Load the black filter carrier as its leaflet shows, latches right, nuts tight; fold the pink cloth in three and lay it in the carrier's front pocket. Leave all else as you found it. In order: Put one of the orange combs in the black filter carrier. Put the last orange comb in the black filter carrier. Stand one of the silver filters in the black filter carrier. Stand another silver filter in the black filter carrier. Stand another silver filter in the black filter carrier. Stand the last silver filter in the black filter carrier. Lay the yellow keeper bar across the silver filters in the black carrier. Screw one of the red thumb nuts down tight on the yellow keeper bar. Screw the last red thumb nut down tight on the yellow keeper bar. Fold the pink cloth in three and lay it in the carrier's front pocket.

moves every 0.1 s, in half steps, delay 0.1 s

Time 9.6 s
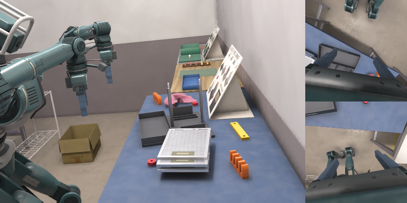C517 R431583513500600500518500402110e390541452 L443575592500600500482500598110e400529653

hold
R500498500 L500498500
R500490500e500490500 L500490500e500490500
R500478500e500478500 L500478500e500478500
R500468500e500466500 L500466500e500466500
R500460500e500460500 L500460500e500460500
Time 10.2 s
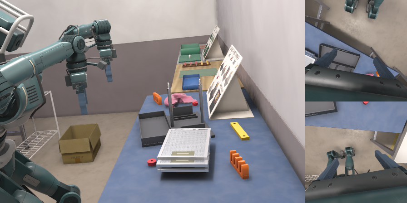C517 R431580513500600500518500402110e390538452 L443573592500600500482500598110e400527653

R500450500e500456500 L500450500e500454498
R500448500e500454502 L500448500e498454498
R500454500e500456500 L500454500e500458500
R500456500e500456500 L500456500e500456500
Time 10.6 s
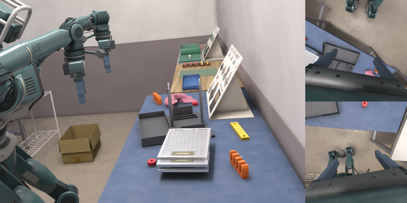C517 R431570513500600500518500402110e390529453 L443563592500600500482500598110e400518653

R500456500e500456500 L500458500e500456500
R500456500e500456500 L500456500e500456500
R500456500e500458500 L500456500e500458500
R500458500e500458500 L500458500e500458500
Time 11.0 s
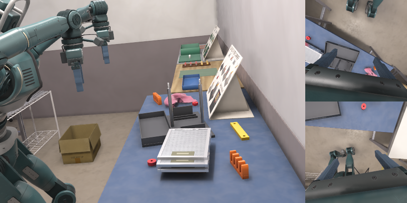C517 R431561513500600500518500402110e390520453 L443554592500600500482500598110e400509653

R500462500e500460500 L500462500e500458500
R500460500e500460500 L500460500e500458500
R500458500e500458500 L500456500e500458500
R500460500e500458500 L500460500e500460500
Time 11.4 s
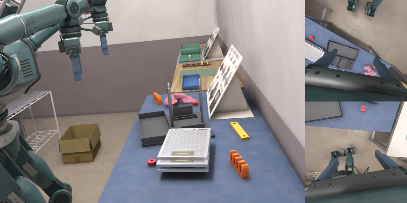C517 R431552513500600500518500402110e390511453 L443545592500600500482500598110e400500653

R500460500e500460500 L500462500e500460500
R500460500e500460500 L500460500e500460500
R500460500e500460500 L500460500e500460500
R500460500e500460500 L500460500e500460500
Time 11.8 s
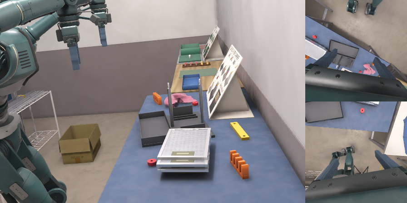C517 R431543513500600500518500402110e390502453 L443536592500600500482500598110e400491653

R500460500e500460500 L500462500e500460500
R500462500e500460500 L500460500e500460500
R500462500e500460500 L500460500e500460500
R500466500e500462500 L500464500e502462502
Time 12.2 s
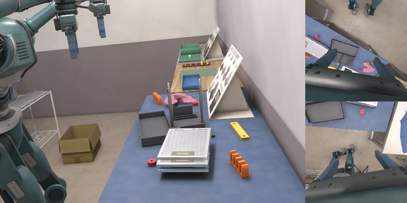C517 R431535513500600500518500402110e390494453 L443528592500600500482500598110e400482653

R500474500e500466498 L500474500e502466502
R500484500e500478498 L500486500e502478502
R500494500
hold
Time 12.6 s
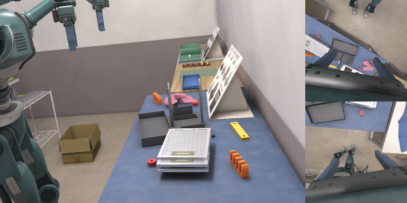C517 R431529513500600500518500402110e390487452 L443522592500600500482500598110e400476653

hold
hold
hold
B502500499
B510501496
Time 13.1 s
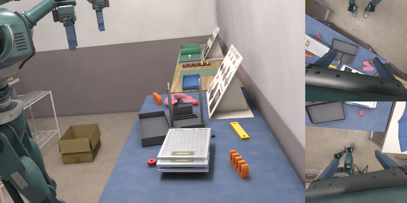C517 R431529514500600500518500402110e390487452 L443522592500600500482500598110e400476653

B522503490
B535504483
B546505478
B555506474
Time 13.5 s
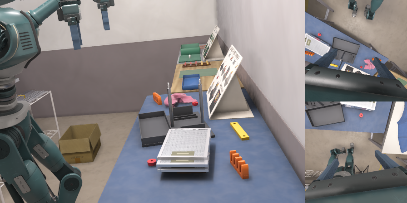C517 R436529513501600500515500401110e395487453 L451522591500600500485500599110e410476654

B561507472
B564507470
B564506470
B561506471
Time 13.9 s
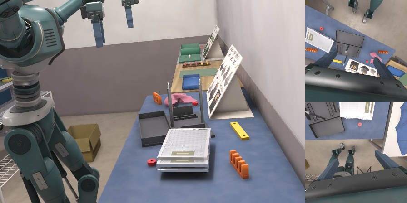C517 R456529512501600500507500400110e409487456 L476522589500600500493500600110e441476654

B555505474
B547505478
B536504483
B524503488
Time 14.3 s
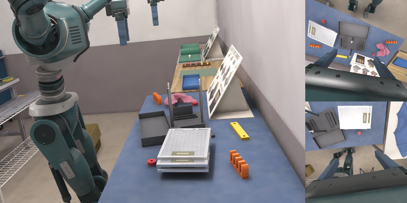C517 R473529509500600500500500400110e423487457 L499522584500600500500500600110e470476652

B511501494
hold
hold
hold
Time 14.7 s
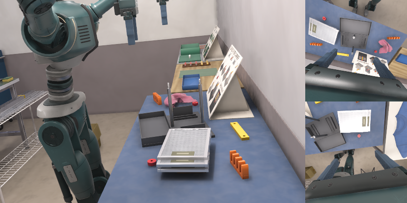C517 R479529508500600500497500400110e427487457 L507522582500600500503500600110e478476651

hold
hold
hold
hold
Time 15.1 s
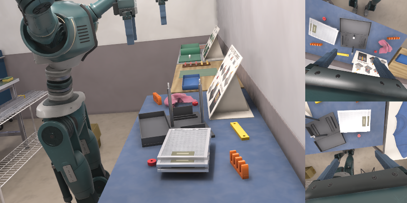C517 R479529508500600500497500400110e426487457 L507522582500600500503500600110e478476651

B503500500
B513500500
B525501500
B531501500
B526501500
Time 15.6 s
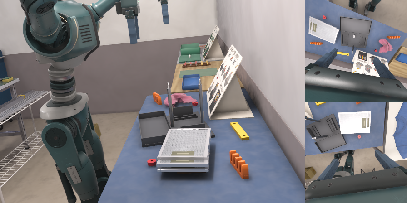C517 R483529508501600500497500400110e431487457 L511521582500600500503500600110e483476651

hold
hold
hold
hold
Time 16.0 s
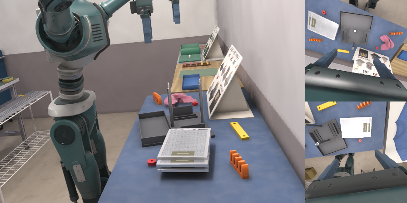C517 R491529508500600500497500400110e438487457 L519522582500600500503500600110e490476651

hold
hold
hold
L493514516500492500460
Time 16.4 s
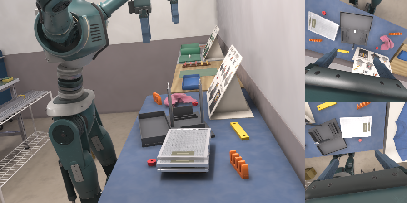C517 R491529508500600500497500400110e438487457 L519522582500600500503500600110e489476651

L492532534500482500460
L490548553500472500460
L484556564500466500460
L480560569500462500460
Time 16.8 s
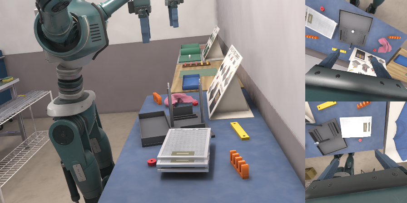C517 R490529508500600500497500400110e438487457 L517528588500600500491500600091e489477658

L483560570500462500464
L483562570500462500500e478516567
L482562568500462500500e475516564
L480560569500464500500e475520562
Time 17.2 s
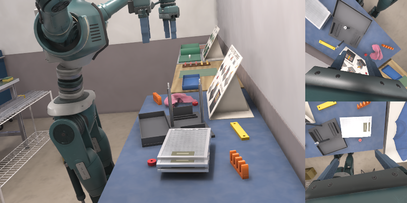C517 R490529508500600500497500400110e438487457 L513541603500600500464500593055e485481673

L482562568500464500500e475524560
L483564570500462500500
L481562571500462500500
L481560571500462500500
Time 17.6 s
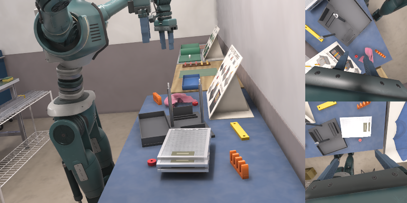C517 R490529508500600500497500400110e438487457 L509554618500600500440500580046e480486686

L483562570500464500500
L483564570502464502500
L481562571502462502500
L481560571500462500500e454530545
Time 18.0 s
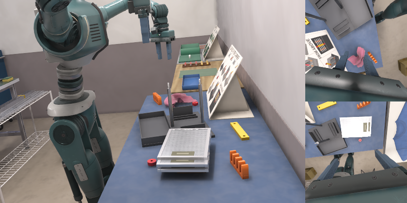C517 R490529508500600500497500400110e438487457 L505567633500600500421500561046e472494698

L480562569500464500500
L482562568500464500500
L481562571502462500500e447550541
L481562573502462500500e444552537
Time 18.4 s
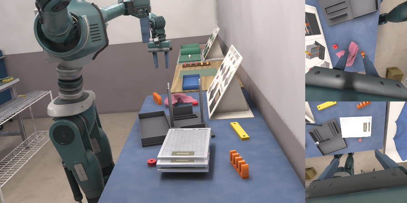C517 R490529508500600500497500400110e438487457 L501579645500600500408500540046e462501707

L481562573500462500500e443548531
L481562571500462500500
L480562569502464500500
L480560569502464500500
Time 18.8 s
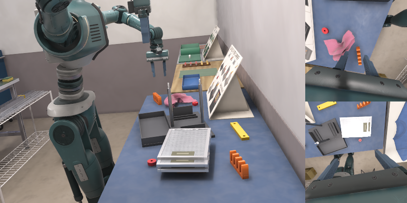C517 R490529508500600500497500400110e438487457 L497593662500600500400500509046e450511714

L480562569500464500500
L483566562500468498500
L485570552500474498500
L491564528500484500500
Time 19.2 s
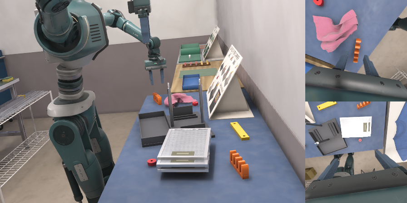C517 R490529508500600500497500400110e438487457 L493607676500600500401500483046e442515717

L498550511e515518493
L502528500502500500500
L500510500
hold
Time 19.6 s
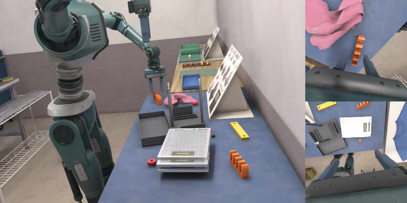C517 R490529508500600500497500400110e438487457 L492618680500600500403500476046e444518716

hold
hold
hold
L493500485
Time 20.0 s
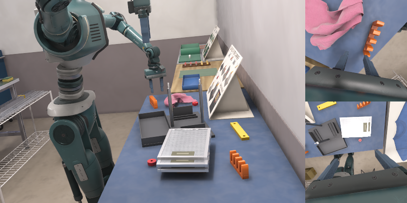C517 R490529508500600500497500400110e438487457 L492618680500600500403500477046e444518716

L486500470500502500500
L479500451500504500500
L474500440500504500500
L476500446500504500500
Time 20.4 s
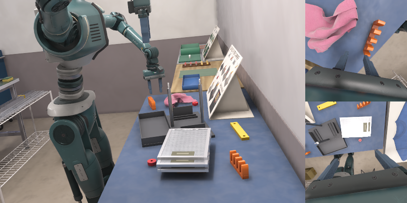C517 R490529508500600500497500400110e438487457 L490618674500600500402500478046e445519716

L482500461
L490502479
hold
L500500500
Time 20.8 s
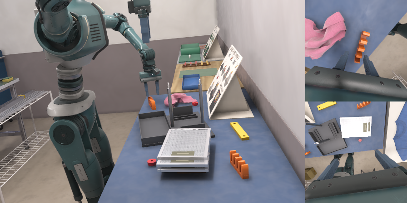C517 R490529508500600500497500400110e438487457 L486618665500600500402500480046e448520715

hold
L500500498
L494506489500504500500
L490514478500506500500
L490526478
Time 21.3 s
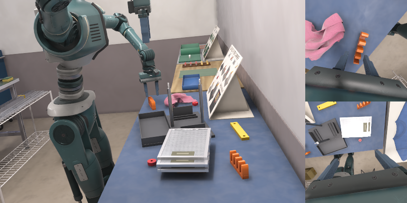C517 R490529508500600500497500400110e438487457 L485619664500600500402500481046e449520714

L491536483500502500500
L495540493
L498536498
L500522500
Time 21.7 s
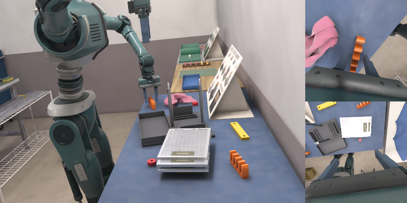C517 R490529508500600500497500400110e438487457 L483626661500600500402500483046e453524712

hold
hold
L500498500500500500460
L500500500500500500460
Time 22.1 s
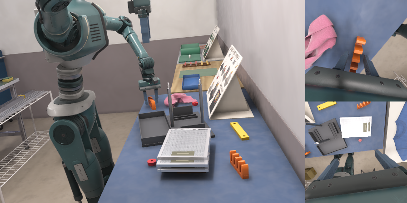C517 R490529508500600500497500400110e438487457 L483628661500600500402500483046e454525711

L500500500500500500460
L500500500500500500465
hold
hold
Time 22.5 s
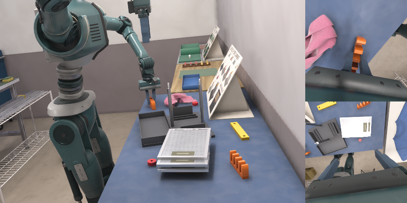C517 R490529508500600500497500400110e438487457 L483628661500600500402500483019e454525711

hold
hold
R513518493500508498460 L500476500
R530536484497518496460 L502452498500498500500
R545556477495528497460 L512440479500488500500
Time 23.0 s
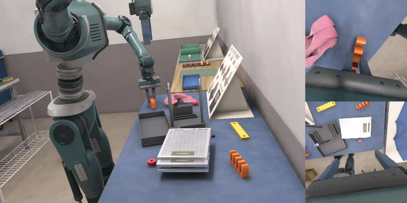C517 R492531507501600499493499400105e438487457 L483624661500600500402500483019e453524712

R554568474495534495460e525520501 L523444461498476500500
R558574471495538495460e527524501 L531458447500466500500
R558574471495538495463e531530500 L534476443500462500500
R558572471495538493500 L536484440500462500500
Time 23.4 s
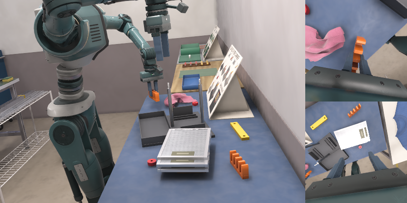C517 R503545502503600495468496405069e443491457 L488614653500600500407500464019e455522711

R558574471495538493500 L536486442500462500500
R558574471495538493500e536522509 L536488442500462498500
R558572471495538493500 L536488442498462498500
R560572470495538493500 L534488441498460500500
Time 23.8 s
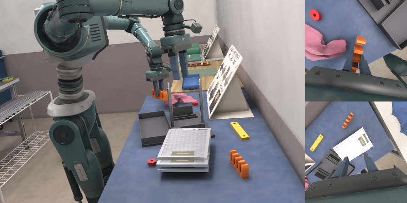C517 R515561495505599490443495418045e451495459 L496612641500600500420500440019e467524704

R560572470495538493500 L534490441500460500500
R558572473495536493500 L534492441500462500500
R556572473497536493500 L534492443500462498500
R558572471497538493500 L534494443500462498500
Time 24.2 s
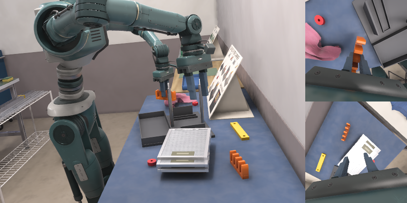C517 R527577489506599484423495436045e460499463 L503610628500600500440500420019e477527695

R558572471495538493500 L534496443500460500500
R558572473495538493500 L536496442500460500500
R558570473495538493500 L534498443500462500500
R558570473495536493500 L534498443500462498500
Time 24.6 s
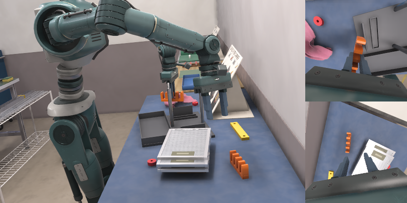C517 R539592483505598479408496461045e471506470 L510609616500600500466500406019e485530684

R556572475497536493500 L534500443500462498500
R551576478497532493500 L536500442498462498500e528506442
R541576482497526494500 L534504445498462500500
R525566491497516496500 L528522454500470500500
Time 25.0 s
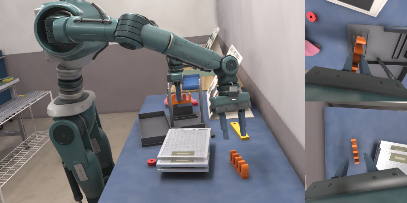C517 R550608477503597475401499484045e482518481 L517609604500600500494500400019e491532673

R510552498 L518544468500478500500
R502528502 L509552484
R500510502 L503546495500496498500
L498528500
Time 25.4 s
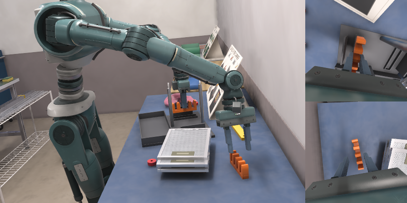C517 R552617476503597474401500489045e485528489 L521618598499600500507500400019e493537663

hold
L500500500
hold
L500500500
L498502498500500502500
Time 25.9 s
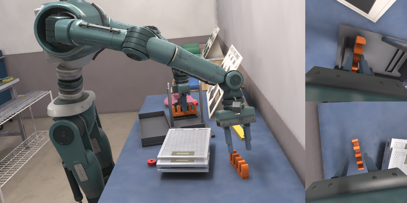C517 R552617476503597474401500489045e485528489 L521620598500600500507500400019e492539663

L496506499498500502500
L493510497
L494510499498500502500
L496510499498500502500
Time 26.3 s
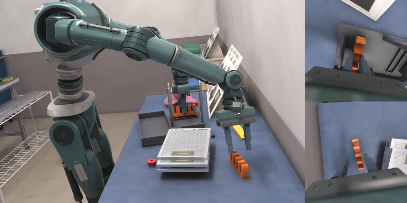C517 R552617476503597474401500489045e485528489 L520621597499600499507499400019e492540663

L500510498
L500510500
L500500500
hold
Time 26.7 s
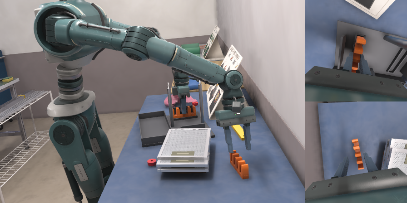C517 R552617476503597474401500489045e485527489 L520623597497600498507499400019e492541662

hold
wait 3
L500502500
L500504500
hold
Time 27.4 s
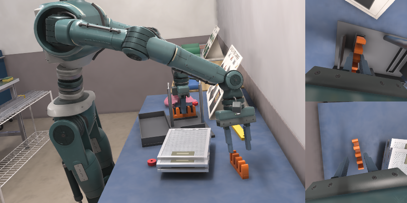C517 R552617476503597474401500489045e485528489 L520623597498600498508499400019e492541662

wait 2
L500500498
L500502498
L500506498
L500510500
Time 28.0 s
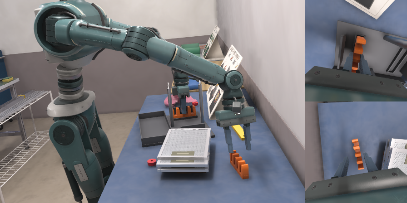C517 R552617476503597474401500489045e485528489 L520623597498600499508499400019e492541662

L500500500
hold
hold
hold
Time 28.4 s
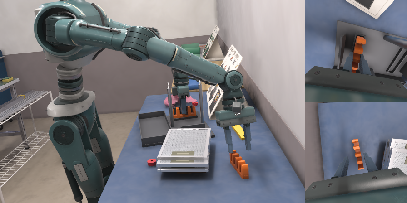C517 R552618476503597474401500489045e485528489 L520623597498600498508499400019e492541662

hold
hold
L502502500
L502504500
hold
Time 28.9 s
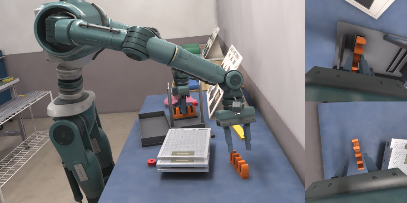C517 R552617476503597474401500489045e485528489 L520623597497600499508499400019e492541662

hold
L500502498
L500500498
hold
L499504496
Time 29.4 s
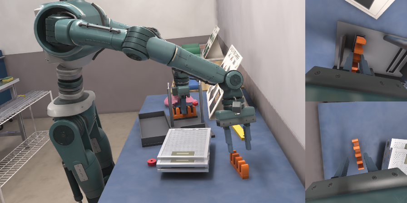C517 R552617476503597474401500489045e485528489 L520623597498600499507499400019e492541662

L502508498
L500500500
L500498498
hold
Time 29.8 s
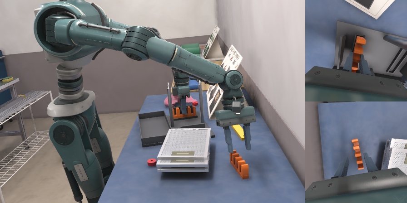C517 R552617476503597474401500489045e485528489 L520623597497600499507499400019e492541662

hold
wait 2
L502500498
L502504498
L500506498
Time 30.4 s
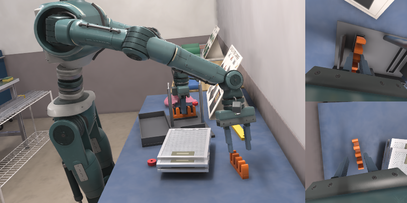C517 R552617476503597474401500489045e485528489 L520623597498600499507499400019e492541662

L500510498
L499514496
L500500500
L498498498
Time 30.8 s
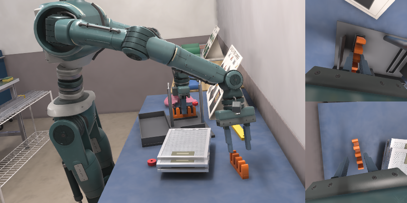C517 R552617476503596474401500489045e485528489 L520623597497600499508499400019e492541661

hold
L500500498
hold
hold
hold
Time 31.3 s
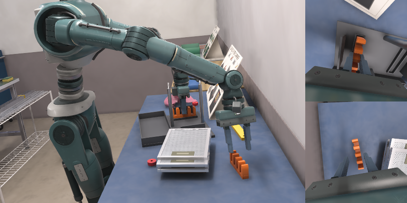C517 R552617476503597474401500489045e485528489 L520623597498600499508499400019e492541662

L499502496
L499506496
L499508496
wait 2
L500508498
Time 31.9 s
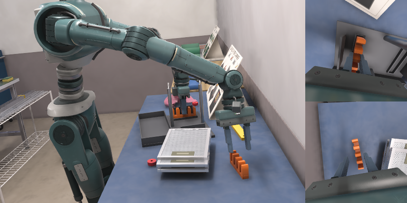C517 R552617476503596474401500489045e485528489 L520623597497600499508499400019e492541661

L500506500
hold
L500506502500502498500
hold
L500508500
hold
L500506500
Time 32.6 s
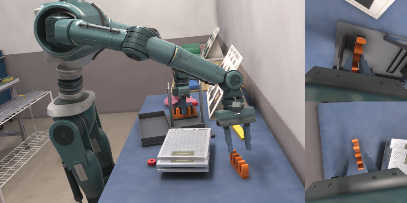C517 R552617476503597474401500489045e485528489 L520623597497600499507499400019e492541662

hold
L500508500500498498500
L500508500500496498500
L500506502
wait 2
L498508502500500500500
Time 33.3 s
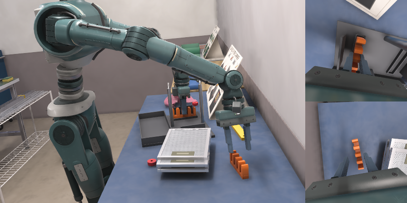C517 R552617476503597474401500489045e485528489 L520623597497600499509499400019e492542662

L498508502498500502500
L496508503
L496508501500500500500
L498506500
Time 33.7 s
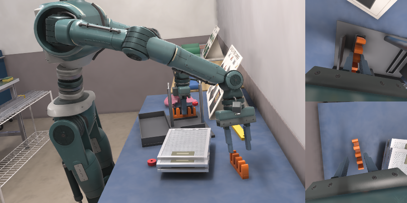C517 R552617476503597474401500489045e485528489 L520623597496600498508498400019e491542662

L500508502
L500508502500502500500
hold
L498506502
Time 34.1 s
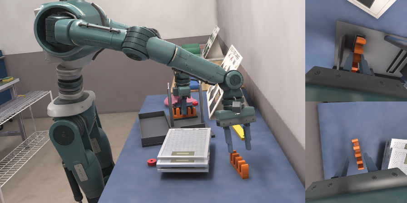C517 R552617476503597474401500489045e485528489 L520624597495600498508499400019e492542661

L498506502500502500500
L498506502500502502500
L498508502498500502500
L498508500
hold
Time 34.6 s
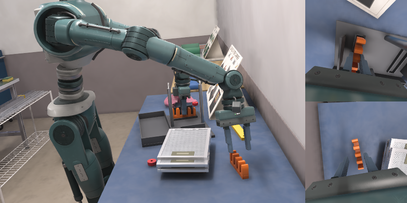C517 R552617476503597474401500489045e485528489 L520624597495600498507498400019e492542661

L496506501
L496506503
L499506504
L500508502
hold
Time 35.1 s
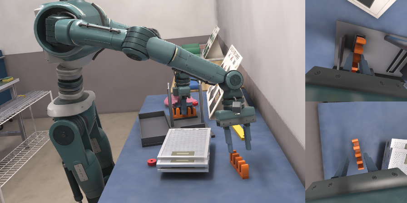C517 R552617476503597474401500489045e485528489 L520624597495600497507498400019e491542662

hold
L502508500
L502506498
hold
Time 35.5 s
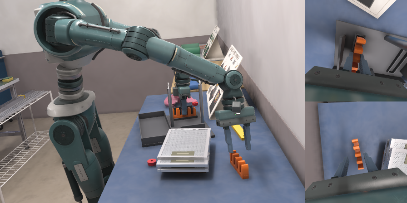C517 R552617476503597474401500489045e485528489 L520624597494600498508498400019e492542661

L500506498
L498506498
L497506496
hold
L494506499
hold
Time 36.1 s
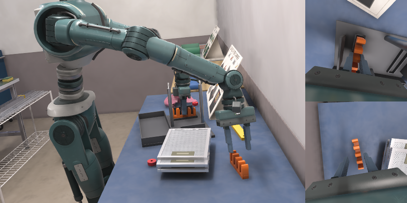C517 R552617476503597474401500489045e485528489 L520624597494600498507499400019e492542661

hold
L496506503
hold
L497508505500500502500
L499508504
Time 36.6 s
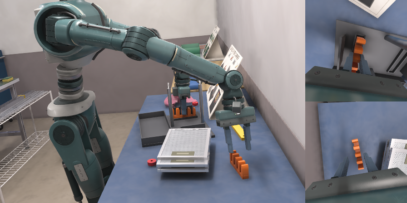C517 R552617476503597474401500489045e485528489 L520624597494600497507498400019e491542662

L501508506
L501508508
L503508507
L505508505
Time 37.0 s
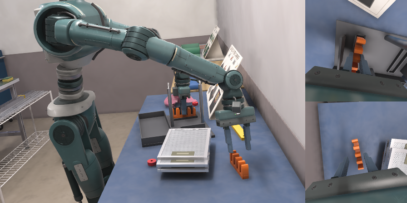C517 R552617476503597474401500489045e485528489 L520624597494600498507498400019e491542661

L507508505
L502508502
L500508500
L497506496
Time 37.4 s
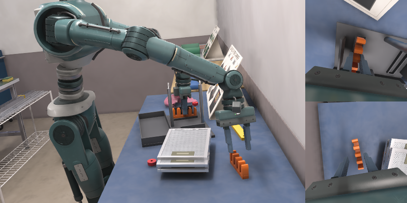C517 R552617476503597474401500489045e485528489 L521624597495600498508499400019e492542661

L496506499
L496506503
hold
L496508503499498504500
hold
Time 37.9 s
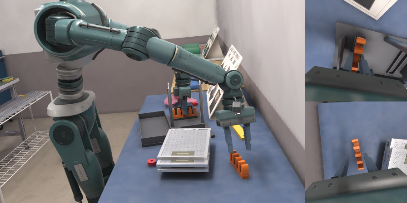C517 R552617476503597474401500489045e485528489 L521624597495600498508498400019e492542661

L496510503
L494510501
L493508497
L491508496
L491506496
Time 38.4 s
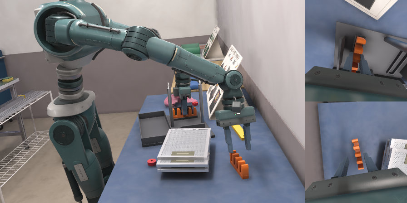C517 R552617476503597474401500489045e485528489 L520624597495600498508499400019e492542661

L489506494
L488506492
hold
L486506492
hold
L487506494499502504500
L491508496499506504500
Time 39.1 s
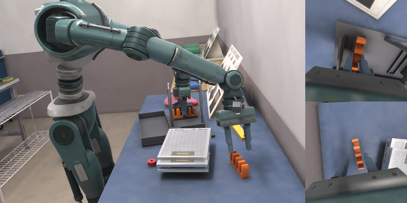C517 R552617476503597474401500489045e485528489 L520624597495600499508499400019e492542661

L494508499497510505500
L496506501
L498506502499502504500
L500506502499496504500
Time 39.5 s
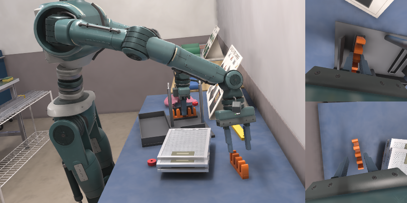C517 R552617476503597474401500489045e485528489 L520624597495600498504498400019e491542661

L500506502499492504500
L499508504
L499508504500494502500
L499508504500496502500
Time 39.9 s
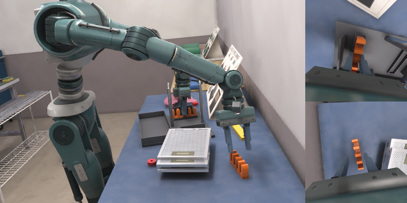C517 R552617476503597474401500489045e485528489 L520624597494600498507498400019e491543661

L497506505
hold
L497506507
L496508509
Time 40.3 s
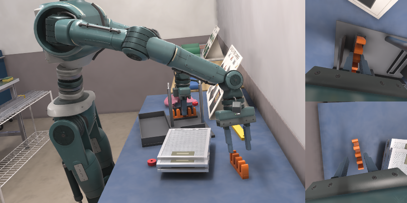C517 R552617476503597474401500489045e485528489 L520624597495600498508498400019e491543661

hold
L496508511
L498508511
L498508513
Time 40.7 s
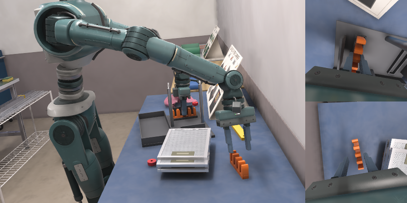C517 R552617476503597474401500489045e485528489 L520625597495600497508497400019e491543662

L499508514
L501510516
L503510518
L505510517
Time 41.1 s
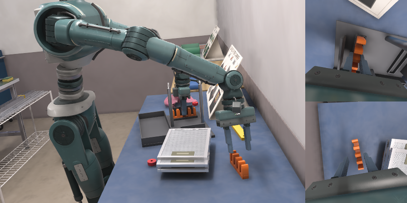C517 R552617476503597474401500489045e485528489 L520625598495600496508496400019e491543663

L500500502500500500500
hold
hold
L500500502
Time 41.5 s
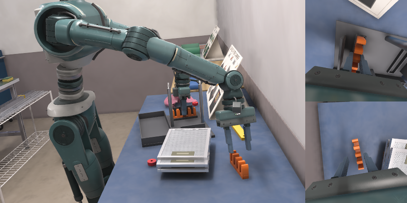C517 R552618477503597474401500489045e485528489 L520625598495600495508496400019e491543663

hold
hold
R498508498
R495520495500502500500
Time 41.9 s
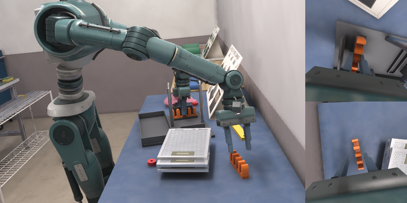C517 R552617476503597474401500489045e485527489 L520625598495600496508496400019e491543663

R495530495
R498536498
R500536502
R500534502
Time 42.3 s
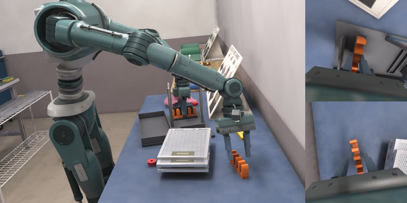C517 R551624475502597474401500490045e485532491 L520625598495600496508496400019e491543663

R500522500
hold
hold
R500500500500500500460
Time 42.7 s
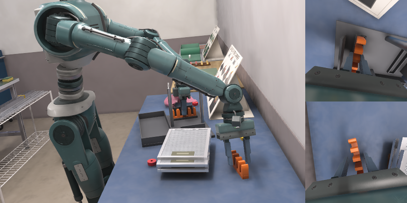C517 R551628476502597474401500490045e486536494 L520625598495600496508496400019e491543663

R500500500500500500460
R500500500500500500460
hold
hold
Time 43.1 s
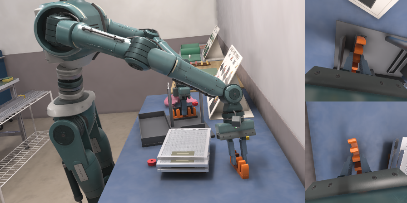C517 R551628476502597474401500490019e486536494 L520625598495600496508496400019e491543663

hold
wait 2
R500476500 L500502502500500500513
R498452502500498500500 L500498502
R493430518500490500500 L500478500
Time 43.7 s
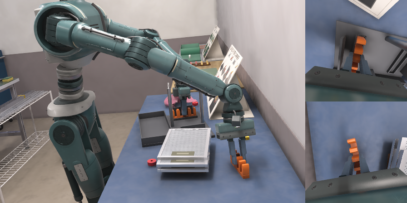C517 R551626476502597474401500490018e486534493 L520625598495600496508496400024e491543663

R487422537500480500500 L500452500
R481428552500470500500 L496428513
R477442563500464502500 L487418529
R476456570500464502500 L480428557502500500500
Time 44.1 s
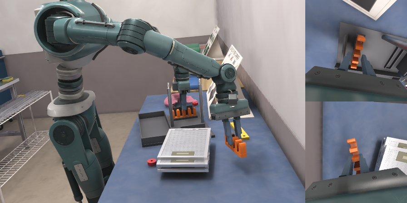C517 R549611482507596475403501476018e482520482 L520616599495600496508496400032e491538666

R476466570500464502500 L472444580
R476478568500462502500 L466452592502500500500
R478484569500462500500 L467454594
R478494569500462500500e503482506 L466454592502500498500
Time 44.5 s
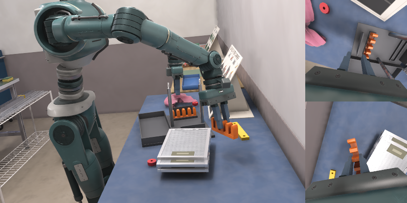C517 R544603497513597477413500451018e480513479 L514602614496600497508497400032e486530683

R478502569500462500500 L466454592
R478508569500462500500 L467454594502500500500
R478508569500462500500 L467454594502500500500
R476510570500464500500 L466454592502500500500e420466564
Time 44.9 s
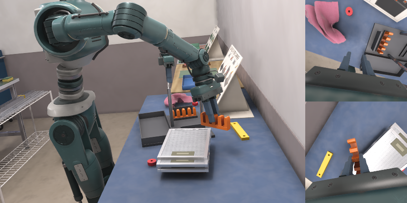C517 R540603512519596482430500429018e481510481 L507593634498600498508498400032e473524700

R476508570500464500500 L468454591502500500500e417468556
R476508570500462502500 L466454592502500500500e412472549
R478508569500462500500 L467452594
R476510570500462500500 L467454594502500500500
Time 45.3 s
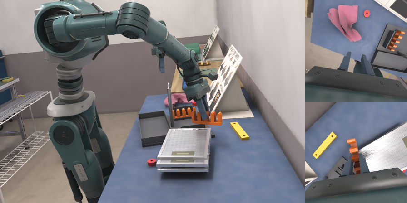C517 R535605527523597488452500412018e484511484 L500583653499600499508499400032e454517712

R476510570500462500500 L468456589
R476508570500464500500 L473464572502500500500
R476508570500464500500 L479474553
R476510570500462500500 L489486529502500500500
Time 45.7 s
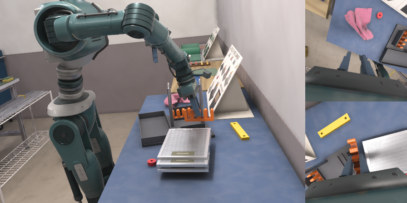C517 R530607541526596494478500402018e487512490 L494574671500600499508499400032e435514718

R478514567500462500500e520506539
R482530554500470500500e518514539
R489548537500480500500
R493556518
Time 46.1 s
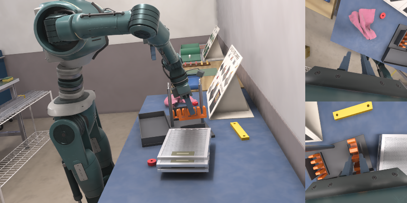C517 R525610555526596501504500400018e491513498 L493572675500600500508500400032e432514719

R499546506e499542506 L502498500
R498528500
hold
hold
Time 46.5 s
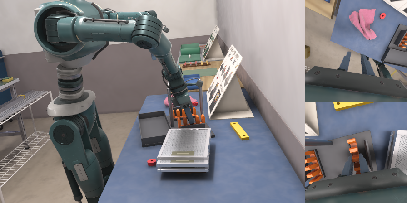C517 R524620558526597502507500400018e492521501 L493572675500600500508500400032e432513719

hold
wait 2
R500500500
R499504504500498502500
R497506507501498504500
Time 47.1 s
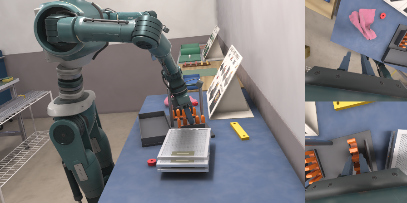C517 R524620558526597502507500400018e492521500 L493572675500600500508500400032e432513719

R497508507501500504500
R497508505
R498510502
R500510500
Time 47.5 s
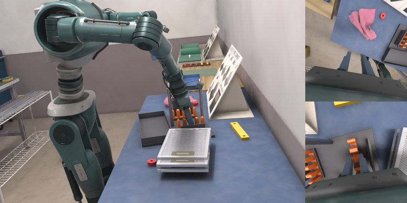C517 R524622559524597502508500400018e492523502 L493572675500600500508500400032e432513719

R500510500
R500508500
R500508500
R500508500
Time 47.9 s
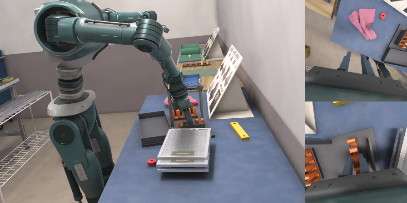C517 R524624559524597502508500400018e492524502 L493572675500600500508500400032e432513719

R500500500
hold
hold
hold
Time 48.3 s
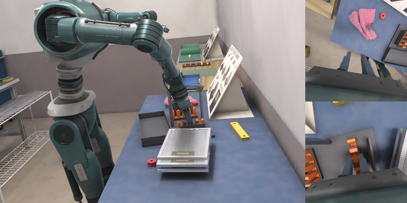C517 R524624559524597502508500400018e492524502 L493572675500600500508500400032e432513719

hold
hold
R500500500500500500514
R500500500500500502500
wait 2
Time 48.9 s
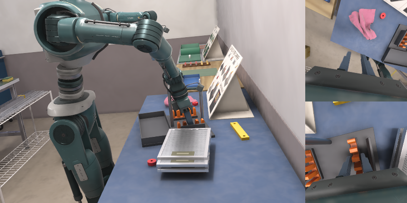C517 R524624559524597502508501400032e492524502 L493572675500600500508500400032e432513719

hold
R500486500
R500464498500500500510
R502438491
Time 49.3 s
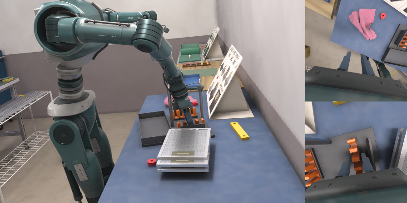C517 R524623559523597503508501400032e492524502 L493572675500600500508500400032e432513719

R506420478500502502500
R514418457501504506500
R524430430500506510500
R529442417500506512500
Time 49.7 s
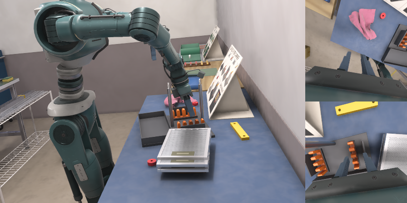C517 R525608554522598503506501400042e490514495 L493572675500600500508500400032e432513719

R530444411500508512500
R528444413500508512500
R528444413498506511500
R530446413498506511500e474478468
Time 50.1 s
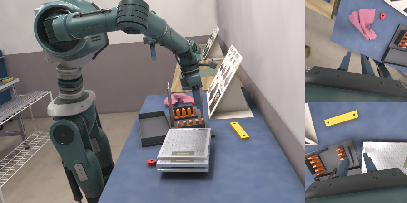C517 R531596536513599502501502400042e483507483 L493572675500600500508500400032e432513719

R530444413500508512500e474478472
R529444415500508512500e480482479
R529444415500508510500e485486485
R526450424500506508500e490486492
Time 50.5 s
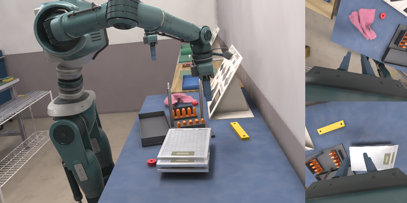C517 R537584517505600501496501400042e478503477 L493572675500600500508500400032e432513719

R519462441500504508500e495492497
R512478465
R506492487
hold
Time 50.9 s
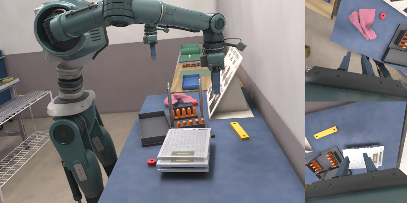C517 R542576505499600501492501400042e476501476 L493572675500600500508500400032e432513719

R500500500
hold
B495502500
B482505500
B468509500
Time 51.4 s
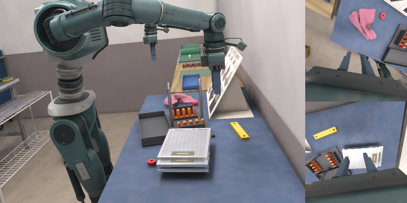C517 R542576504499600501492501400042e475501476 L493572675500600500508500400032e431513719

B460512500
B462511500
B474508500
hold
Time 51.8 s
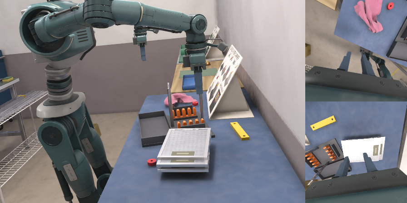C517 R526575509500600501492501400042e461501480 L477572680500600500508500400032e417513724

hold
hold
hold
hold
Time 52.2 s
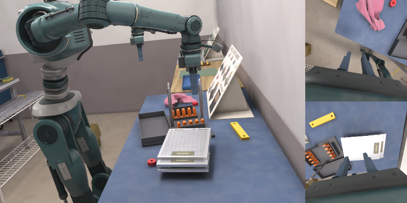C517 R525576510500600501492501400042e458501481 L476572681500600500508500400032e414513725

hold
hold
hold
hold
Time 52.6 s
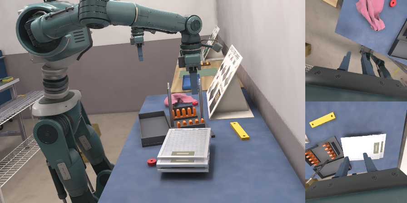C517 R524576510500600501492501400042e459501481 L475572681500600500508500400032e414513725

hold
R501500506502500500500
R503502514508502499500
R505502528513504495500
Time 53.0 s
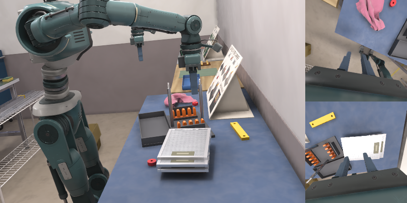C517 R524576510500600501492501400042e459501481 L475572681500600500508500400032e414513725

R507500537519506494500e498498498
R510498551525510493500e498492500
R512494563531512492500e498496498
R516488572537516491500e497502496
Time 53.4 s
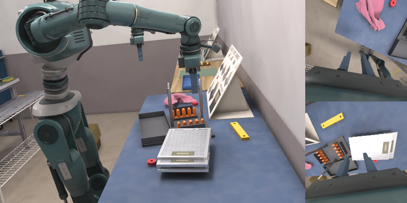C517 R526576518504599514488515402042e458501481 L475572681500600500508500400032e414513725

R518482576541520490500e497500496
R523474581545524490500e495502495
R528464582551528490500e497506494
R533454579555534492500e495506493
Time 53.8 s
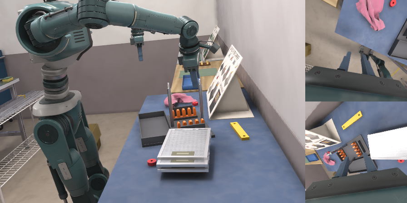C517 R530572534515590541477543413042e458501481 L475572681500600500508500400032e414513725

R540446572558542493500e495498495
R546440561558548495500e495500495
R551434545559552499500e495506493
R556434526560558503500e495506493
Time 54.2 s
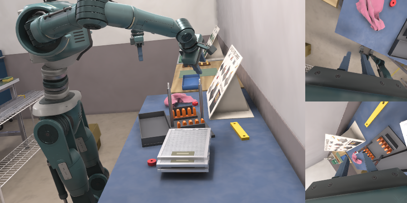C517 R538561550535566566459574447042e457501480 L475572681500600500508500400032e414513725

R560440503558564507500e493500493
R559452481557568510500e493500493
R555466459554572514500
R547488438549576521500
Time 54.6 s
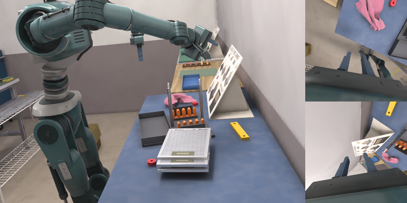C517 R550549552564539566444583505042e456502478 L475572681500600500508500400032e414513725

R536508422546580526500
R520528411542580531500e492506491
R502548402540582537500e492508491
R482566395541586543500
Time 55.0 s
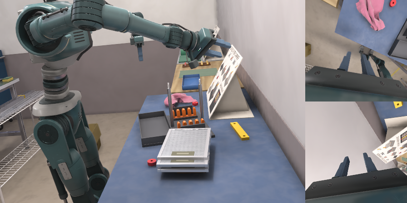C517 R558549537587536534450561562042e454502477 L475572681500600500508500400032e414513725

R469574398549592546500
R458578406561598545500
R456574419571600542500
R457564435573600533500
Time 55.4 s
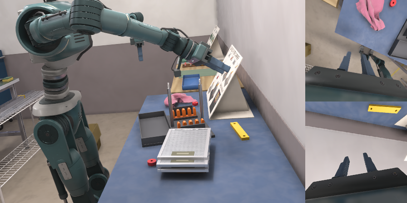C517 R552564516580559495492519598042e453505476 L475572681500600500508500400032e414513725

R461554452566594526500
R459550465561590523500
R459544475555584522500
R458538483549578521500
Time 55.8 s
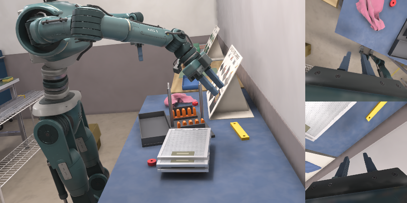C517 R543576504556581482558477578042e453510475 L475572681500600500508500400032e414513725

R459532489543574520500
R460530495536568520500
R461526499532560520500
R466520502528552517500
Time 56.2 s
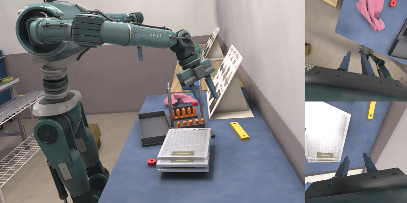C517 R535584501534593486592471527042e453514475 L475572681500600500508500400032e414513725

R470514504521546516500
R476510504517538515500
R480508504514528512500
R486506503510520508500e498510498
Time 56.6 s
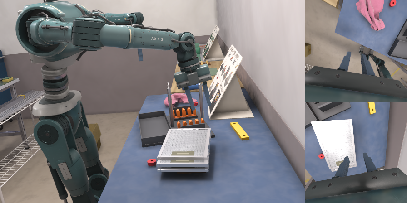C517 R528587502518598493598481489042e453516475 L475572681500600500508500400032e414513725

R490502502507514505500e498512498
hold
hold
R500502500
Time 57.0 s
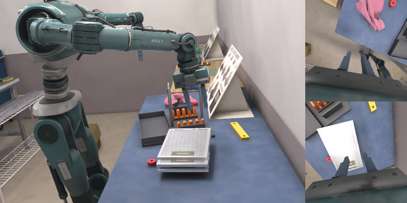C517 R526587502514599497596486477042e452518474 L475572681500600500508500400032e414513725

hold
hold
R500512500
R502530500
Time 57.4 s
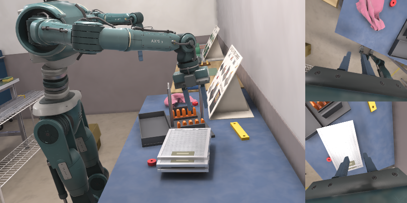C517 R526588502514599497596486478042e452518474 L475572681500600500508500400032e414513725

R502554500
R502574500
R500576500498500500500
R500560500
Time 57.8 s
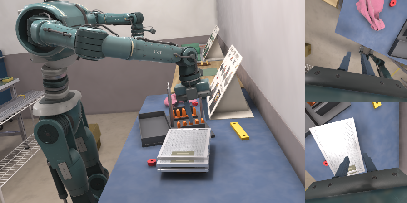C517 R526600502513599497596486478042e453522476 L475572681500600500508500400032e414513725

R500534500500500500500
R500514500
hold
hold
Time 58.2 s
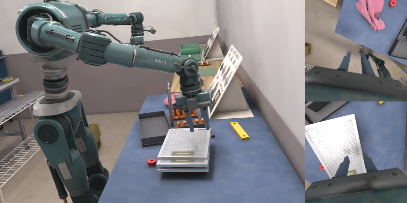C517 R526607502513599497597486478042e454526478 L475572681500600500508500400032e414513725

R522506496
R545512491e531506533
R565522488
R579526485
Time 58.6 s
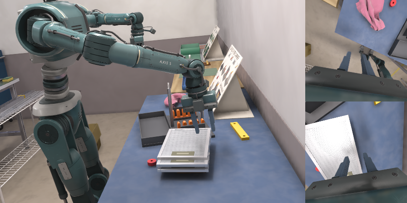C517 R532609501513599497597487478042e458527481 L475572681500600500508500400032e414513725

R559532489
R526538495500500498500
R494532499
R474516505
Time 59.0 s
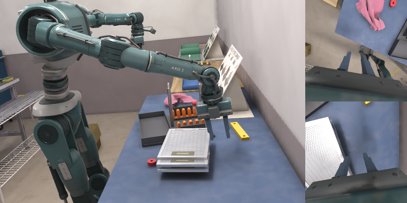C517 R542616499513599497597487478042e466533494 L475572681500600500508500400032e414513725

R467504506
R465500507
R467494506
R469484508
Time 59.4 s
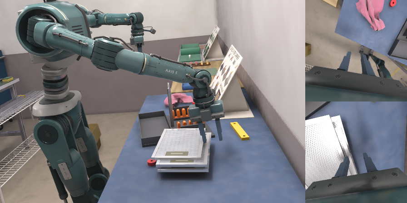C517 R535617500514599496596486478042e462533488 L475572681500600500508500400032e414513725

R471476506501498494500e472476460
R466472502503494485500e455472445
R458478502505492475500e437476435
R450490503506490468500
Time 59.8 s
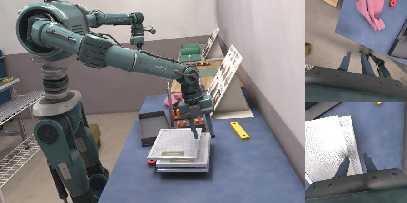C517 R528612501522598498596478480042e455528479 L475572681500600500508500400032e414513725

R446498506506490466500
R446500506506490466500
R446500506506488466500
R446500506508488466500
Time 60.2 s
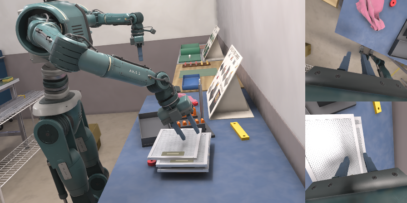C517 R517610503545589505589456486042e439526466 L475572681500600500508500400032e414513725

R446498506507490464500
R446498506505490464500
R449496508506490466500
R454496505506490468500
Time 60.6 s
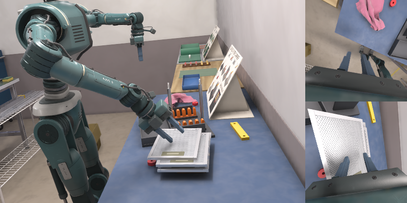C517 R505610504565574513576435490042e423527460 L475572681500600500508500400032e414513725

R458498504505492471500
R458498504505492473500e450512495
R458496502505492473500e453510497
R456496502503492473500
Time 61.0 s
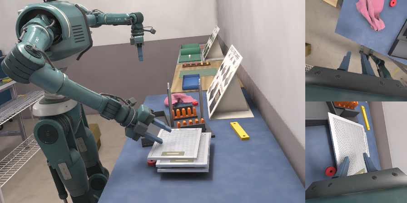C517 R496609506578559520561421491042e411529458 L475572681500600500508500400032e414513725

R454494503503492471500
R452494505505490471500
R452496507507490472500
R459496508505492475500
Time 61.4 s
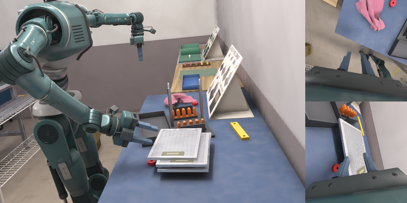C517 R486607506587541527545411493042e405528457 L475572681500600500508500400032e414513725

R477496506
R493498503501498494500
hold
hold
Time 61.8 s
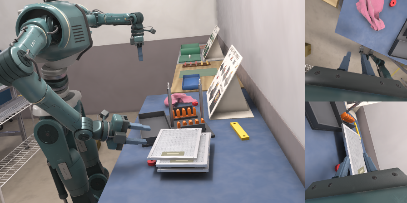C517 R482607507589532531536407492042e404529457 L475572681500600500508500400032e414513725

R502518500
R506536499500498500500
R515542495500496500500
R529534492
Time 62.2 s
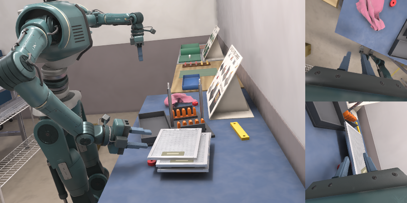C517 R483612507589532532536407492042e404533458 L475572681500600500508500400032e414513725

R537520493
R537504493500500502460
R529490492500500502460
R517480495500500500461
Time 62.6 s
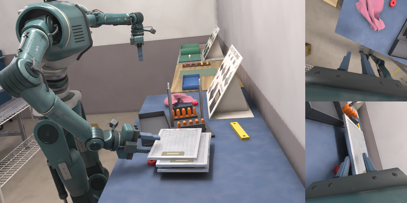C517 R490615506589533533537407492034e406538460 L475572681500600500508500400032e414513725

R510470498
R506462499
R506458499
R504460499
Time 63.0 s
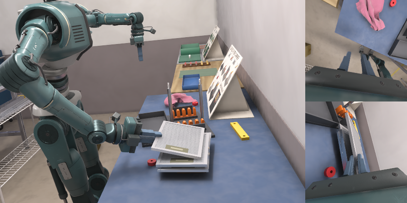C517 R492608505589531533536407493010e406534459 L475572681500600500508500400032e414513725

R500454498
R500444498
R502442500
R502452502
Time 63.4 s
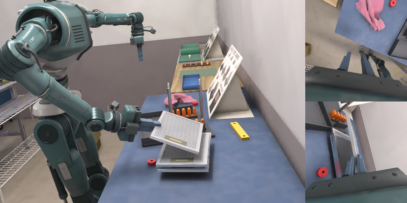C517 R492597505589533533537407492008e405526457 L475572681500600500508500400032e414513725

R500472500
R500490500
hold
hold
R508488511500498508500
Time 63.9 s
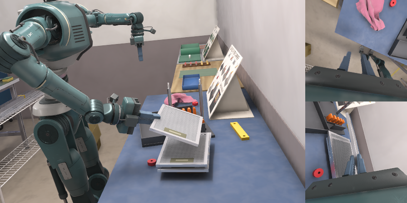C517 R493593505589533533537407492008e404520456 L475572681500600500508500400032e414513725

R515476524499498516500
R515472528501496518500
R513476524501496516500
R512478520501496514500
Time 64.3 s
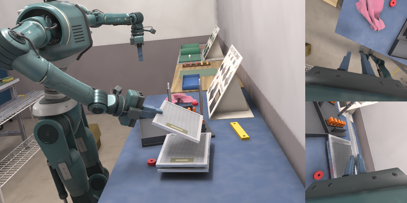C517 R495589509585541534546411493008e404518456 L475572681500600500508500400032e414513725

R512480520501498514500
R512478522501498514500
R512480520500498512500
R510482521502496512500
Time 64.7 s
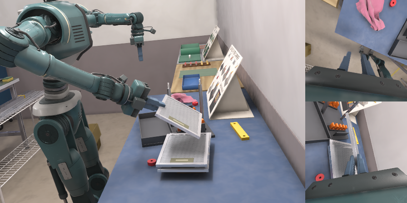C517 R497585513579550535555417494008e404517456 L475572681500600500508500400032e414513725

R510482519502496512500
R512482518500498510500
R511482516500498510500
R510482521501496514500
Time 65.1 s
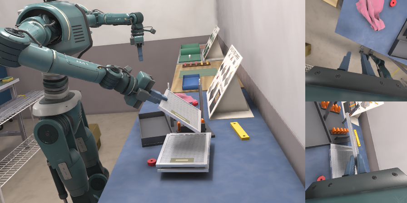C517 R500581516574556537562421495008e405518456 L475572681500600500508500400032e414513725

R516476530502496520500
R520468541502494524500
R526464550502492530500e553548512
R529464558502490534500e576562524
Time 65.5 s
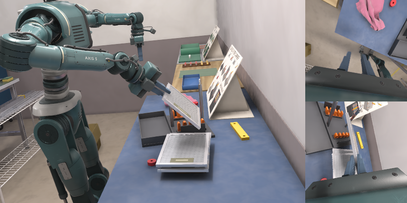C517 R503576522565565539572431496008e410522456 L475572681500600500508500400032e414513725

R535468567505490536500e596562537
R540472570504492534500
R542480571502492534500
R547486575503492536500
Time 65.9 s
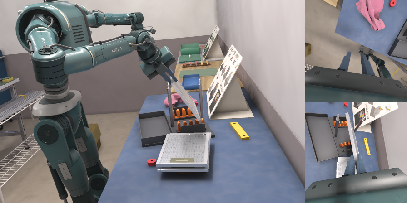C517 R511569535544578544587451500008e429534464 L475572681500600500508500400032e414513725

R549492578503492536500
R552494580504492534500
R552494580504492534500
R554494579504494534500
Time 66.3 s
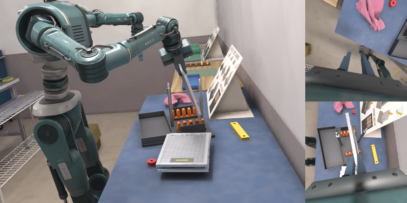C517 R521567551520586547597476504008e453538481 L475572681500600500508500400032e414513725

R548504581502494530500
R538520582502496524500
R523544567501498516500
R510568541501500506500
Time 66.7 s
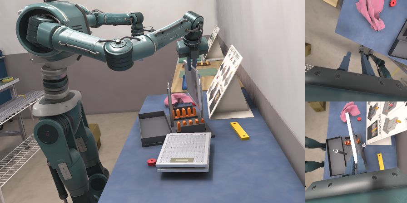C517 R531568568497587550600498509008e470535503 L475572681500600500508500400032e414513725

R501568518
R499544504
R500518500
R500506500
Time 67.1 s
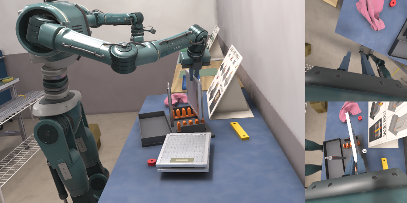C517 R532580574495586550600501509008e471540510 L475572681500600500508500400032e414513725

hold
hold
hold
R502502498498500500500
R503506495496502499500
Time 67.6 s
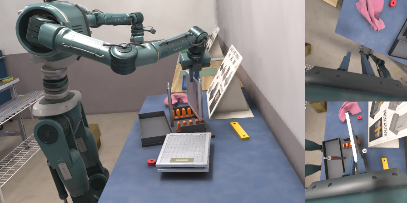C517 R532581574495586550600501509008e471540510 L475572681500600500508500400032e414513725

R504508497496502499500
R502510498496502501500
R500512500
R500512500
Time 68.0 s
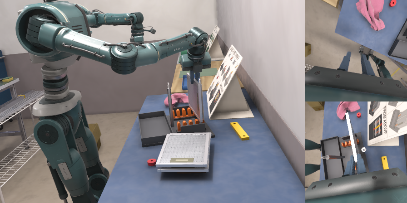C517 R533583573496588547600501507008e471540510 L475572681500600500508500400032e414513725

R500512498
R500510498
R500512498
R500512500
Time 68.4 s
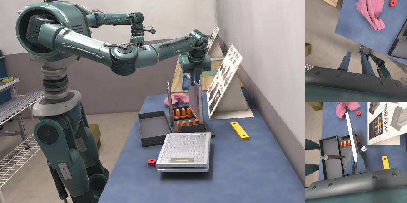C517 R533586573496588547600501507008e470541511 L475572681500600500508500400032e414513725

R500512500
R500510500
R500510500e497498496
R500512502
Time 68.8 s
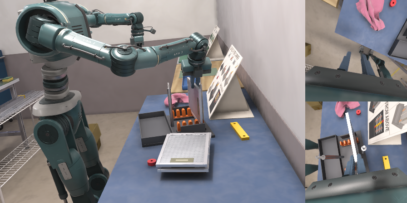C517 R533588573496588547600501507008e470542511 L475572681500600500508500400032e414513725

R500512500
R498512500
R500510500
R500510500
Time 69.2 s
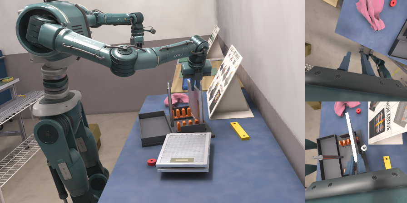C517 R533591573496588547600501507008e470543511 L475572681500600500508500400032e414513725

R500508500
hold
R500500500
hold
hold
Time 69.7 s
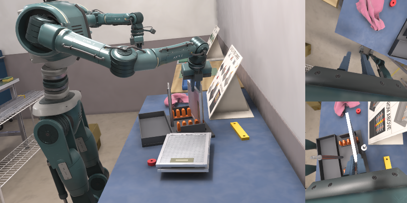C517 R533591573496588548600501507008e470543511 L475572681500600500508500400032e414513725

hold
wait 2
R500500500500500500510
R500500500500500498507
hold
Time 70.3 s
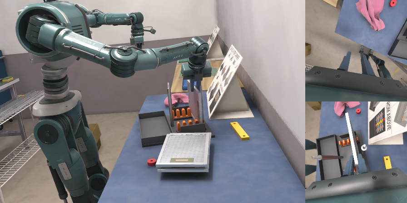C517 R533591573496587548600501507015e470543511 L475572681500600500508500400032e414513725

R500500500498500500500
R500492500
R500470500
R500454488498502498527
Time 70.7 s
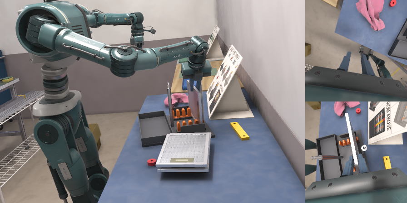C517 R533590573496588547600501507015e470543511 L475572681500600500508500400032e414513725

R496452458493504497500
R495462428487508498500
R492480404481510497500
R490498394479512496500
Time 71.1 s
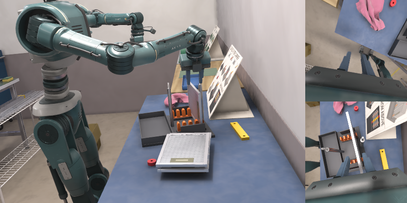C517 R532581562499591542600499503041e469539504 L475572681500600500508500400032e414513725

R489510390479512496500
R489518388479514496500e466488439
R489526390479512496500
R492534394481512495500
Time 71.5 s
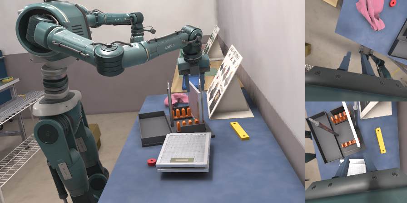C517 R530583539506596527600496494042e462537491 L475572681500600500508500400032e414513725

R491548400481512495500
R492556404481512497500
R493560408481510497500
R493562408483510495500
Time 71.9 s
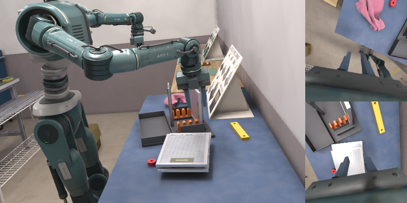C517 R528593518510599512599492486042e455538482 L475572681500600500508500400032e414513725

R491564410483510495500
R490560416483510497500
R494548434487508498500
R496532456491506498500
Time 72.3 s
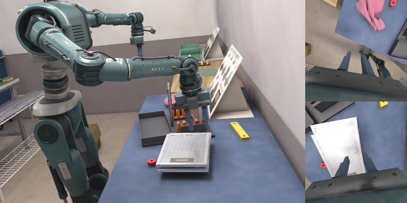C517 R526606500513599500597487481042e449540478 L475572681500600500508500400032e414513725

R498516478
hold
hold
hold
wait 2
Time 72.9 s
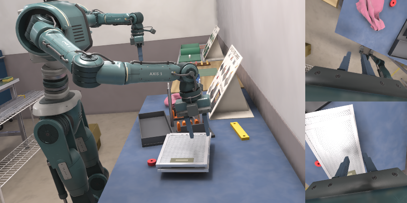C517 R525609495514599497597486479042e447541477 L475572681500600500508500400032e414513725

R500500502
R501500504
hold
hold
hold
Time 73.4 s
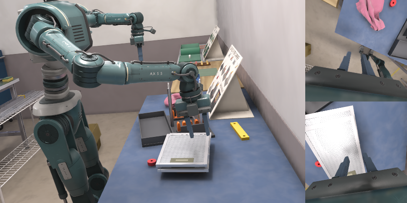C517 R525609496514599497597486479042e448541477 L475572681500600500508500400032e414513725

R521506494
R545512490
R565520488
R575526486
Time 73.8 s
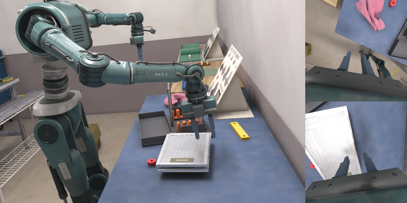C517 R532611494514599497597486479042e451542481 L475572681500600500508500400032e414513725

R557530489
R522536496
R490530500
R472516503e478504470
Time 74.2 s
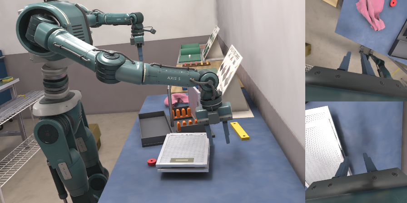C517 R541617493513599497597486479042e461543494 L475572681500600500508500400032e414513725

R467504506
R465502507
R467494506
R471482506
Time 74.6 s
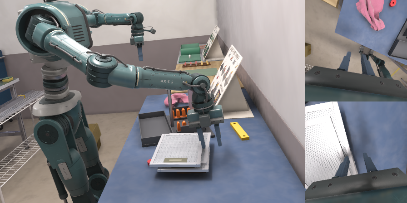C517 R533619494514599497597486480042e456544487 L475572681500600500508500400032e414513725

R470474504501496494500
R464472503503494483500
R456478502505492475500
R450490503506490468500
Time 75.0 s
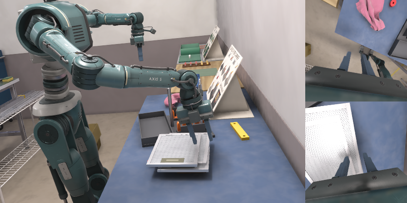C517 R528614495520598498596480482042e447542477 L475572681500600500508500400032e414513725

R448498504508490466500
R448498504508490466500
R448496504508490466500
R446496504507490464500
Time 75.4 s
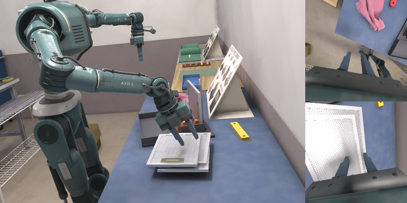C517 R515612496545589505589455488042e429539465 L475572681500600500508500400032e414513725

R445496502507490464500
R445496502507490464500
R452496503506490468500
R458496504505492475500
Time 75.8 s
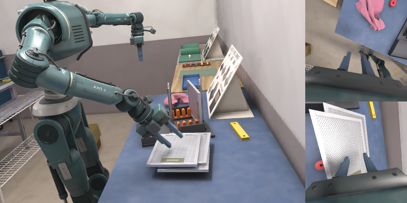C517 R503611497566574514575435491042e413532459 L475572681500600500508500400032e414513725

R466496502504494479500
R467498500504494479500
R468498502505494481500
R465498500503496481500e460506502
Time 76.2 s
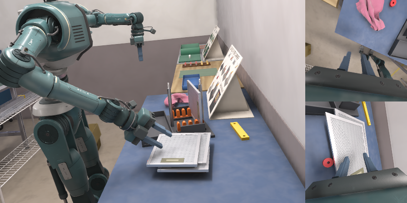C517 R496610498576562521564424493042e404530457 L475572681500600500508500400032e414513725

R468498502503496481500
R470496504505494481500
R472498501503494483500e432538519
R475496497501496486500e435536522
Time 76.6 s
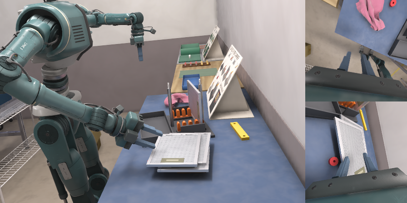C517 R490609500582551526554416493042e394534459 L475572681500600500508500400032e414513725

R477498496501498486500e443532523
R477500496502498487500e471508509
R476498501501496486500
R470494504503494481500
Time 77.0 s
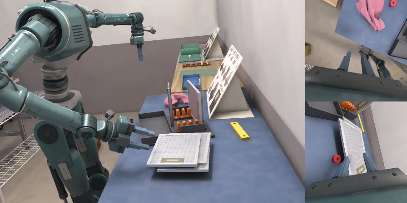C517 R485608499586542528546411493042e383539462 L475572681500600500508500400032e414513725

R469494506505494481500
R480496504502496487500
hold
hold
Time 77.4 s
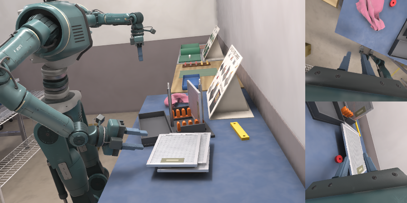C517 R480608500589532532537407493042e385535460 L475572681500600500508500400032e414513725

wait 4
R500500498
hold
hold
hold
R504518501500498500500
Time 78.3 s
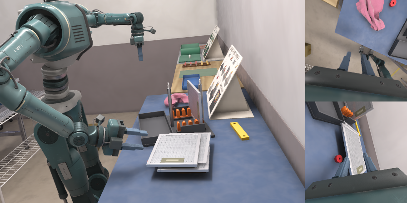C517 R480608500589533532537407493042e386534460 L475572681500600500508500400032e414513725

R508536500502496500500
R518546499502496500500
R526544497500496500500
R538528497
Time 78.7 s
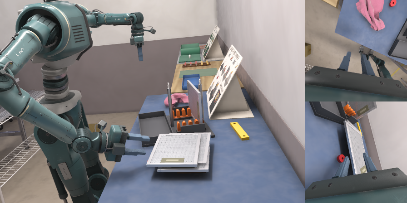C517 R482614499588532534536407493042e387540462 L475572681500600500508500400032e414513725

R542510494500498502460
R534494496500500502460
R520484496500500500460
R510472498
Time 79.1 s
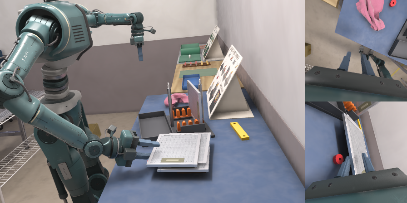C517 R489617498588533535537407494031e392545463 L475572681500600500508500400032e414513725

R507460497
R506456497
R504458497e494468489
R501454496
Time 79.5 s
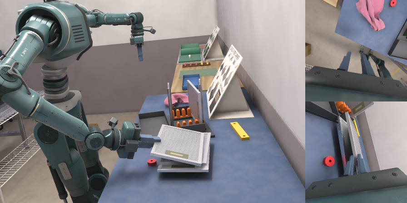C517 R491609498588531535535407494009e392540461 L475572681500600500508500400032e414513725

R501442494
R501442496
R500452498500502500500
R500472500
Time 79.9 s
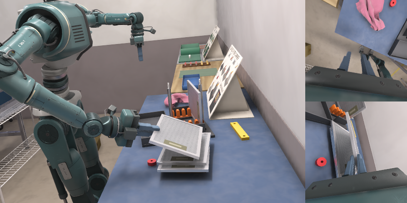C517 R492598498587533536537407494008e393529458 L475572681500600500508500400032e414513725

hold
R502496500
hold
hold
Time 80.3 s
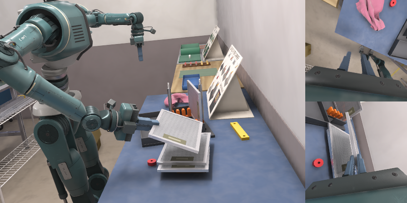C517 R492595498588533535537407493008e395524457 L475572681500600500508500400032e414513725

R507492515500496508500e496502501
R513484528499494518500e482510503
R515478538500492522500e471526508
R514478540502492520500e448578526
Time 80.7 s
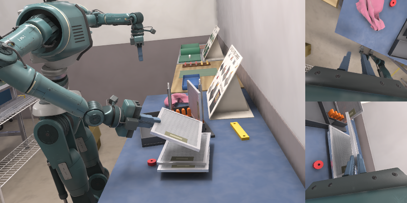C517 R493593501585539537543410495008e393525457 L475572681500600500508500400032e414513725

R514478540502492520500
R517476546501490524500
R523470555498488531500
R525468558498488533500
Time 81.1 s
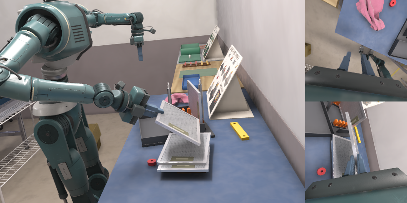C517 R496588509575552541558418498008e387539461 L475572681500600500508500400032e414513725

R522468553498490531500
R519468549499490529500
R520466551499488529500
R521466555499488529500
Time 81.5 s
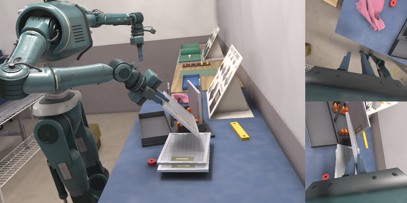C517 R501582519558569544575434504008e402541461 L475572681500600500508500400032e414513725

R526464560500488531500
R529462566498490535500
R534460573499490537500
R538460580498492535500
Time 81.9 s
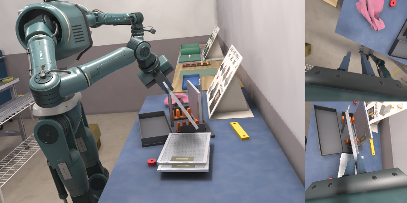C517 R506575530537581546588454510008e423550468 L475572681500600500508500400032e414513725

R543464586500496535500
R547470587500500533500
R552474590500504531500
R554478592499506529500
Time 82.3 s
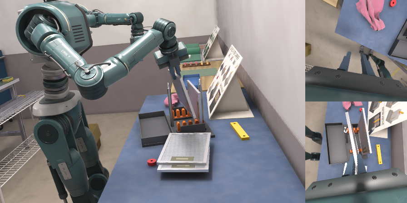C517 R515569548513587547597478513008e450551485 L475572681500600500508500400032e414513725

R548492591501506526500
R537512589502504520500
R521542569500504512500
R508568541
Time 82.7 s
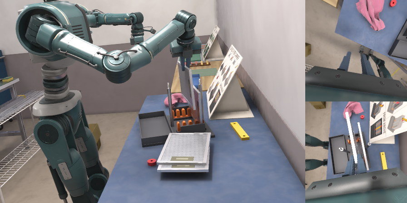C517 R525567567498588547600498509008e467545506 L475572681500600500508500400032e414513725

R501566518
R499540504
R500516500
hold
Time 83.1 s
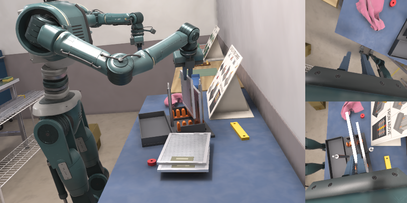C517 R526579573497588547600500508008e466549510 L475572681500600500508500400032e414513725

hold
R500508492502500502500
R504516487504500501500
R504514489
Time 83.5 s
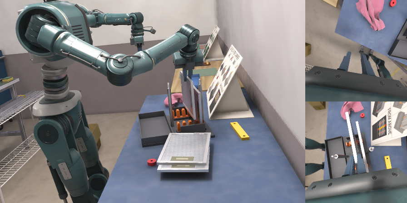C517 R526580572496588547600500508008e466550510 L475572681500600500508500400032e414513725

R501506496
hold
hold
hold
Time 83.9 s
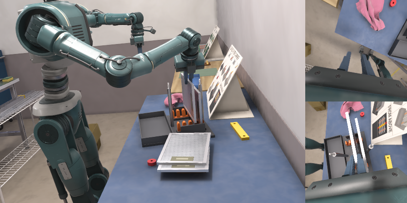C517 R526582571496587548600500508008e465550509 L475572681500600500508500400032e414513725

R500500500
R502504502500502502500
R502508502
R500508500
R500510500
R500510500
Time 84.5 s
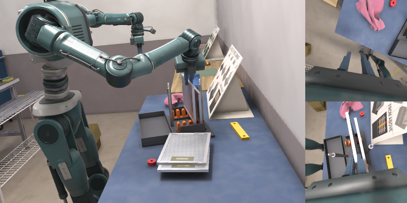C517 R527583571496587549600501507008e465551509 L475572681500600500508500400032e414513725

R500510500
R500510500
R500512500
R498512500
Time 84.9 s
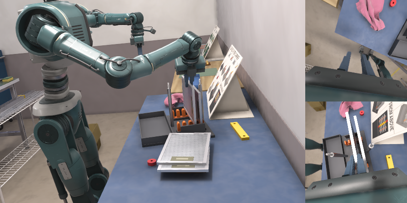C517 R527586571496587549600501507008e465551510 L475572681500600500508500400032e414513725

R500510498
R500510498
R500510500
R500510500
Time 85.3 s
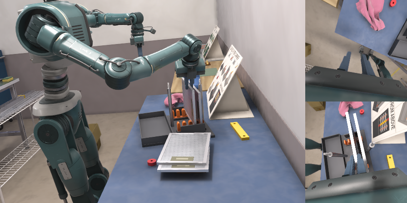C517 R527588571496587549600501507008e464552510 L475572681500600500508500400032e414513725

R500510500
R500510500
R500510500
R500508500
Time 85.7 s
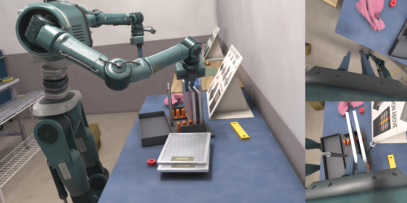C517 R527590571496587548600501507008e464553510 L475572681500600500508500400032e414513725

R500506500
R500504500
hold
R500500500
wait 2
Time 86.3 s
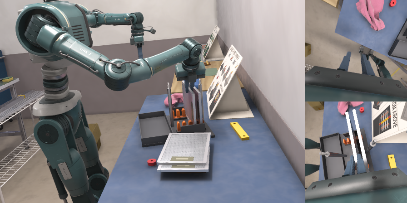C517 R527591571496587549600501507008e464553510 L475572681500600500508500400032e414513725

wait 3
R500500500500500500510
R500500500500500500507
hold
hold
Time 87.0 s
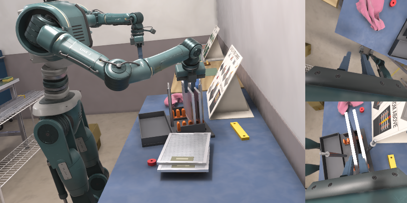C517 R527591571496587549600501507015e464553510 L475572681500600500508500400032e414513725

R500498500
R500480500
R499458496498500500527
R500450469494504499500
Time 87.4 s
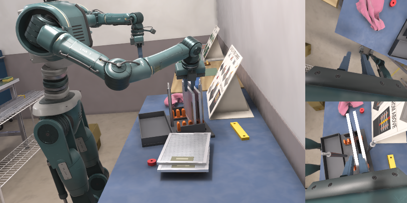C517 R527588571496587548600501507015e464553510 L475572681500600500508500400032e414513725

R502458436485508497500
R503484408481512495500
R502510394477514496500
R502538390477516496500
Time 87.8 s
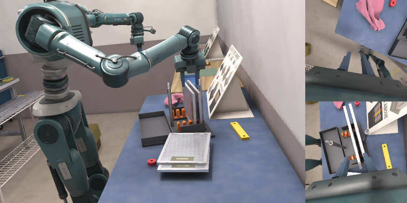C517 R527582556501592539600499500042e463549502 L475572681500600500508500400032e414513725

R503552396477516496500
R502558400479514496500
R502560400479514496500
R502560400477514496500
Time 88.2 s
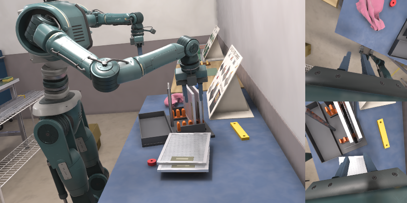C517 R527593534507597523599495490042e457549492 L475572681500600500508500400032e414513725

R502560400477514496500
R502558400477514496500
R502558400479514496500
R501546418483512495500
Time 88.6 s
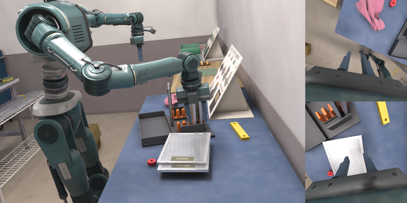C517 R527605513511599505598490481042e451550486 L475572681500600500508500400032e414513725

R499534441487510496500
R500518467491506498500
R500506488
hold
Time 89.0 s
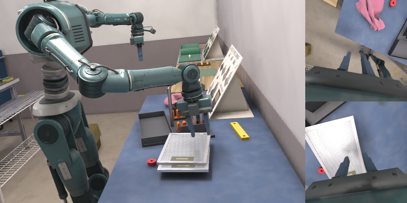C517 R527611502514599497596486476042e449550484 L475572681500600500508500400032e414513725

hold
R522506498
R543514492
R563522488
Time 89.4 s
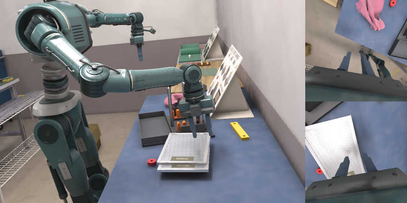C517 R530612501513599497596486476042e450550485 L475572681500600500508500400032e414513725

R570526485500498500500
R557530489
R526536495
R494532501
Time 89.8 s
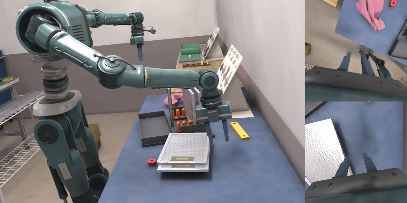C517 R542618499513599497596487477042e461548498 L475572681500600500508500400032e414513725

R474516505
R467504506
R465500507
R467494508
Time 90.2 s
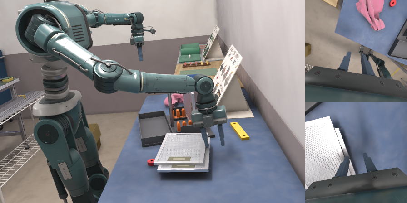C517 R537621500513599497596486477042e458551496 L475572681500600500508500400032e414513725

R473478507
R472470505501498494500
R464474505503496481500
R454484503505492473500
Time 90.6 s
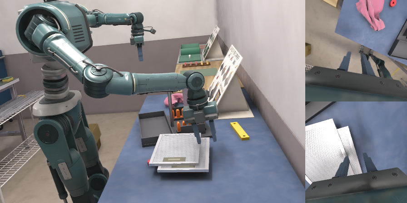C517 R531617501517598497596482478042e451552488 L475572681500600500508500400032e414513725

R450492503506490468500
R448496506508490466500
R449498508508490466500
R448496506506490466500
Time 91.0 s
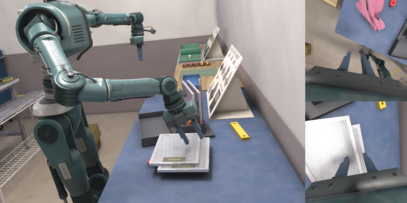C517 R520615502540592503590461483042e433552474 L475572681500600500508500400032e414513725

R448496506505490464500
R446496504505490464500
R446496504506490466500
R450496505506492468500e426490485
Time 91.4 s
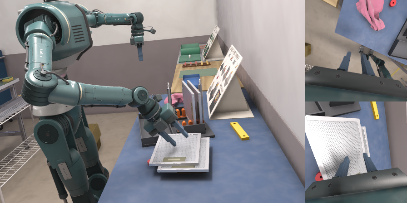C517 R508614504561578510579440488042e415547465 L475572681500600500508500400032e414513725

R456496506505492473500e426506498
R461498507504492477500e423528512
R460498505505492475500e402550531
R450498503505492471500e383558548
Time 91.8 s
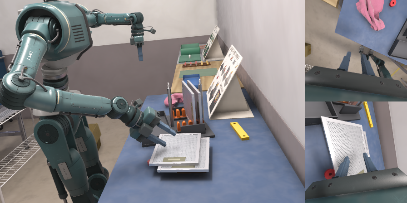C517 R500612506575564518566426491042e400547464 L475572681500600500508500400032e414513725

R441496499504494467500e382544555
R439494501504492465500e398526552
R445494502504492467500
R454494503505494471500
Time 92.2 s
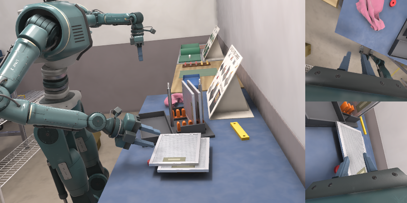C517 R488611507586544526547412492042e377556474 L475572681500600500508500400032e414513725

R466496502502494479500
R482498501
R496500501502500498500
hold
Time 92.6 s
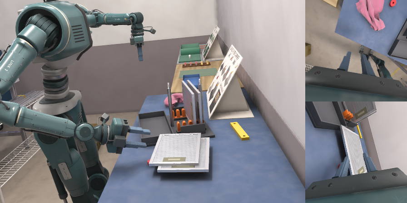C517 R482610508590533530537407492042e368556478 L475572681500600500508500400032e414513725

hold
hold
R503518495500494500500e523492481
R506534489500490500500e543486468
R513544481500488500500e558488463
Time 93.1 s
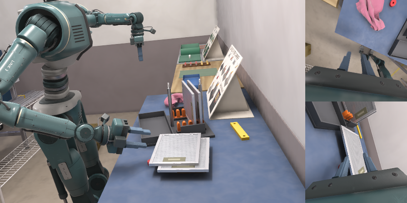C517 R482610508590532530536407491042e370556477 L475572681500600500508500400032e414513725

R521542480500488500500e567492467
R535526483e562496474
R543508490500498500460e552498484
R536496495500500500460e534496487
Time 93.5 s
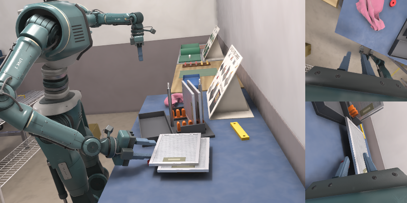C517 R487619504587532538537407494042e383554470 L475572681500600500508500400032e414513725

R520486496498500500460e518490488
R510472498500500502467e506480487
R508460499500500500500e503470483
R506456499e503468481
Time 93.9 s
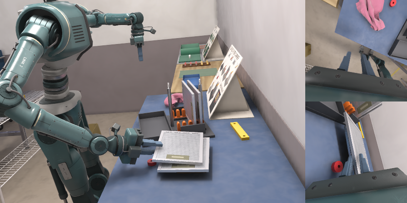C517 R492616503587533537537407494014e388552467 L475572681500600500508500400032e414513725

R504458497e497470484
R502454498e491468485
R502442498
R500442500
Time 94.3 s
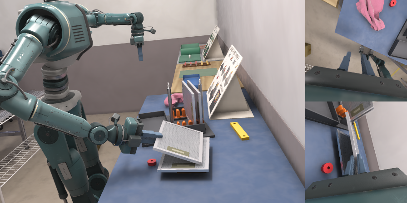C517 R493607503587532537537407495008e387546464 L475572681500600500508500400032e414513725

R500452500
R500472500
hold
R500498500
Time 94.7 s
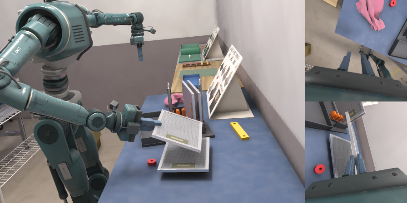C517 R493597503587533538537407495008e385539462 L475572681500600500508500400032e414513725

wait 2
R500500498
Re511488494
Re520478488
Re524474487
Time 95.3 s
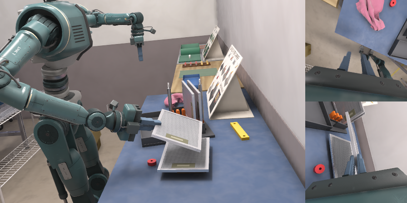C517 R493597503587533538537407494008e386538462 L475572681500600500508500400032e414513725

Re528472487
R502498500e532468486
Re532470488
Re533472490
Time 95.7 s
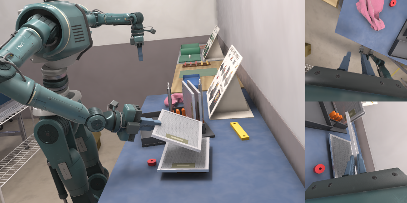C517 R493597503587532538537407494008e392533459 L475572681500600500508500400032e414513725

R500500502e531476492
Re528482495
Re522484496
R500500502e518486497
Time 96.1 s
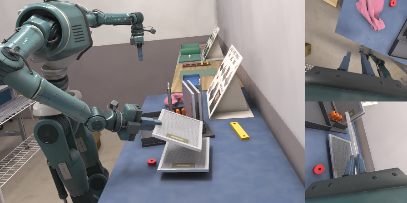C517 R493597503587532538537407494008e398527457 L475572681500600500508500400032e414513725

Re514488497
Re516492499
R500500502
Re508494499
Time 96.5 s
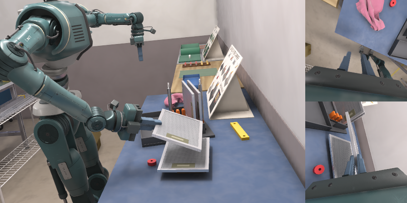C517 R493597503587533538537407494008e401525456 L475572681500600500508500400032e414513725

R500500502
Re512494500
R500500502500498500500
hold
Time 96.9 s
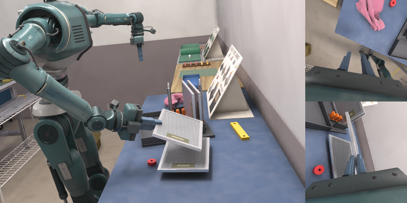C517 R493597503587533537538408494008e403524456 L475572681500600500508500400032e414513725

R498502502e510496500
Re512494500
R502496502
R500484500499498506500
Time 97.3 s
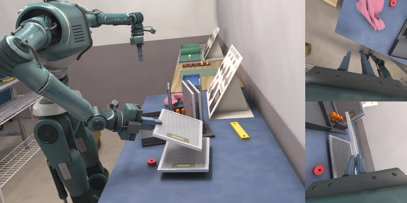C517 R493597503587532538537407494008e405522456 L475572681500600500508500400032e414513725

R500462500498498513500
R500432500500498520500
R496412503501496526500
R496414503501496526500e460432502
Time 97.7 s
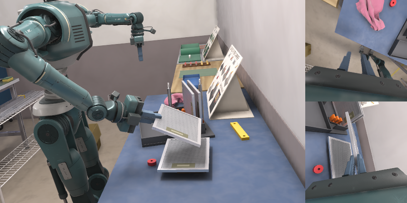C517 R493589503583540538546411495008e402514455 L475572681500600500508500400032e414513725

R496432503500496520500e464460503
R498444500499498518500e468478504
R500440502499496518500e471482506
R500424510501494524500
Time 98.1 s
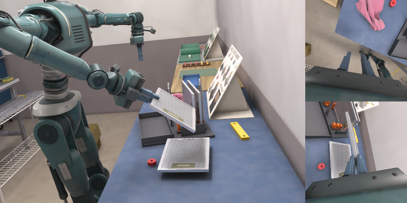C517 R492574502574555539560420497008e394503456 L475572681500600500508500400032e414513725

R501410518502494530500
R506412529501494536500
R512422542503494536500
R521438557503494536500
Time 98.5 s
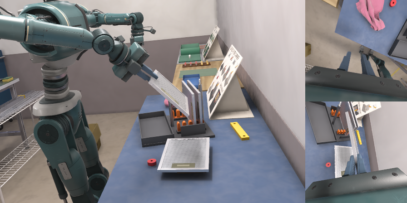C517 R493557506559570541576436500008e393502457 L475572681500600500508500400032e414513725

R529452570503494536500
R536470583502494534500
R542484592502494532500
R543494598501494528500e650556559
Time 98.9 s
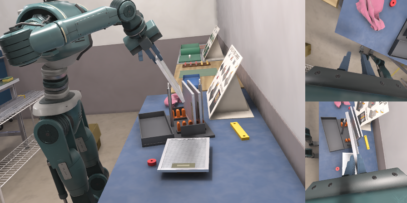C517 R499546519538581544590457501008e417520457 L475572681500600500508500400032e414513725

R543500598501494526500e633530569
R543500598501496526500e620510573
R545500597503496526500e606500578
R544500595503496526500e595494582
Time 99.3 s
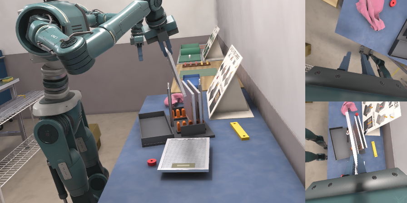C517 R509546539519587546597477503008e446529471 L475572681500600500508500400032e414513725

R542504594502496524500
R538516593502498522500
R532532585501498518500
R519562568502498512500
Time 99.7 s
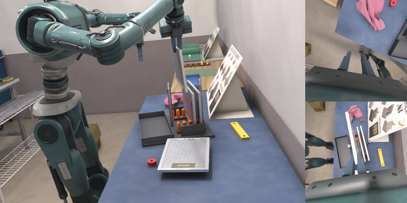C517 R518547559502588548600495506008e464528489 L475572681500600500508500400032e414513725

R507584546
R499594525
R498588513
R499586504
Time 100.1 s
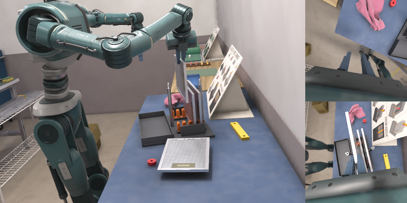C517 R520563570496587548600501507008e467534497 L475572681500600500508500400032e414513725

R500578502
R500554500
R500526500
R500508498
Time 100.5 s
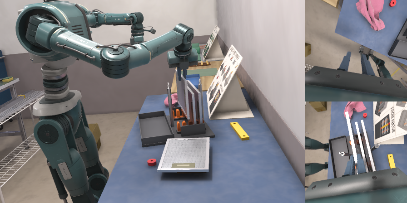C517 R520579571496587548600501507008e465541498 L475572681500600500508500400032e414513725

hold
hold
hold
R502502500
R502506500
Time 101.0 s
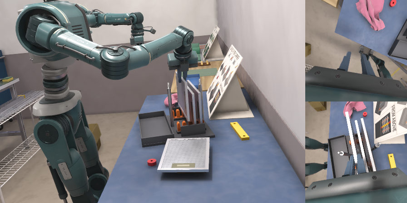C517 R520580570496587548600500507008e465541498 L475572681500600500508500400032e414513725

R500510500500500502500
R500510500
R500510500
R500510500500498502500
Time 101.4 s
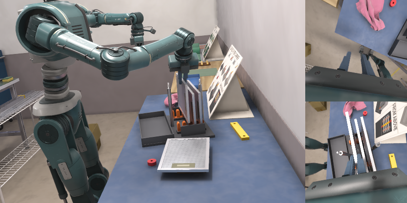C517 R520581570496587548600501507008e465542498 L475572681500600500508500400032e414513725

R500510500
R500512500
R500512500
R500510500
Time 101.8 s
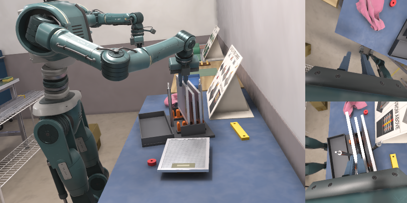C517 R520584570494587548600502508008e465543499 L475572681500600500508500400032e414513725

R500510500
R500510500
R500510500
R500510500
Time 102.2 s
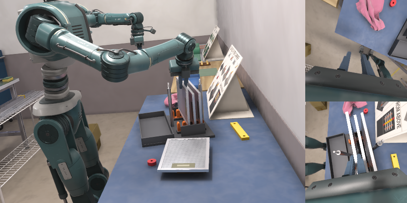C517 R520586570495587548600502508008e464544499 L475572681500600500508500400032e414513725

R500512500
R500512500
R500510500
R500510500
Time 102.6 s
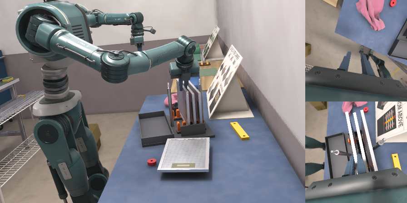C517 R520589570494587548600502508008e464545500 L475572681500600500508500400032e414513725

R500510500
R500510500
R500510500
R500510500
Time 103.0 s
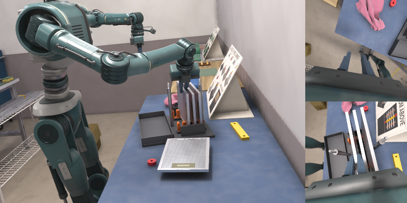C517 R520591570494587548600502508008e464545500 L475572681500600500508500400032e414513725

R500508500
R500500500
hold
hold
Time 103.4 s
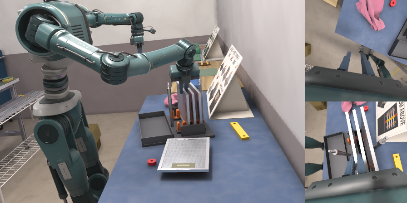C517 R520591571495587549600502508008e464546500 L475572681500600500508500400032e414513725

hold
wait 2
R500500500500500500510
R500500500500500500507
hold
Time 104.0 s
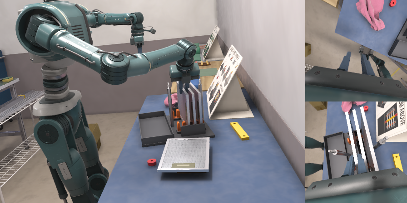C517 R520591571494587549600502508015e464546500 L475572681500600500508500400032e414513725

hold
R500492500
R500472500
R498458490499502496527
R489466465499504486500
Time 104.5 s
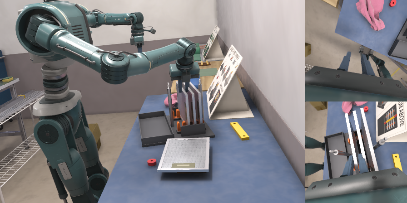C517 R520589571494587549600502508015e464545500 L475572681500600500508500400032e414513725

R476490437499506476500
R468516418500508467500
R467532411499508464500
R465540409497508462500
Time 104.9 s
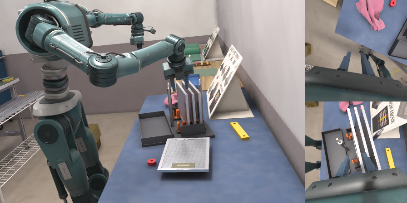C517 R516586559511587548599486504042e454544485 L475572681500600500508500400032e414513725

R465542409497508464500
R464548407497508464500
R466544407497508464500
R464538407499510464500
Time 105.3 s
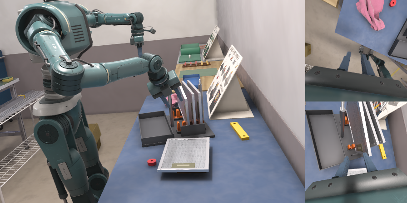C517 R509593543534582546593462499042e431543468 L475572681500600500508500400032e414513725

R465536409497510464500
R468532416498508466500
R474528426498508470500
R476524435499506474500
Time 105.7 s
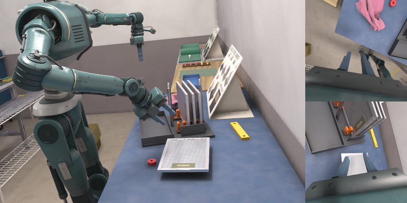C517 R501601522559569541577437495042e413534459 L475572681500600500508500400032e414513725

R479518453498504480500
R483516463499504484500
R485516466499504486500
R483516463500504488500
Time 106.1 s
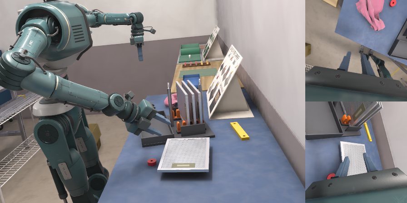C517 R497605511571559539566425493042e403533458 L475572681500600500508500400032e414513725

R479516455499504484500
R472522438498506476500
R465530423496508470500
R468526427497508472500e440538530
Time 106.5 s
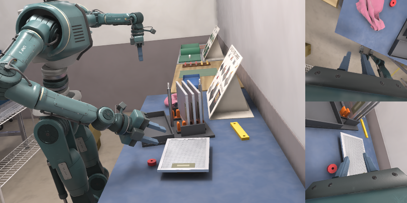C517 R493608502578549538556417492042e390540461 L475572681500600500508500400032e414513725

R476518446498506478500e467522518
R488510470498504488500e485512509
R496504491499502496500e495506505
Re500502502
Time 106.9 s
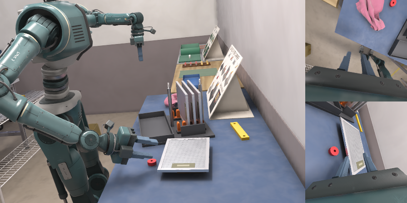C517 R487613491587537534542410492042e382546466 L475572681500600500508500400032e414513725

hold
hold
hold
R502520500500498500500
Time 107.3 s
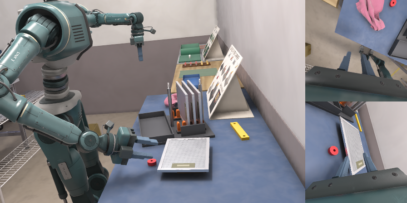C517 R487612491587537534541409492042e381546466 L475572681500600500508500400032e414513725

R504538497500496500500e530510496
R511548496500494500500e546514495
R523546492500494500500e553518498
R535528491500496500500e551514499
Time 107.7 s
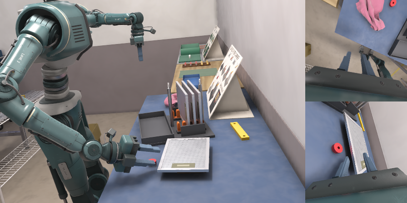C517 R489620490586536536542409493042e387548465 L475572681500600500508500400032e414513725

R542508494500498500460e546506497
R534492496498498500460e531494494
R522482496500500500460e519484490
R514466497500500500467e509472484
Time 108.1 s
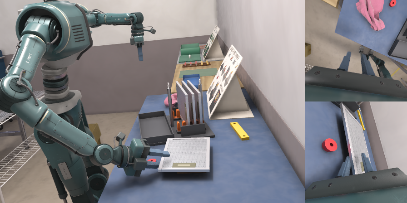C517 R496622488585536538541409494028e396550465 L475572681500600500508500400032e414513725

R510454498e506460480
R508450499e506454478
R506452497
R499450496501502504500
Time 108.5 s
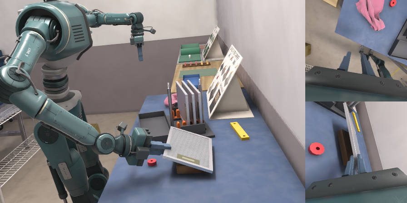C517 R499612488586536537541409494008e398542461 L475572681500600500508500400032e414513725

R501438496
R500440498
R502450498
R502472500
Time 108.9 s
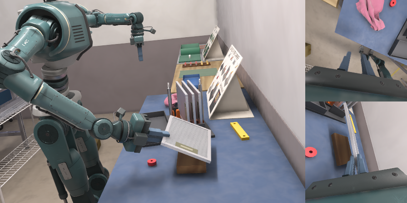C517 R499602487585537537542410493008e398530458 L475572681500600500508500400032e414513725

R500490500
hold
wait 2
R500500502
Re508492499
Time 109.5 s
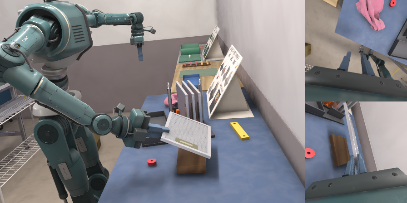C517 R499598488585537537542410493008e399526457 L475572681500600500508500400032e414513725

Re514486497
R502498500e514486497
Re514494499
R500500502
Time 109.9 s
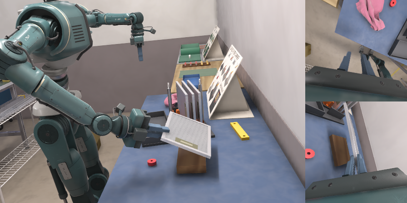C517 R499598488585537537542410493008e401524456 L475572681500600500508500400032e414513725

R500500502500498498500e512496500
Re514496499
hold
R501496504
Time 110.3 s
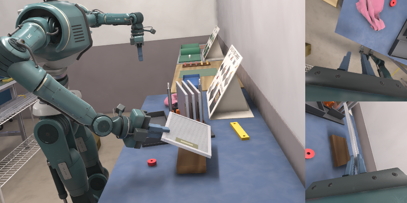C517 R499598487585536537541409494008e403523456 L475572681500600500508500400032e414513725

R506480511501500504500
R512458518501500508500
R520432529500500512500
R523416538501500516500
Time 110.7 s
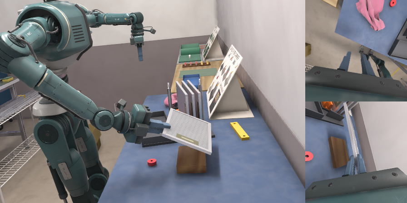C517 R500594489584539537544411493008e403519456 L475572681500600500508500400032e414513725

R526408542501500518500
R525408544501500518500e490470500 Le500498500
R523408547501500518500e490492500
R523408547501500516500
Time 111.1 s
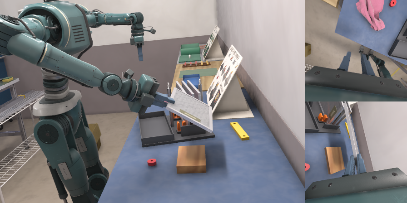C517 R505576498579550537556417493008e403509455 L475572681500600500508500400032e414513725

R523410549501498518500
R524410550502498522500
R524418561503496526500
R520430572502494530500
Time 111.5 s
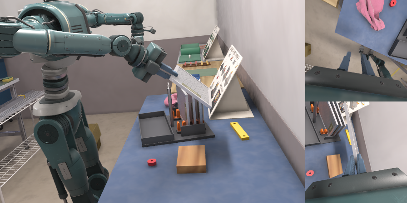C517 R510557507571561536567426493008e405513455 L475572681500600500508500400032e414513725

R516448576502492534500
R511466577503490536500
R506482576503490538500
R504492577503490538500
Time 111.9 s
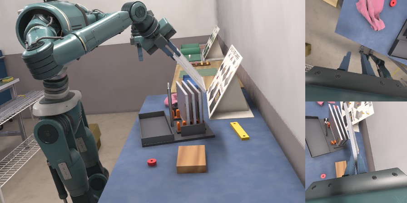C517 R514545522553575540583444495008e426529461 L475572681500600500508500400032e414513725

R502500575503490536500
R500504573502490534500
R500504573503490536500
R500506573505488536500
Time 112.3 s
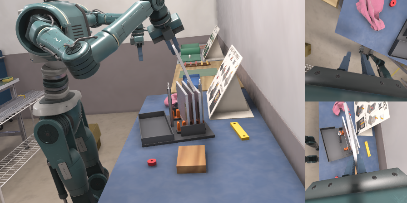C517 R515544538528585544595469500008e447533473 L475572681500600500508500400032e414513725

R500512575505490536500
R500524575504492534500
R498550567502494524500
R498578555502496512500
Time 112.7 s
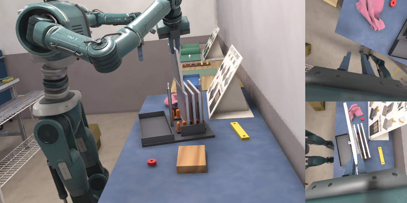C517 R515547553502588548600495506008e461533487 L475572681500600500508500400032e414513725

R499594537
R499594518
R500590508500500500500
R498586502
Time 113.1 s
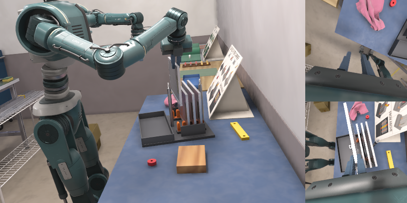C517 R514565562496587549600500508008e461541492 L475572681500600500508500400032e414513725

R500564500
R500536498
R500514500
hold
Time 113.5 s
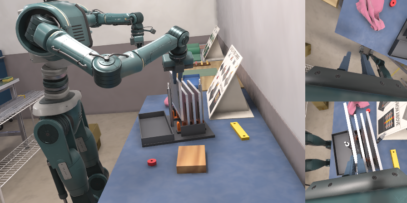C517 R514579562496587549600500509008e459546492 L475572681500600500508500400032e414513725

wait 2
R500500500
R500504500
R500510500500502500500
R502512500
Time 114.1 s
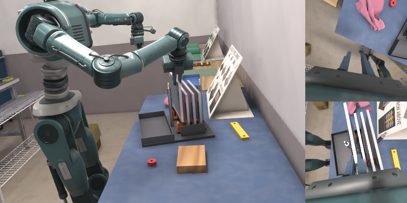C517 R514580562496587549600500509008e458546492 L475572681500600500508500400032e414513725

R502510500
R500510500
R498510500
R500512500500502498500
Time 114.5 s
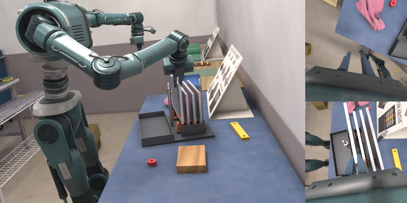C517 R515582562496587549600500508008e458547492 L475572681500600500508500400032e414513725

R500512500
R500510500500500500500
R502510500
R500510500
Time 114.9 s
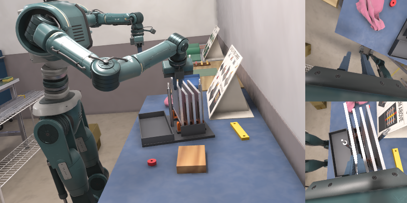C517 R514585562497587548600500507008e457548492 L475572681500600500508500400032e414513725

R500510500
R500510500
R500512500
R500512500
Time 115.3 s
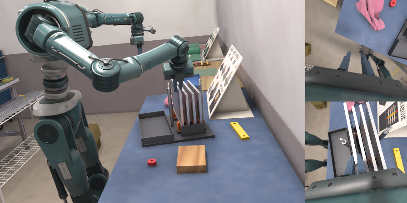C517 R514587562497587548600500507008e457549492 L475572681500600500508500400032e414513725

R500512500
R500510500
R500510500
R500512500
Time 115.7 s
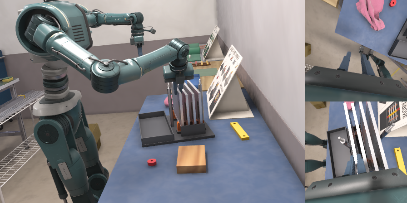C517 R514590562497587548600500507008e457550493 L475572681500600500508500400032e414513725

R500512500
R500510500
R500500500
hold
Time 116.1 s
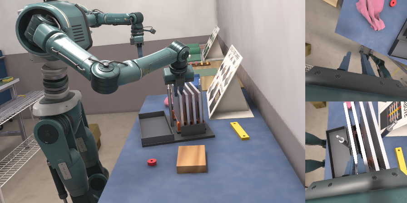C517 R514591562497587548600500507008e456551493 L475572681500600500508500400032e414513725

hold
hold
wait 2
R500500500500500500510
R500500500500500500507
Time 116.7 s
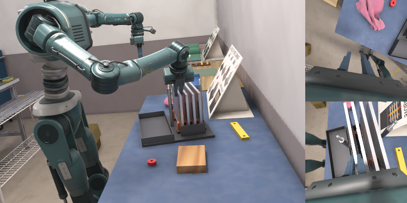C517 R514591562497587548600500507008e456551493 L475572681500600500508500400032e414513725

hold
R500488500
R500468500500500500533
R503448495496502501500
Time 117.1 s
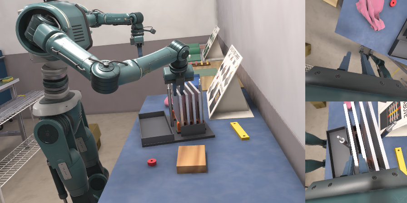C517 R514591562497587548600500507015e456550493 L475572681500600500508500400032e414513725

R508434486488506500500
R512436475482512499500
R516448468476516501500
R518458464472518503500
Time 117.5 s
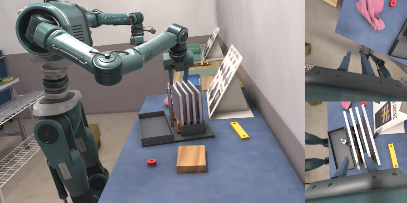C517 R516577559500592540600500501048e460544492 L475572681500600500508500400032e414513725

R518460464472518501500
R516466466474516501500
R513470471478512502500
R509480482486508501500
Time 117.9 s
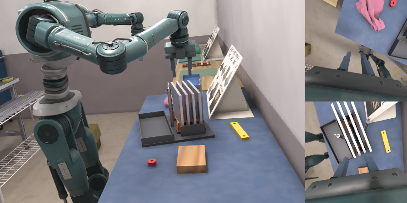C517 R520569551502598521599500488048e464536493 L475572681500600500508500400032e414513725

R505492493
hold
R500500500
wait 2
B501499501
B502499502
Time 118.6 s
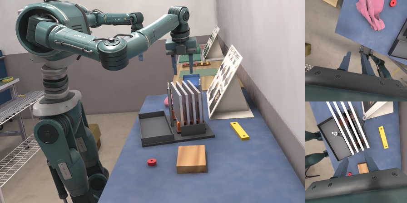C517 R521567550503598517599500486048e465533494 L475572681500600500508500400032e414513725

B503498503
B504497504
B505496505
B506496506
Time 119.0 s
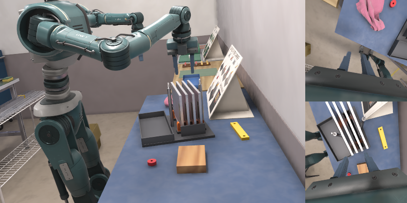C517 R522567550503598517599500487048e467533493 L476572681500600500508500400032e414513724

B507496507
R500500500 B508496507
B508495508
B508495508
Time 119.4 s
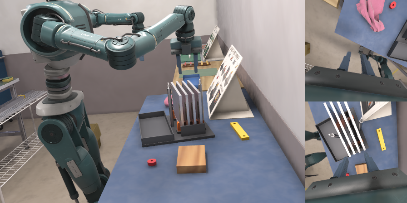C517 R526567551502598517599500489048e472533493 L477572680500600500510500401032e415513723

B509494509
B509494509
B509494509
B509494509
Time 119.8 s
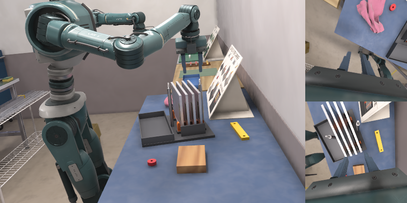C517 R530567552502598517600500491048e478533493 L478572680500600500513500401032e415513721

B509494509
B509495509
B508495508
B508495508
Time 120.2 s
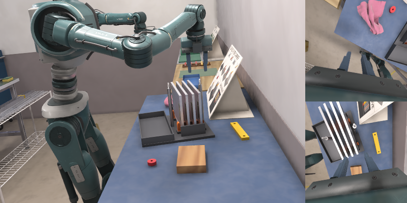C517 R535567553501598517600500494048e484533493 L479572680500600500516500401032e415513719

B507495507
B507496506
B506497505
B505497505
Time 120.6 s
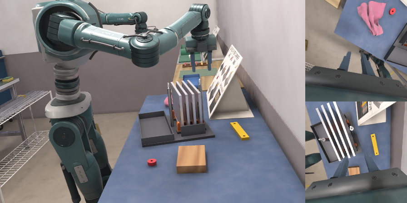C517 R539567554501598517600500496048e490533492 L481572680500600500518500402032e416513717

B503497504
B503498503
hold
hold
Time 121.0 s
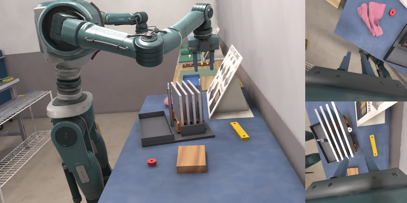C517 R541567554501598517600500497048e492533493 L481572679500600500519500402032e416513716

hold
hold
hold
hold
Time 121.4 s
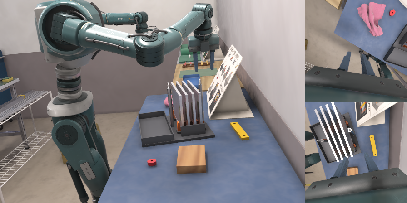C517 R541567555501598517600500497048e493533493 L481572680500600500519500402032e416513716

hold
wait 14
R514512497
R532524494500498500500
R550538492
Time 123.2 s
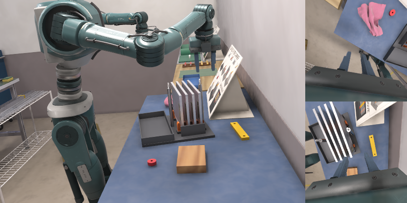C517 R543569554501599517600500497048e493534493 L481572680500600500519500402032e416513716

R563548489500498500500
R569554487500496500500
R569554487
R571552489500498498500
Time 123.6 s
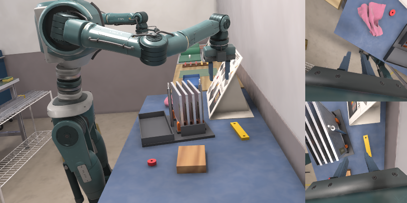C517 R556579552499598517600501500048e495534500 L481572680500600500519500402032e416513716

R569550489500498498500
R557542490500498498500
R542530493500498498500
R522516496
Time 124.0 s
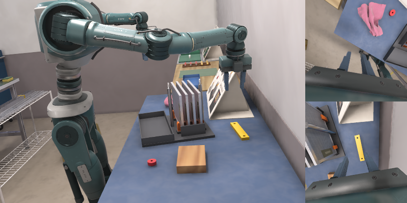C517 R569589549499598517600501502048e499533513 L481572680500600500519500402032e416513716

hold
hold
hold
R500504500 L500504500
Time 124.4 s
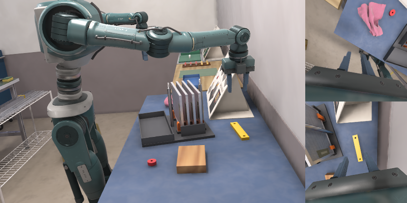C517 R571590549499598517600500502048e500532518 L481572680500600500519500402032e416513716

R500512500e500514498 L500512500e500512500
R500526500e500528498 L500526500e500528500
R502540500e500542498 L500540500e500542500
R502550500e500548500 L500550500e500548500
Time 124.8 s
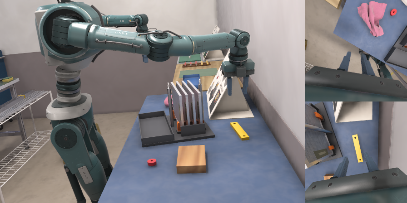C517 R571594549499598517600500502048e500535517 L481576680500600500519500402032e416516716

R500558500e498552502 L500558500e500548500
R500556500e498550502 L500556500e500548500
R500550500e500548500 L502548500e500546500
R500542500e500544498 L500544500e500546500
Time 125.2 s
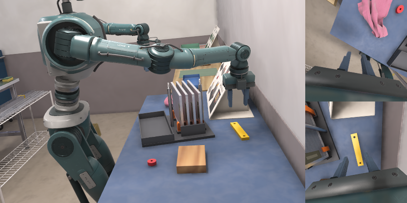C517 R571606549499598517600500502048e500545518 L481588680500600500519500402032e416526716

R500542500e500546498 L500544500e500546500
R500546500e500546500 L498548500e500548500
R500548500e500548500 L500546500e500548500
R500546500e500548498 L500546500e500548500
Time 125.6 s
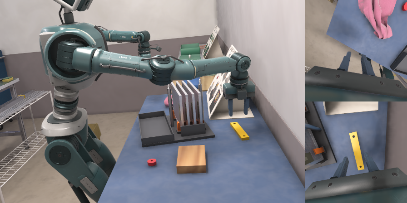C517 R571616549499598517600500502048e500555518 L481598680500600500519500402032e416536716

R500540500e500544498 L500540500e500546500
R500532500e500540496 L500532500e498544500
R500518500e500524496 L500518500e500528500
R500506500
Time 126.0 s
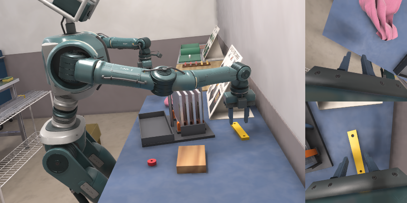C517 R571624549499598517600500502048e500564517 L481605680500600500519500402032e416546716

hold
hold
hold
hold
R502512498
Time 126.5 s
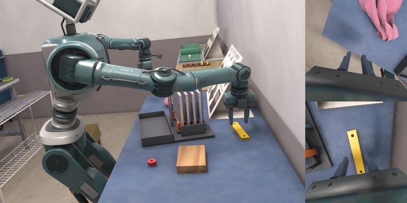C517 R571624549499598517600500502048e500565517 L481605680500600500519500402032e416547716

R502522496500500498500
R502528498
R502530498
R502528500
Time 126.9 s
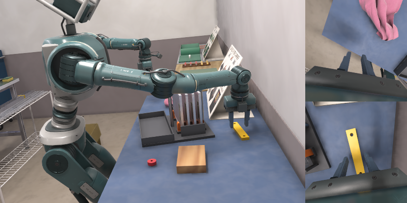C517 R571627549500598517600500502048e500567518 L481606680500600500519500402032e416547716

R500526500
R500516500
hold
hold
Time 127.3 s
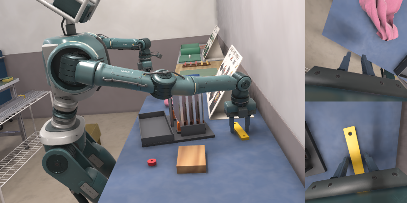C517 R571633549500598517600500502048e500568520 L481606680500600500519500402032e416547716

R498500500500500500460
R500500500500500500460
R500500500500500500460
R500500500500500500463
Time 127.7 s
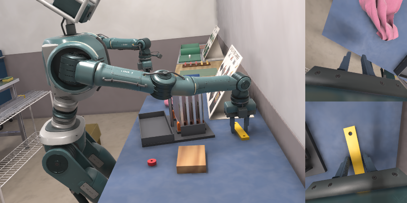C517 R571633549500598517600500502037e499568520 L481606680500600500519500402032e416547716

hold
hold
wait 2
R500496500 L500496500
R500486500e500486502 L500486500e500486500
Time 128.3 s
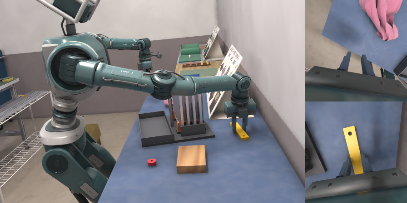C517 R571633549500598517600500502028e499568520 L481606680500600500519500402032e416547716

R500470500e500470502 L500472500e500470500
R500458500e500458500 L500458500e500458500
R500448500e500456494 L500448500e500456500
R500448500e500456494 L500450500e500458500
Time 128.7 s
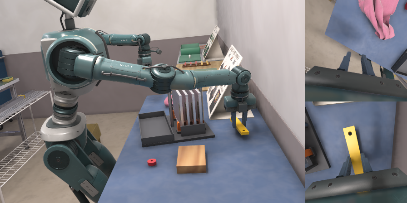C517 R571626549500599517600500502028e499563520 L481598680500600500519500402032e416542716

R500454500e500456498 L498456500e500458500
R500456500e500456500 L498458500e500456500
R500458502e500458502 L502458500e500456500
R500458502e500458500 L500458500e500458500
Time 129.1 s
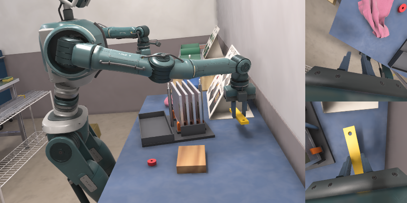C517 R571615548500598517600499502028e500553519 L481588680500600500519500402032e416532716

R500462500e500460500 L500460500e500460500
R500462498e500462500 L500462500e500462500
R500460500e500460500 L500462500e500460500
R500462502e500460502 L500464500e500460500
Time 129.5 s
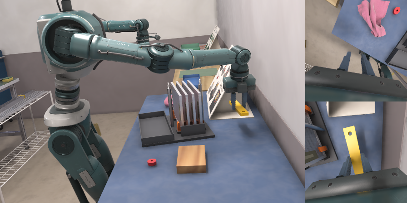C517 R571607548500598517600500502028e500545519 L481580680500600500519500402032e416524716

R500474500e499464508 L502474500e500462500
R500490500 L500490500
hold
hold
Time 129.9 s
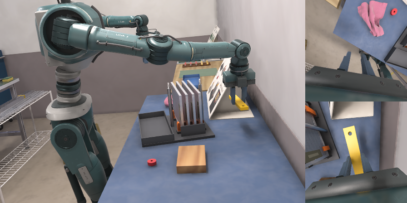C517 R571603549500598517600500502028e499538521 L481576680500600500519500402032e416516716

L500498500
hold
R498494500
R496474500
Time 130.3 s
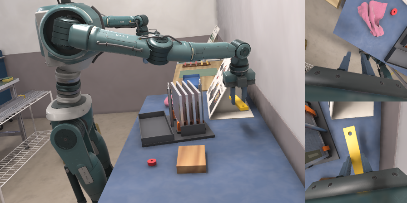C517 R571602549500598517600500502028e499538521 L481576680500600500519500402032e416517716

R492452499500498500500
R482428501500492500500
R472420506500482502500
R465438513500472502500
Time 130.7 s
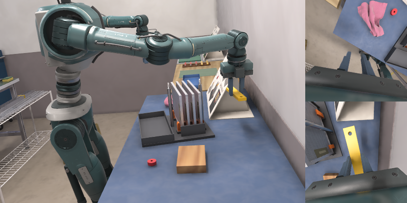C517 R568591549500599517600499506028e499537514 L481576680500600500519500402032e416517716

R461464517500466502500
R461480517500462500500
R461482517500462500500
R461480517500462500500
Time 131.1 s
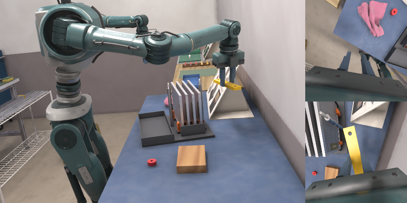C517 R561583552495599516595499531028e499535508 L481576680500600500519500402032e416517716

R463482519500462502500
R463482519500462502500
R463484519500462500500
R463486517500462500500
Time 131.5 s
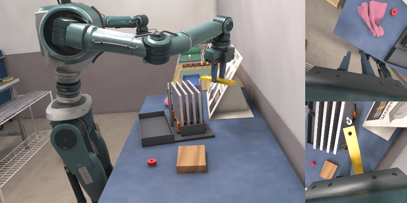C517 R553580556490599514583500556028e498535506 L481576680500600500519500402032e416517716

R461488517500462500500
R461488517500464502500
R463490517500464502500
R463492517500462500500
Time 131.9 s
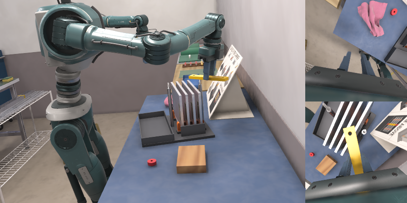C517 R545577560487599510565501576028e498535505 L481576680500600500519500402032e416517716

R463494517500462500500
R463496517500462500500e502494500
R463498517500464500500e504486498
R463498517500464500500e504486500
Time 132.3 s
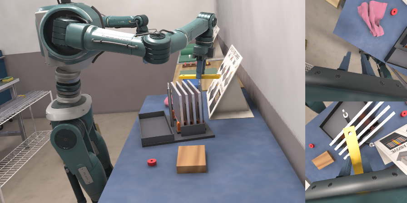C517 R537576563485599506541501591028e498534505 L481576680500600500519500402032e416517716

R463498517500464502500e504484502
R463498517500462502500e504482502
R465500515500462500500e504486504
R465500517500462500500e502494506
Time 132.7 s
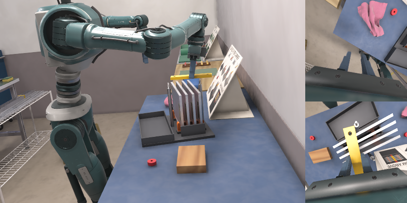C517 R530576567483598502518501598028e499531504 L481576680500600500519500402032e416517716

R467500516500466500500e502490504
R477504512500476500500e504486506
R488508505500488500500e502488500
hold
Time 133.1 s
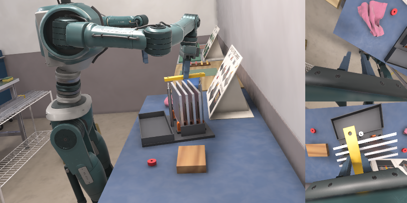C517 R523577570483599497493502600028e499529505 L481576680500600500519500402032e416517716

hold
hold
R499502514
R500506528500500502500
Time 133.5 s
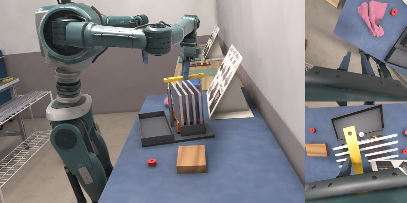C517 R523577570483599497493501600028e499528505 L481576680500600500519500402032e416517716

R501510536500498502500
R501512536
R500510524
R501508508
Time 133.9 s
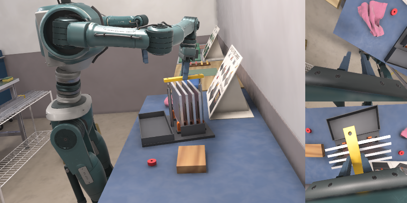C517 R523579577482598497491501600028e501529511 L481576680500600500519500402032e416517716

R502504500502500500500
hold
R500500500
hold
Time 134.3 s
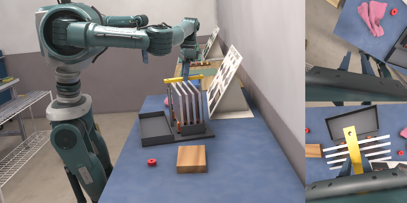C517 R523580578482598498492500600028e501529512 L481576680500600500519500402032e416517716

hold
R498504500
R498508500498500500500
R500510500
R500510500
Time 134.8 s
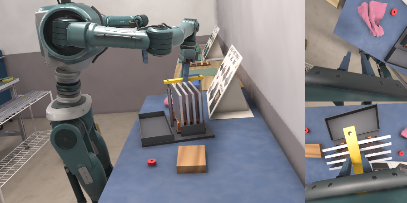C517 R523581578482598497492501600028e500530512 L481576680500600500519500402032e416517716

R500510500
R500510500
R500510500
R500510500
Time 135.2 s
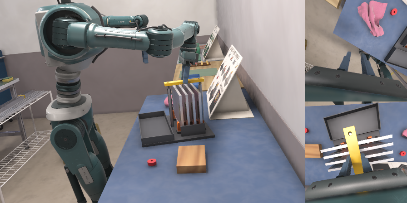C517 R523584578482598497492501600028e500531513 L481576680500600500519500402032e416517716

R500510500
R500510500
R500510500
R500510498
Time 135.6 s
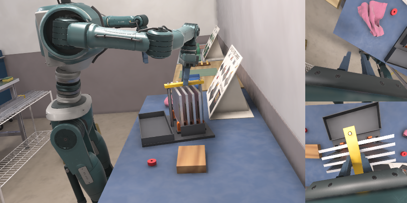C517 R523586578482598497491501600028e500532513 L481576680500600500519500402032e416517716

R500510498
R500510500
R500512500
R500500500
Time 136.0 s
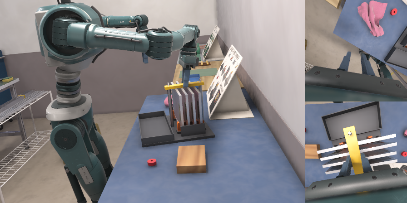C517 R523587578482598497492501600028e500533513 L481575680500600500519500402032e416517716

hold
hold
hold
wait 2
R500500500500500502516 L515510491500500500518
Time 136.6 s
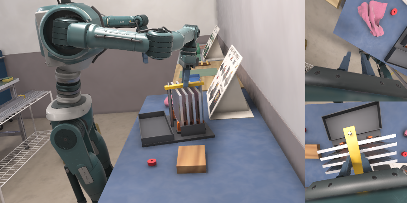C517 R523587578482598497492501600028e500533513 L481576680500600500519500402032e416517716

R500496500 L535524481500502500500
R500478500 L556538472500504500500
R500458496500498500508 L570548465500504500500
R490444479502494498500 L575552460500504500500
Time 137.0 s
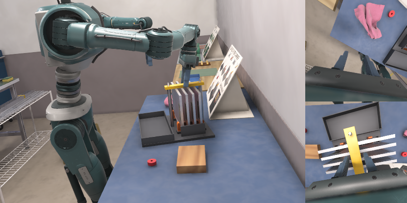C517 R523585578481598497492501600044e500532513 L488580676500600500518500402050e424518716

R479442457502488498500 L577552458500504500500
R467462430502482496500 L577552458500504498500
R458486413504476496500 L577554458500504498500
R453500405504474496500 L577552458500504498500
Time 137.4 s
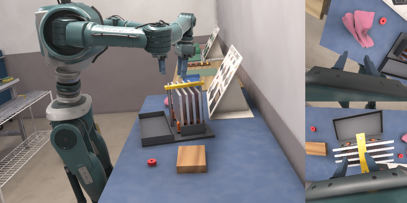C517 R519575569484599497483500599050e499527503 L504591668499600500515500401050e444524710

R453506405504472496500 L577552458500504500500e581522450
R455512405504472496500 L577552460500504498500
R455520405504474496500 L577550460500506498500
R455530409502476496500 L575552460
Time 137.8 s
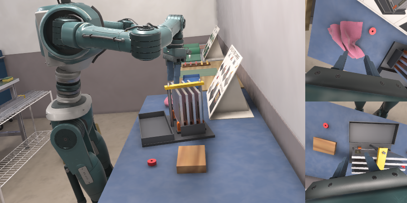C517 R509575549489599497464499593050e489528482 L521602659499600500512500401050e461529700

R458542413502476496500 L573552461500504498500
R460552417504476496500 L562558467500504498500
R462560421504478496500 L548562476
R463566427502480496500 L527558488
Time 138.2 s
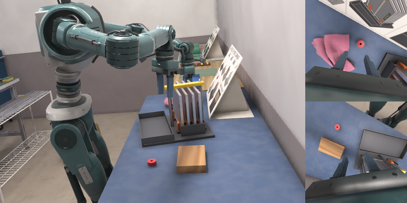C517 R500584531493600498448498585050e473528464 L536614651500600499508499400050e473536686

R465572430502480496500 L510546497
R465572430502482496500 L500526502
R465574428504482496500 L500510502
R465572430504482496500
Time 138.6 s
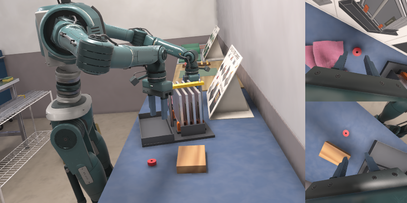C517 R492598515496600498436499577050e456528454 L539624649500600499508499400050e476541680

R467574432502482496500
R472574442502484496500
R479574453502488496500
R488566475500492498500
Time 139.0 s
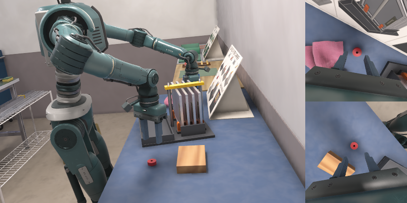C517 R485614502499600500426499567050e444525450 L539624649500600499508499400050e476542679

R495552492
R498528500500500500500
R500508500
hold
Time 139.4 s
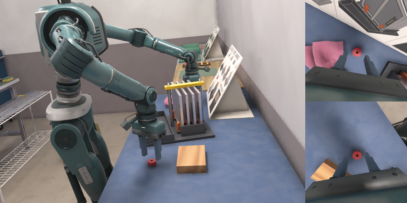C517 R483625498499600500424500565050e445528450 L539624649500600499508499400050e476541680

hold
L504514498502502500500
L506528496
L504536496
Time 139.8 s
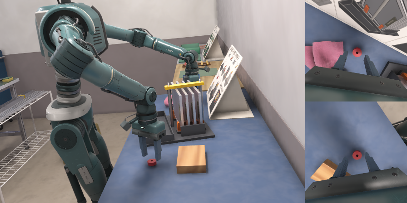C517 R483625498500600500424500565050e445528450 L540625649500600500508500400050e476542679

L502532498500500502500
L500520500
hold
hold
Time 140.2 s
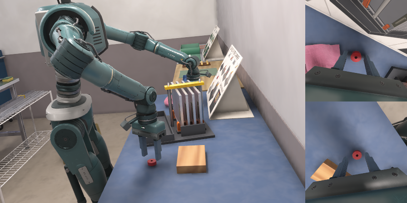C517 R483624498500600500424500565050e445528450 L540631648499600500507500400050e477545675

L500500500500500498460
L500500500500500498460
L498500500500500500460
L500500500500500502463
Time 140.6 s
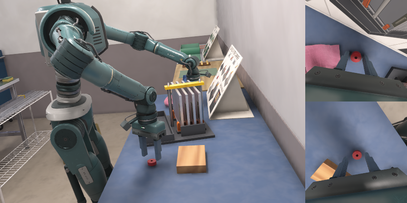C517 R483624498500600500424500565050e445528450 L540631648500600500507500400038e477545675

L500500500
hold
hold
hold
L500478500
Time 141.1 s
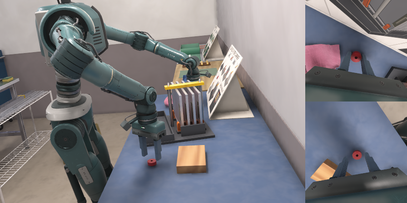C517 R483624498500600500424500565050e445528450 L540631648499600500507500400030e477545675

L500452496
L493426482500494498500
L483412465500488500500
L474408450500484500500
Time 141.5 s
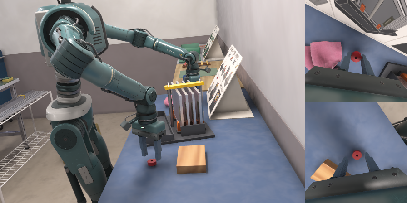C517 R483624498500600500424500565050e445528450 L539622647500600500509500400030e476541679

L470414440498482502500
L469416436498482502500
L469416436498480502500
L469416436500480500500
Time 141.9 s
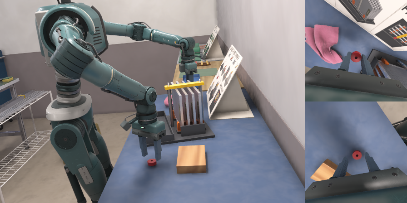C517 R483624498500600500424500565050e445528450 L533603635500600500521500402030e477533683

L467416436500480500500e515464489
L467420434500480502500e517460485
L465424430498480502500e520466476
L462434423498478502500
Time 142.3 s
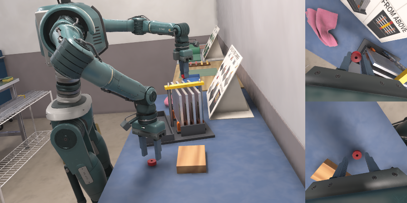C517 R483624498500600500424500565050e445528450 L526586622500600500535500407030e479525681

R500500500 L458444415498476500500
L455460411500472500500
L453472405500470500500
L451484401498470502500
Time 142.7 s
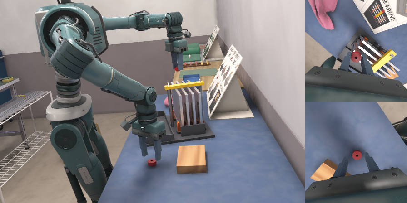C517 R483625498500600500424500565050e445528450 L517574605500600499551499414030e484521673

L451494401498470502500
L451500401498470500500
L453502407498472500500
L467502434498480500500
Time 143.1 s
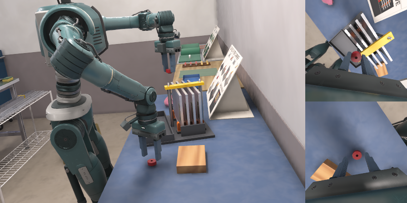C517 R483625498500600500424500565050e445528450 L507572584499600499569499427030e490521658

L483504465500488500500
L493504488
L498502498
hold
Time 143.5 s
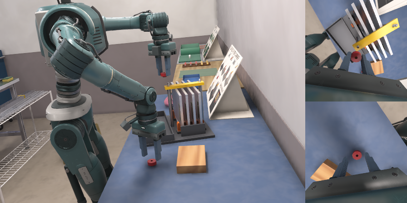C517 R483625498500600500424500565050e445528450 L502572575499600498576499435030e491521650

hold
L510514505
L519526513
L517530513
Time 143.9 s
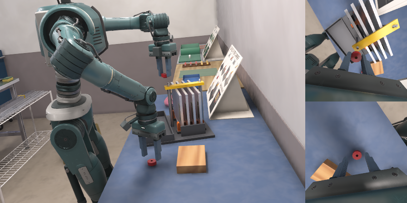C517 R483625498500600500424500565050e445528450 L503574575499600498576499435030e491522650

L511526507
L504516502
hold
hold
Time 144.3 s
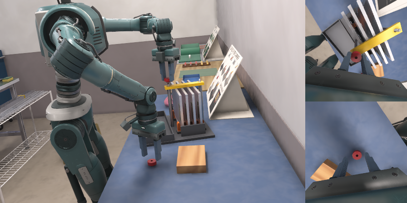C517 R483625498500600500424500565050e445528450 L505579577499600498576499435030e491524652

L500500502
L500502502
L500506500
L500508500
L500506500
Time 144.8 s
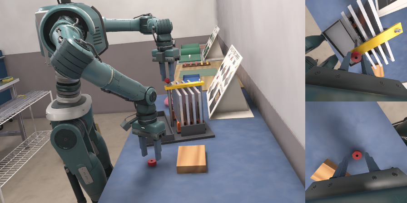C517 R483625498500600500424500565050e445528450 L505579577499600498576499435030e491525652

L500506500
L500506500
L500506500
L500506500
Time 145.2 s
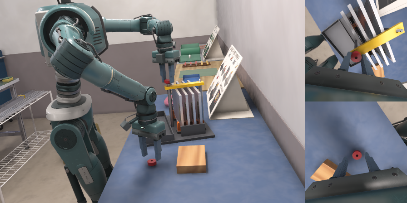C517 R483625498500600500424500565050e445528450 L505581577499600498576499435030e491525652

L500508500
L500508500
hold
hold
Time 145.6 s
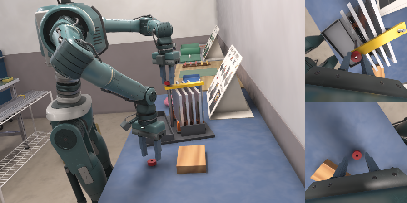C517 R483625498500600500424500565050e445528450 L505582577499600498576499435030e491526652

L500502500
L500502500500508500500
L500502500500546500500
L500502500498588498500
L500502500498610498500
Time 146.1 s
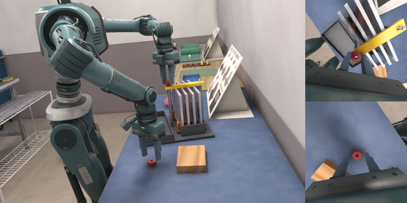C517 R483625498500600500424500565050e445528450 L505582577499600498567499425030e491526652

L500502500498614498500
L500502500498616496500
L500502500498616496500
L500502500498616498500
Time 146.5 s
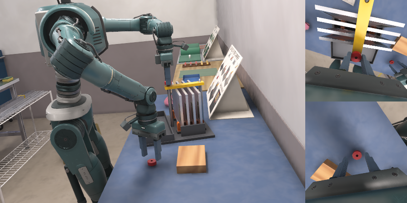C517 R483625498500600500424500565050e445528450 L505582577499600499491499400030e491524651

L500502500498614498500
L500502500498616498500
L500502500498614498500
L500502500498614498500
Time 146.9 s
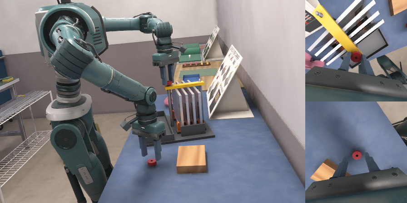C517 R483625498500600500424500565050e445528450 L505582577500600499420499440030e491523652

L500502500498616498500
L500502500498616498500
L500502500500614498500
L500502500500614498500
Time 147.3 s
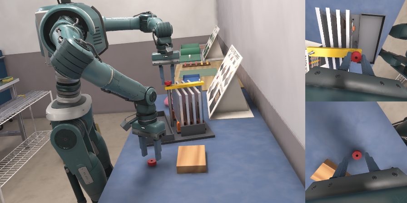C517 R483625498500600500424500565050e445528450 L505582577499600498402499519030e491522652

L500502500498616498500
L500502498498616496500
L500502498498616496500
L500502498498616496500
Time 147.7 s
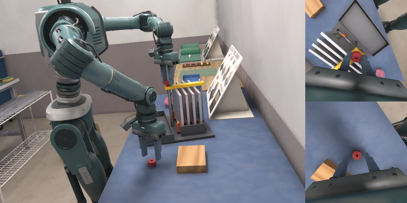C517 R483625498500600500424500565050e445528450 L505582577499600499448501586030e491521651

L500502498498616498500
L500502498498616498500
L500502498496614498500
L500502498496614498500
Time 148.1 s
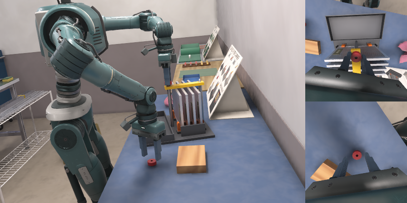C517 R483625498500600500424500565050e445528450 L505582577499600499529501596030e491520651

L500502498498608498510
L500502498498570500509
L500500500498528500500
hold
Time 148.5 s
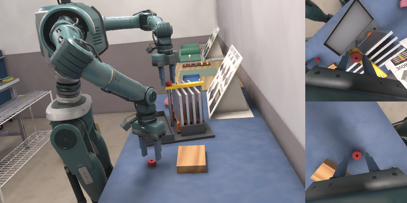C517 R483625498500600500424500565050e445528450 L505583577499600499585502553039e491520651

L500500500500492500500
L502500500500452500500
L500500500500410500500
L500498500500390502500
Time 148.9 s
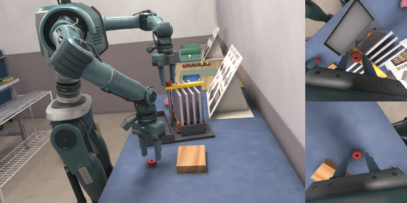C517 R483625498500600500424500565050e445528450 L505583577499600498578502563039e491520651

L500498500500386502500
L500498500500386502500
L500500500500384502500
L500500500500384502500
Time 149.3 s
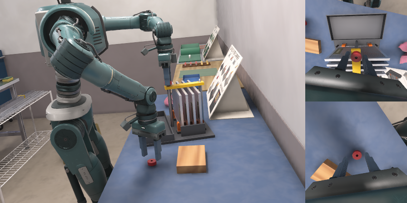C517 R483625498500600500424500565050e445528450 L505582577499600498508502600039e491521652

L500500500500384502500
L500500500500386502500
L500500500500386502500
L500500500500386502500e500498500
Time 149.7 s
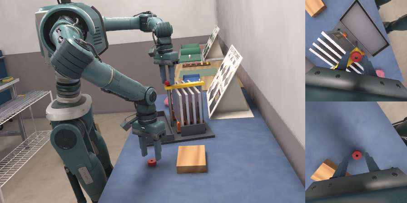C517 R483625498500600500424500565050e445528450 L505582577499600498431501572039e491522652

L500500500500384502500
L500500500500384502500
L500500500500384502500
L500500500502386502500
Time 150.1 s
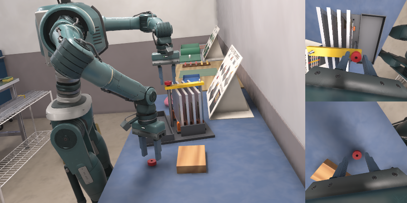C517 R483625498500600500424500565050e445528451 L505582577499600498400499497039e491522652

L500500500502386502500
L500500500500386502500
L500500500500386502500
L500502500500386502500
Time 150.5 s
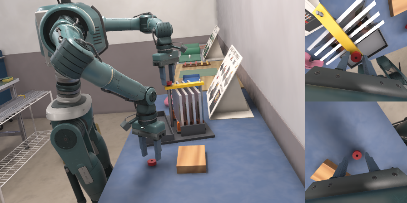C517 R483625498500600500424500565050e445528451 L505582577499600498436498424039e491523652

L500500500500384502500
L500500500500384502500
L500500500502386502500
L500500500502386502500
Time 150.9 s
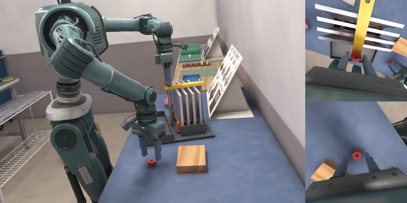C517 R483625498500600500424500565050e445528450 L505582577499600498514498401039e491525652

L500500500500392502500
L500500500500432502500
L500500500500474500500
hold
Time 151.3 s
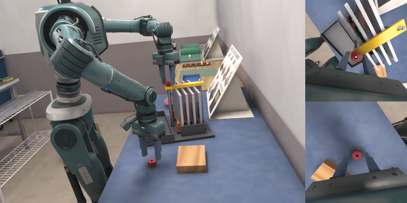C517 R483625498500600500424500565050e445528450 L505582577499600498575499433039e491527652

L500500500500500500461
hold
hold
L500500500
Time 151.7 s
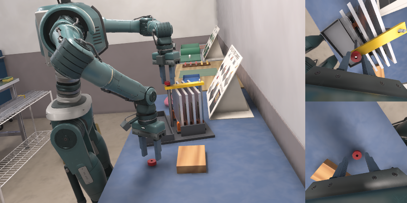C517 R483625498500600500424500565050e445528450 L505582577499600498576499435031e491527652

L500500500500508500500
L500500500500546500500
L500500500500588498500
L500500500498610498500
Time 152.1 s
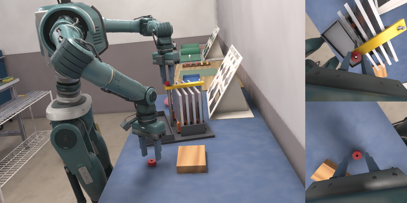C517 R483625498500600500424500565050e445528450 L505582577499600498567499425030e491527652

L500500500498614498500
L500500500498616498500
L500500500498616496500
L500500500498616496500
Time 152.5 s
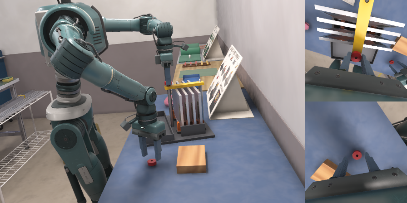C517 R483625498500600500424500565050e445528450 L505582577499600499491499400030e491525651

L500500500498616498500
L500500500498616500500
L500500500498614498500
L500500500498614498500
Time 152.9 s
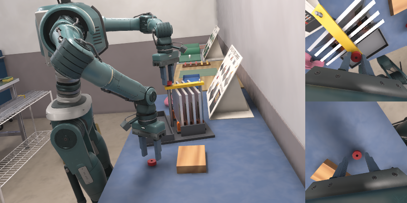C517 R483625498500600500424500565050e445528450 L505582577499600498420498440030e491523652

L500500500498614498500
L500500500500616498500
L500500500500616498500
L500500500498616496500
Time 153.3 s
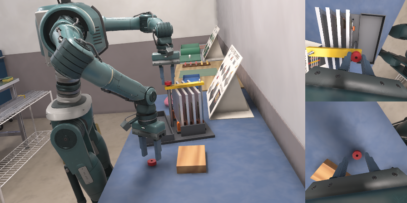C517 R483625498500600500424500565050e445528450 L505582577499600498402499519030e491522652

L500500500498616496500
L500500500498614496500
L500500500498614498500
L500500498498616498500
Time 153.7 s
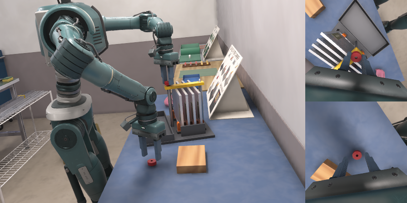C517 R483625498500600500424500565050e445528450 L505582577499600498448501586030e491521651

L500500498498616498500
L500500498496616498500
L500500498496614498500
L500500500496614498500
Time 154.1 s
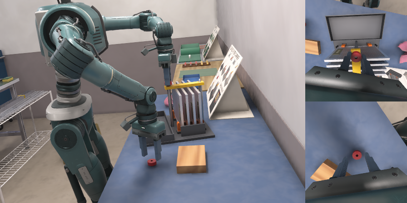C517 R483625498500600500424500565050e445528451 L505583577499600499530501596030e491520651

L500500500498608498500
L500500498498568500500
L500500498500526500500
hold
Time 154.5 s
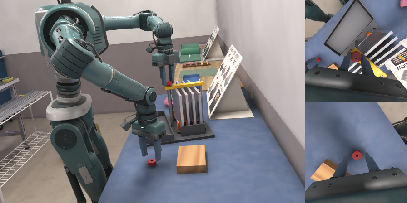C517 R483625498500600500424500565050e445528450 L505583577499600498584502554030e491520651

hold
L500500500500500500510
hold
hold
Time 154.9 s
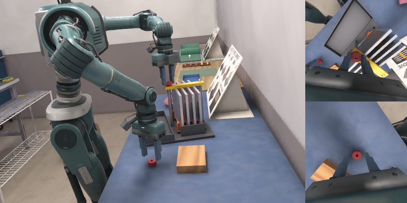C517 R483625498500600500424500565050e445528451 L505583577499600498585502552032e491520651

hold
L500500500500474500500
L500500500500430500500
L500498500500398502500
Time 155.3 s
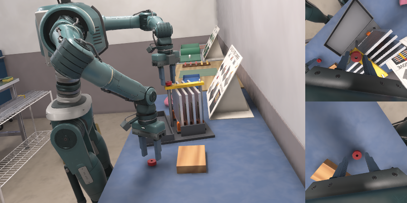C517 R483625498500600500424500565050e445528450 L505583577499600498582502558040e491520651

L500498500500388502500
L500500500500386502500
L500500500500386502500
L500500500500384502500
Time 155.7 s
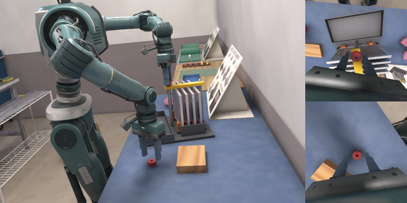C517 R483625498500600500424500565050e445528450 L505582577499600498518502598040e491521652

L500500500500384502500e500494502
L500500500500384502500
L500500500500384502500
L500500500500384502500
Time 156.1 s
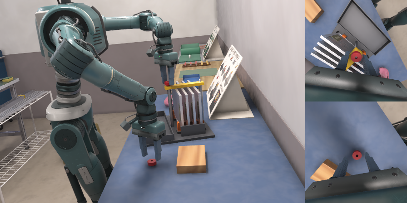C517 R483625498500600500424500565050e445528450 L505582577499600498439501579040e491521652

L500500500500386502500
L500500500500386502500
L500500500500384502500
L500500500502386502500
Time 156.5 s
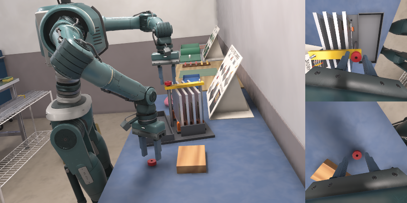C517 R483625498500600500424500565050e445528450 L505582577500600498400500507040e491522652

L500500500502386502500
L500500500500386502500
L500500500500384502500
L500500500500384502500
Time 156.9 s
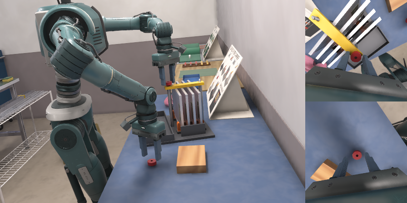C517 R483625498500600500424500565050e445528450 L505582577499600498428498431040e491523652

L500500500500386502500
L500500500500386502500
L500500500500384502500
L500500500502386502500
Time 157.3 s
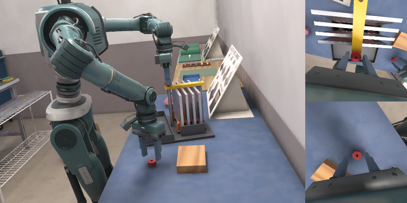C517 R483625498500600500424500565050e445528450 L505582577499600498503498400040e491524652

L500500500502386502500
L500500500500384502500
L500500500500384502500
L500502502500410502500
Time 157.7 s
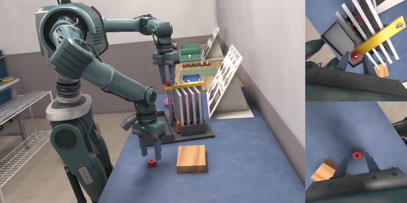C517 R483625498500600500424500565050e445528450 L505582577499600498576499435040e491526652

L500500500500454502500
L500500500
hold
L500500500500502500460
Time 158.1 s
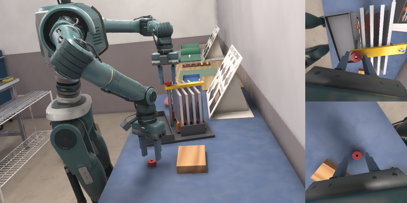C517 R483625498500600500424500565050e445528450 L505582577499600498596500472040e491527652

hold
hold
hold
hold
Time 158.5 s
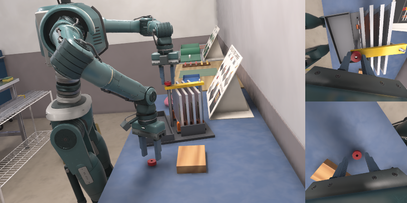C517 R483625498500600500424500565050e445528450 L505582577499600498596500471030e491527652

hold
L500500500500524498500
L500500500500570498500
L500500500500602498500
L500500500498614496500
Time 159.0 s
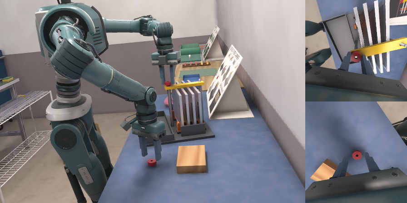C517 R483625498500600500424500565050e445528450 L505582577499600498587500451030e491526652

L500500500498616496500
L500500500498614496500
L500500500498614496500
L500500500498616498500
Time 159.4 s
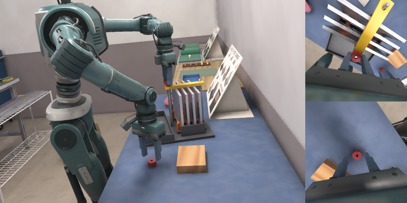C517 R483625498500600500424500565050e445528450 L505582577499600499522499403030e491525651

L500500500498616498500
L500500500498614498500
L500500500498614498500
L500500500498614500500
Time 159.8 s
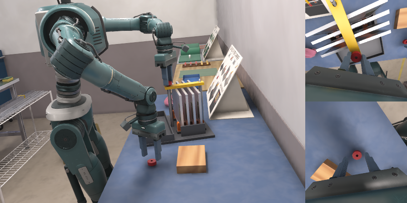C517 R483625498500600500424500565050e445528450 L505582577500600499442499418030e491523651

L500500500498614498500
L500500500498616498500
L500500500498616498500
L500500500500616498500
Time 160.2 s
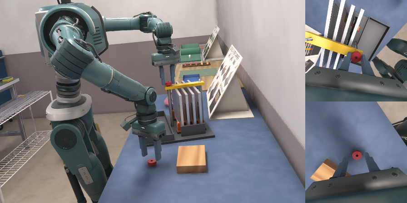C517 R483625498500600500424500565050e445528450 L505583577499600498401499488030e491522652

L500500500500616498500
L500500500498616496500
L500500500498616496500
L500500500498614496500
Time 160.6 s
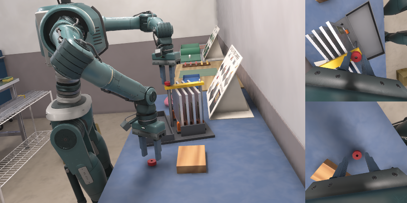C517 R483625498500600500424500565050e445528450 L505583577499600498425500566030e491522651

L500500498498614498500
L500500498498614498500
L500500498498616498500
L500500498496616498500
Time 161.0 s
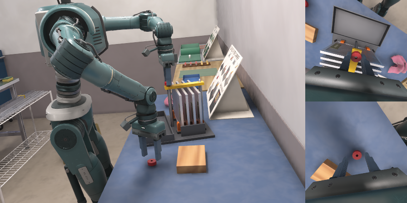C517 R483625498500600500424500565050e445528450 L505583577499600499498501600030e491521651

L500500498496616498500
L500500498498614498500
L500500498498590498500
L500500498498546500500
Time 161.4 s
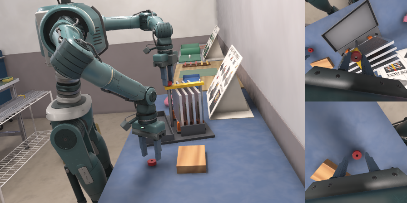C517 R483625498500600500424500565050e445528450 L505583577499600499573501568030e491520651

hold
hold
L500500498498500500510
L500500498498500500509
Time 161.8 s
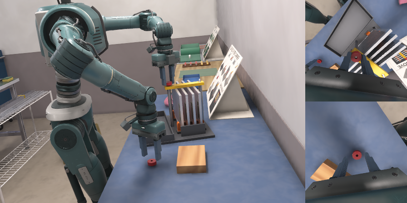C517 R483625498500600500424500565050e445528450 L505583577499600498585501552030e491520651

hold
hold
L500500502500492500500
L500498502500452500500
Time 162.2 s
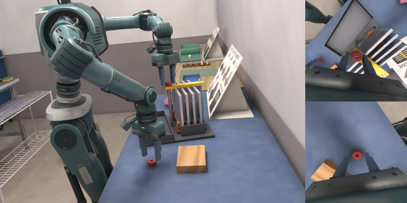C517 R483625498500600500424500565050e445528450 L505583577499600498586502552039e491520652

L500498500500410502500
L500500500500390502500
L500500500502386502500
L500498500500384502500
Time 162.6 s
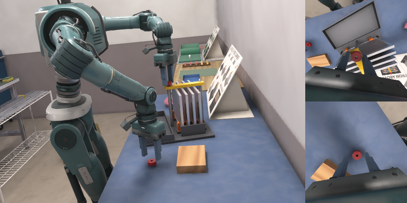C517 R483625498500600500424500565050e445528450 L505583577500600498547502588039e491521652

L500500500500386502500
L500500500500386504500e500498500
L500500500500386504500
L500500500500386502500
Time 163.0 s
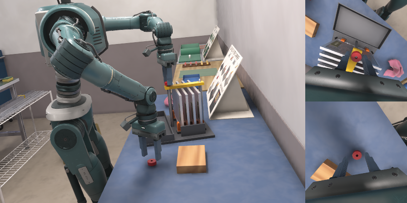C517 R483625498500600500424500565050e445528450 L505582577499600498466502594039e491521652

L500500500502384502500
L500500500502384502500
L500500500500386502500
L500500500500386500500
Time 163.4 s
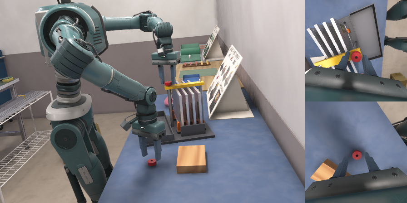C517 R483625498500600500424500565050e445528450 L505582577499600498407500537039e491521651

L500500500500384502500
L500500500500384502500
L500500500502384502500
L500500500502386502500
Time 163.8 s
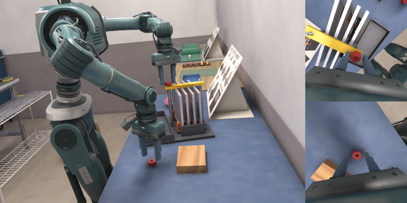C517 R483625498500600500424500565050e445528450 L505582577499600498410498456039e491523652

L500500500500386502500
L500500502500384502500
L500500502500384502500
L500500500502386502500
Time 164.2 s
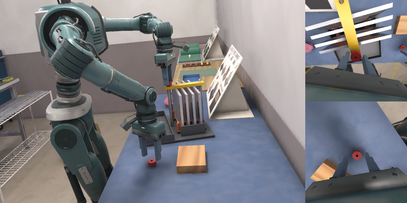C517 R483625498500600500424500565050e445528450 L505582577499600498472497404039e491524652

L500500498502386502500
L500500498500384502500
L500502500500384502500
L500502502502384502500
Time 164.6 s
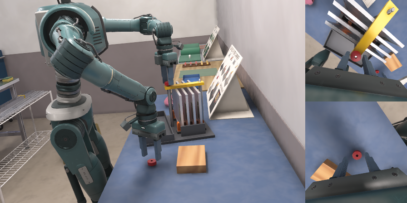C517 R483625498500600500424500565050e445528450 L505582577499600498553498415039e491525652

L500500500502394502500
L500500500500432502500
L500500500500474500500
hold
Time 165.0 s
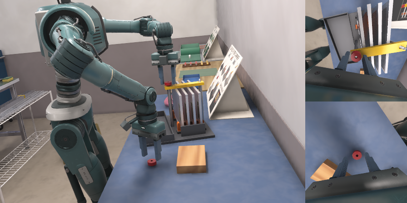C517 R483625498500600500424500565050e445528450 L505582577499600498595500469039e491527652

L500500500500500500461
L500500500
hold
hold
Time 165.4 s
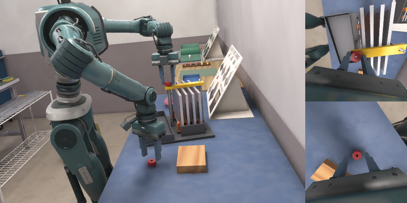C517 R483625498500600500424500565050e445528450 L505582577499600498596500472031e490527652

L500500500500508500500
L500500500500548500500
L500500500500590498500
L500500500498610498500
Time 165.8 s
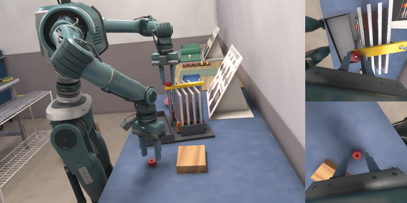C517 R483625498500600500424500565050e445528450 L505582577499600498591500459030e491527652

L500500500498614498500
L500500500498616496500
L500500500498616496500
L500500500496614496500
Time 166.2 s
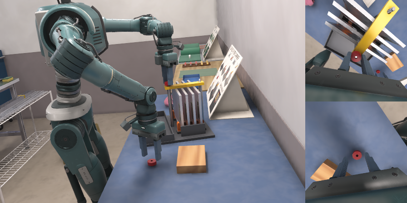C517 R483625498500600500424500565050e445528450 L505583577499600499532499405030e491525651

L500500500496614498500
L500500500498616498500
L500500500500486500500
hold
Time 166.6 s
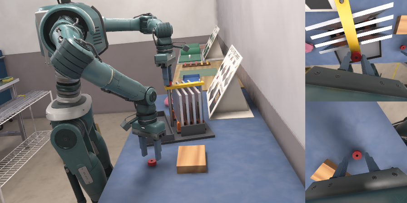C517 R483625498500600500424500565050e445528450 L505583577499600498452498412030e491524652

hold
hold
hold
R500512500
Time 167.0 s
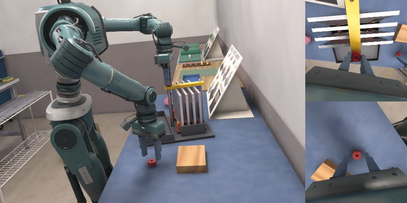C517 R483625498500600500424500565050e445528450 L505583577499600498478498402029e491524652

R502524502
R502530502
R502528500
R500518500
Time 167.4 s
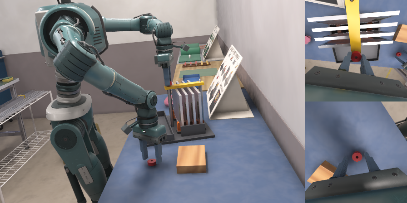C517 R483629499499600500424500565050e446530451 L505583577499600498478498402029e491524652

hold
hold
R500500500500500500460
R500500500500500500460
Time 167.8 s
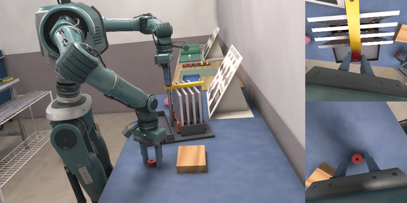C517 R483631499500600500424500565050e447531452 L505583577499600498478498402029e491524652

R500500500500500500460
R500500500500500500460
hold
hold
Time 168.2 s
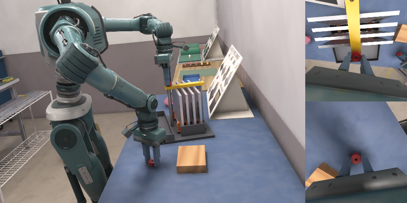C517 R483631499500600500424500565030e447531452 L505583577499600498478498402029e491524652

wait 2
R500478500 L500500500500500500515
R502454502500498500500 L500496500
R513430515500490500500 L500476500
R526418532500482500500 L502456504500498500497
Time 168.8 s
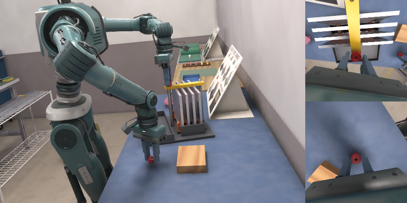C517 R483626499500600500424500565030e446529451 L505582577499600498478498402043e491524652

R536416548500474500500 L514448523500488500500
R542422557500468500500 L525452544500478500500
R547424561500464500500 L537470562500470500500
R547424561500464500500 L543490573500464500500
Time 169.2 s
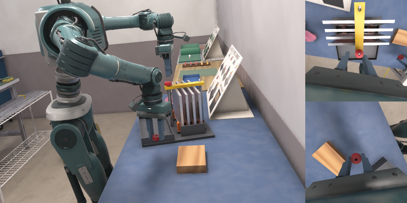C517 R490609507500600500414500550030e449528452 L508573581500600498486498401040e490519656

R547426561500464502500 L546500577500462502500
R547428561500464502500e566498531 L546502577502462500500
R547428561500464500500 L546504577502462500500
R547428561500464500500 L546508577502460500500
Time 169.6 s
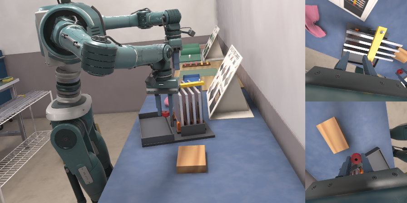C517 R500594520499600500403499526030e462529458 L517571597500600498513499401040e487519667

R547436563500464500500 L544514577500460500500
R547446563502464500500 L544520577500462500500
R547458563502464500500 L546528577500462500500
R547466561500464498500 L546534577502462500500
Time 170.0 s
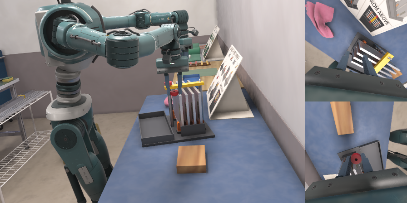C517 R510580533499600500400499499030e477528468 L527574613500600499541499409040e483520675

R547474563500464498500 L546542577502462500500
R549480563500464500500 L546548577502462500500
R549486563500464500500 L544554577502462500500
R549492561500464498500 L546554577500462498500
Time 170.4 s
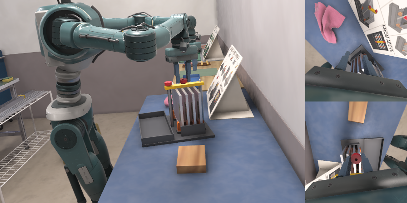C517 R521574546499600499404499473030e488527481 L537583629500600499565500424040e481524679

R547496561502464498500 L544556575500462498500
R547498561502464500500 L543554571502462500500
R547500563500464500500 L536546560502468500500
R549502563500464498500 L525532546500478500500
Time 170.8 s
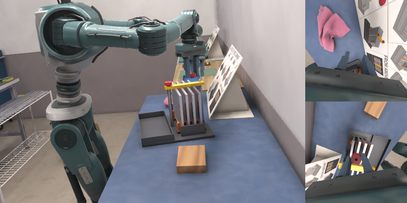C517 R531573559499600500414499448030e496526495 L546594645500600500583500445040e480529679

R547500561502464498500 L514516525500488498500
R544498557502466498500
R531500540500476498500
R516504521500488498500
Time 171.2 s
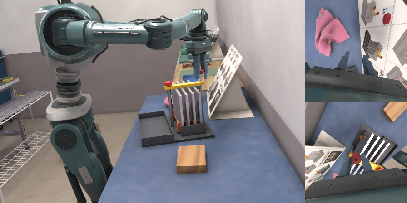C517 R541573572500600499431499428030e501524511 L550599651500600500589500454040e480531677

R505504508 L500500500
hold
R500500500
hold
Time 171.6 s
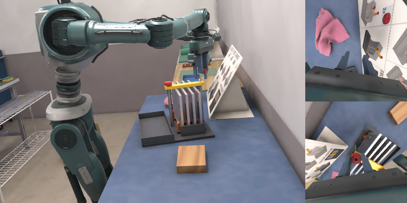C517 R543574575500600499435500424030e502524514 L550599651500600500589500454040e480531677

R498502500
R491510509
R481518519
R481524519
R489522513
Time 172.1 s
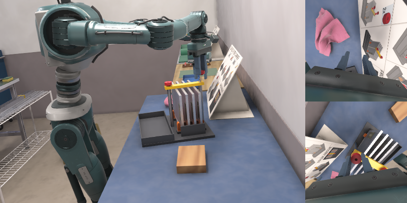C517 R541576578500600499435500424030e502525515 L550599651500600500589500454040e480531677

R494514506
hold
hold
hold
R500502500
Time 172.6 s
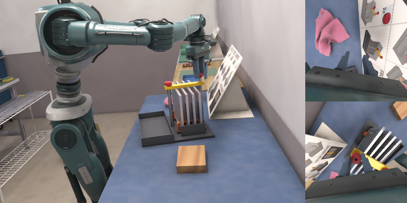C517 R540579579500600499435500424030e501527516 L550599651500600500589500454040e480531677

R500504500
R500506500
R500506500
R500508500
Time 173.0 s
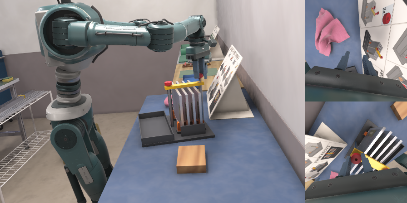C517 R540580579500600499435500424030e501527516 L550599651500600500589500454040e480531677

R500508500
R500506500
R500506500
R500506500
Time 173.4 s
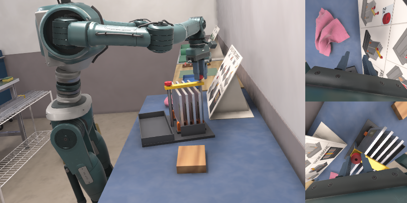C517 R540581579500600499435500424030e501528516 L550599651500600500589500454040e480531677

R502506500
R502506500
hold
hold
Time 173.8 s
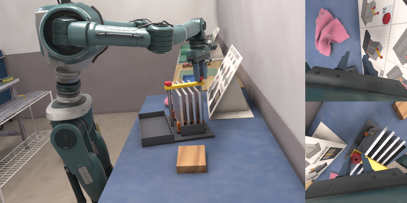C517 R540582579500600499435500424030e501528516 L550599651500600500589500454040e480531677

hold
hold
R500500500500508500500
R500500500500546500500
R500500500500588500500
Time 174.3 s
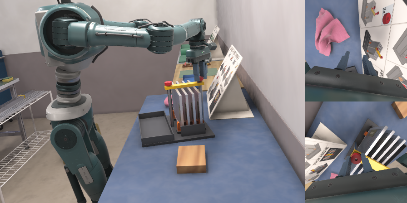C517 R540583579500600499430500428030e501529516 L550599651500600500589500454040e480531677

R500500500500610500500
R500500500500614500500
R500500500498616500500
R500500500498616500500
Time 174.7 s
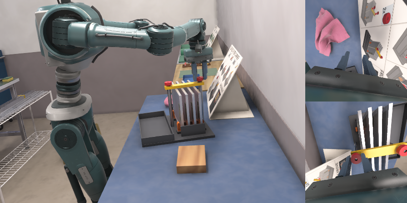C517 R540583579500600500400500498030e501530516 L550599651500600500589500454040e480531677

R500500500500616500500
R500500500500616500500
R500500500498614502500
R500500500498614502500e496518506
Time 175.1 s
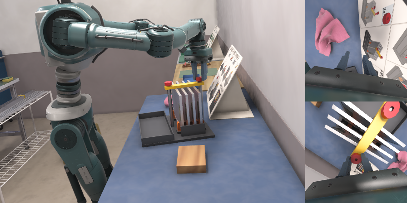C517 R539583579500600500432501573030e501532516 L550599651500600500589500454040e480531677

R500500500498616500500
R500500500498616500500
R500500500498614500500
R500500500498614500500
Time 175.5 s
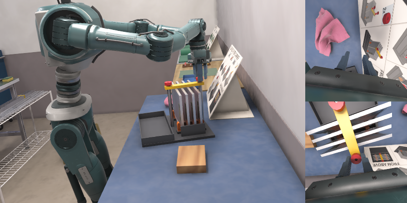C517 R539583579500600500509500600030e500535517 L550599651500600500589500454040e480531677

R500500500498616500500
R500500500498614500500
R500502498496614502500
R500502498496614502500
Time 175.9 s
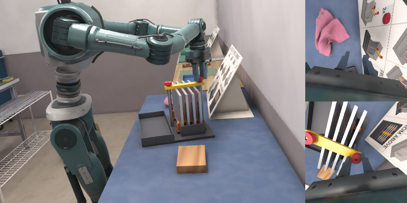C517 R540583579501600500580499560030e499538517 L550599651500600500589500454040e480531677

R500502498498616502500e495520510
R500502498498608502510
R498502498498570502509
hold
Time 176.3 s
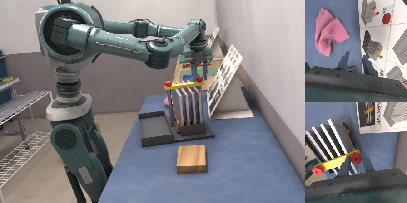C517 R540583579500600499599499486039e498541519 L550599651500600500589500454040e480531677

hold
R500500502500492500500
R500498502502454500500
R500498500502412500500
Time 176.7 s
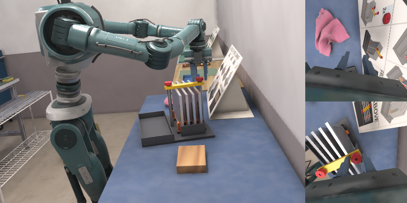C517 R540583579500600499599500487039e498541519 L550599651500600500589500454040e480531677

R502496498500390500500
R500498500500386500500
R500498500502384500500
R500500500502384500500
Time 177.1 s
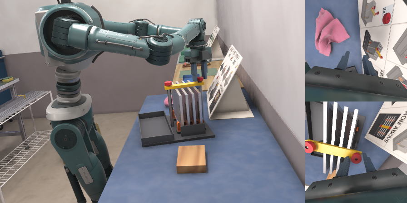C517 R539582579500600499579501561039e499538518 L550599651500600500589500454040e480531677

R502500500502386500500
R500500500500386500500
R500500500500386500500
R500500500502384500500
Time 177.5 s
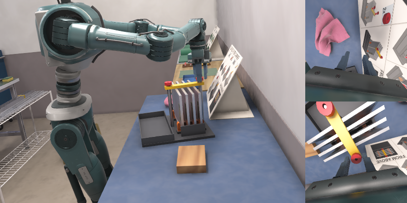C517 R539583579500600499508501600039e500535517 L550599651500600500589500454040e480531677

R500498500502384500500
R500500500502384500500
R500500500502386500500
R500500498500386500500
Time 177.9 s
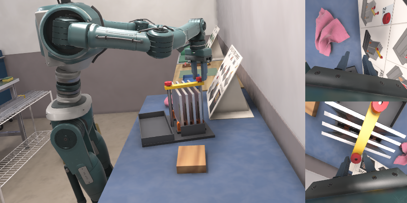C517 R539582579500600500438500579039e501532516 L550599651500600500589500454040e480531677

R500500500500386500500
R500500500502384500500
R502500500502384500500
R502498500500386500500
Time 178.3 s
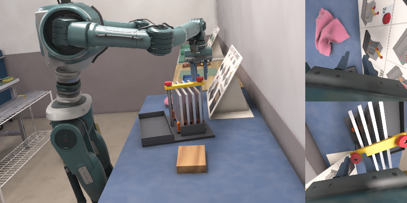C517 R539582579500600500400500497039e501530516 L550599651500600500589500454040e480531677

R500500500500386500500
R500500500502386500500
R500500500502386500500
R500500500500384500500
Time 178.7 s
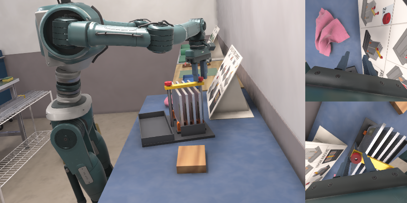C517 R540582579500600500435500424039e501528516 L550599651500600500589500454040e480531677

R500500500500384500500
R500500500500386500500
R500500500500384500500
R500500500500392500500
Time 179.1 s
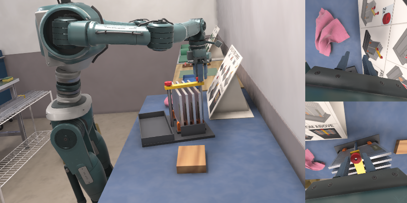C517 R540582579500600499513499401039e501526515 L550599651500600500589500454040e480531677

R500498500500432500500
R500500500500474502500
hold
R500500500500500500461
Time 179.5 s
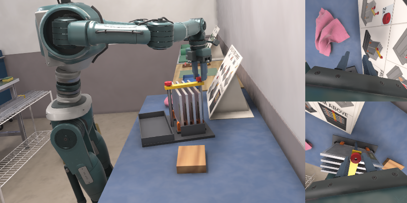C517 R540582579500600499552500415039e502525516 L550599651500600500589500454040e480531677

hold
hold
hold
R500500498500508500500
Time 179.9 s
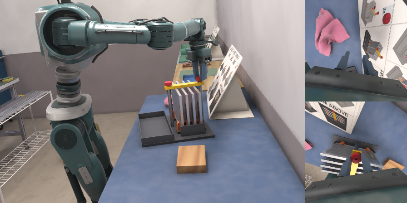C517 R539582579500600499552499415029e502525516 L550599651500600500589500454040e480531677

R500500498500548500500
R500500498500590500500
R500500498500610500500
R500500498498614500500
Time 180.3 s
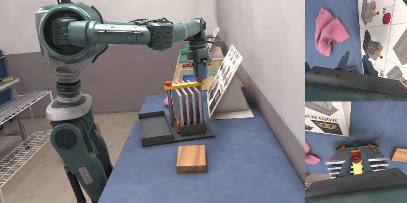C517 R540582579500600500512500401029e502526515 L550599651500600500589500454040e480531677

R500502498498616500500e498514502
R500502498498616500500
R500502498498614500500
R500502498498614500500
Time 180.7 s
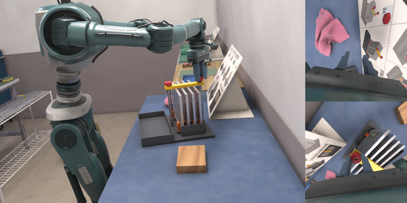C517 R540582579500600500434500425029e501528515 L550599651500600500589500454040e480531677

R500502498498614500500
R500502498498616502500
R500502500498616502500
R500502500498616500500
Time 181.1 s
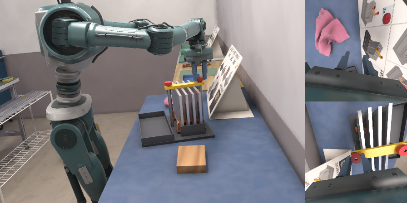C517 R540582579500600500400500499029e501530516 L550599651500600500589500454040e480531677

R500502500498614500500
R500502500500616500500
R500502500500616500500e498518504
R500502500498614500500
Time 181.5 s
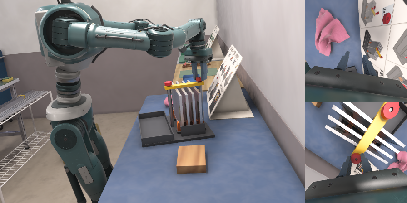C517 R539582579500600500432500573028e501531516 L550599651500600500589500454040e480531677

R502502500498614500500
R502502500498616500500
R502502500498616500500
R502502500498616500500
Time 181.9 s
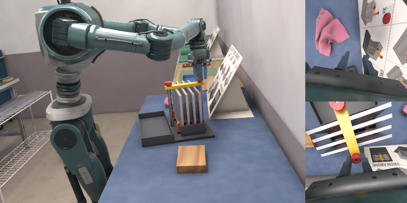C517 R539582579500600500509500600028e500534517 L550599651501600500589499454040e480531677

R502502500498616500500
R502502498498616500500
R500502498498614502500e497518510
R500502498498614502500
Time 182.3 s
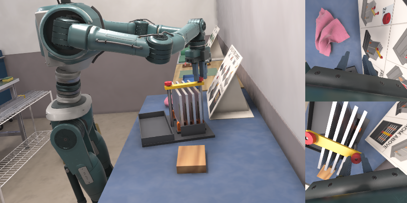C517 R540582579501600500580499560028e500537517 L550599651500600500589500454040e480531677

R500502498496616502500
R500502498496608502500
R500502498498568502500
R498502498498526502500
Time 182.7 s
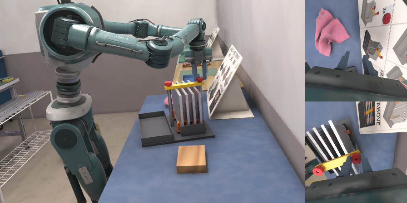C517 R540582579501600500599499486028e499540519 L550599651500600500589500454040e480531677

hold
hold
R500500500500500500500
hold
hold
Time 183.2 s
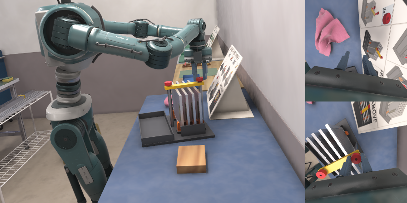C517 R540582579501600500598499481028e498541519 L550599651500600500589500454040e480531677

hold
R500500500500498500511
hold
hold
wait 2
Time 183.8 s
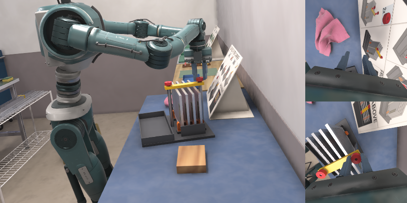C517 R540582579501600500598499481028e498541519 L550599651500600500589500454040e480531677

hold
hold
hold
R500500500500498500500
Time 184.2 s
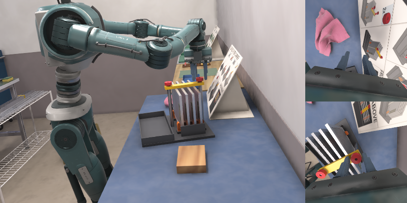C517 R540582579501600500598499482039e498541519 L550599651500600500589500454040e480531677

R500500498500462502500
R498500498500418502500
R500500498500392500500
R500500500500386500500
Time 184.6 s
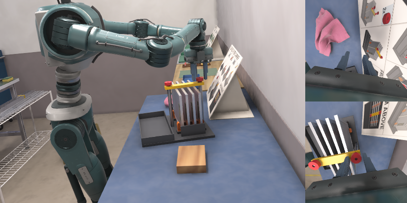C517 R540583579500600500598500520039e499540518 L550599651500600500589500454040e480531677

R500498500500386500500
R500500500502386500500
R500500500502386500500
R500500500500386500500
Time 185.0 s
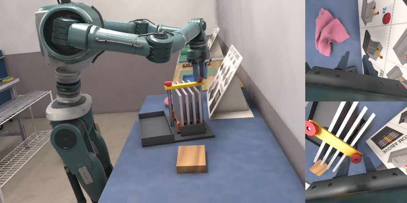C517 R540582579500600500551500586039e500536517 L550599651500600500589500454040e480531677

R500500500500386500500
R500500500502384500500
R500500500502384500500
R500500500502386500500
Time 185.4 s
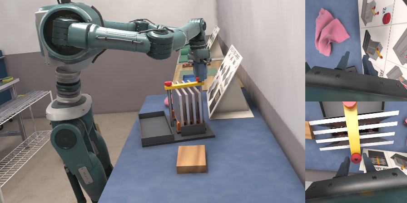C517 R539583579500600499470501595039e500533517 L550599651500600500589500454040e480531677

R500498500502386500500
R500500500500386500500
R500500500500384500500
R500500500502384500500
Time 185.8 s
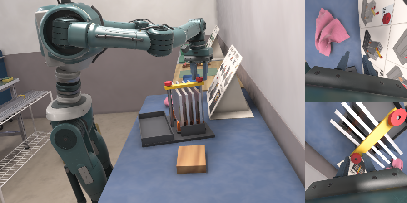C517 R539583579500600499409500542039e501531516 L550599651500600500589500454040e480531677

R502500498502386500500
R502500498500386500500
R500500500500386500500
R500500502502384500500
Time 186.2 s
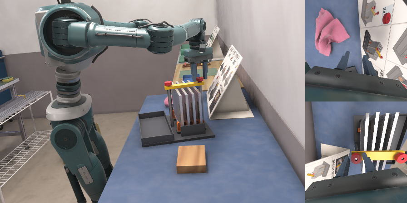C517 R540582579500600499408500461039e501529516 L550599651500600500589500454040e480531677

R500500500502384500500
R500500500500386500500
R500500500500386500500
R500500500500386500500
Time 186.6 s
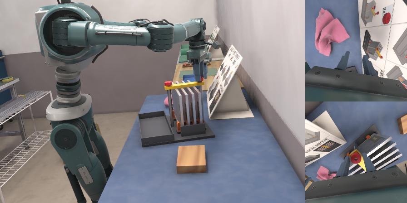C517 R540583579500600499468500405039e501527515 L550599651500600500589500454040e480531677

R500500500500384500500
R500498500500388500500
R500498500500422500500
R500500500500468502500
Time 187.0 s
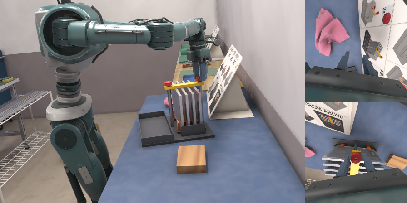C517 R540582579500600499546499411039e502526515 L550599651500600500589500454040e480531677

hold
R500502500500500500461
hold
hold
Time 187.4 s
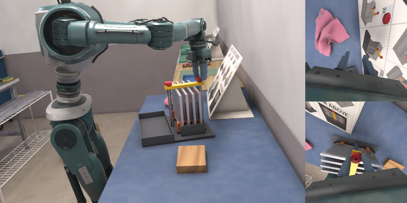C517 R540582579500600499552500415029e502525516 L550599651500600500589500454040e480531677

hold
R500500498500504500500
R500500498500538500500
R500500498500582500500
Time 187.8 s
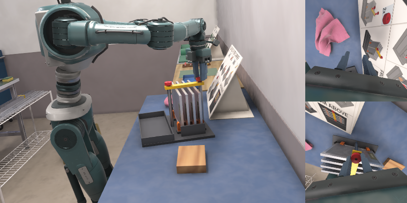C517 R540582579500600499549500413028e502525516 L550599651500600500589500454040e480531677

R500500498500608500500
R500500498498616500500
R500500498498616500500
R500500498498614500500
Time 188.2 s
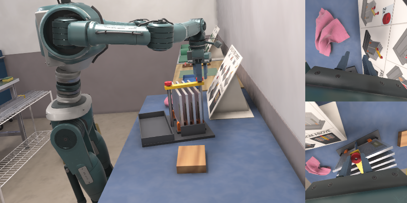C517 R540583579500600500474500403028e501526515 L550599651500600500589500454040e480531677

R500500498498614500500e498514502
R500500498498616502500
R500500500498616502500
R500500500498616502500
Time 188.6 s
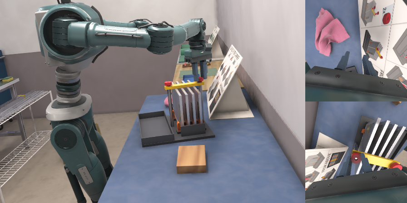C517 R540583579501600500411501454028e501529515 L550599651500600500589500454040e480531677

R500500500498616502500
R500500500498614502500
R500500500498616502500
R500500500498616502500
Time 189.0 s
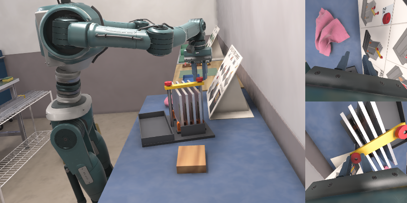C517 R540583579501600500406501535028e501530516 L550599651500600500589500454040e480531677

R500500500500616502500
R500500500500614500500
R500500500498614500500e496516504
R500500500498614502500
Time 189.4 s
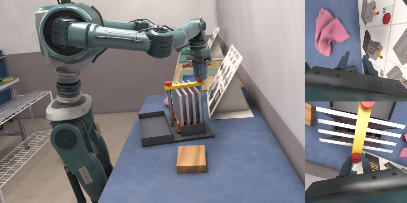C517 R540583579500600500464501593028e501532516 L550599651500600500589500454040e480531677

R500500500498614502500
R500500500498614500500
R500502500498616500500
R500502500498616500500
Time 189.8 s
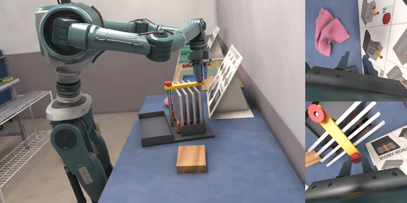C517 R540583579500600500545500589028e500535517 L550599651500600500589500454040e480531677

R500502500498614502500
R500502500498614502500
R500502500498616502500
R498502500498612502500e495520510
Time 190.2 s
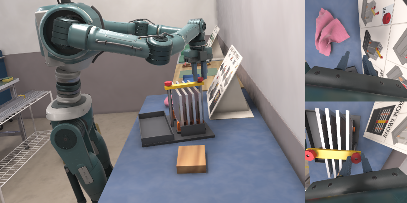C517 R540583579501600500596499526028e499538517 L550599651500600500589500454040e480531677

R498502500498578502500
hold
hold
hold
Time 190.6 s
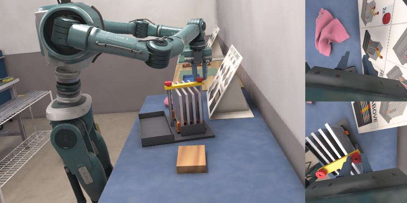C517 R540583579501600500598499481028e498541518 L550599651500600500589500454040e480531677

R498502500498500502511
hold
hold
R498502500500500502500
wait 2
R500500500
hold
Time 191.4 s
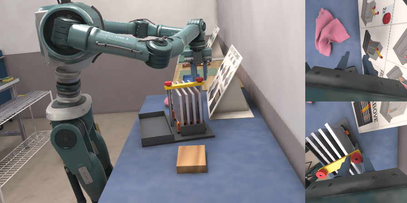C517 R539583579500600499598500481039e498541519 L550599651500600500589500454040e480531677

R500498500500482500500
R500498500500440500500
R500498500500402500500
R502500500502388500500
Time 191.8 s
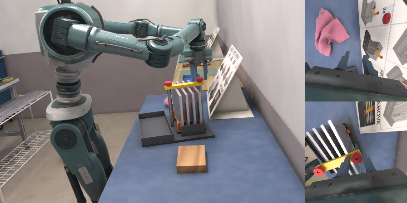C517 R539583579500600499600500500039e499540518 L550599651500600500589500454040e480531677

R502500498502386500500
R500498498502386500500
R500498500500384500500
R500500500500384500500
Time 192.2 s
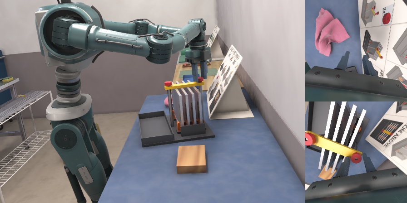C517 R540583579500600500568500573039e500536517 L550599651500600500589500454040e480531677

R500500500502386500500
R500500500502386500500
R500500500502384500500
R500500500500386500500
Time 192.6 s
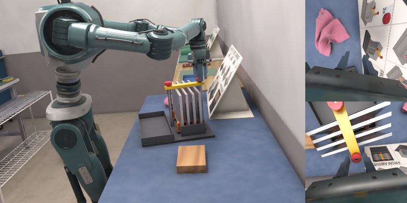C517 R540582579500600500491500600039e500533516 L550599651500600500589500454040e480531677

R500498500500386500500
R500500500502384500500
R500500500502386500500
R500500500502386500500
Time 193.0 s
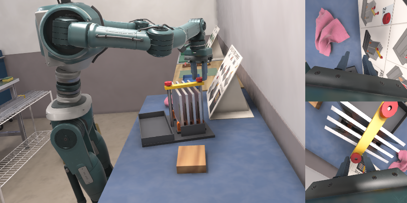C517 R539582579500600499420500560039e501531516 L550599651500600500589500454040e480531677

R502500500500386500500
R502500498500384500500
R500500500502384500500
R500500500502386500500
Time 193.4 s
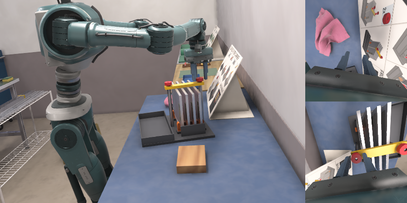C517 R540583579500600499402500480039e501529516 L550599651500600500589500454040e480531677

R500500500500386500500
R500500500500386500500
R500500500500386500500
R500500500500384500500
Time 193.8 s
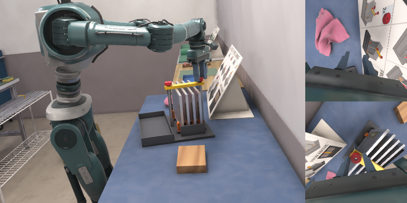C517 R540583579500600499449500414039e501527516 L550599651500600500589500454040e480531677

R500500500502384500500
R500500500502386502500
R500500500500404500500
R500500500500446500500
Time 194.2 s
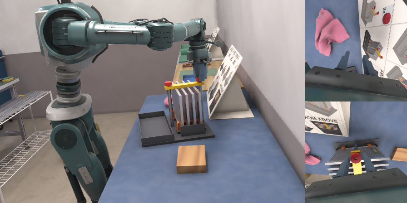C517 R540583579500600500530500405039e501526515 L550599651500600500589500454040e480531677

R500500500500482500500
hold
R500500500500500500461
hold
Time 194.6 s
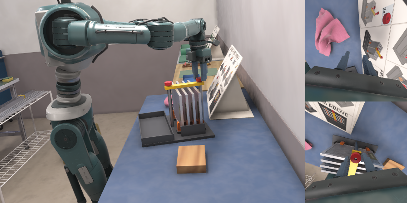C517 R540583579500600500552500415039e502525515 L550599651500600500589500454040e480531677

hold
hold
R500500498500518500500
R500500498498560500500
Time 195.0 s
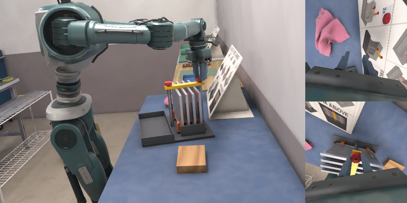C517 R539583579500600500552500415028e502525515 L550599651500600500589500454040e480531677

R500500498498598500500
R500500498498614500500
R500500498498616500500
R500500498498616500500
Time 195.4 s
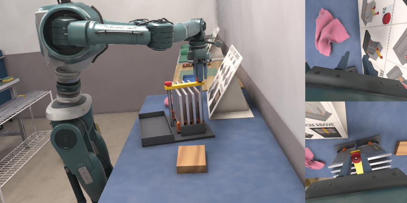C517 R539583579500600500495500400028e501526515 L550599651500600500589500454040e480531677

R500500498498614500500e500512506
R500500498498614502500
R500500498498614502500
R500500498498614502500
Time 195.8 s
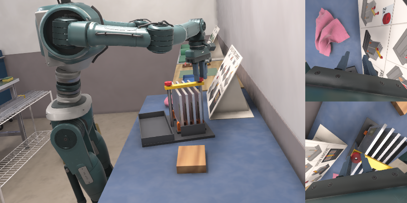C517 R540583579501600500422501437028e501528515 L550599651500600500589500454040e480531677

R500500498498616502500
R500500498498616502500
R500500498498606502500
R500500500500460500500
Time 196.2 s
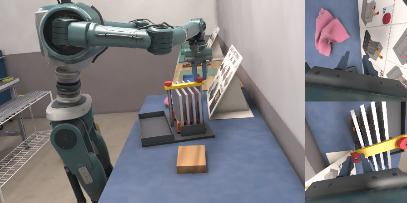C517 R540583579501600500401501513028e501530515 L550599651500600500589500454040e480531677

hold
hold
hold
hold
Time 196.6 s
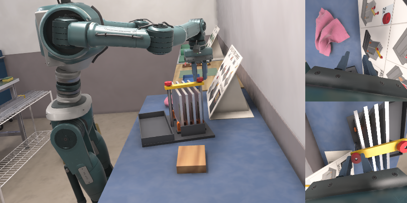C517 R540583579500600500400500496028e501529515 L550599651500600500589500454040e480531677

R500500502502498500516
hold
hold
hold
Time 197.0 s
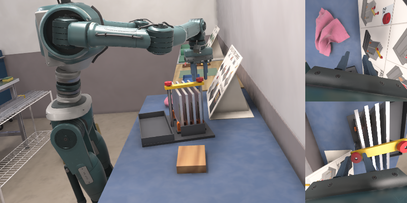C517 R540583579500600500400501495043e501529515 L550599651500600500589500454040e480531677

hold
hold
R500494500
R500482500
R500464500
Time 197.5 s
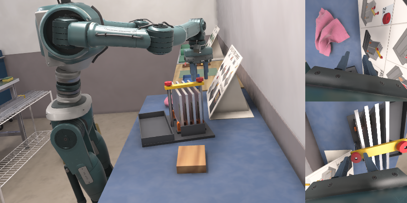C517 R540582579500600501400500495044e501529515 L550599651500600500589500454040e480531677

R500448500
R500446498
R498458500
R500474500
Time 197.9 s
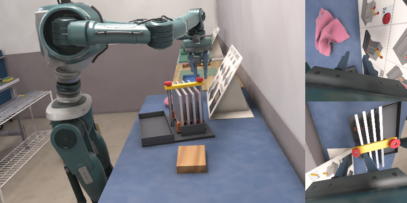C517 R540572579501600501400501495044e502525515 L550599651500600500589500454040e480531677

hold
R500498500
hold
hold
B499502500
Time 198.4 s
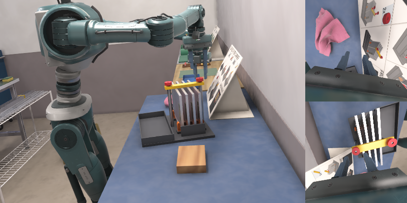C517 R539570579501600501400501495044e502523515 L550599651500600500589500454040e480531677

B495509498
B491518497
B488525496
B486527496
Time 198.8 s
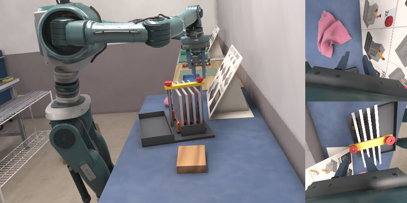C517 R537570582500600501400500496044e499523518 L548599655500600500589500454040e479531680

B487525495
B491518496
B496509498
hold
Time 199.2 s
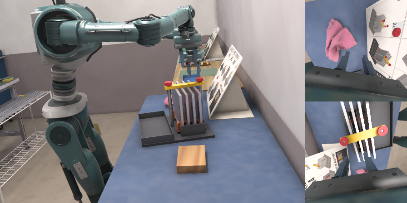C517 R531569590501600500400501497044e493523527 L543599663501600500588499453040e474531689

R502500498500500500500
hold
hold
hold
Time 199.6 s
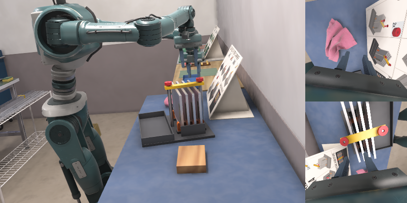C517 R531570590501600500400501497044e492523527 L543599662500600500588500453040e474531690

hold
hold
L498516502
L498536504
L497554506
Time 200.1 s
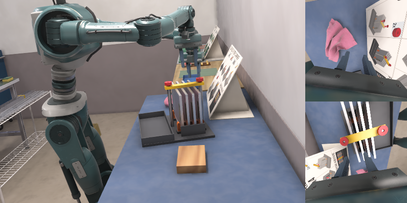C517 R531569590501600500400501497044e492523527 L543600662501600500588499453040e474531690

L497562506
L495570507
L495568507500502500500
L497558506
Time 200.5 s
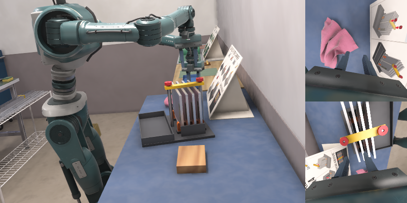C517 R531569590501600500400501497044e492523527 L542613664500600500588500453040e473537687

L497544506
L498524504
hold
hold
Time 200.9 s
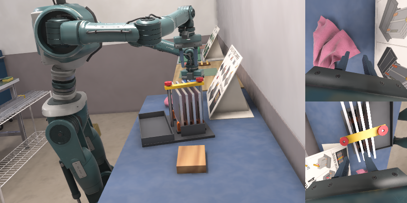C517 R531570590501600500400501497044e492523527 L542622665500600500588500452040e473542684

hold
L500516496500500502497
L497532494500500502497
L497540492
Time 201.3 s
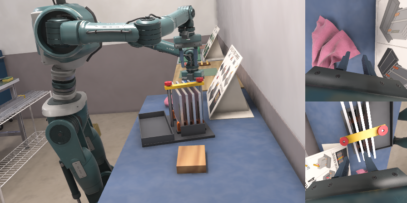C517 R531569590501600500400501497044e492523527 L542624664499600500588500452037e474542683

L498534498
L500520498
L500508500
hold
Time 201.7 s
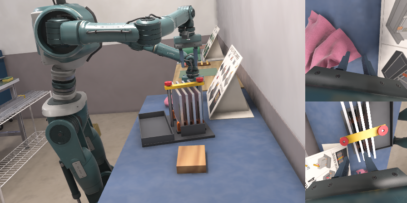C517 R531570590501600500400501497044e492523527 L541630664499600500588500452037e474546679

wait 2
L500504500
L500508500
L500512500
L500512500
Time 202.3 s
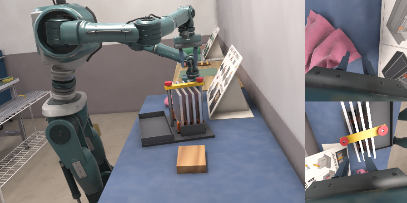C517 R531570590501600500400501497044e492523527 L541631664499600500588500452037e474546678

L500512500
L500512500
L500500500
hold
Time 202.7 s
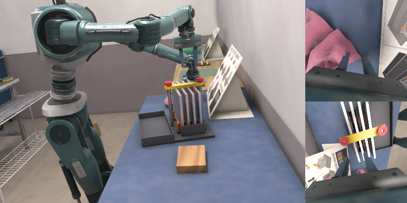C517 R531569590501600500400501497044e492523527 L541632664499600500588500452037e474547676

hold
hold
hold
hold
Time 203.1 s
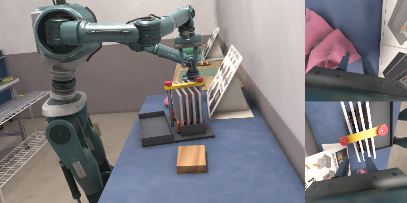C517 R531570590501600500400501497044e492523527 L541632664499600500588500452037e474547677

L500504500
L500506500502500500463
hold
hold
hold
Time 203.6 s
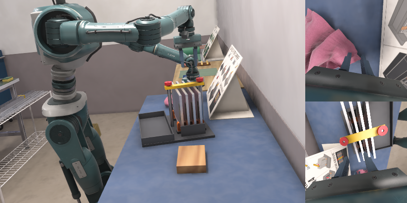C517 R531569590501600500400501497044e492523527 L541632664499600501588501452023e474547677

hold
hold
hold
hold
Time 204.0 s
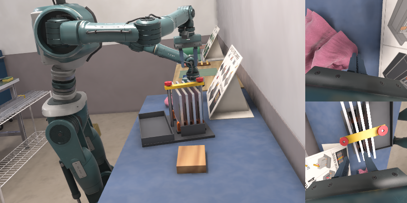C517 R531569590501600500400501497044e492523527 L541632664499600501588501452002e474547677

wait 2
R490500497510500499490 L498488496498512498500
R477498494520502500500 L493468493498522498500
R467496489528504499500 L491444491500530500500
R463494487532504499500 L491432487500536500500
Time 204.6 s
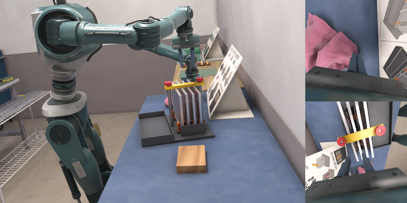C517 R528569589501600510400501498034e491525522 L540628663500600500582500443002e473545681

R461494486536504499500 L491430487500538500500
R459494486536504499500 L491432487498538502500
R459494486536502499500 L491432489498538502500
R461492486536502501500 L491430487500538500500
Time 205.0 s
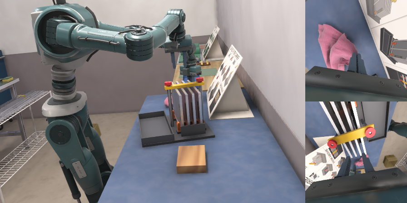C517 R519568586504594534400503501034e485531505 L538613660500600500564500423002e472538689

R461492486536504501500 L489430487500538500500
R461490486536504499500 L489432487498538500500
R461490486536504499500 L491432489498538500500
R461490486536504499500 L491432489500538500500
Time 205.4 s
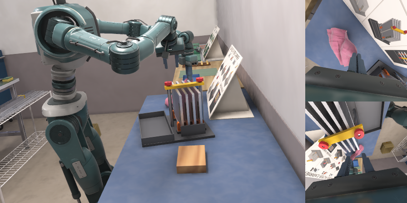C517 R511566583505581558400504504034e474537490 L536599658501600500540499408002e471531694

R460490484536504499500 L489432487500538500500
R460490482536502499500 L485434485500538500500
R460490482536502499500 L480436484500538500500
R460488484536504499500 L474442480500538502500
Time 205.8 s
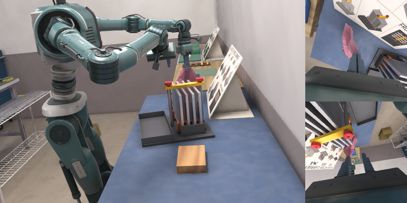C517 R502564580508564577400503507034e459540478 L533584655501600500513500401002e470525697

R460488484536504499500 L468446479500538502500
R462488481536504499500 L462450475500538500500
R462488479536504499500 L457454474498538500500
R460488480536504499500 L453454474500538502500
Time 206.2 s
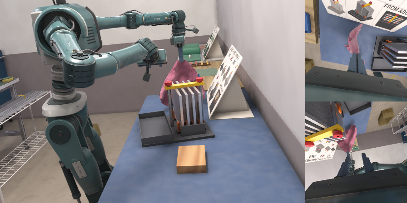C517 R493561576510542590401502510034e443539469 L526573650501600500485500401002e469520700

R460488478534504499500 L453454472500538502500
R466490479532504499500e448480481 L453454472500538500500
R479496486522502498500 L453456474500538500500
R492502497 L453454472500538500500
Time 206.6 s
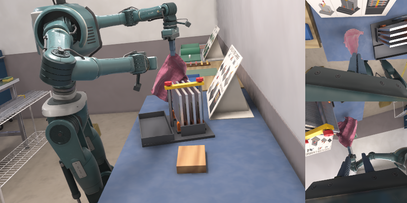C517 R485559572513519597401500513034e431535464 L516563645501600500458500409002e467516702

R498504500502500500500 L453456472500538502500
R500502500 L455454472498538502500
L453456472500538500500
L453456472500538500500
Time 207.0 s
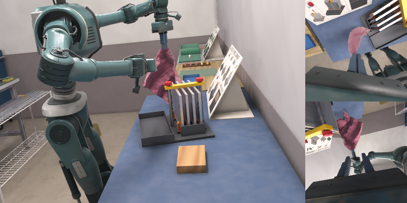C517 R485559572513517598401500513034e429535464 L506554639500600499434500425002e466512703

L455456470500538500500e503472492
L459458468500538500500
L462462461500538502500
L468464457500538502500e512462477
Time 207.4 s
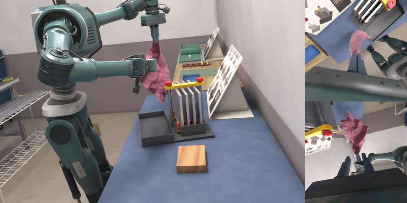C517 R484559572513517598401500513034e429535464 L496545633501600500416501446002e467506701

L474468452500538500500e513458471
L475472448500538500500
L481478442498538500500
L486480437498538500500
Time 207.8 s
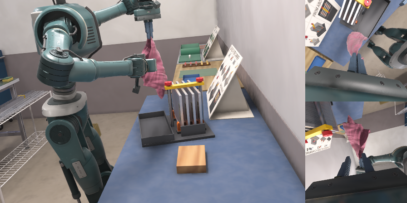C517 R484559572513517598401500513034e429535464 L490538622500600500404500471002e470500695

L490482435500538500500e525478444
L490482433500538500500e517460442
L492482430500538500500e515464442
L492484436500536498500
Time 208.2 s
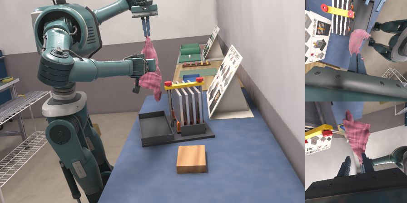C517 R484559572513517598401500513034e429535464 L488534608500600500400500499002e475494683

L494494456498524500500
L498502482498510500500
hold
hold
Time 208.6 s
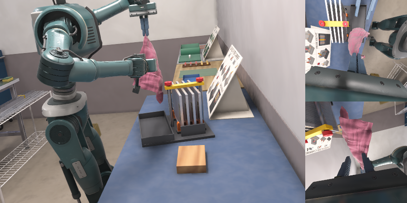C517 R484559572513517598401500513034e429535464 L487533601500600499401500513002e478492675

hold
R500500500
L500500500
hold
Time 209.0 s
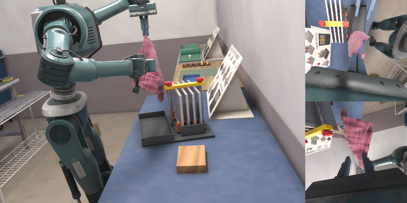C517 R484559572513517598401500513034e429535464 L487533601500600499401500513002e478492675

hold
hold
hold
hold
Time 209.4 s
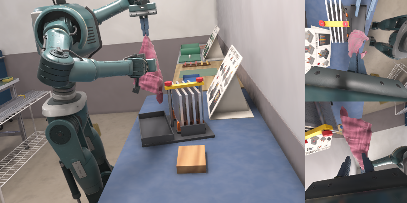C517 R484559572513517598401500513034e429535464 L487533601500600499401500513002e478492675

hold
hold
hold
hold
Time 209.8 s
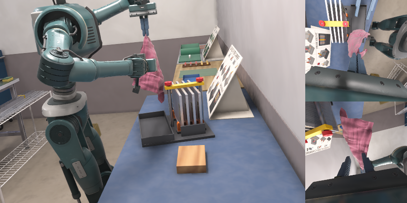C517 R484559572513517598401500513034e429535464 L487533601500600499401500513002e478492675

hold
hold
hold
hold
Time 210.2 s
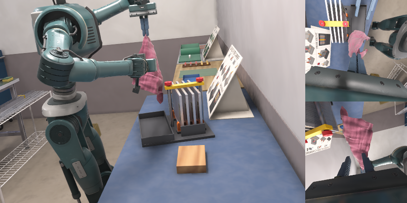C517 R484559572513517598401500513034e429535464 L487533601500600499401500513002e478492675

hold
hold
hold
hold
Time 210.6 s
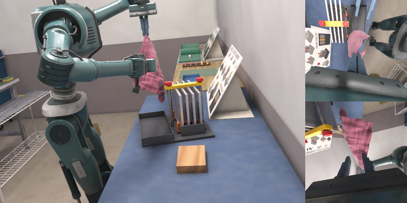C517 R484559572513517598401500513034e429535464 L487533601500600499401500513002e478492675

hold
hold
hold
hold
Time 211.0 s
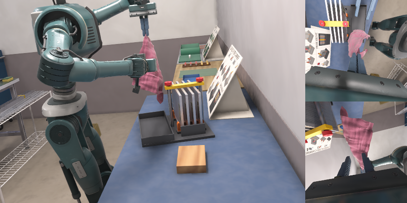C517 R484559572513517598401500513034e429535464 L487533601500600499401500513002e478492675

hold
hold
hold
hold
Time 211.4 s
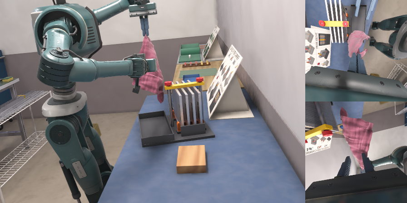C517 R484559572513517598401500513034e429535464 L487533601500600499401500513002e478492675

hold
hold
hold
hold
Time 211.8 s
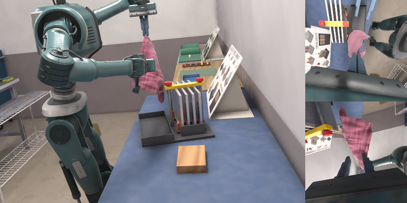C517 R484559572513517598401500513034e429535464 L487533601500600499401500513002e478492675

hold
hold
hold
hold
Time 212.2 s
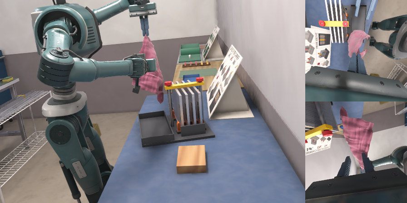C517 R484559572513517598401500513034e429535464 L487533601500600499401500513002e478492675

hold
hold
R500522504500500500503 L498500500500492500500
R501546506 L494500501500480500500
R501572510 L492500501500470500500
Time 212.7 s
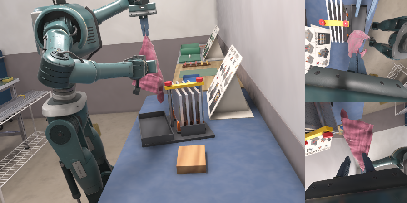C517 R484562573513517598401500513037e429536464 L487533601500600499400500509002e478492675

R499582512 L492500501500466500500
R499558508 L490500501500464500500
R500526502 L490500501500464500500
L490498501500462500500
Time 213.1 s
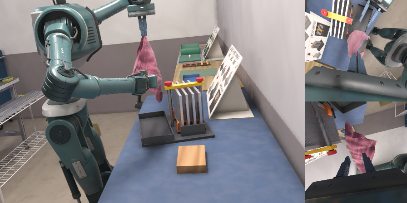C517 R485575574513517598401500513037e429546468 L485534601501600499401500484002e477491675

L490498501500462500500
L490500503500462500500
L490500503500464500500
L490500501500464500500
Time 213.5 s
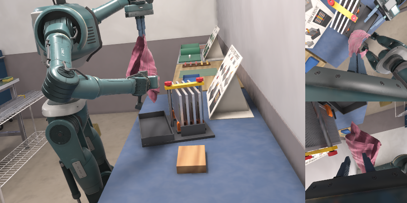C517 R485575574513517598401500513037e429547468 L483533602501600500410501457002e476488676

L490500499500464500500
L490500501500462502500
L490500501500462502500
L490500501500464500500
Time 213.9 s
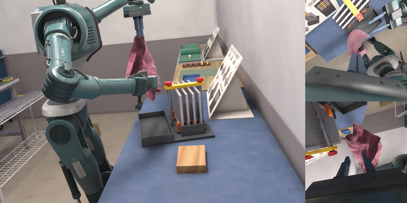C517 R485575574513517598401500513037e429547468 L481533602500600500422500437002e475486676

L490500501500464500500
L490500501500462500500
L492500501500462500500e490482503
L492498501500464500500
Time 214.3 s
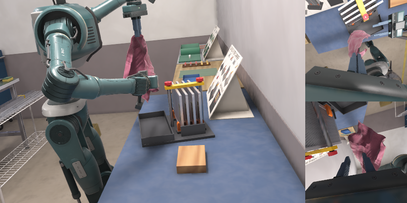C517 R485575574513517598401500513037e429547468 L479534602500600500445500417002e474484677

L490500501500464500500
L490500501500462500500
L490500501498462500500
L490500503500464500500
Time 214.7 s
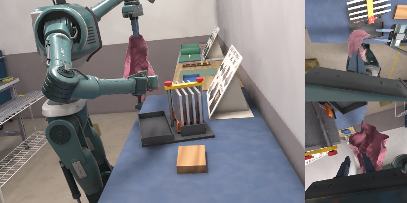C517 R485575574513517598401500513037e429547468 L477533602501600500469500405002e472481677

L490500503500464500500
L492500501500468500500
L494498501500474500500
L496498500500486500500
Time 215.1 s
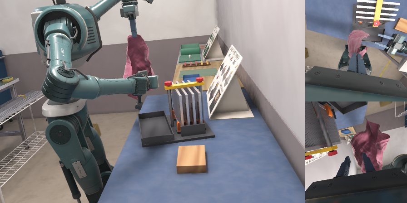C517 R485575574513517598401500513037e429547468 L475534603501600500494500400002e470478678

hold
hold
hold
hold
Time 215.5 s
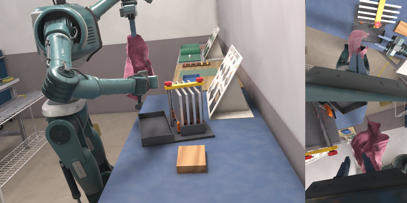C517 R485575574513517598401500513037e429547468 L474533603501600500497500400002e470478678

hold
hold
hold
hold
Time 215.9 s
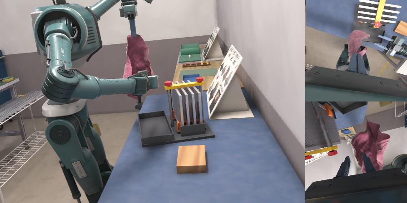C517 R485575574513517598401500513037e429547468 L474533603501600500497500400002e470478678

hold
hold
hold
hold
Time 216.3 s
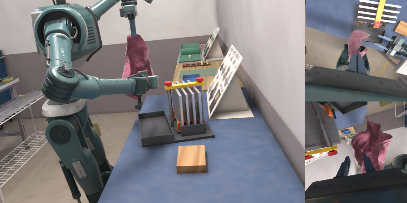C517 R485575574513517598401500513037e429547468 L474533603501600500497500400002e470478678

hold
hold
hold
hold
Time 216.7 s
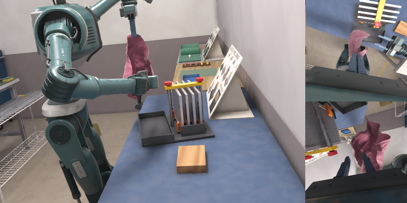C517 R485575574513517598401500513037e429547468 L474533603501600500497500400002e470478678

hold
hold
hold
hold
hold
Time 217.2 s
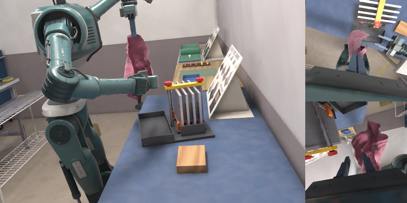C517 R485575574513517598401500513037e429547468 L474533603501600500497500400002e470478678

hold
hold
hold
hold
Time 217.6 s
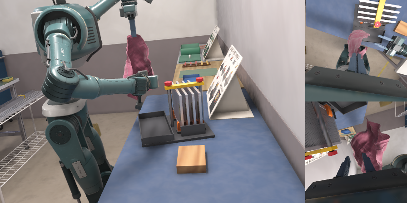C517 R485575574513517598401500513037e429547468 L474533603501600500497500400002e470478678

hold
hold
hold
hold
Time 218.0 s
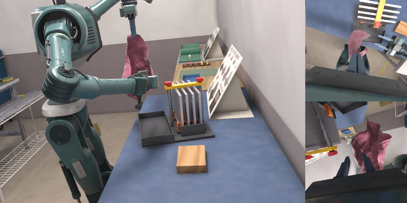C517 R485575574513517598401500513037e429547468 L474533603501600500497500400002e470478678

R507506513
R515514529
R520518542
R520516546
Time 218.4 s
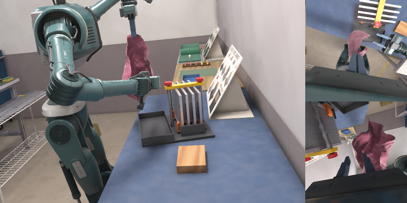C517 R486577577513517598401500513037e431550470 L474533603501600500497500400002e470478678

R514510545
R508504541
R503500536
R503500530
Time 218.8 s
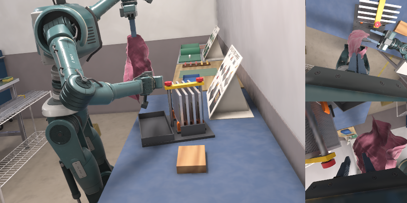C517 R490579588513517598401500513037e438556475 L474533603501600500497500400002e470478678

R502500518
hold
hold
R500500498498500500463
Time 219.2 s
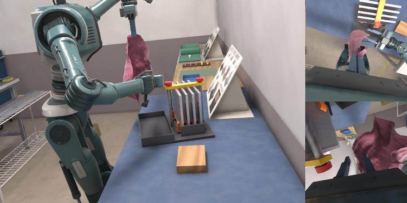C517 R490579591513517598401500513037e440558477 L474533603501600500497500400002e470478678

R500500500
hold
hold
hold
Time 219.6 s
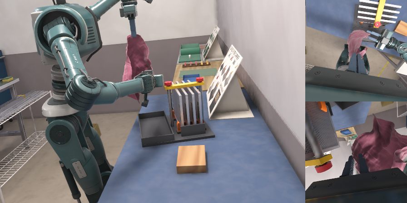C517 R490579591513518597401500514012e441557477 L474533603501600500497500400002e470478678

hold
hold
hold
hold
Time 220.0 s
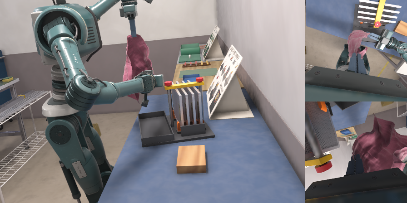C517 R490579591513518598401500513002e441557477 L474533603501600500497500400002e470478678

hold
hold
hold
R499494494494498501500 L504506500498508500500
R501488486484496499500 L508510499498518498500
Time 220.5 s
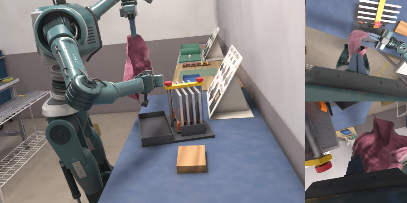C517 R490579591513518597401500513002e441557477 L475533603501600500497500400002e470478678

R502484478476496500500 L512514499498528496500
R502482474474494500500 L514514497498532496500
R499480472472494501500 L516516497496534496500
R499480472472494501500 L516516499495536494500
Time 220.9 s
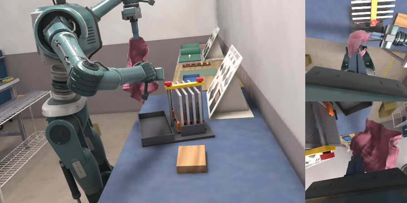C517 R490575586510534593401502510002e446546473 L477536602502600498476498403002e471481678

R499480472472494501500 L514516499495536494500
R501480470472494503500 L514516499496536496500
R501480470472496503500 L516516499498534496500
R503480470472496501500 L516516499498534496500
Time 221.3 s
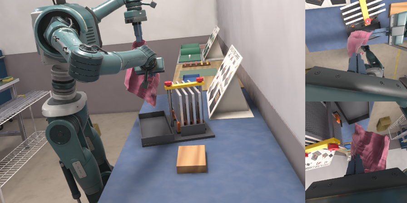C517 R490571579507553585400503506002e448536470 L480540602504600494452496413002e473486680

R503480470470496501500 L514518497496534496500
R503482470470494501500 L514520497496536496500
R503482470472494501500 L514520499495536494500
R505482467472494501500 L514520499495534494500e503518508
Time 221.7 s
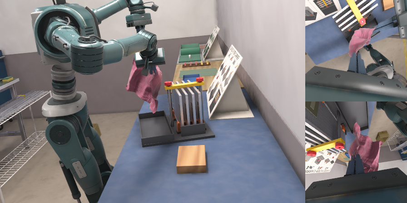C517 R491567573504570571400503503002e450530470 L483544601505599490431496428002e475491682

R507484467472494501500 L514522499498534496500e503516506
R507484467472494501500 L514524497498536496500
R509484467472494501500 L514522497496536496500
R511484465472494501500 L514522499496534496500
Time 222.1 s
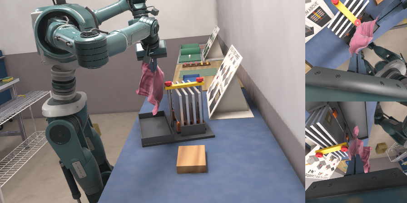C517 R493564565502583556400503499002e454527471 L486548601505599486415497448002e475495683

R509486465472496501500 L514524499496534496500
R509486465472496501500 L514524499498536496500
R509484465472494501500 L514524499497536494500
R511484465472494503500 L514524499495534494500
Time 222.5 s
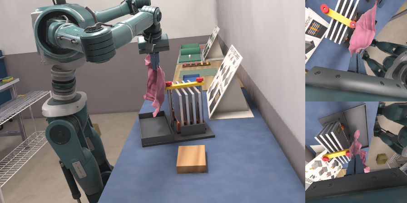C517 R495561558500593537400502495002e458524473 L489553600503598482404498472002e476500685

R509486469474496502500 L510520499496530496500
R508490475480496500500e517482512 L508516499498524498500
R505494486488498499500 L504510498500514498500
hold
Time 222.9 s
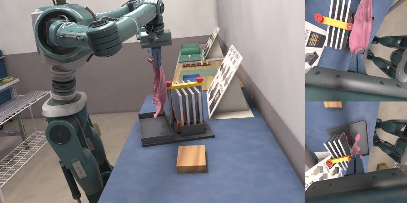C517 R497558552498597523400500492002e463520476 L491557600502598479400500490002e477505686

hold
hold
hold
R500500498
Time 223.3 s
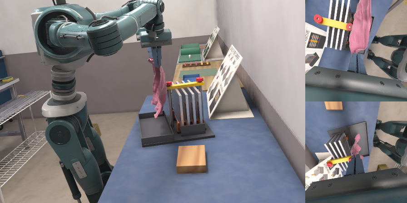C517 R497558551498598521400500492002e463520476 L491558600502598479400501492002e477505685

R499500494
R499500490
R501500490
R501500490
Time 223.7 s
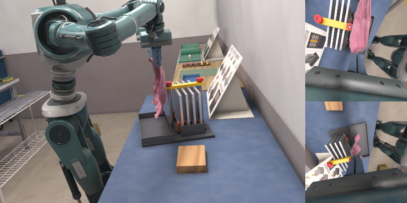C517 R497558550499598521400500493002e462520476 L491557600502598479400500492002e477505685

R501500488
R501500488
R501500488
R501500490
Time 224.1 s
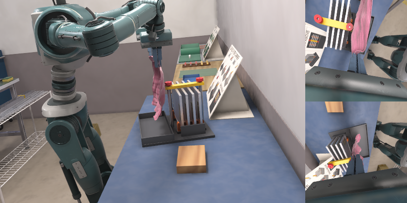C517 R497558548498598521400500492002e461520474 L491557600502598479400500492002e477505685

R501500490
R501500488
R501500488
R501500488
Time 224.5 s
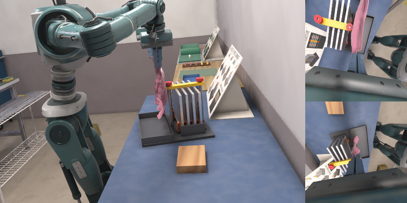C517 R497558545498598521400500492002e459520473 L491557600502598479400500492002e477505685

R500500500 L500500500
hold
hold
hold
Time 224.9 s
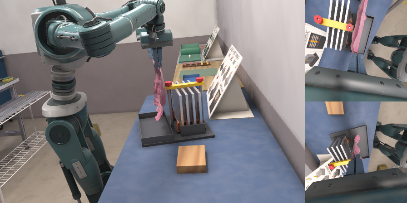C517 R497558545498598521400500492002e459520473 L491557599502598479400500492002e477505685

R500500500
hold
hold
hold
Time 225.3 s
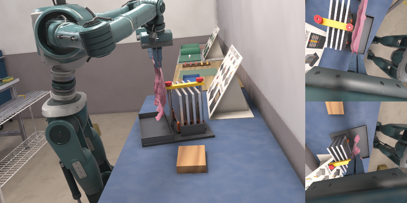C517 R497558545498598521400500492002e459520473 L491557599502598479400500492002e477505685

hold
hold
R500518502 L499518506
R499536506 L499536510
R497552510 L499550512
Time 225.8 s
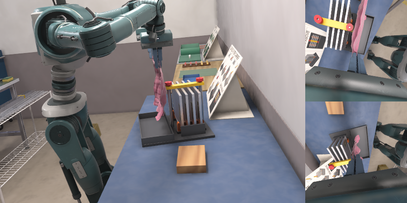C517 R497558546499598521400500492002e459520473 L491558599502598479400501492002e477506685

R499558510 L499556514
R509558509 L513554513
R519552508 L523548512
R516546505 L513542507
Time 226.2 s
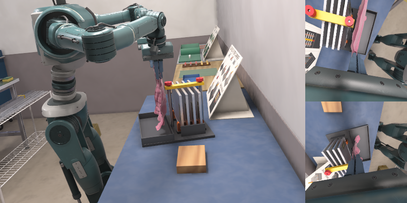C517 R497570548498598521400500492002e459524474 L492569602502598479400500492002e476512688

R504540500 L492538501
R478532496 L470532497
R455528494500500498500 L453528496500500498500
R445528493500500496500 L445526497502500496500
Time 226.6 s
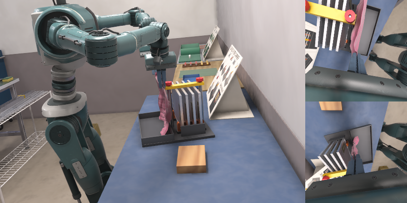C517 R498579549498598521400500492002e459527474 L491577602502598479400500492002e476516688

R445530493499500494500 L445528497501500494500
R445530493499500494500 L447530495501500494500
R447530493499500494500 L449530495501500494500e505510489
R451534492499500494500e466496483 L453532496501500494500e507508487
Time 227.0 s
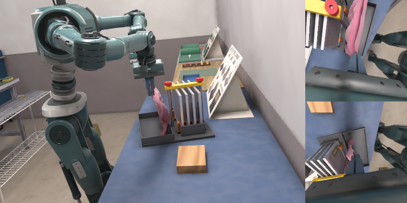C517 R486585548502598521400504492002e451528470 L480583602506598479400504492002e476519688

R461536495499500492500 L466534499501500492500e505514488
R496536498501500488500 L500536502503500488500e503520492
R532538501501500484500 L535536505503502484500e500520498
R552538501500500482500 L553536505503500484500e500514498
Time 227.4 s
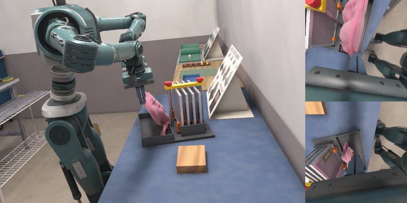C517 R479592547508597522401510492002e446528467 L474590601512597480401511492002e477522685

R556538503500500482500 L555536507502500482500
R556536503500500482500 L555534507502500482500
R556536503500500480500 L557534507502500482500
R556536503500500480500 L557534507502500482500
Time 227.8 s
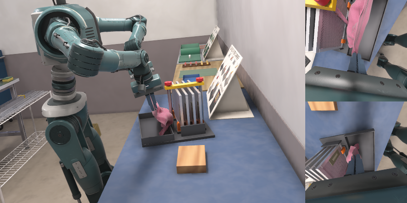C517 R491600548519595523403522492002e449532470 L484597602524595480403523492002e477525685

R555536503502500482500 L555532507502500482500
R550532501501500484500 L549530508503500484500
R540526502501500486500 L543524506503500486500
R524514500 L526514504
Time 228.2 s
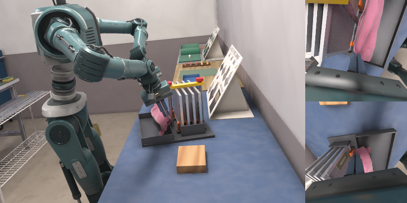C517 R502607549531592524406534492002e452537472 L495604603535592481406534493002e477529684

R510506499500502496500 L510506503
hold
R502500498
hold
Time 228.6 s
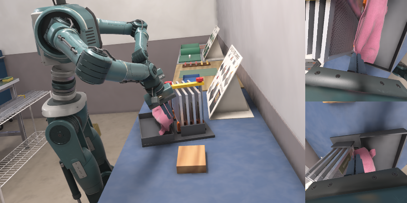C517 R505609549534591524407537492002e453538473 L498606603538591481408537493002e477531684

R498492496498500502500 L498492502500500502500
R492476497499500506500 L490478501501500506500
R484458495499500510500 L484460499501500512500e504466504
R478442496499500514500 L478448500499498516500e503458508
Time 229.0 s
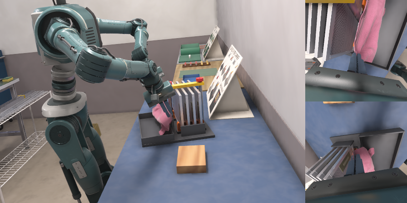C517 R503606549532592524406534492002e453537473 L497603603535592481406535493002e477529685

R476434496498500518500 L476440500500498520500
R476432496498500518500 L474438500500500520500
R478432496498500518500 L478436500500500520500
R482430496498500518500 L484434499500500518500
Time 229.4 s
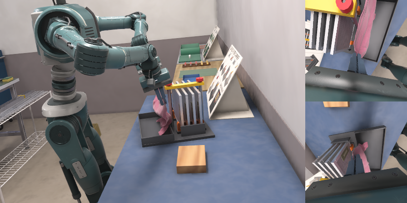C517 R498592549520595523403523492002e452532471 L492591603523595480403522492002e477521686

R490430497498500518500 L490434501499500516500
R496428498497500516500 L498432500499500516500
R500426500497500516500 L502432502499500516500
R502428500497500516500e523470508 L502432502499500516500
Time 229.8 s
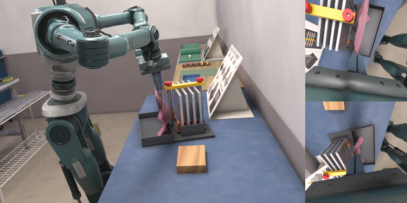C517 R496578548509597522401511492002e454527471 L490577602512597480401510492002e476514688

R502432500499500514500e521474510 L502436500499500514500e496464502
R502440500499500512500 L500446500499500512500e498472498
R500458500499498508500 L500462500501500508500
R500480498498500504500 L500482500
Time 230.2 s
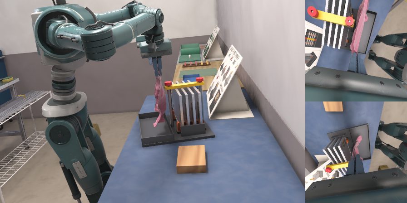C517 R497565548500598521400502492002e459522473 L490565603503598479400501492002e476508688

hold
hold
L500500502
hold
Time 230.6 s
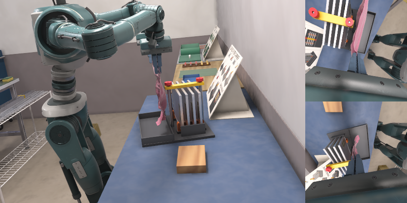C517 R496564548499598521400500492002e460522474 L490563603502598479400500492002e476507688

hold
hold
hold
R516506501 L516506503
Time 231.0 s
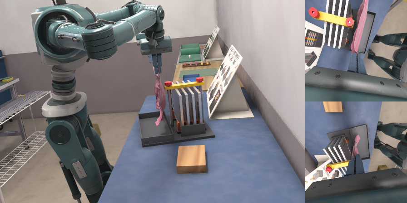C517 R496564548499598521400500492002e460522474 L490563603502598479400500492002e476507688

R532514501 L530514503
R532528503 L532530503
R522542502 L522544504
R508550499 L508550503
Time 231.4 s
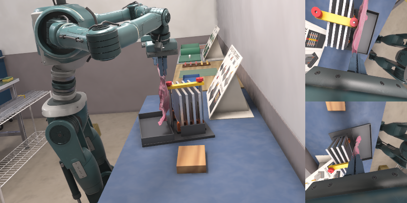C517 R502568549499598521400500492002e462523476 L496567603502598479400500492002e476509687

R494550497 L494550501
R473538494 L474538498
R455526494 L456526498
R447520495 L447522497500500498500
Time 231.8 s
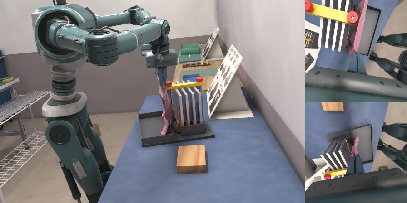C517 R499576548499598521400500492002e460526475 L493576603502598479400500492002e477514687

R447522495500500498500 L447524497502500498500
R451526494500500496500 L451528496502500496500e502504498
R453530494500500496500 L453530496502500496500e503506494
R453532494499500494500 L451530496501500494500
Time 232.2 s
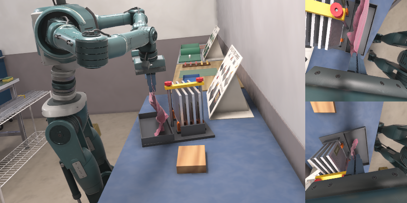C517 R488581548501598521400503492002e454527471 L482581602504598479400503492002e476515688

R453532494499500494500 L451530496
R457528494500500496500 L458528498500500496500
R463522495500500496500 L466524497500500496500
R478514498 L480514498
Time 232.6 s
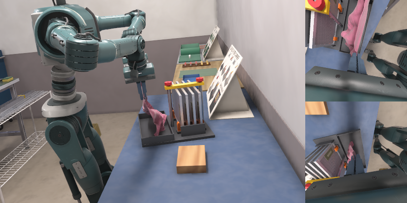C517 R479587547504598521401506492002e447528468 L473587601508598479401506492002e477518686

hold
hold
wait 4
L498500502
R500498498 L498498500
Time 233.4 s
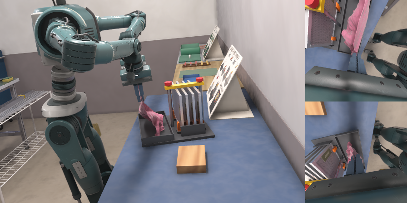C517 R477588547506598521401507492002e446528467 L471588601508597479401507492002e478519685

R498482500500500502500 L498484498
R496462502500500504500 L498464496502500504500
R496444504499500506500e512480503 L498444496501500506500
R499434506499500506500 L499434494501500506500
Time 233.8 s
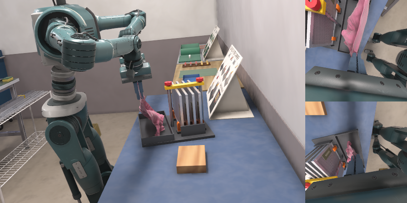C517 R477585547504598521401506492002e446527467 L471584601508598480401506492002e478517685

R507430507501500506500 L506432497499500506500
R514434505501500506500 L514434499499500506500
R532444503501500506500 L530444501499500506500
R549458506 L547460504
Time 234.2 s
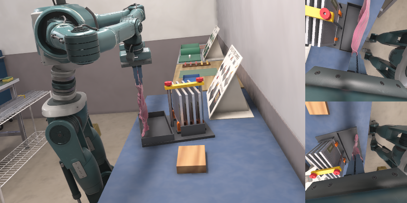C517 R478571548501598521400502492002e449523468 L472570600504598479400502492002e477510686

R561478507500500502500 L561478507e496490502
R565492506 L567490506e498494502
R561498505 L561498507500500502500
R553498503 L551500505
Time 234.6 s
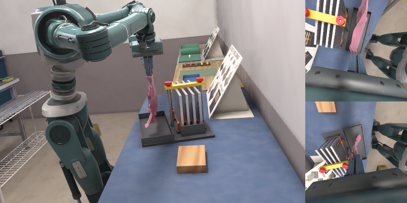C517 R490565549498598521400500492002e457522472 L484564601502598479400500492002e476508687

R530500501 L530500503
R510500501500500500500
hold
hold
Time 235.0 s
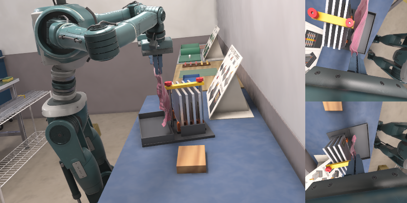C517 R497565549499598521400500492002e461523475 L491564602501598479400500492002e476508687

hold
hold
hold
hold
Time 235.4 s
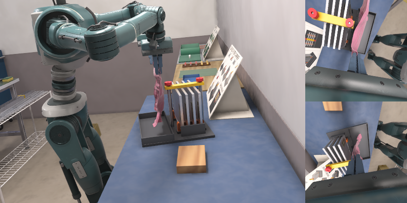C517 R497565549499598521400500492002e461523475 L491564602502598479400500492002e476508687

hold
hold
hold
hold
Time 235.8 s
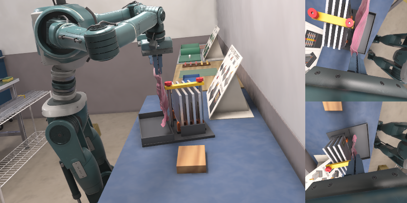C517 R497565549499598521400500492002e461523475 L491564602502598479400500492002e476508687

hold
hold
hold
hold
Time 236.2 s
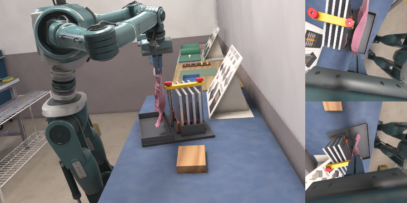C517 R497565549499598521400500492002e461523475 L491564602502598479400500492002e476508687

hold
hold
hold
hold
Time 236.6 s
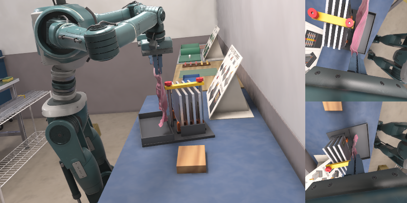C517 R497565549499598521400500492002e461523475 L491564602502598479400500492002e476508687

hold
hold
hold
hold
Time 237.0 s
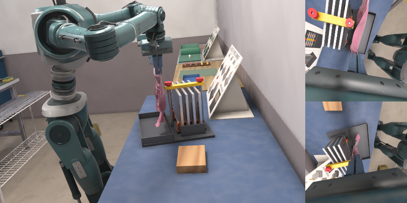C517 R497565549499598521400500492002e461523475 L491564602502598479400500492002e476508687

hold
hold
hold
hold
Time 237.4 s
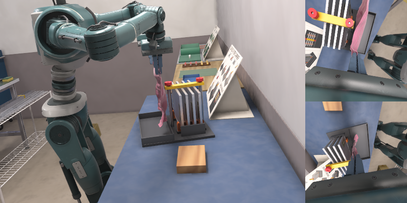C517 R497565549499598521400500492002e461523475 L491564602502598479400500492002e476508687

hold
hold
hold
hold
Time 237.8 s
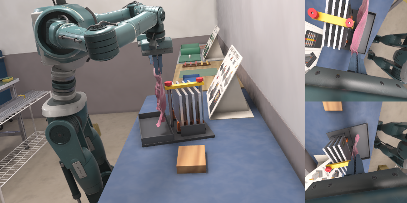C517 R497565549499598521400500492002e461523475 L491564602502598479400500492002e476508687

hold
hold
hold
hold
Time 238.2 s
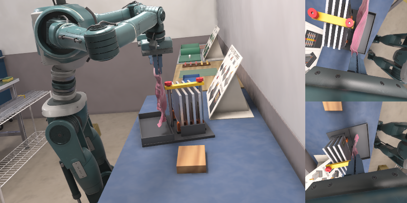C517 R497565549499598521400500492002e461523475 L491564602502598479400500492002e476508687

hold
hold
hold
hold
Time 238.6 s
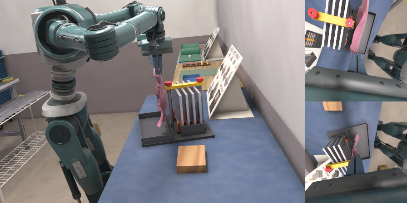C517 R497565549499598521400500492002e461523475 L491564602502598479400500492002e476508687

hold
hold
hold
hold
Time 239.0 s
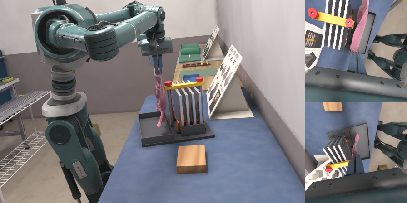C517 R497565549499598521400500492002e461523475 L491564602502598479400500492002e476508687

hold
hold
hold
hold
R486502497 L484502499
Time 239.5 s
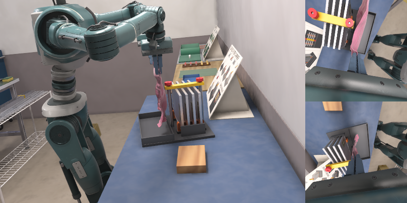C517 R497565549499598521400500492002e461523475 L491564602502598479400500492002e476508687

R472502497 L468502497
R459504496 L453502496
R453504496 L447502497
R453504494 L445504497
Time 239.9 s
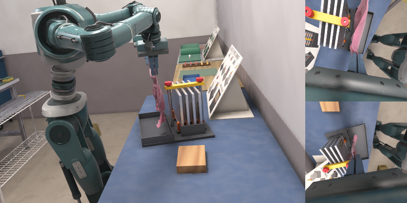C517 R492565549499598521400500492002e458523473 L485565601502598479400500492002e476508687

R455508494 L445506495
R463520495500500502500 L449514495
R474530498 L457522496
R494538501 L482534500
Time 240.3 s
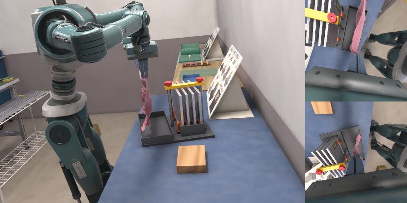C517 R483567548499598521400500492002e452523470 L474566600502598479400500492002e476508687

R512538501e504504502 L506542501e502514502
R528534501 L528540503500500500500e500516502
R538528503 L543530504
R540528502500500498500 L549526506500500498500
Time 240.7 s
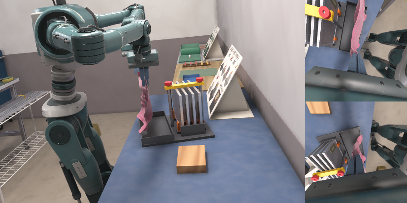C517 R484575548498598521400500492002e453524470 L474574600502598479400500492002e477512687

R540528502500500496500 L549528508502500496500
R540528502499500494500 L549530506502500496500
R541528504499500494500 L547530504500500496500
R539528505501500494500 L547530506499500494500
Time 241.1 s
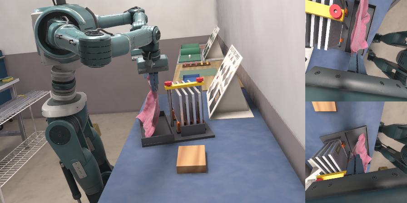C517 R493581549500598521400502492002e456527472 L484580601504598480400502492002e477515687

R536528503 L547530506501500494500
R534526501500502496500 L543528504502500496500
R530522501500502496500 L534522503500500496500
R518512502 L520512502500500496500
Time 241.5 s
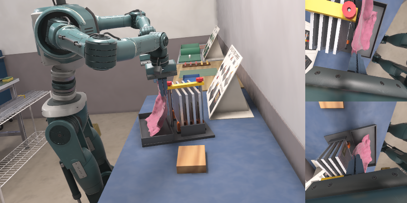C517 R501587549503598521400505492002e459530475 L494586602507598480400505492002e477519686

hold
hold
hold
hold
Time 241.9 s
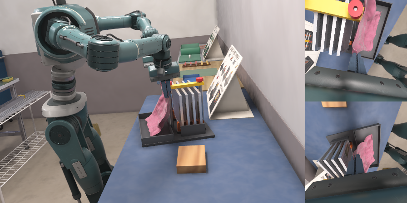C517 R503588550505598521400506493002e460530476 L496588602509598480401507492002e477520686

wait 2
R492514499 L492514499500500502500
R482528498500498502500 L482528500500500504500
R470536497499498506500 L470536499499500506500
R464536497499500508500 L464536497499500508500
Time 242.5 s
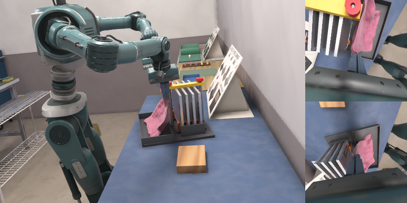C517 R501591549504598521400506492002e459531475 L495591602507598480400506492002e477521686

R457534496499500508500 L458534498499500510500e500516496
R451530494499500510500 L453530496501500510500
R449528495499500510500 L451528494501500510500
R449528497499500510500 L449528497499500510500
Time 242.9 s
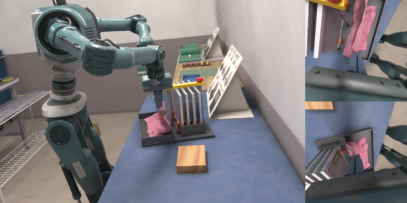C517 R493598549498598520400500492002e457533474 L486597602501598479400500492002e477525685

R451526496499500510500 L451526496499500510500
R451526496499500510500 L453526496499500508500
R457524496501500508500 L457524496499500508500
R464520497501500508500 L466520497499500508500
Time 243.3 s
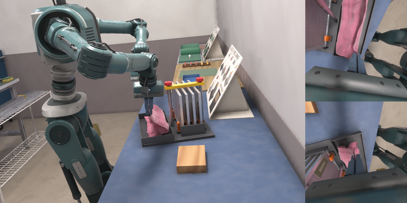C517 R482604548491598520401493492002e454535472 L476603601495598479401493492002e477530685

R480510498 L480510498
R494504499
hold
hold
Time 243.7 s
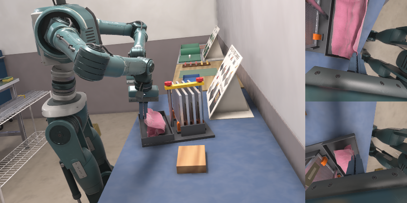C517 R477607547488597520401490492002e452535472 L471606600491597478401489492002e476532685

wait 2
R516506501499500494500 L516508503501500494500
R532514503499500490500 L535516505503500490500
R545524504501500486500 L545524506503500488500
R547530504501500486500 L549530506501500486500
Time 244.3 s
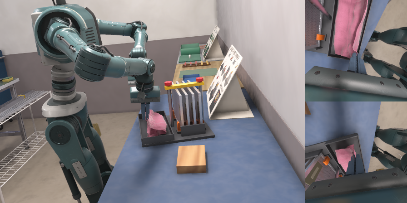C517 R480608548492598520401493492002e453536472 L474607601495598479401493492002e476532684

R542538502501500488500 L543538504501500486500
R536544503501500488500e513512513 L537542505501500488500
R532546503501500490500 L533546505501500490500
R528546503501502490500 L528548503501500492500
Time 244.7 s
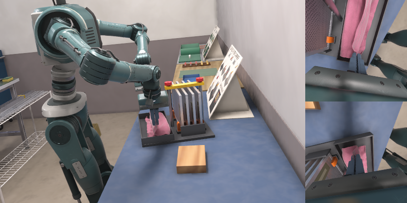C517 R489616548501598521400502492002e455539475 L483615601504598480400503492002e476535683

R524542502501502492500 L524544504501500492500e501518486
R520536500499500494500 L522536502
R514520501500500496500 L512520501500500496500
L504508502
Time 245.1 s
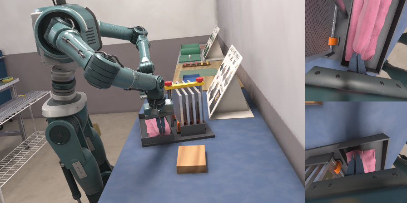C517 R495625549506598521401508492002e457543478 L489624602509598480401508492002e476539681

hold
hold
hold
hold
hold
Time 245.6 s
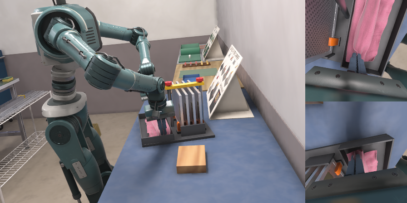C517 R495625549507597521401509492002e457544478 L489625602510597480401509492002e476540681

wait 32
R490488499500500502500 L490486499500500502500
R478474498499500506500 L480472498501500506500
R470462497499500510500 L470462497501500510500
R463460495499498512500 L463458495499500512500
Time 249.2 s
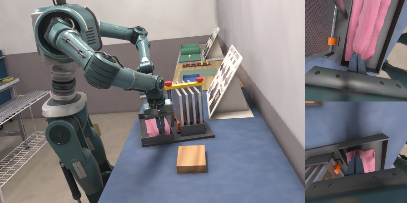C517 R493623549505598521401507492002e457542477 L487622602508598480401507492002e476539682

R457464496499498512500 L455464496499500512500
R449474495499500514500 L449472497499500514500
R445484495499500516500 L443482495499500516500
R443492495499500516500 L441492493497500516500e498502502
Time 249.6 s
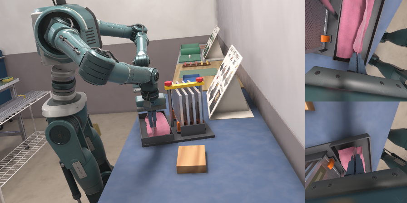C517 R484615548496598520400498492002e454539474 L478615601500598480400498492002e476536683

R441502495498500518500 L439506495498500518500e498508500
R441510495498500522500 L441514495498500522500
R449516497498500522500 L449518495498500522500
R461516495498500518500 L461518495500500518500
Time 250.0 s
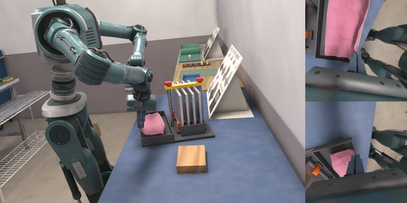C517 R472615547484597520401485492002e452539472 L466615600487597478402484492002e475538684

R478512498499500512500 L476514498499500510500
R492504499
R498500500
hold
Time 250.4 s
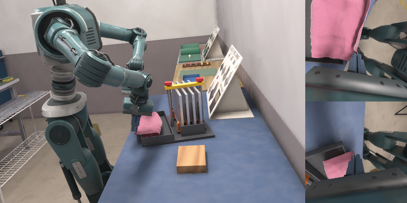C517 R467618547475595519403476492002e452540473 L460617599479595477403476492002e474541683

hold
R514500501 L516498503
R528500503 L530498503
R539500505 L541496504
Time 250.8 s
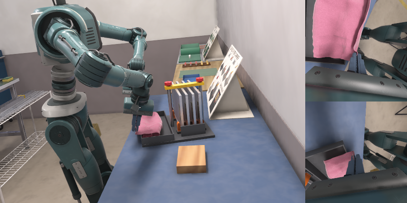C517 R468618547475595519403476492002e452540473 L462617600479595477403477492002e474540683

R543502504500500498500 L545498504
R545502504500500496500 L549498504502502498500
R545504504499500494500e519498512 L549500504502502496500
R544510502501500490500 L549506504501500490500
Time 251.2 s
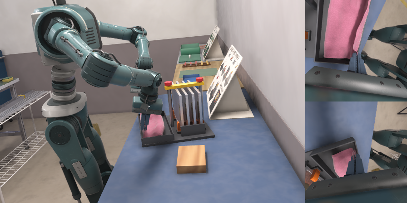C517 R477618548476595519403478492002e456541476 L472617600480595478403478493002e475539683

R543516504501500486500 L547516506501500486500
R541520504500500482500 L543524504500500482500
R538524503502500478500 L541528504502500478500
R534526501502500478500 L536530503502500478500
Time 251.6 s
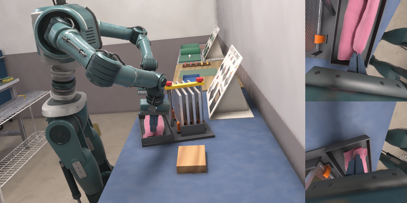C517 R486622548487597519401489492002e458542478 L482621601490597478401488492002e476539682

R528522501502500480500 L530526503502500480500
R516512503501500488500 L518514502501500488500
R506504499
hold
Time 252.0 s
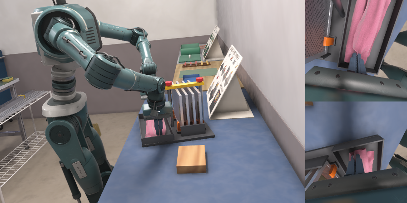C517 R491625549498598521400500492002e457543478 L487625602501598479400500492002e475540681

hold
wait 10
R500500500500500500514 L500502500500500500514
hold
L500500500
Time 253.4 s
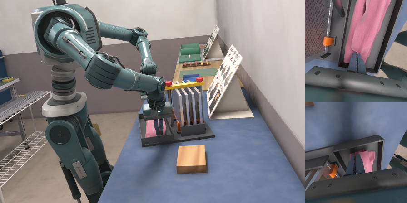C517 R491625549498598521400500492008e457543478 L487625602501598479400500492005e475540681

hold
R500494498 L500492502
R503478494 L503478506
R505460488 L505462512
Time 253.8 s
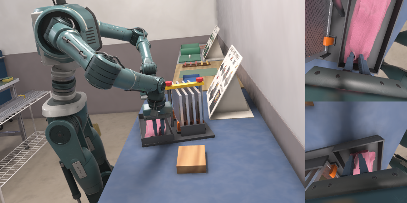C517 R491625548498598520400500492016e457543478 L487625602501598479400500492016e475540681

R506448481 L504448520
R503436470 L497434532e494452541
R498424454 L490422545e487442551
R493416442 L485416554
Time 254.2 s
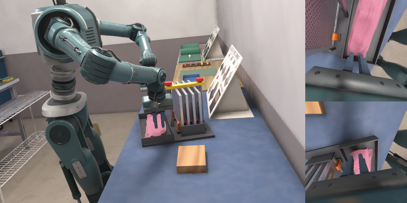C517 R492615544498598520400500492016e455538474 L487614606501598479400500492016e475533687

R490414439 L481414558
R491420445500500500500 L483422552
R494436456 L488438541
R497460472 L492460527
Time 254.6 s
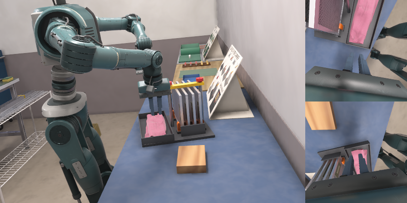C517 R490597532499598520400500492016e444527466 L484596618502598479400500492016e468522700

R499484488 L497482512
hold
hold
hold
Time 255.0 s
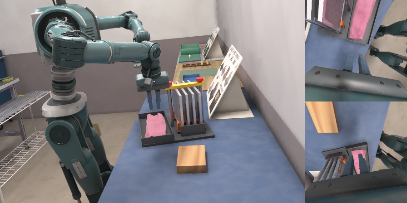C517 R490591529499598520400500492016e440525465 L483591621501598479400500493016e465519704

hold
hold
hold
hold
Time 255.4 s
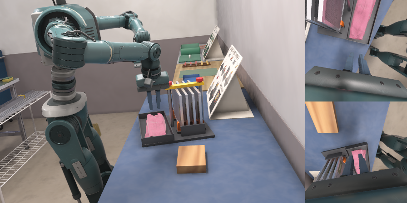C517 R490592529498598520400500492016e440525465 L483591621501598480400500493016e465519704

hold
hold
hold
hold
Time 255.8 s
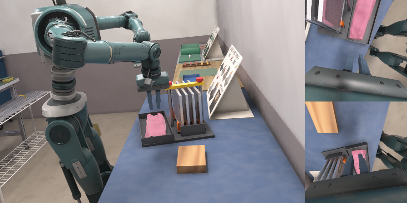C517 R490592529498598520400500492016e440525465 L483591621501598480400500492016e465519704

done
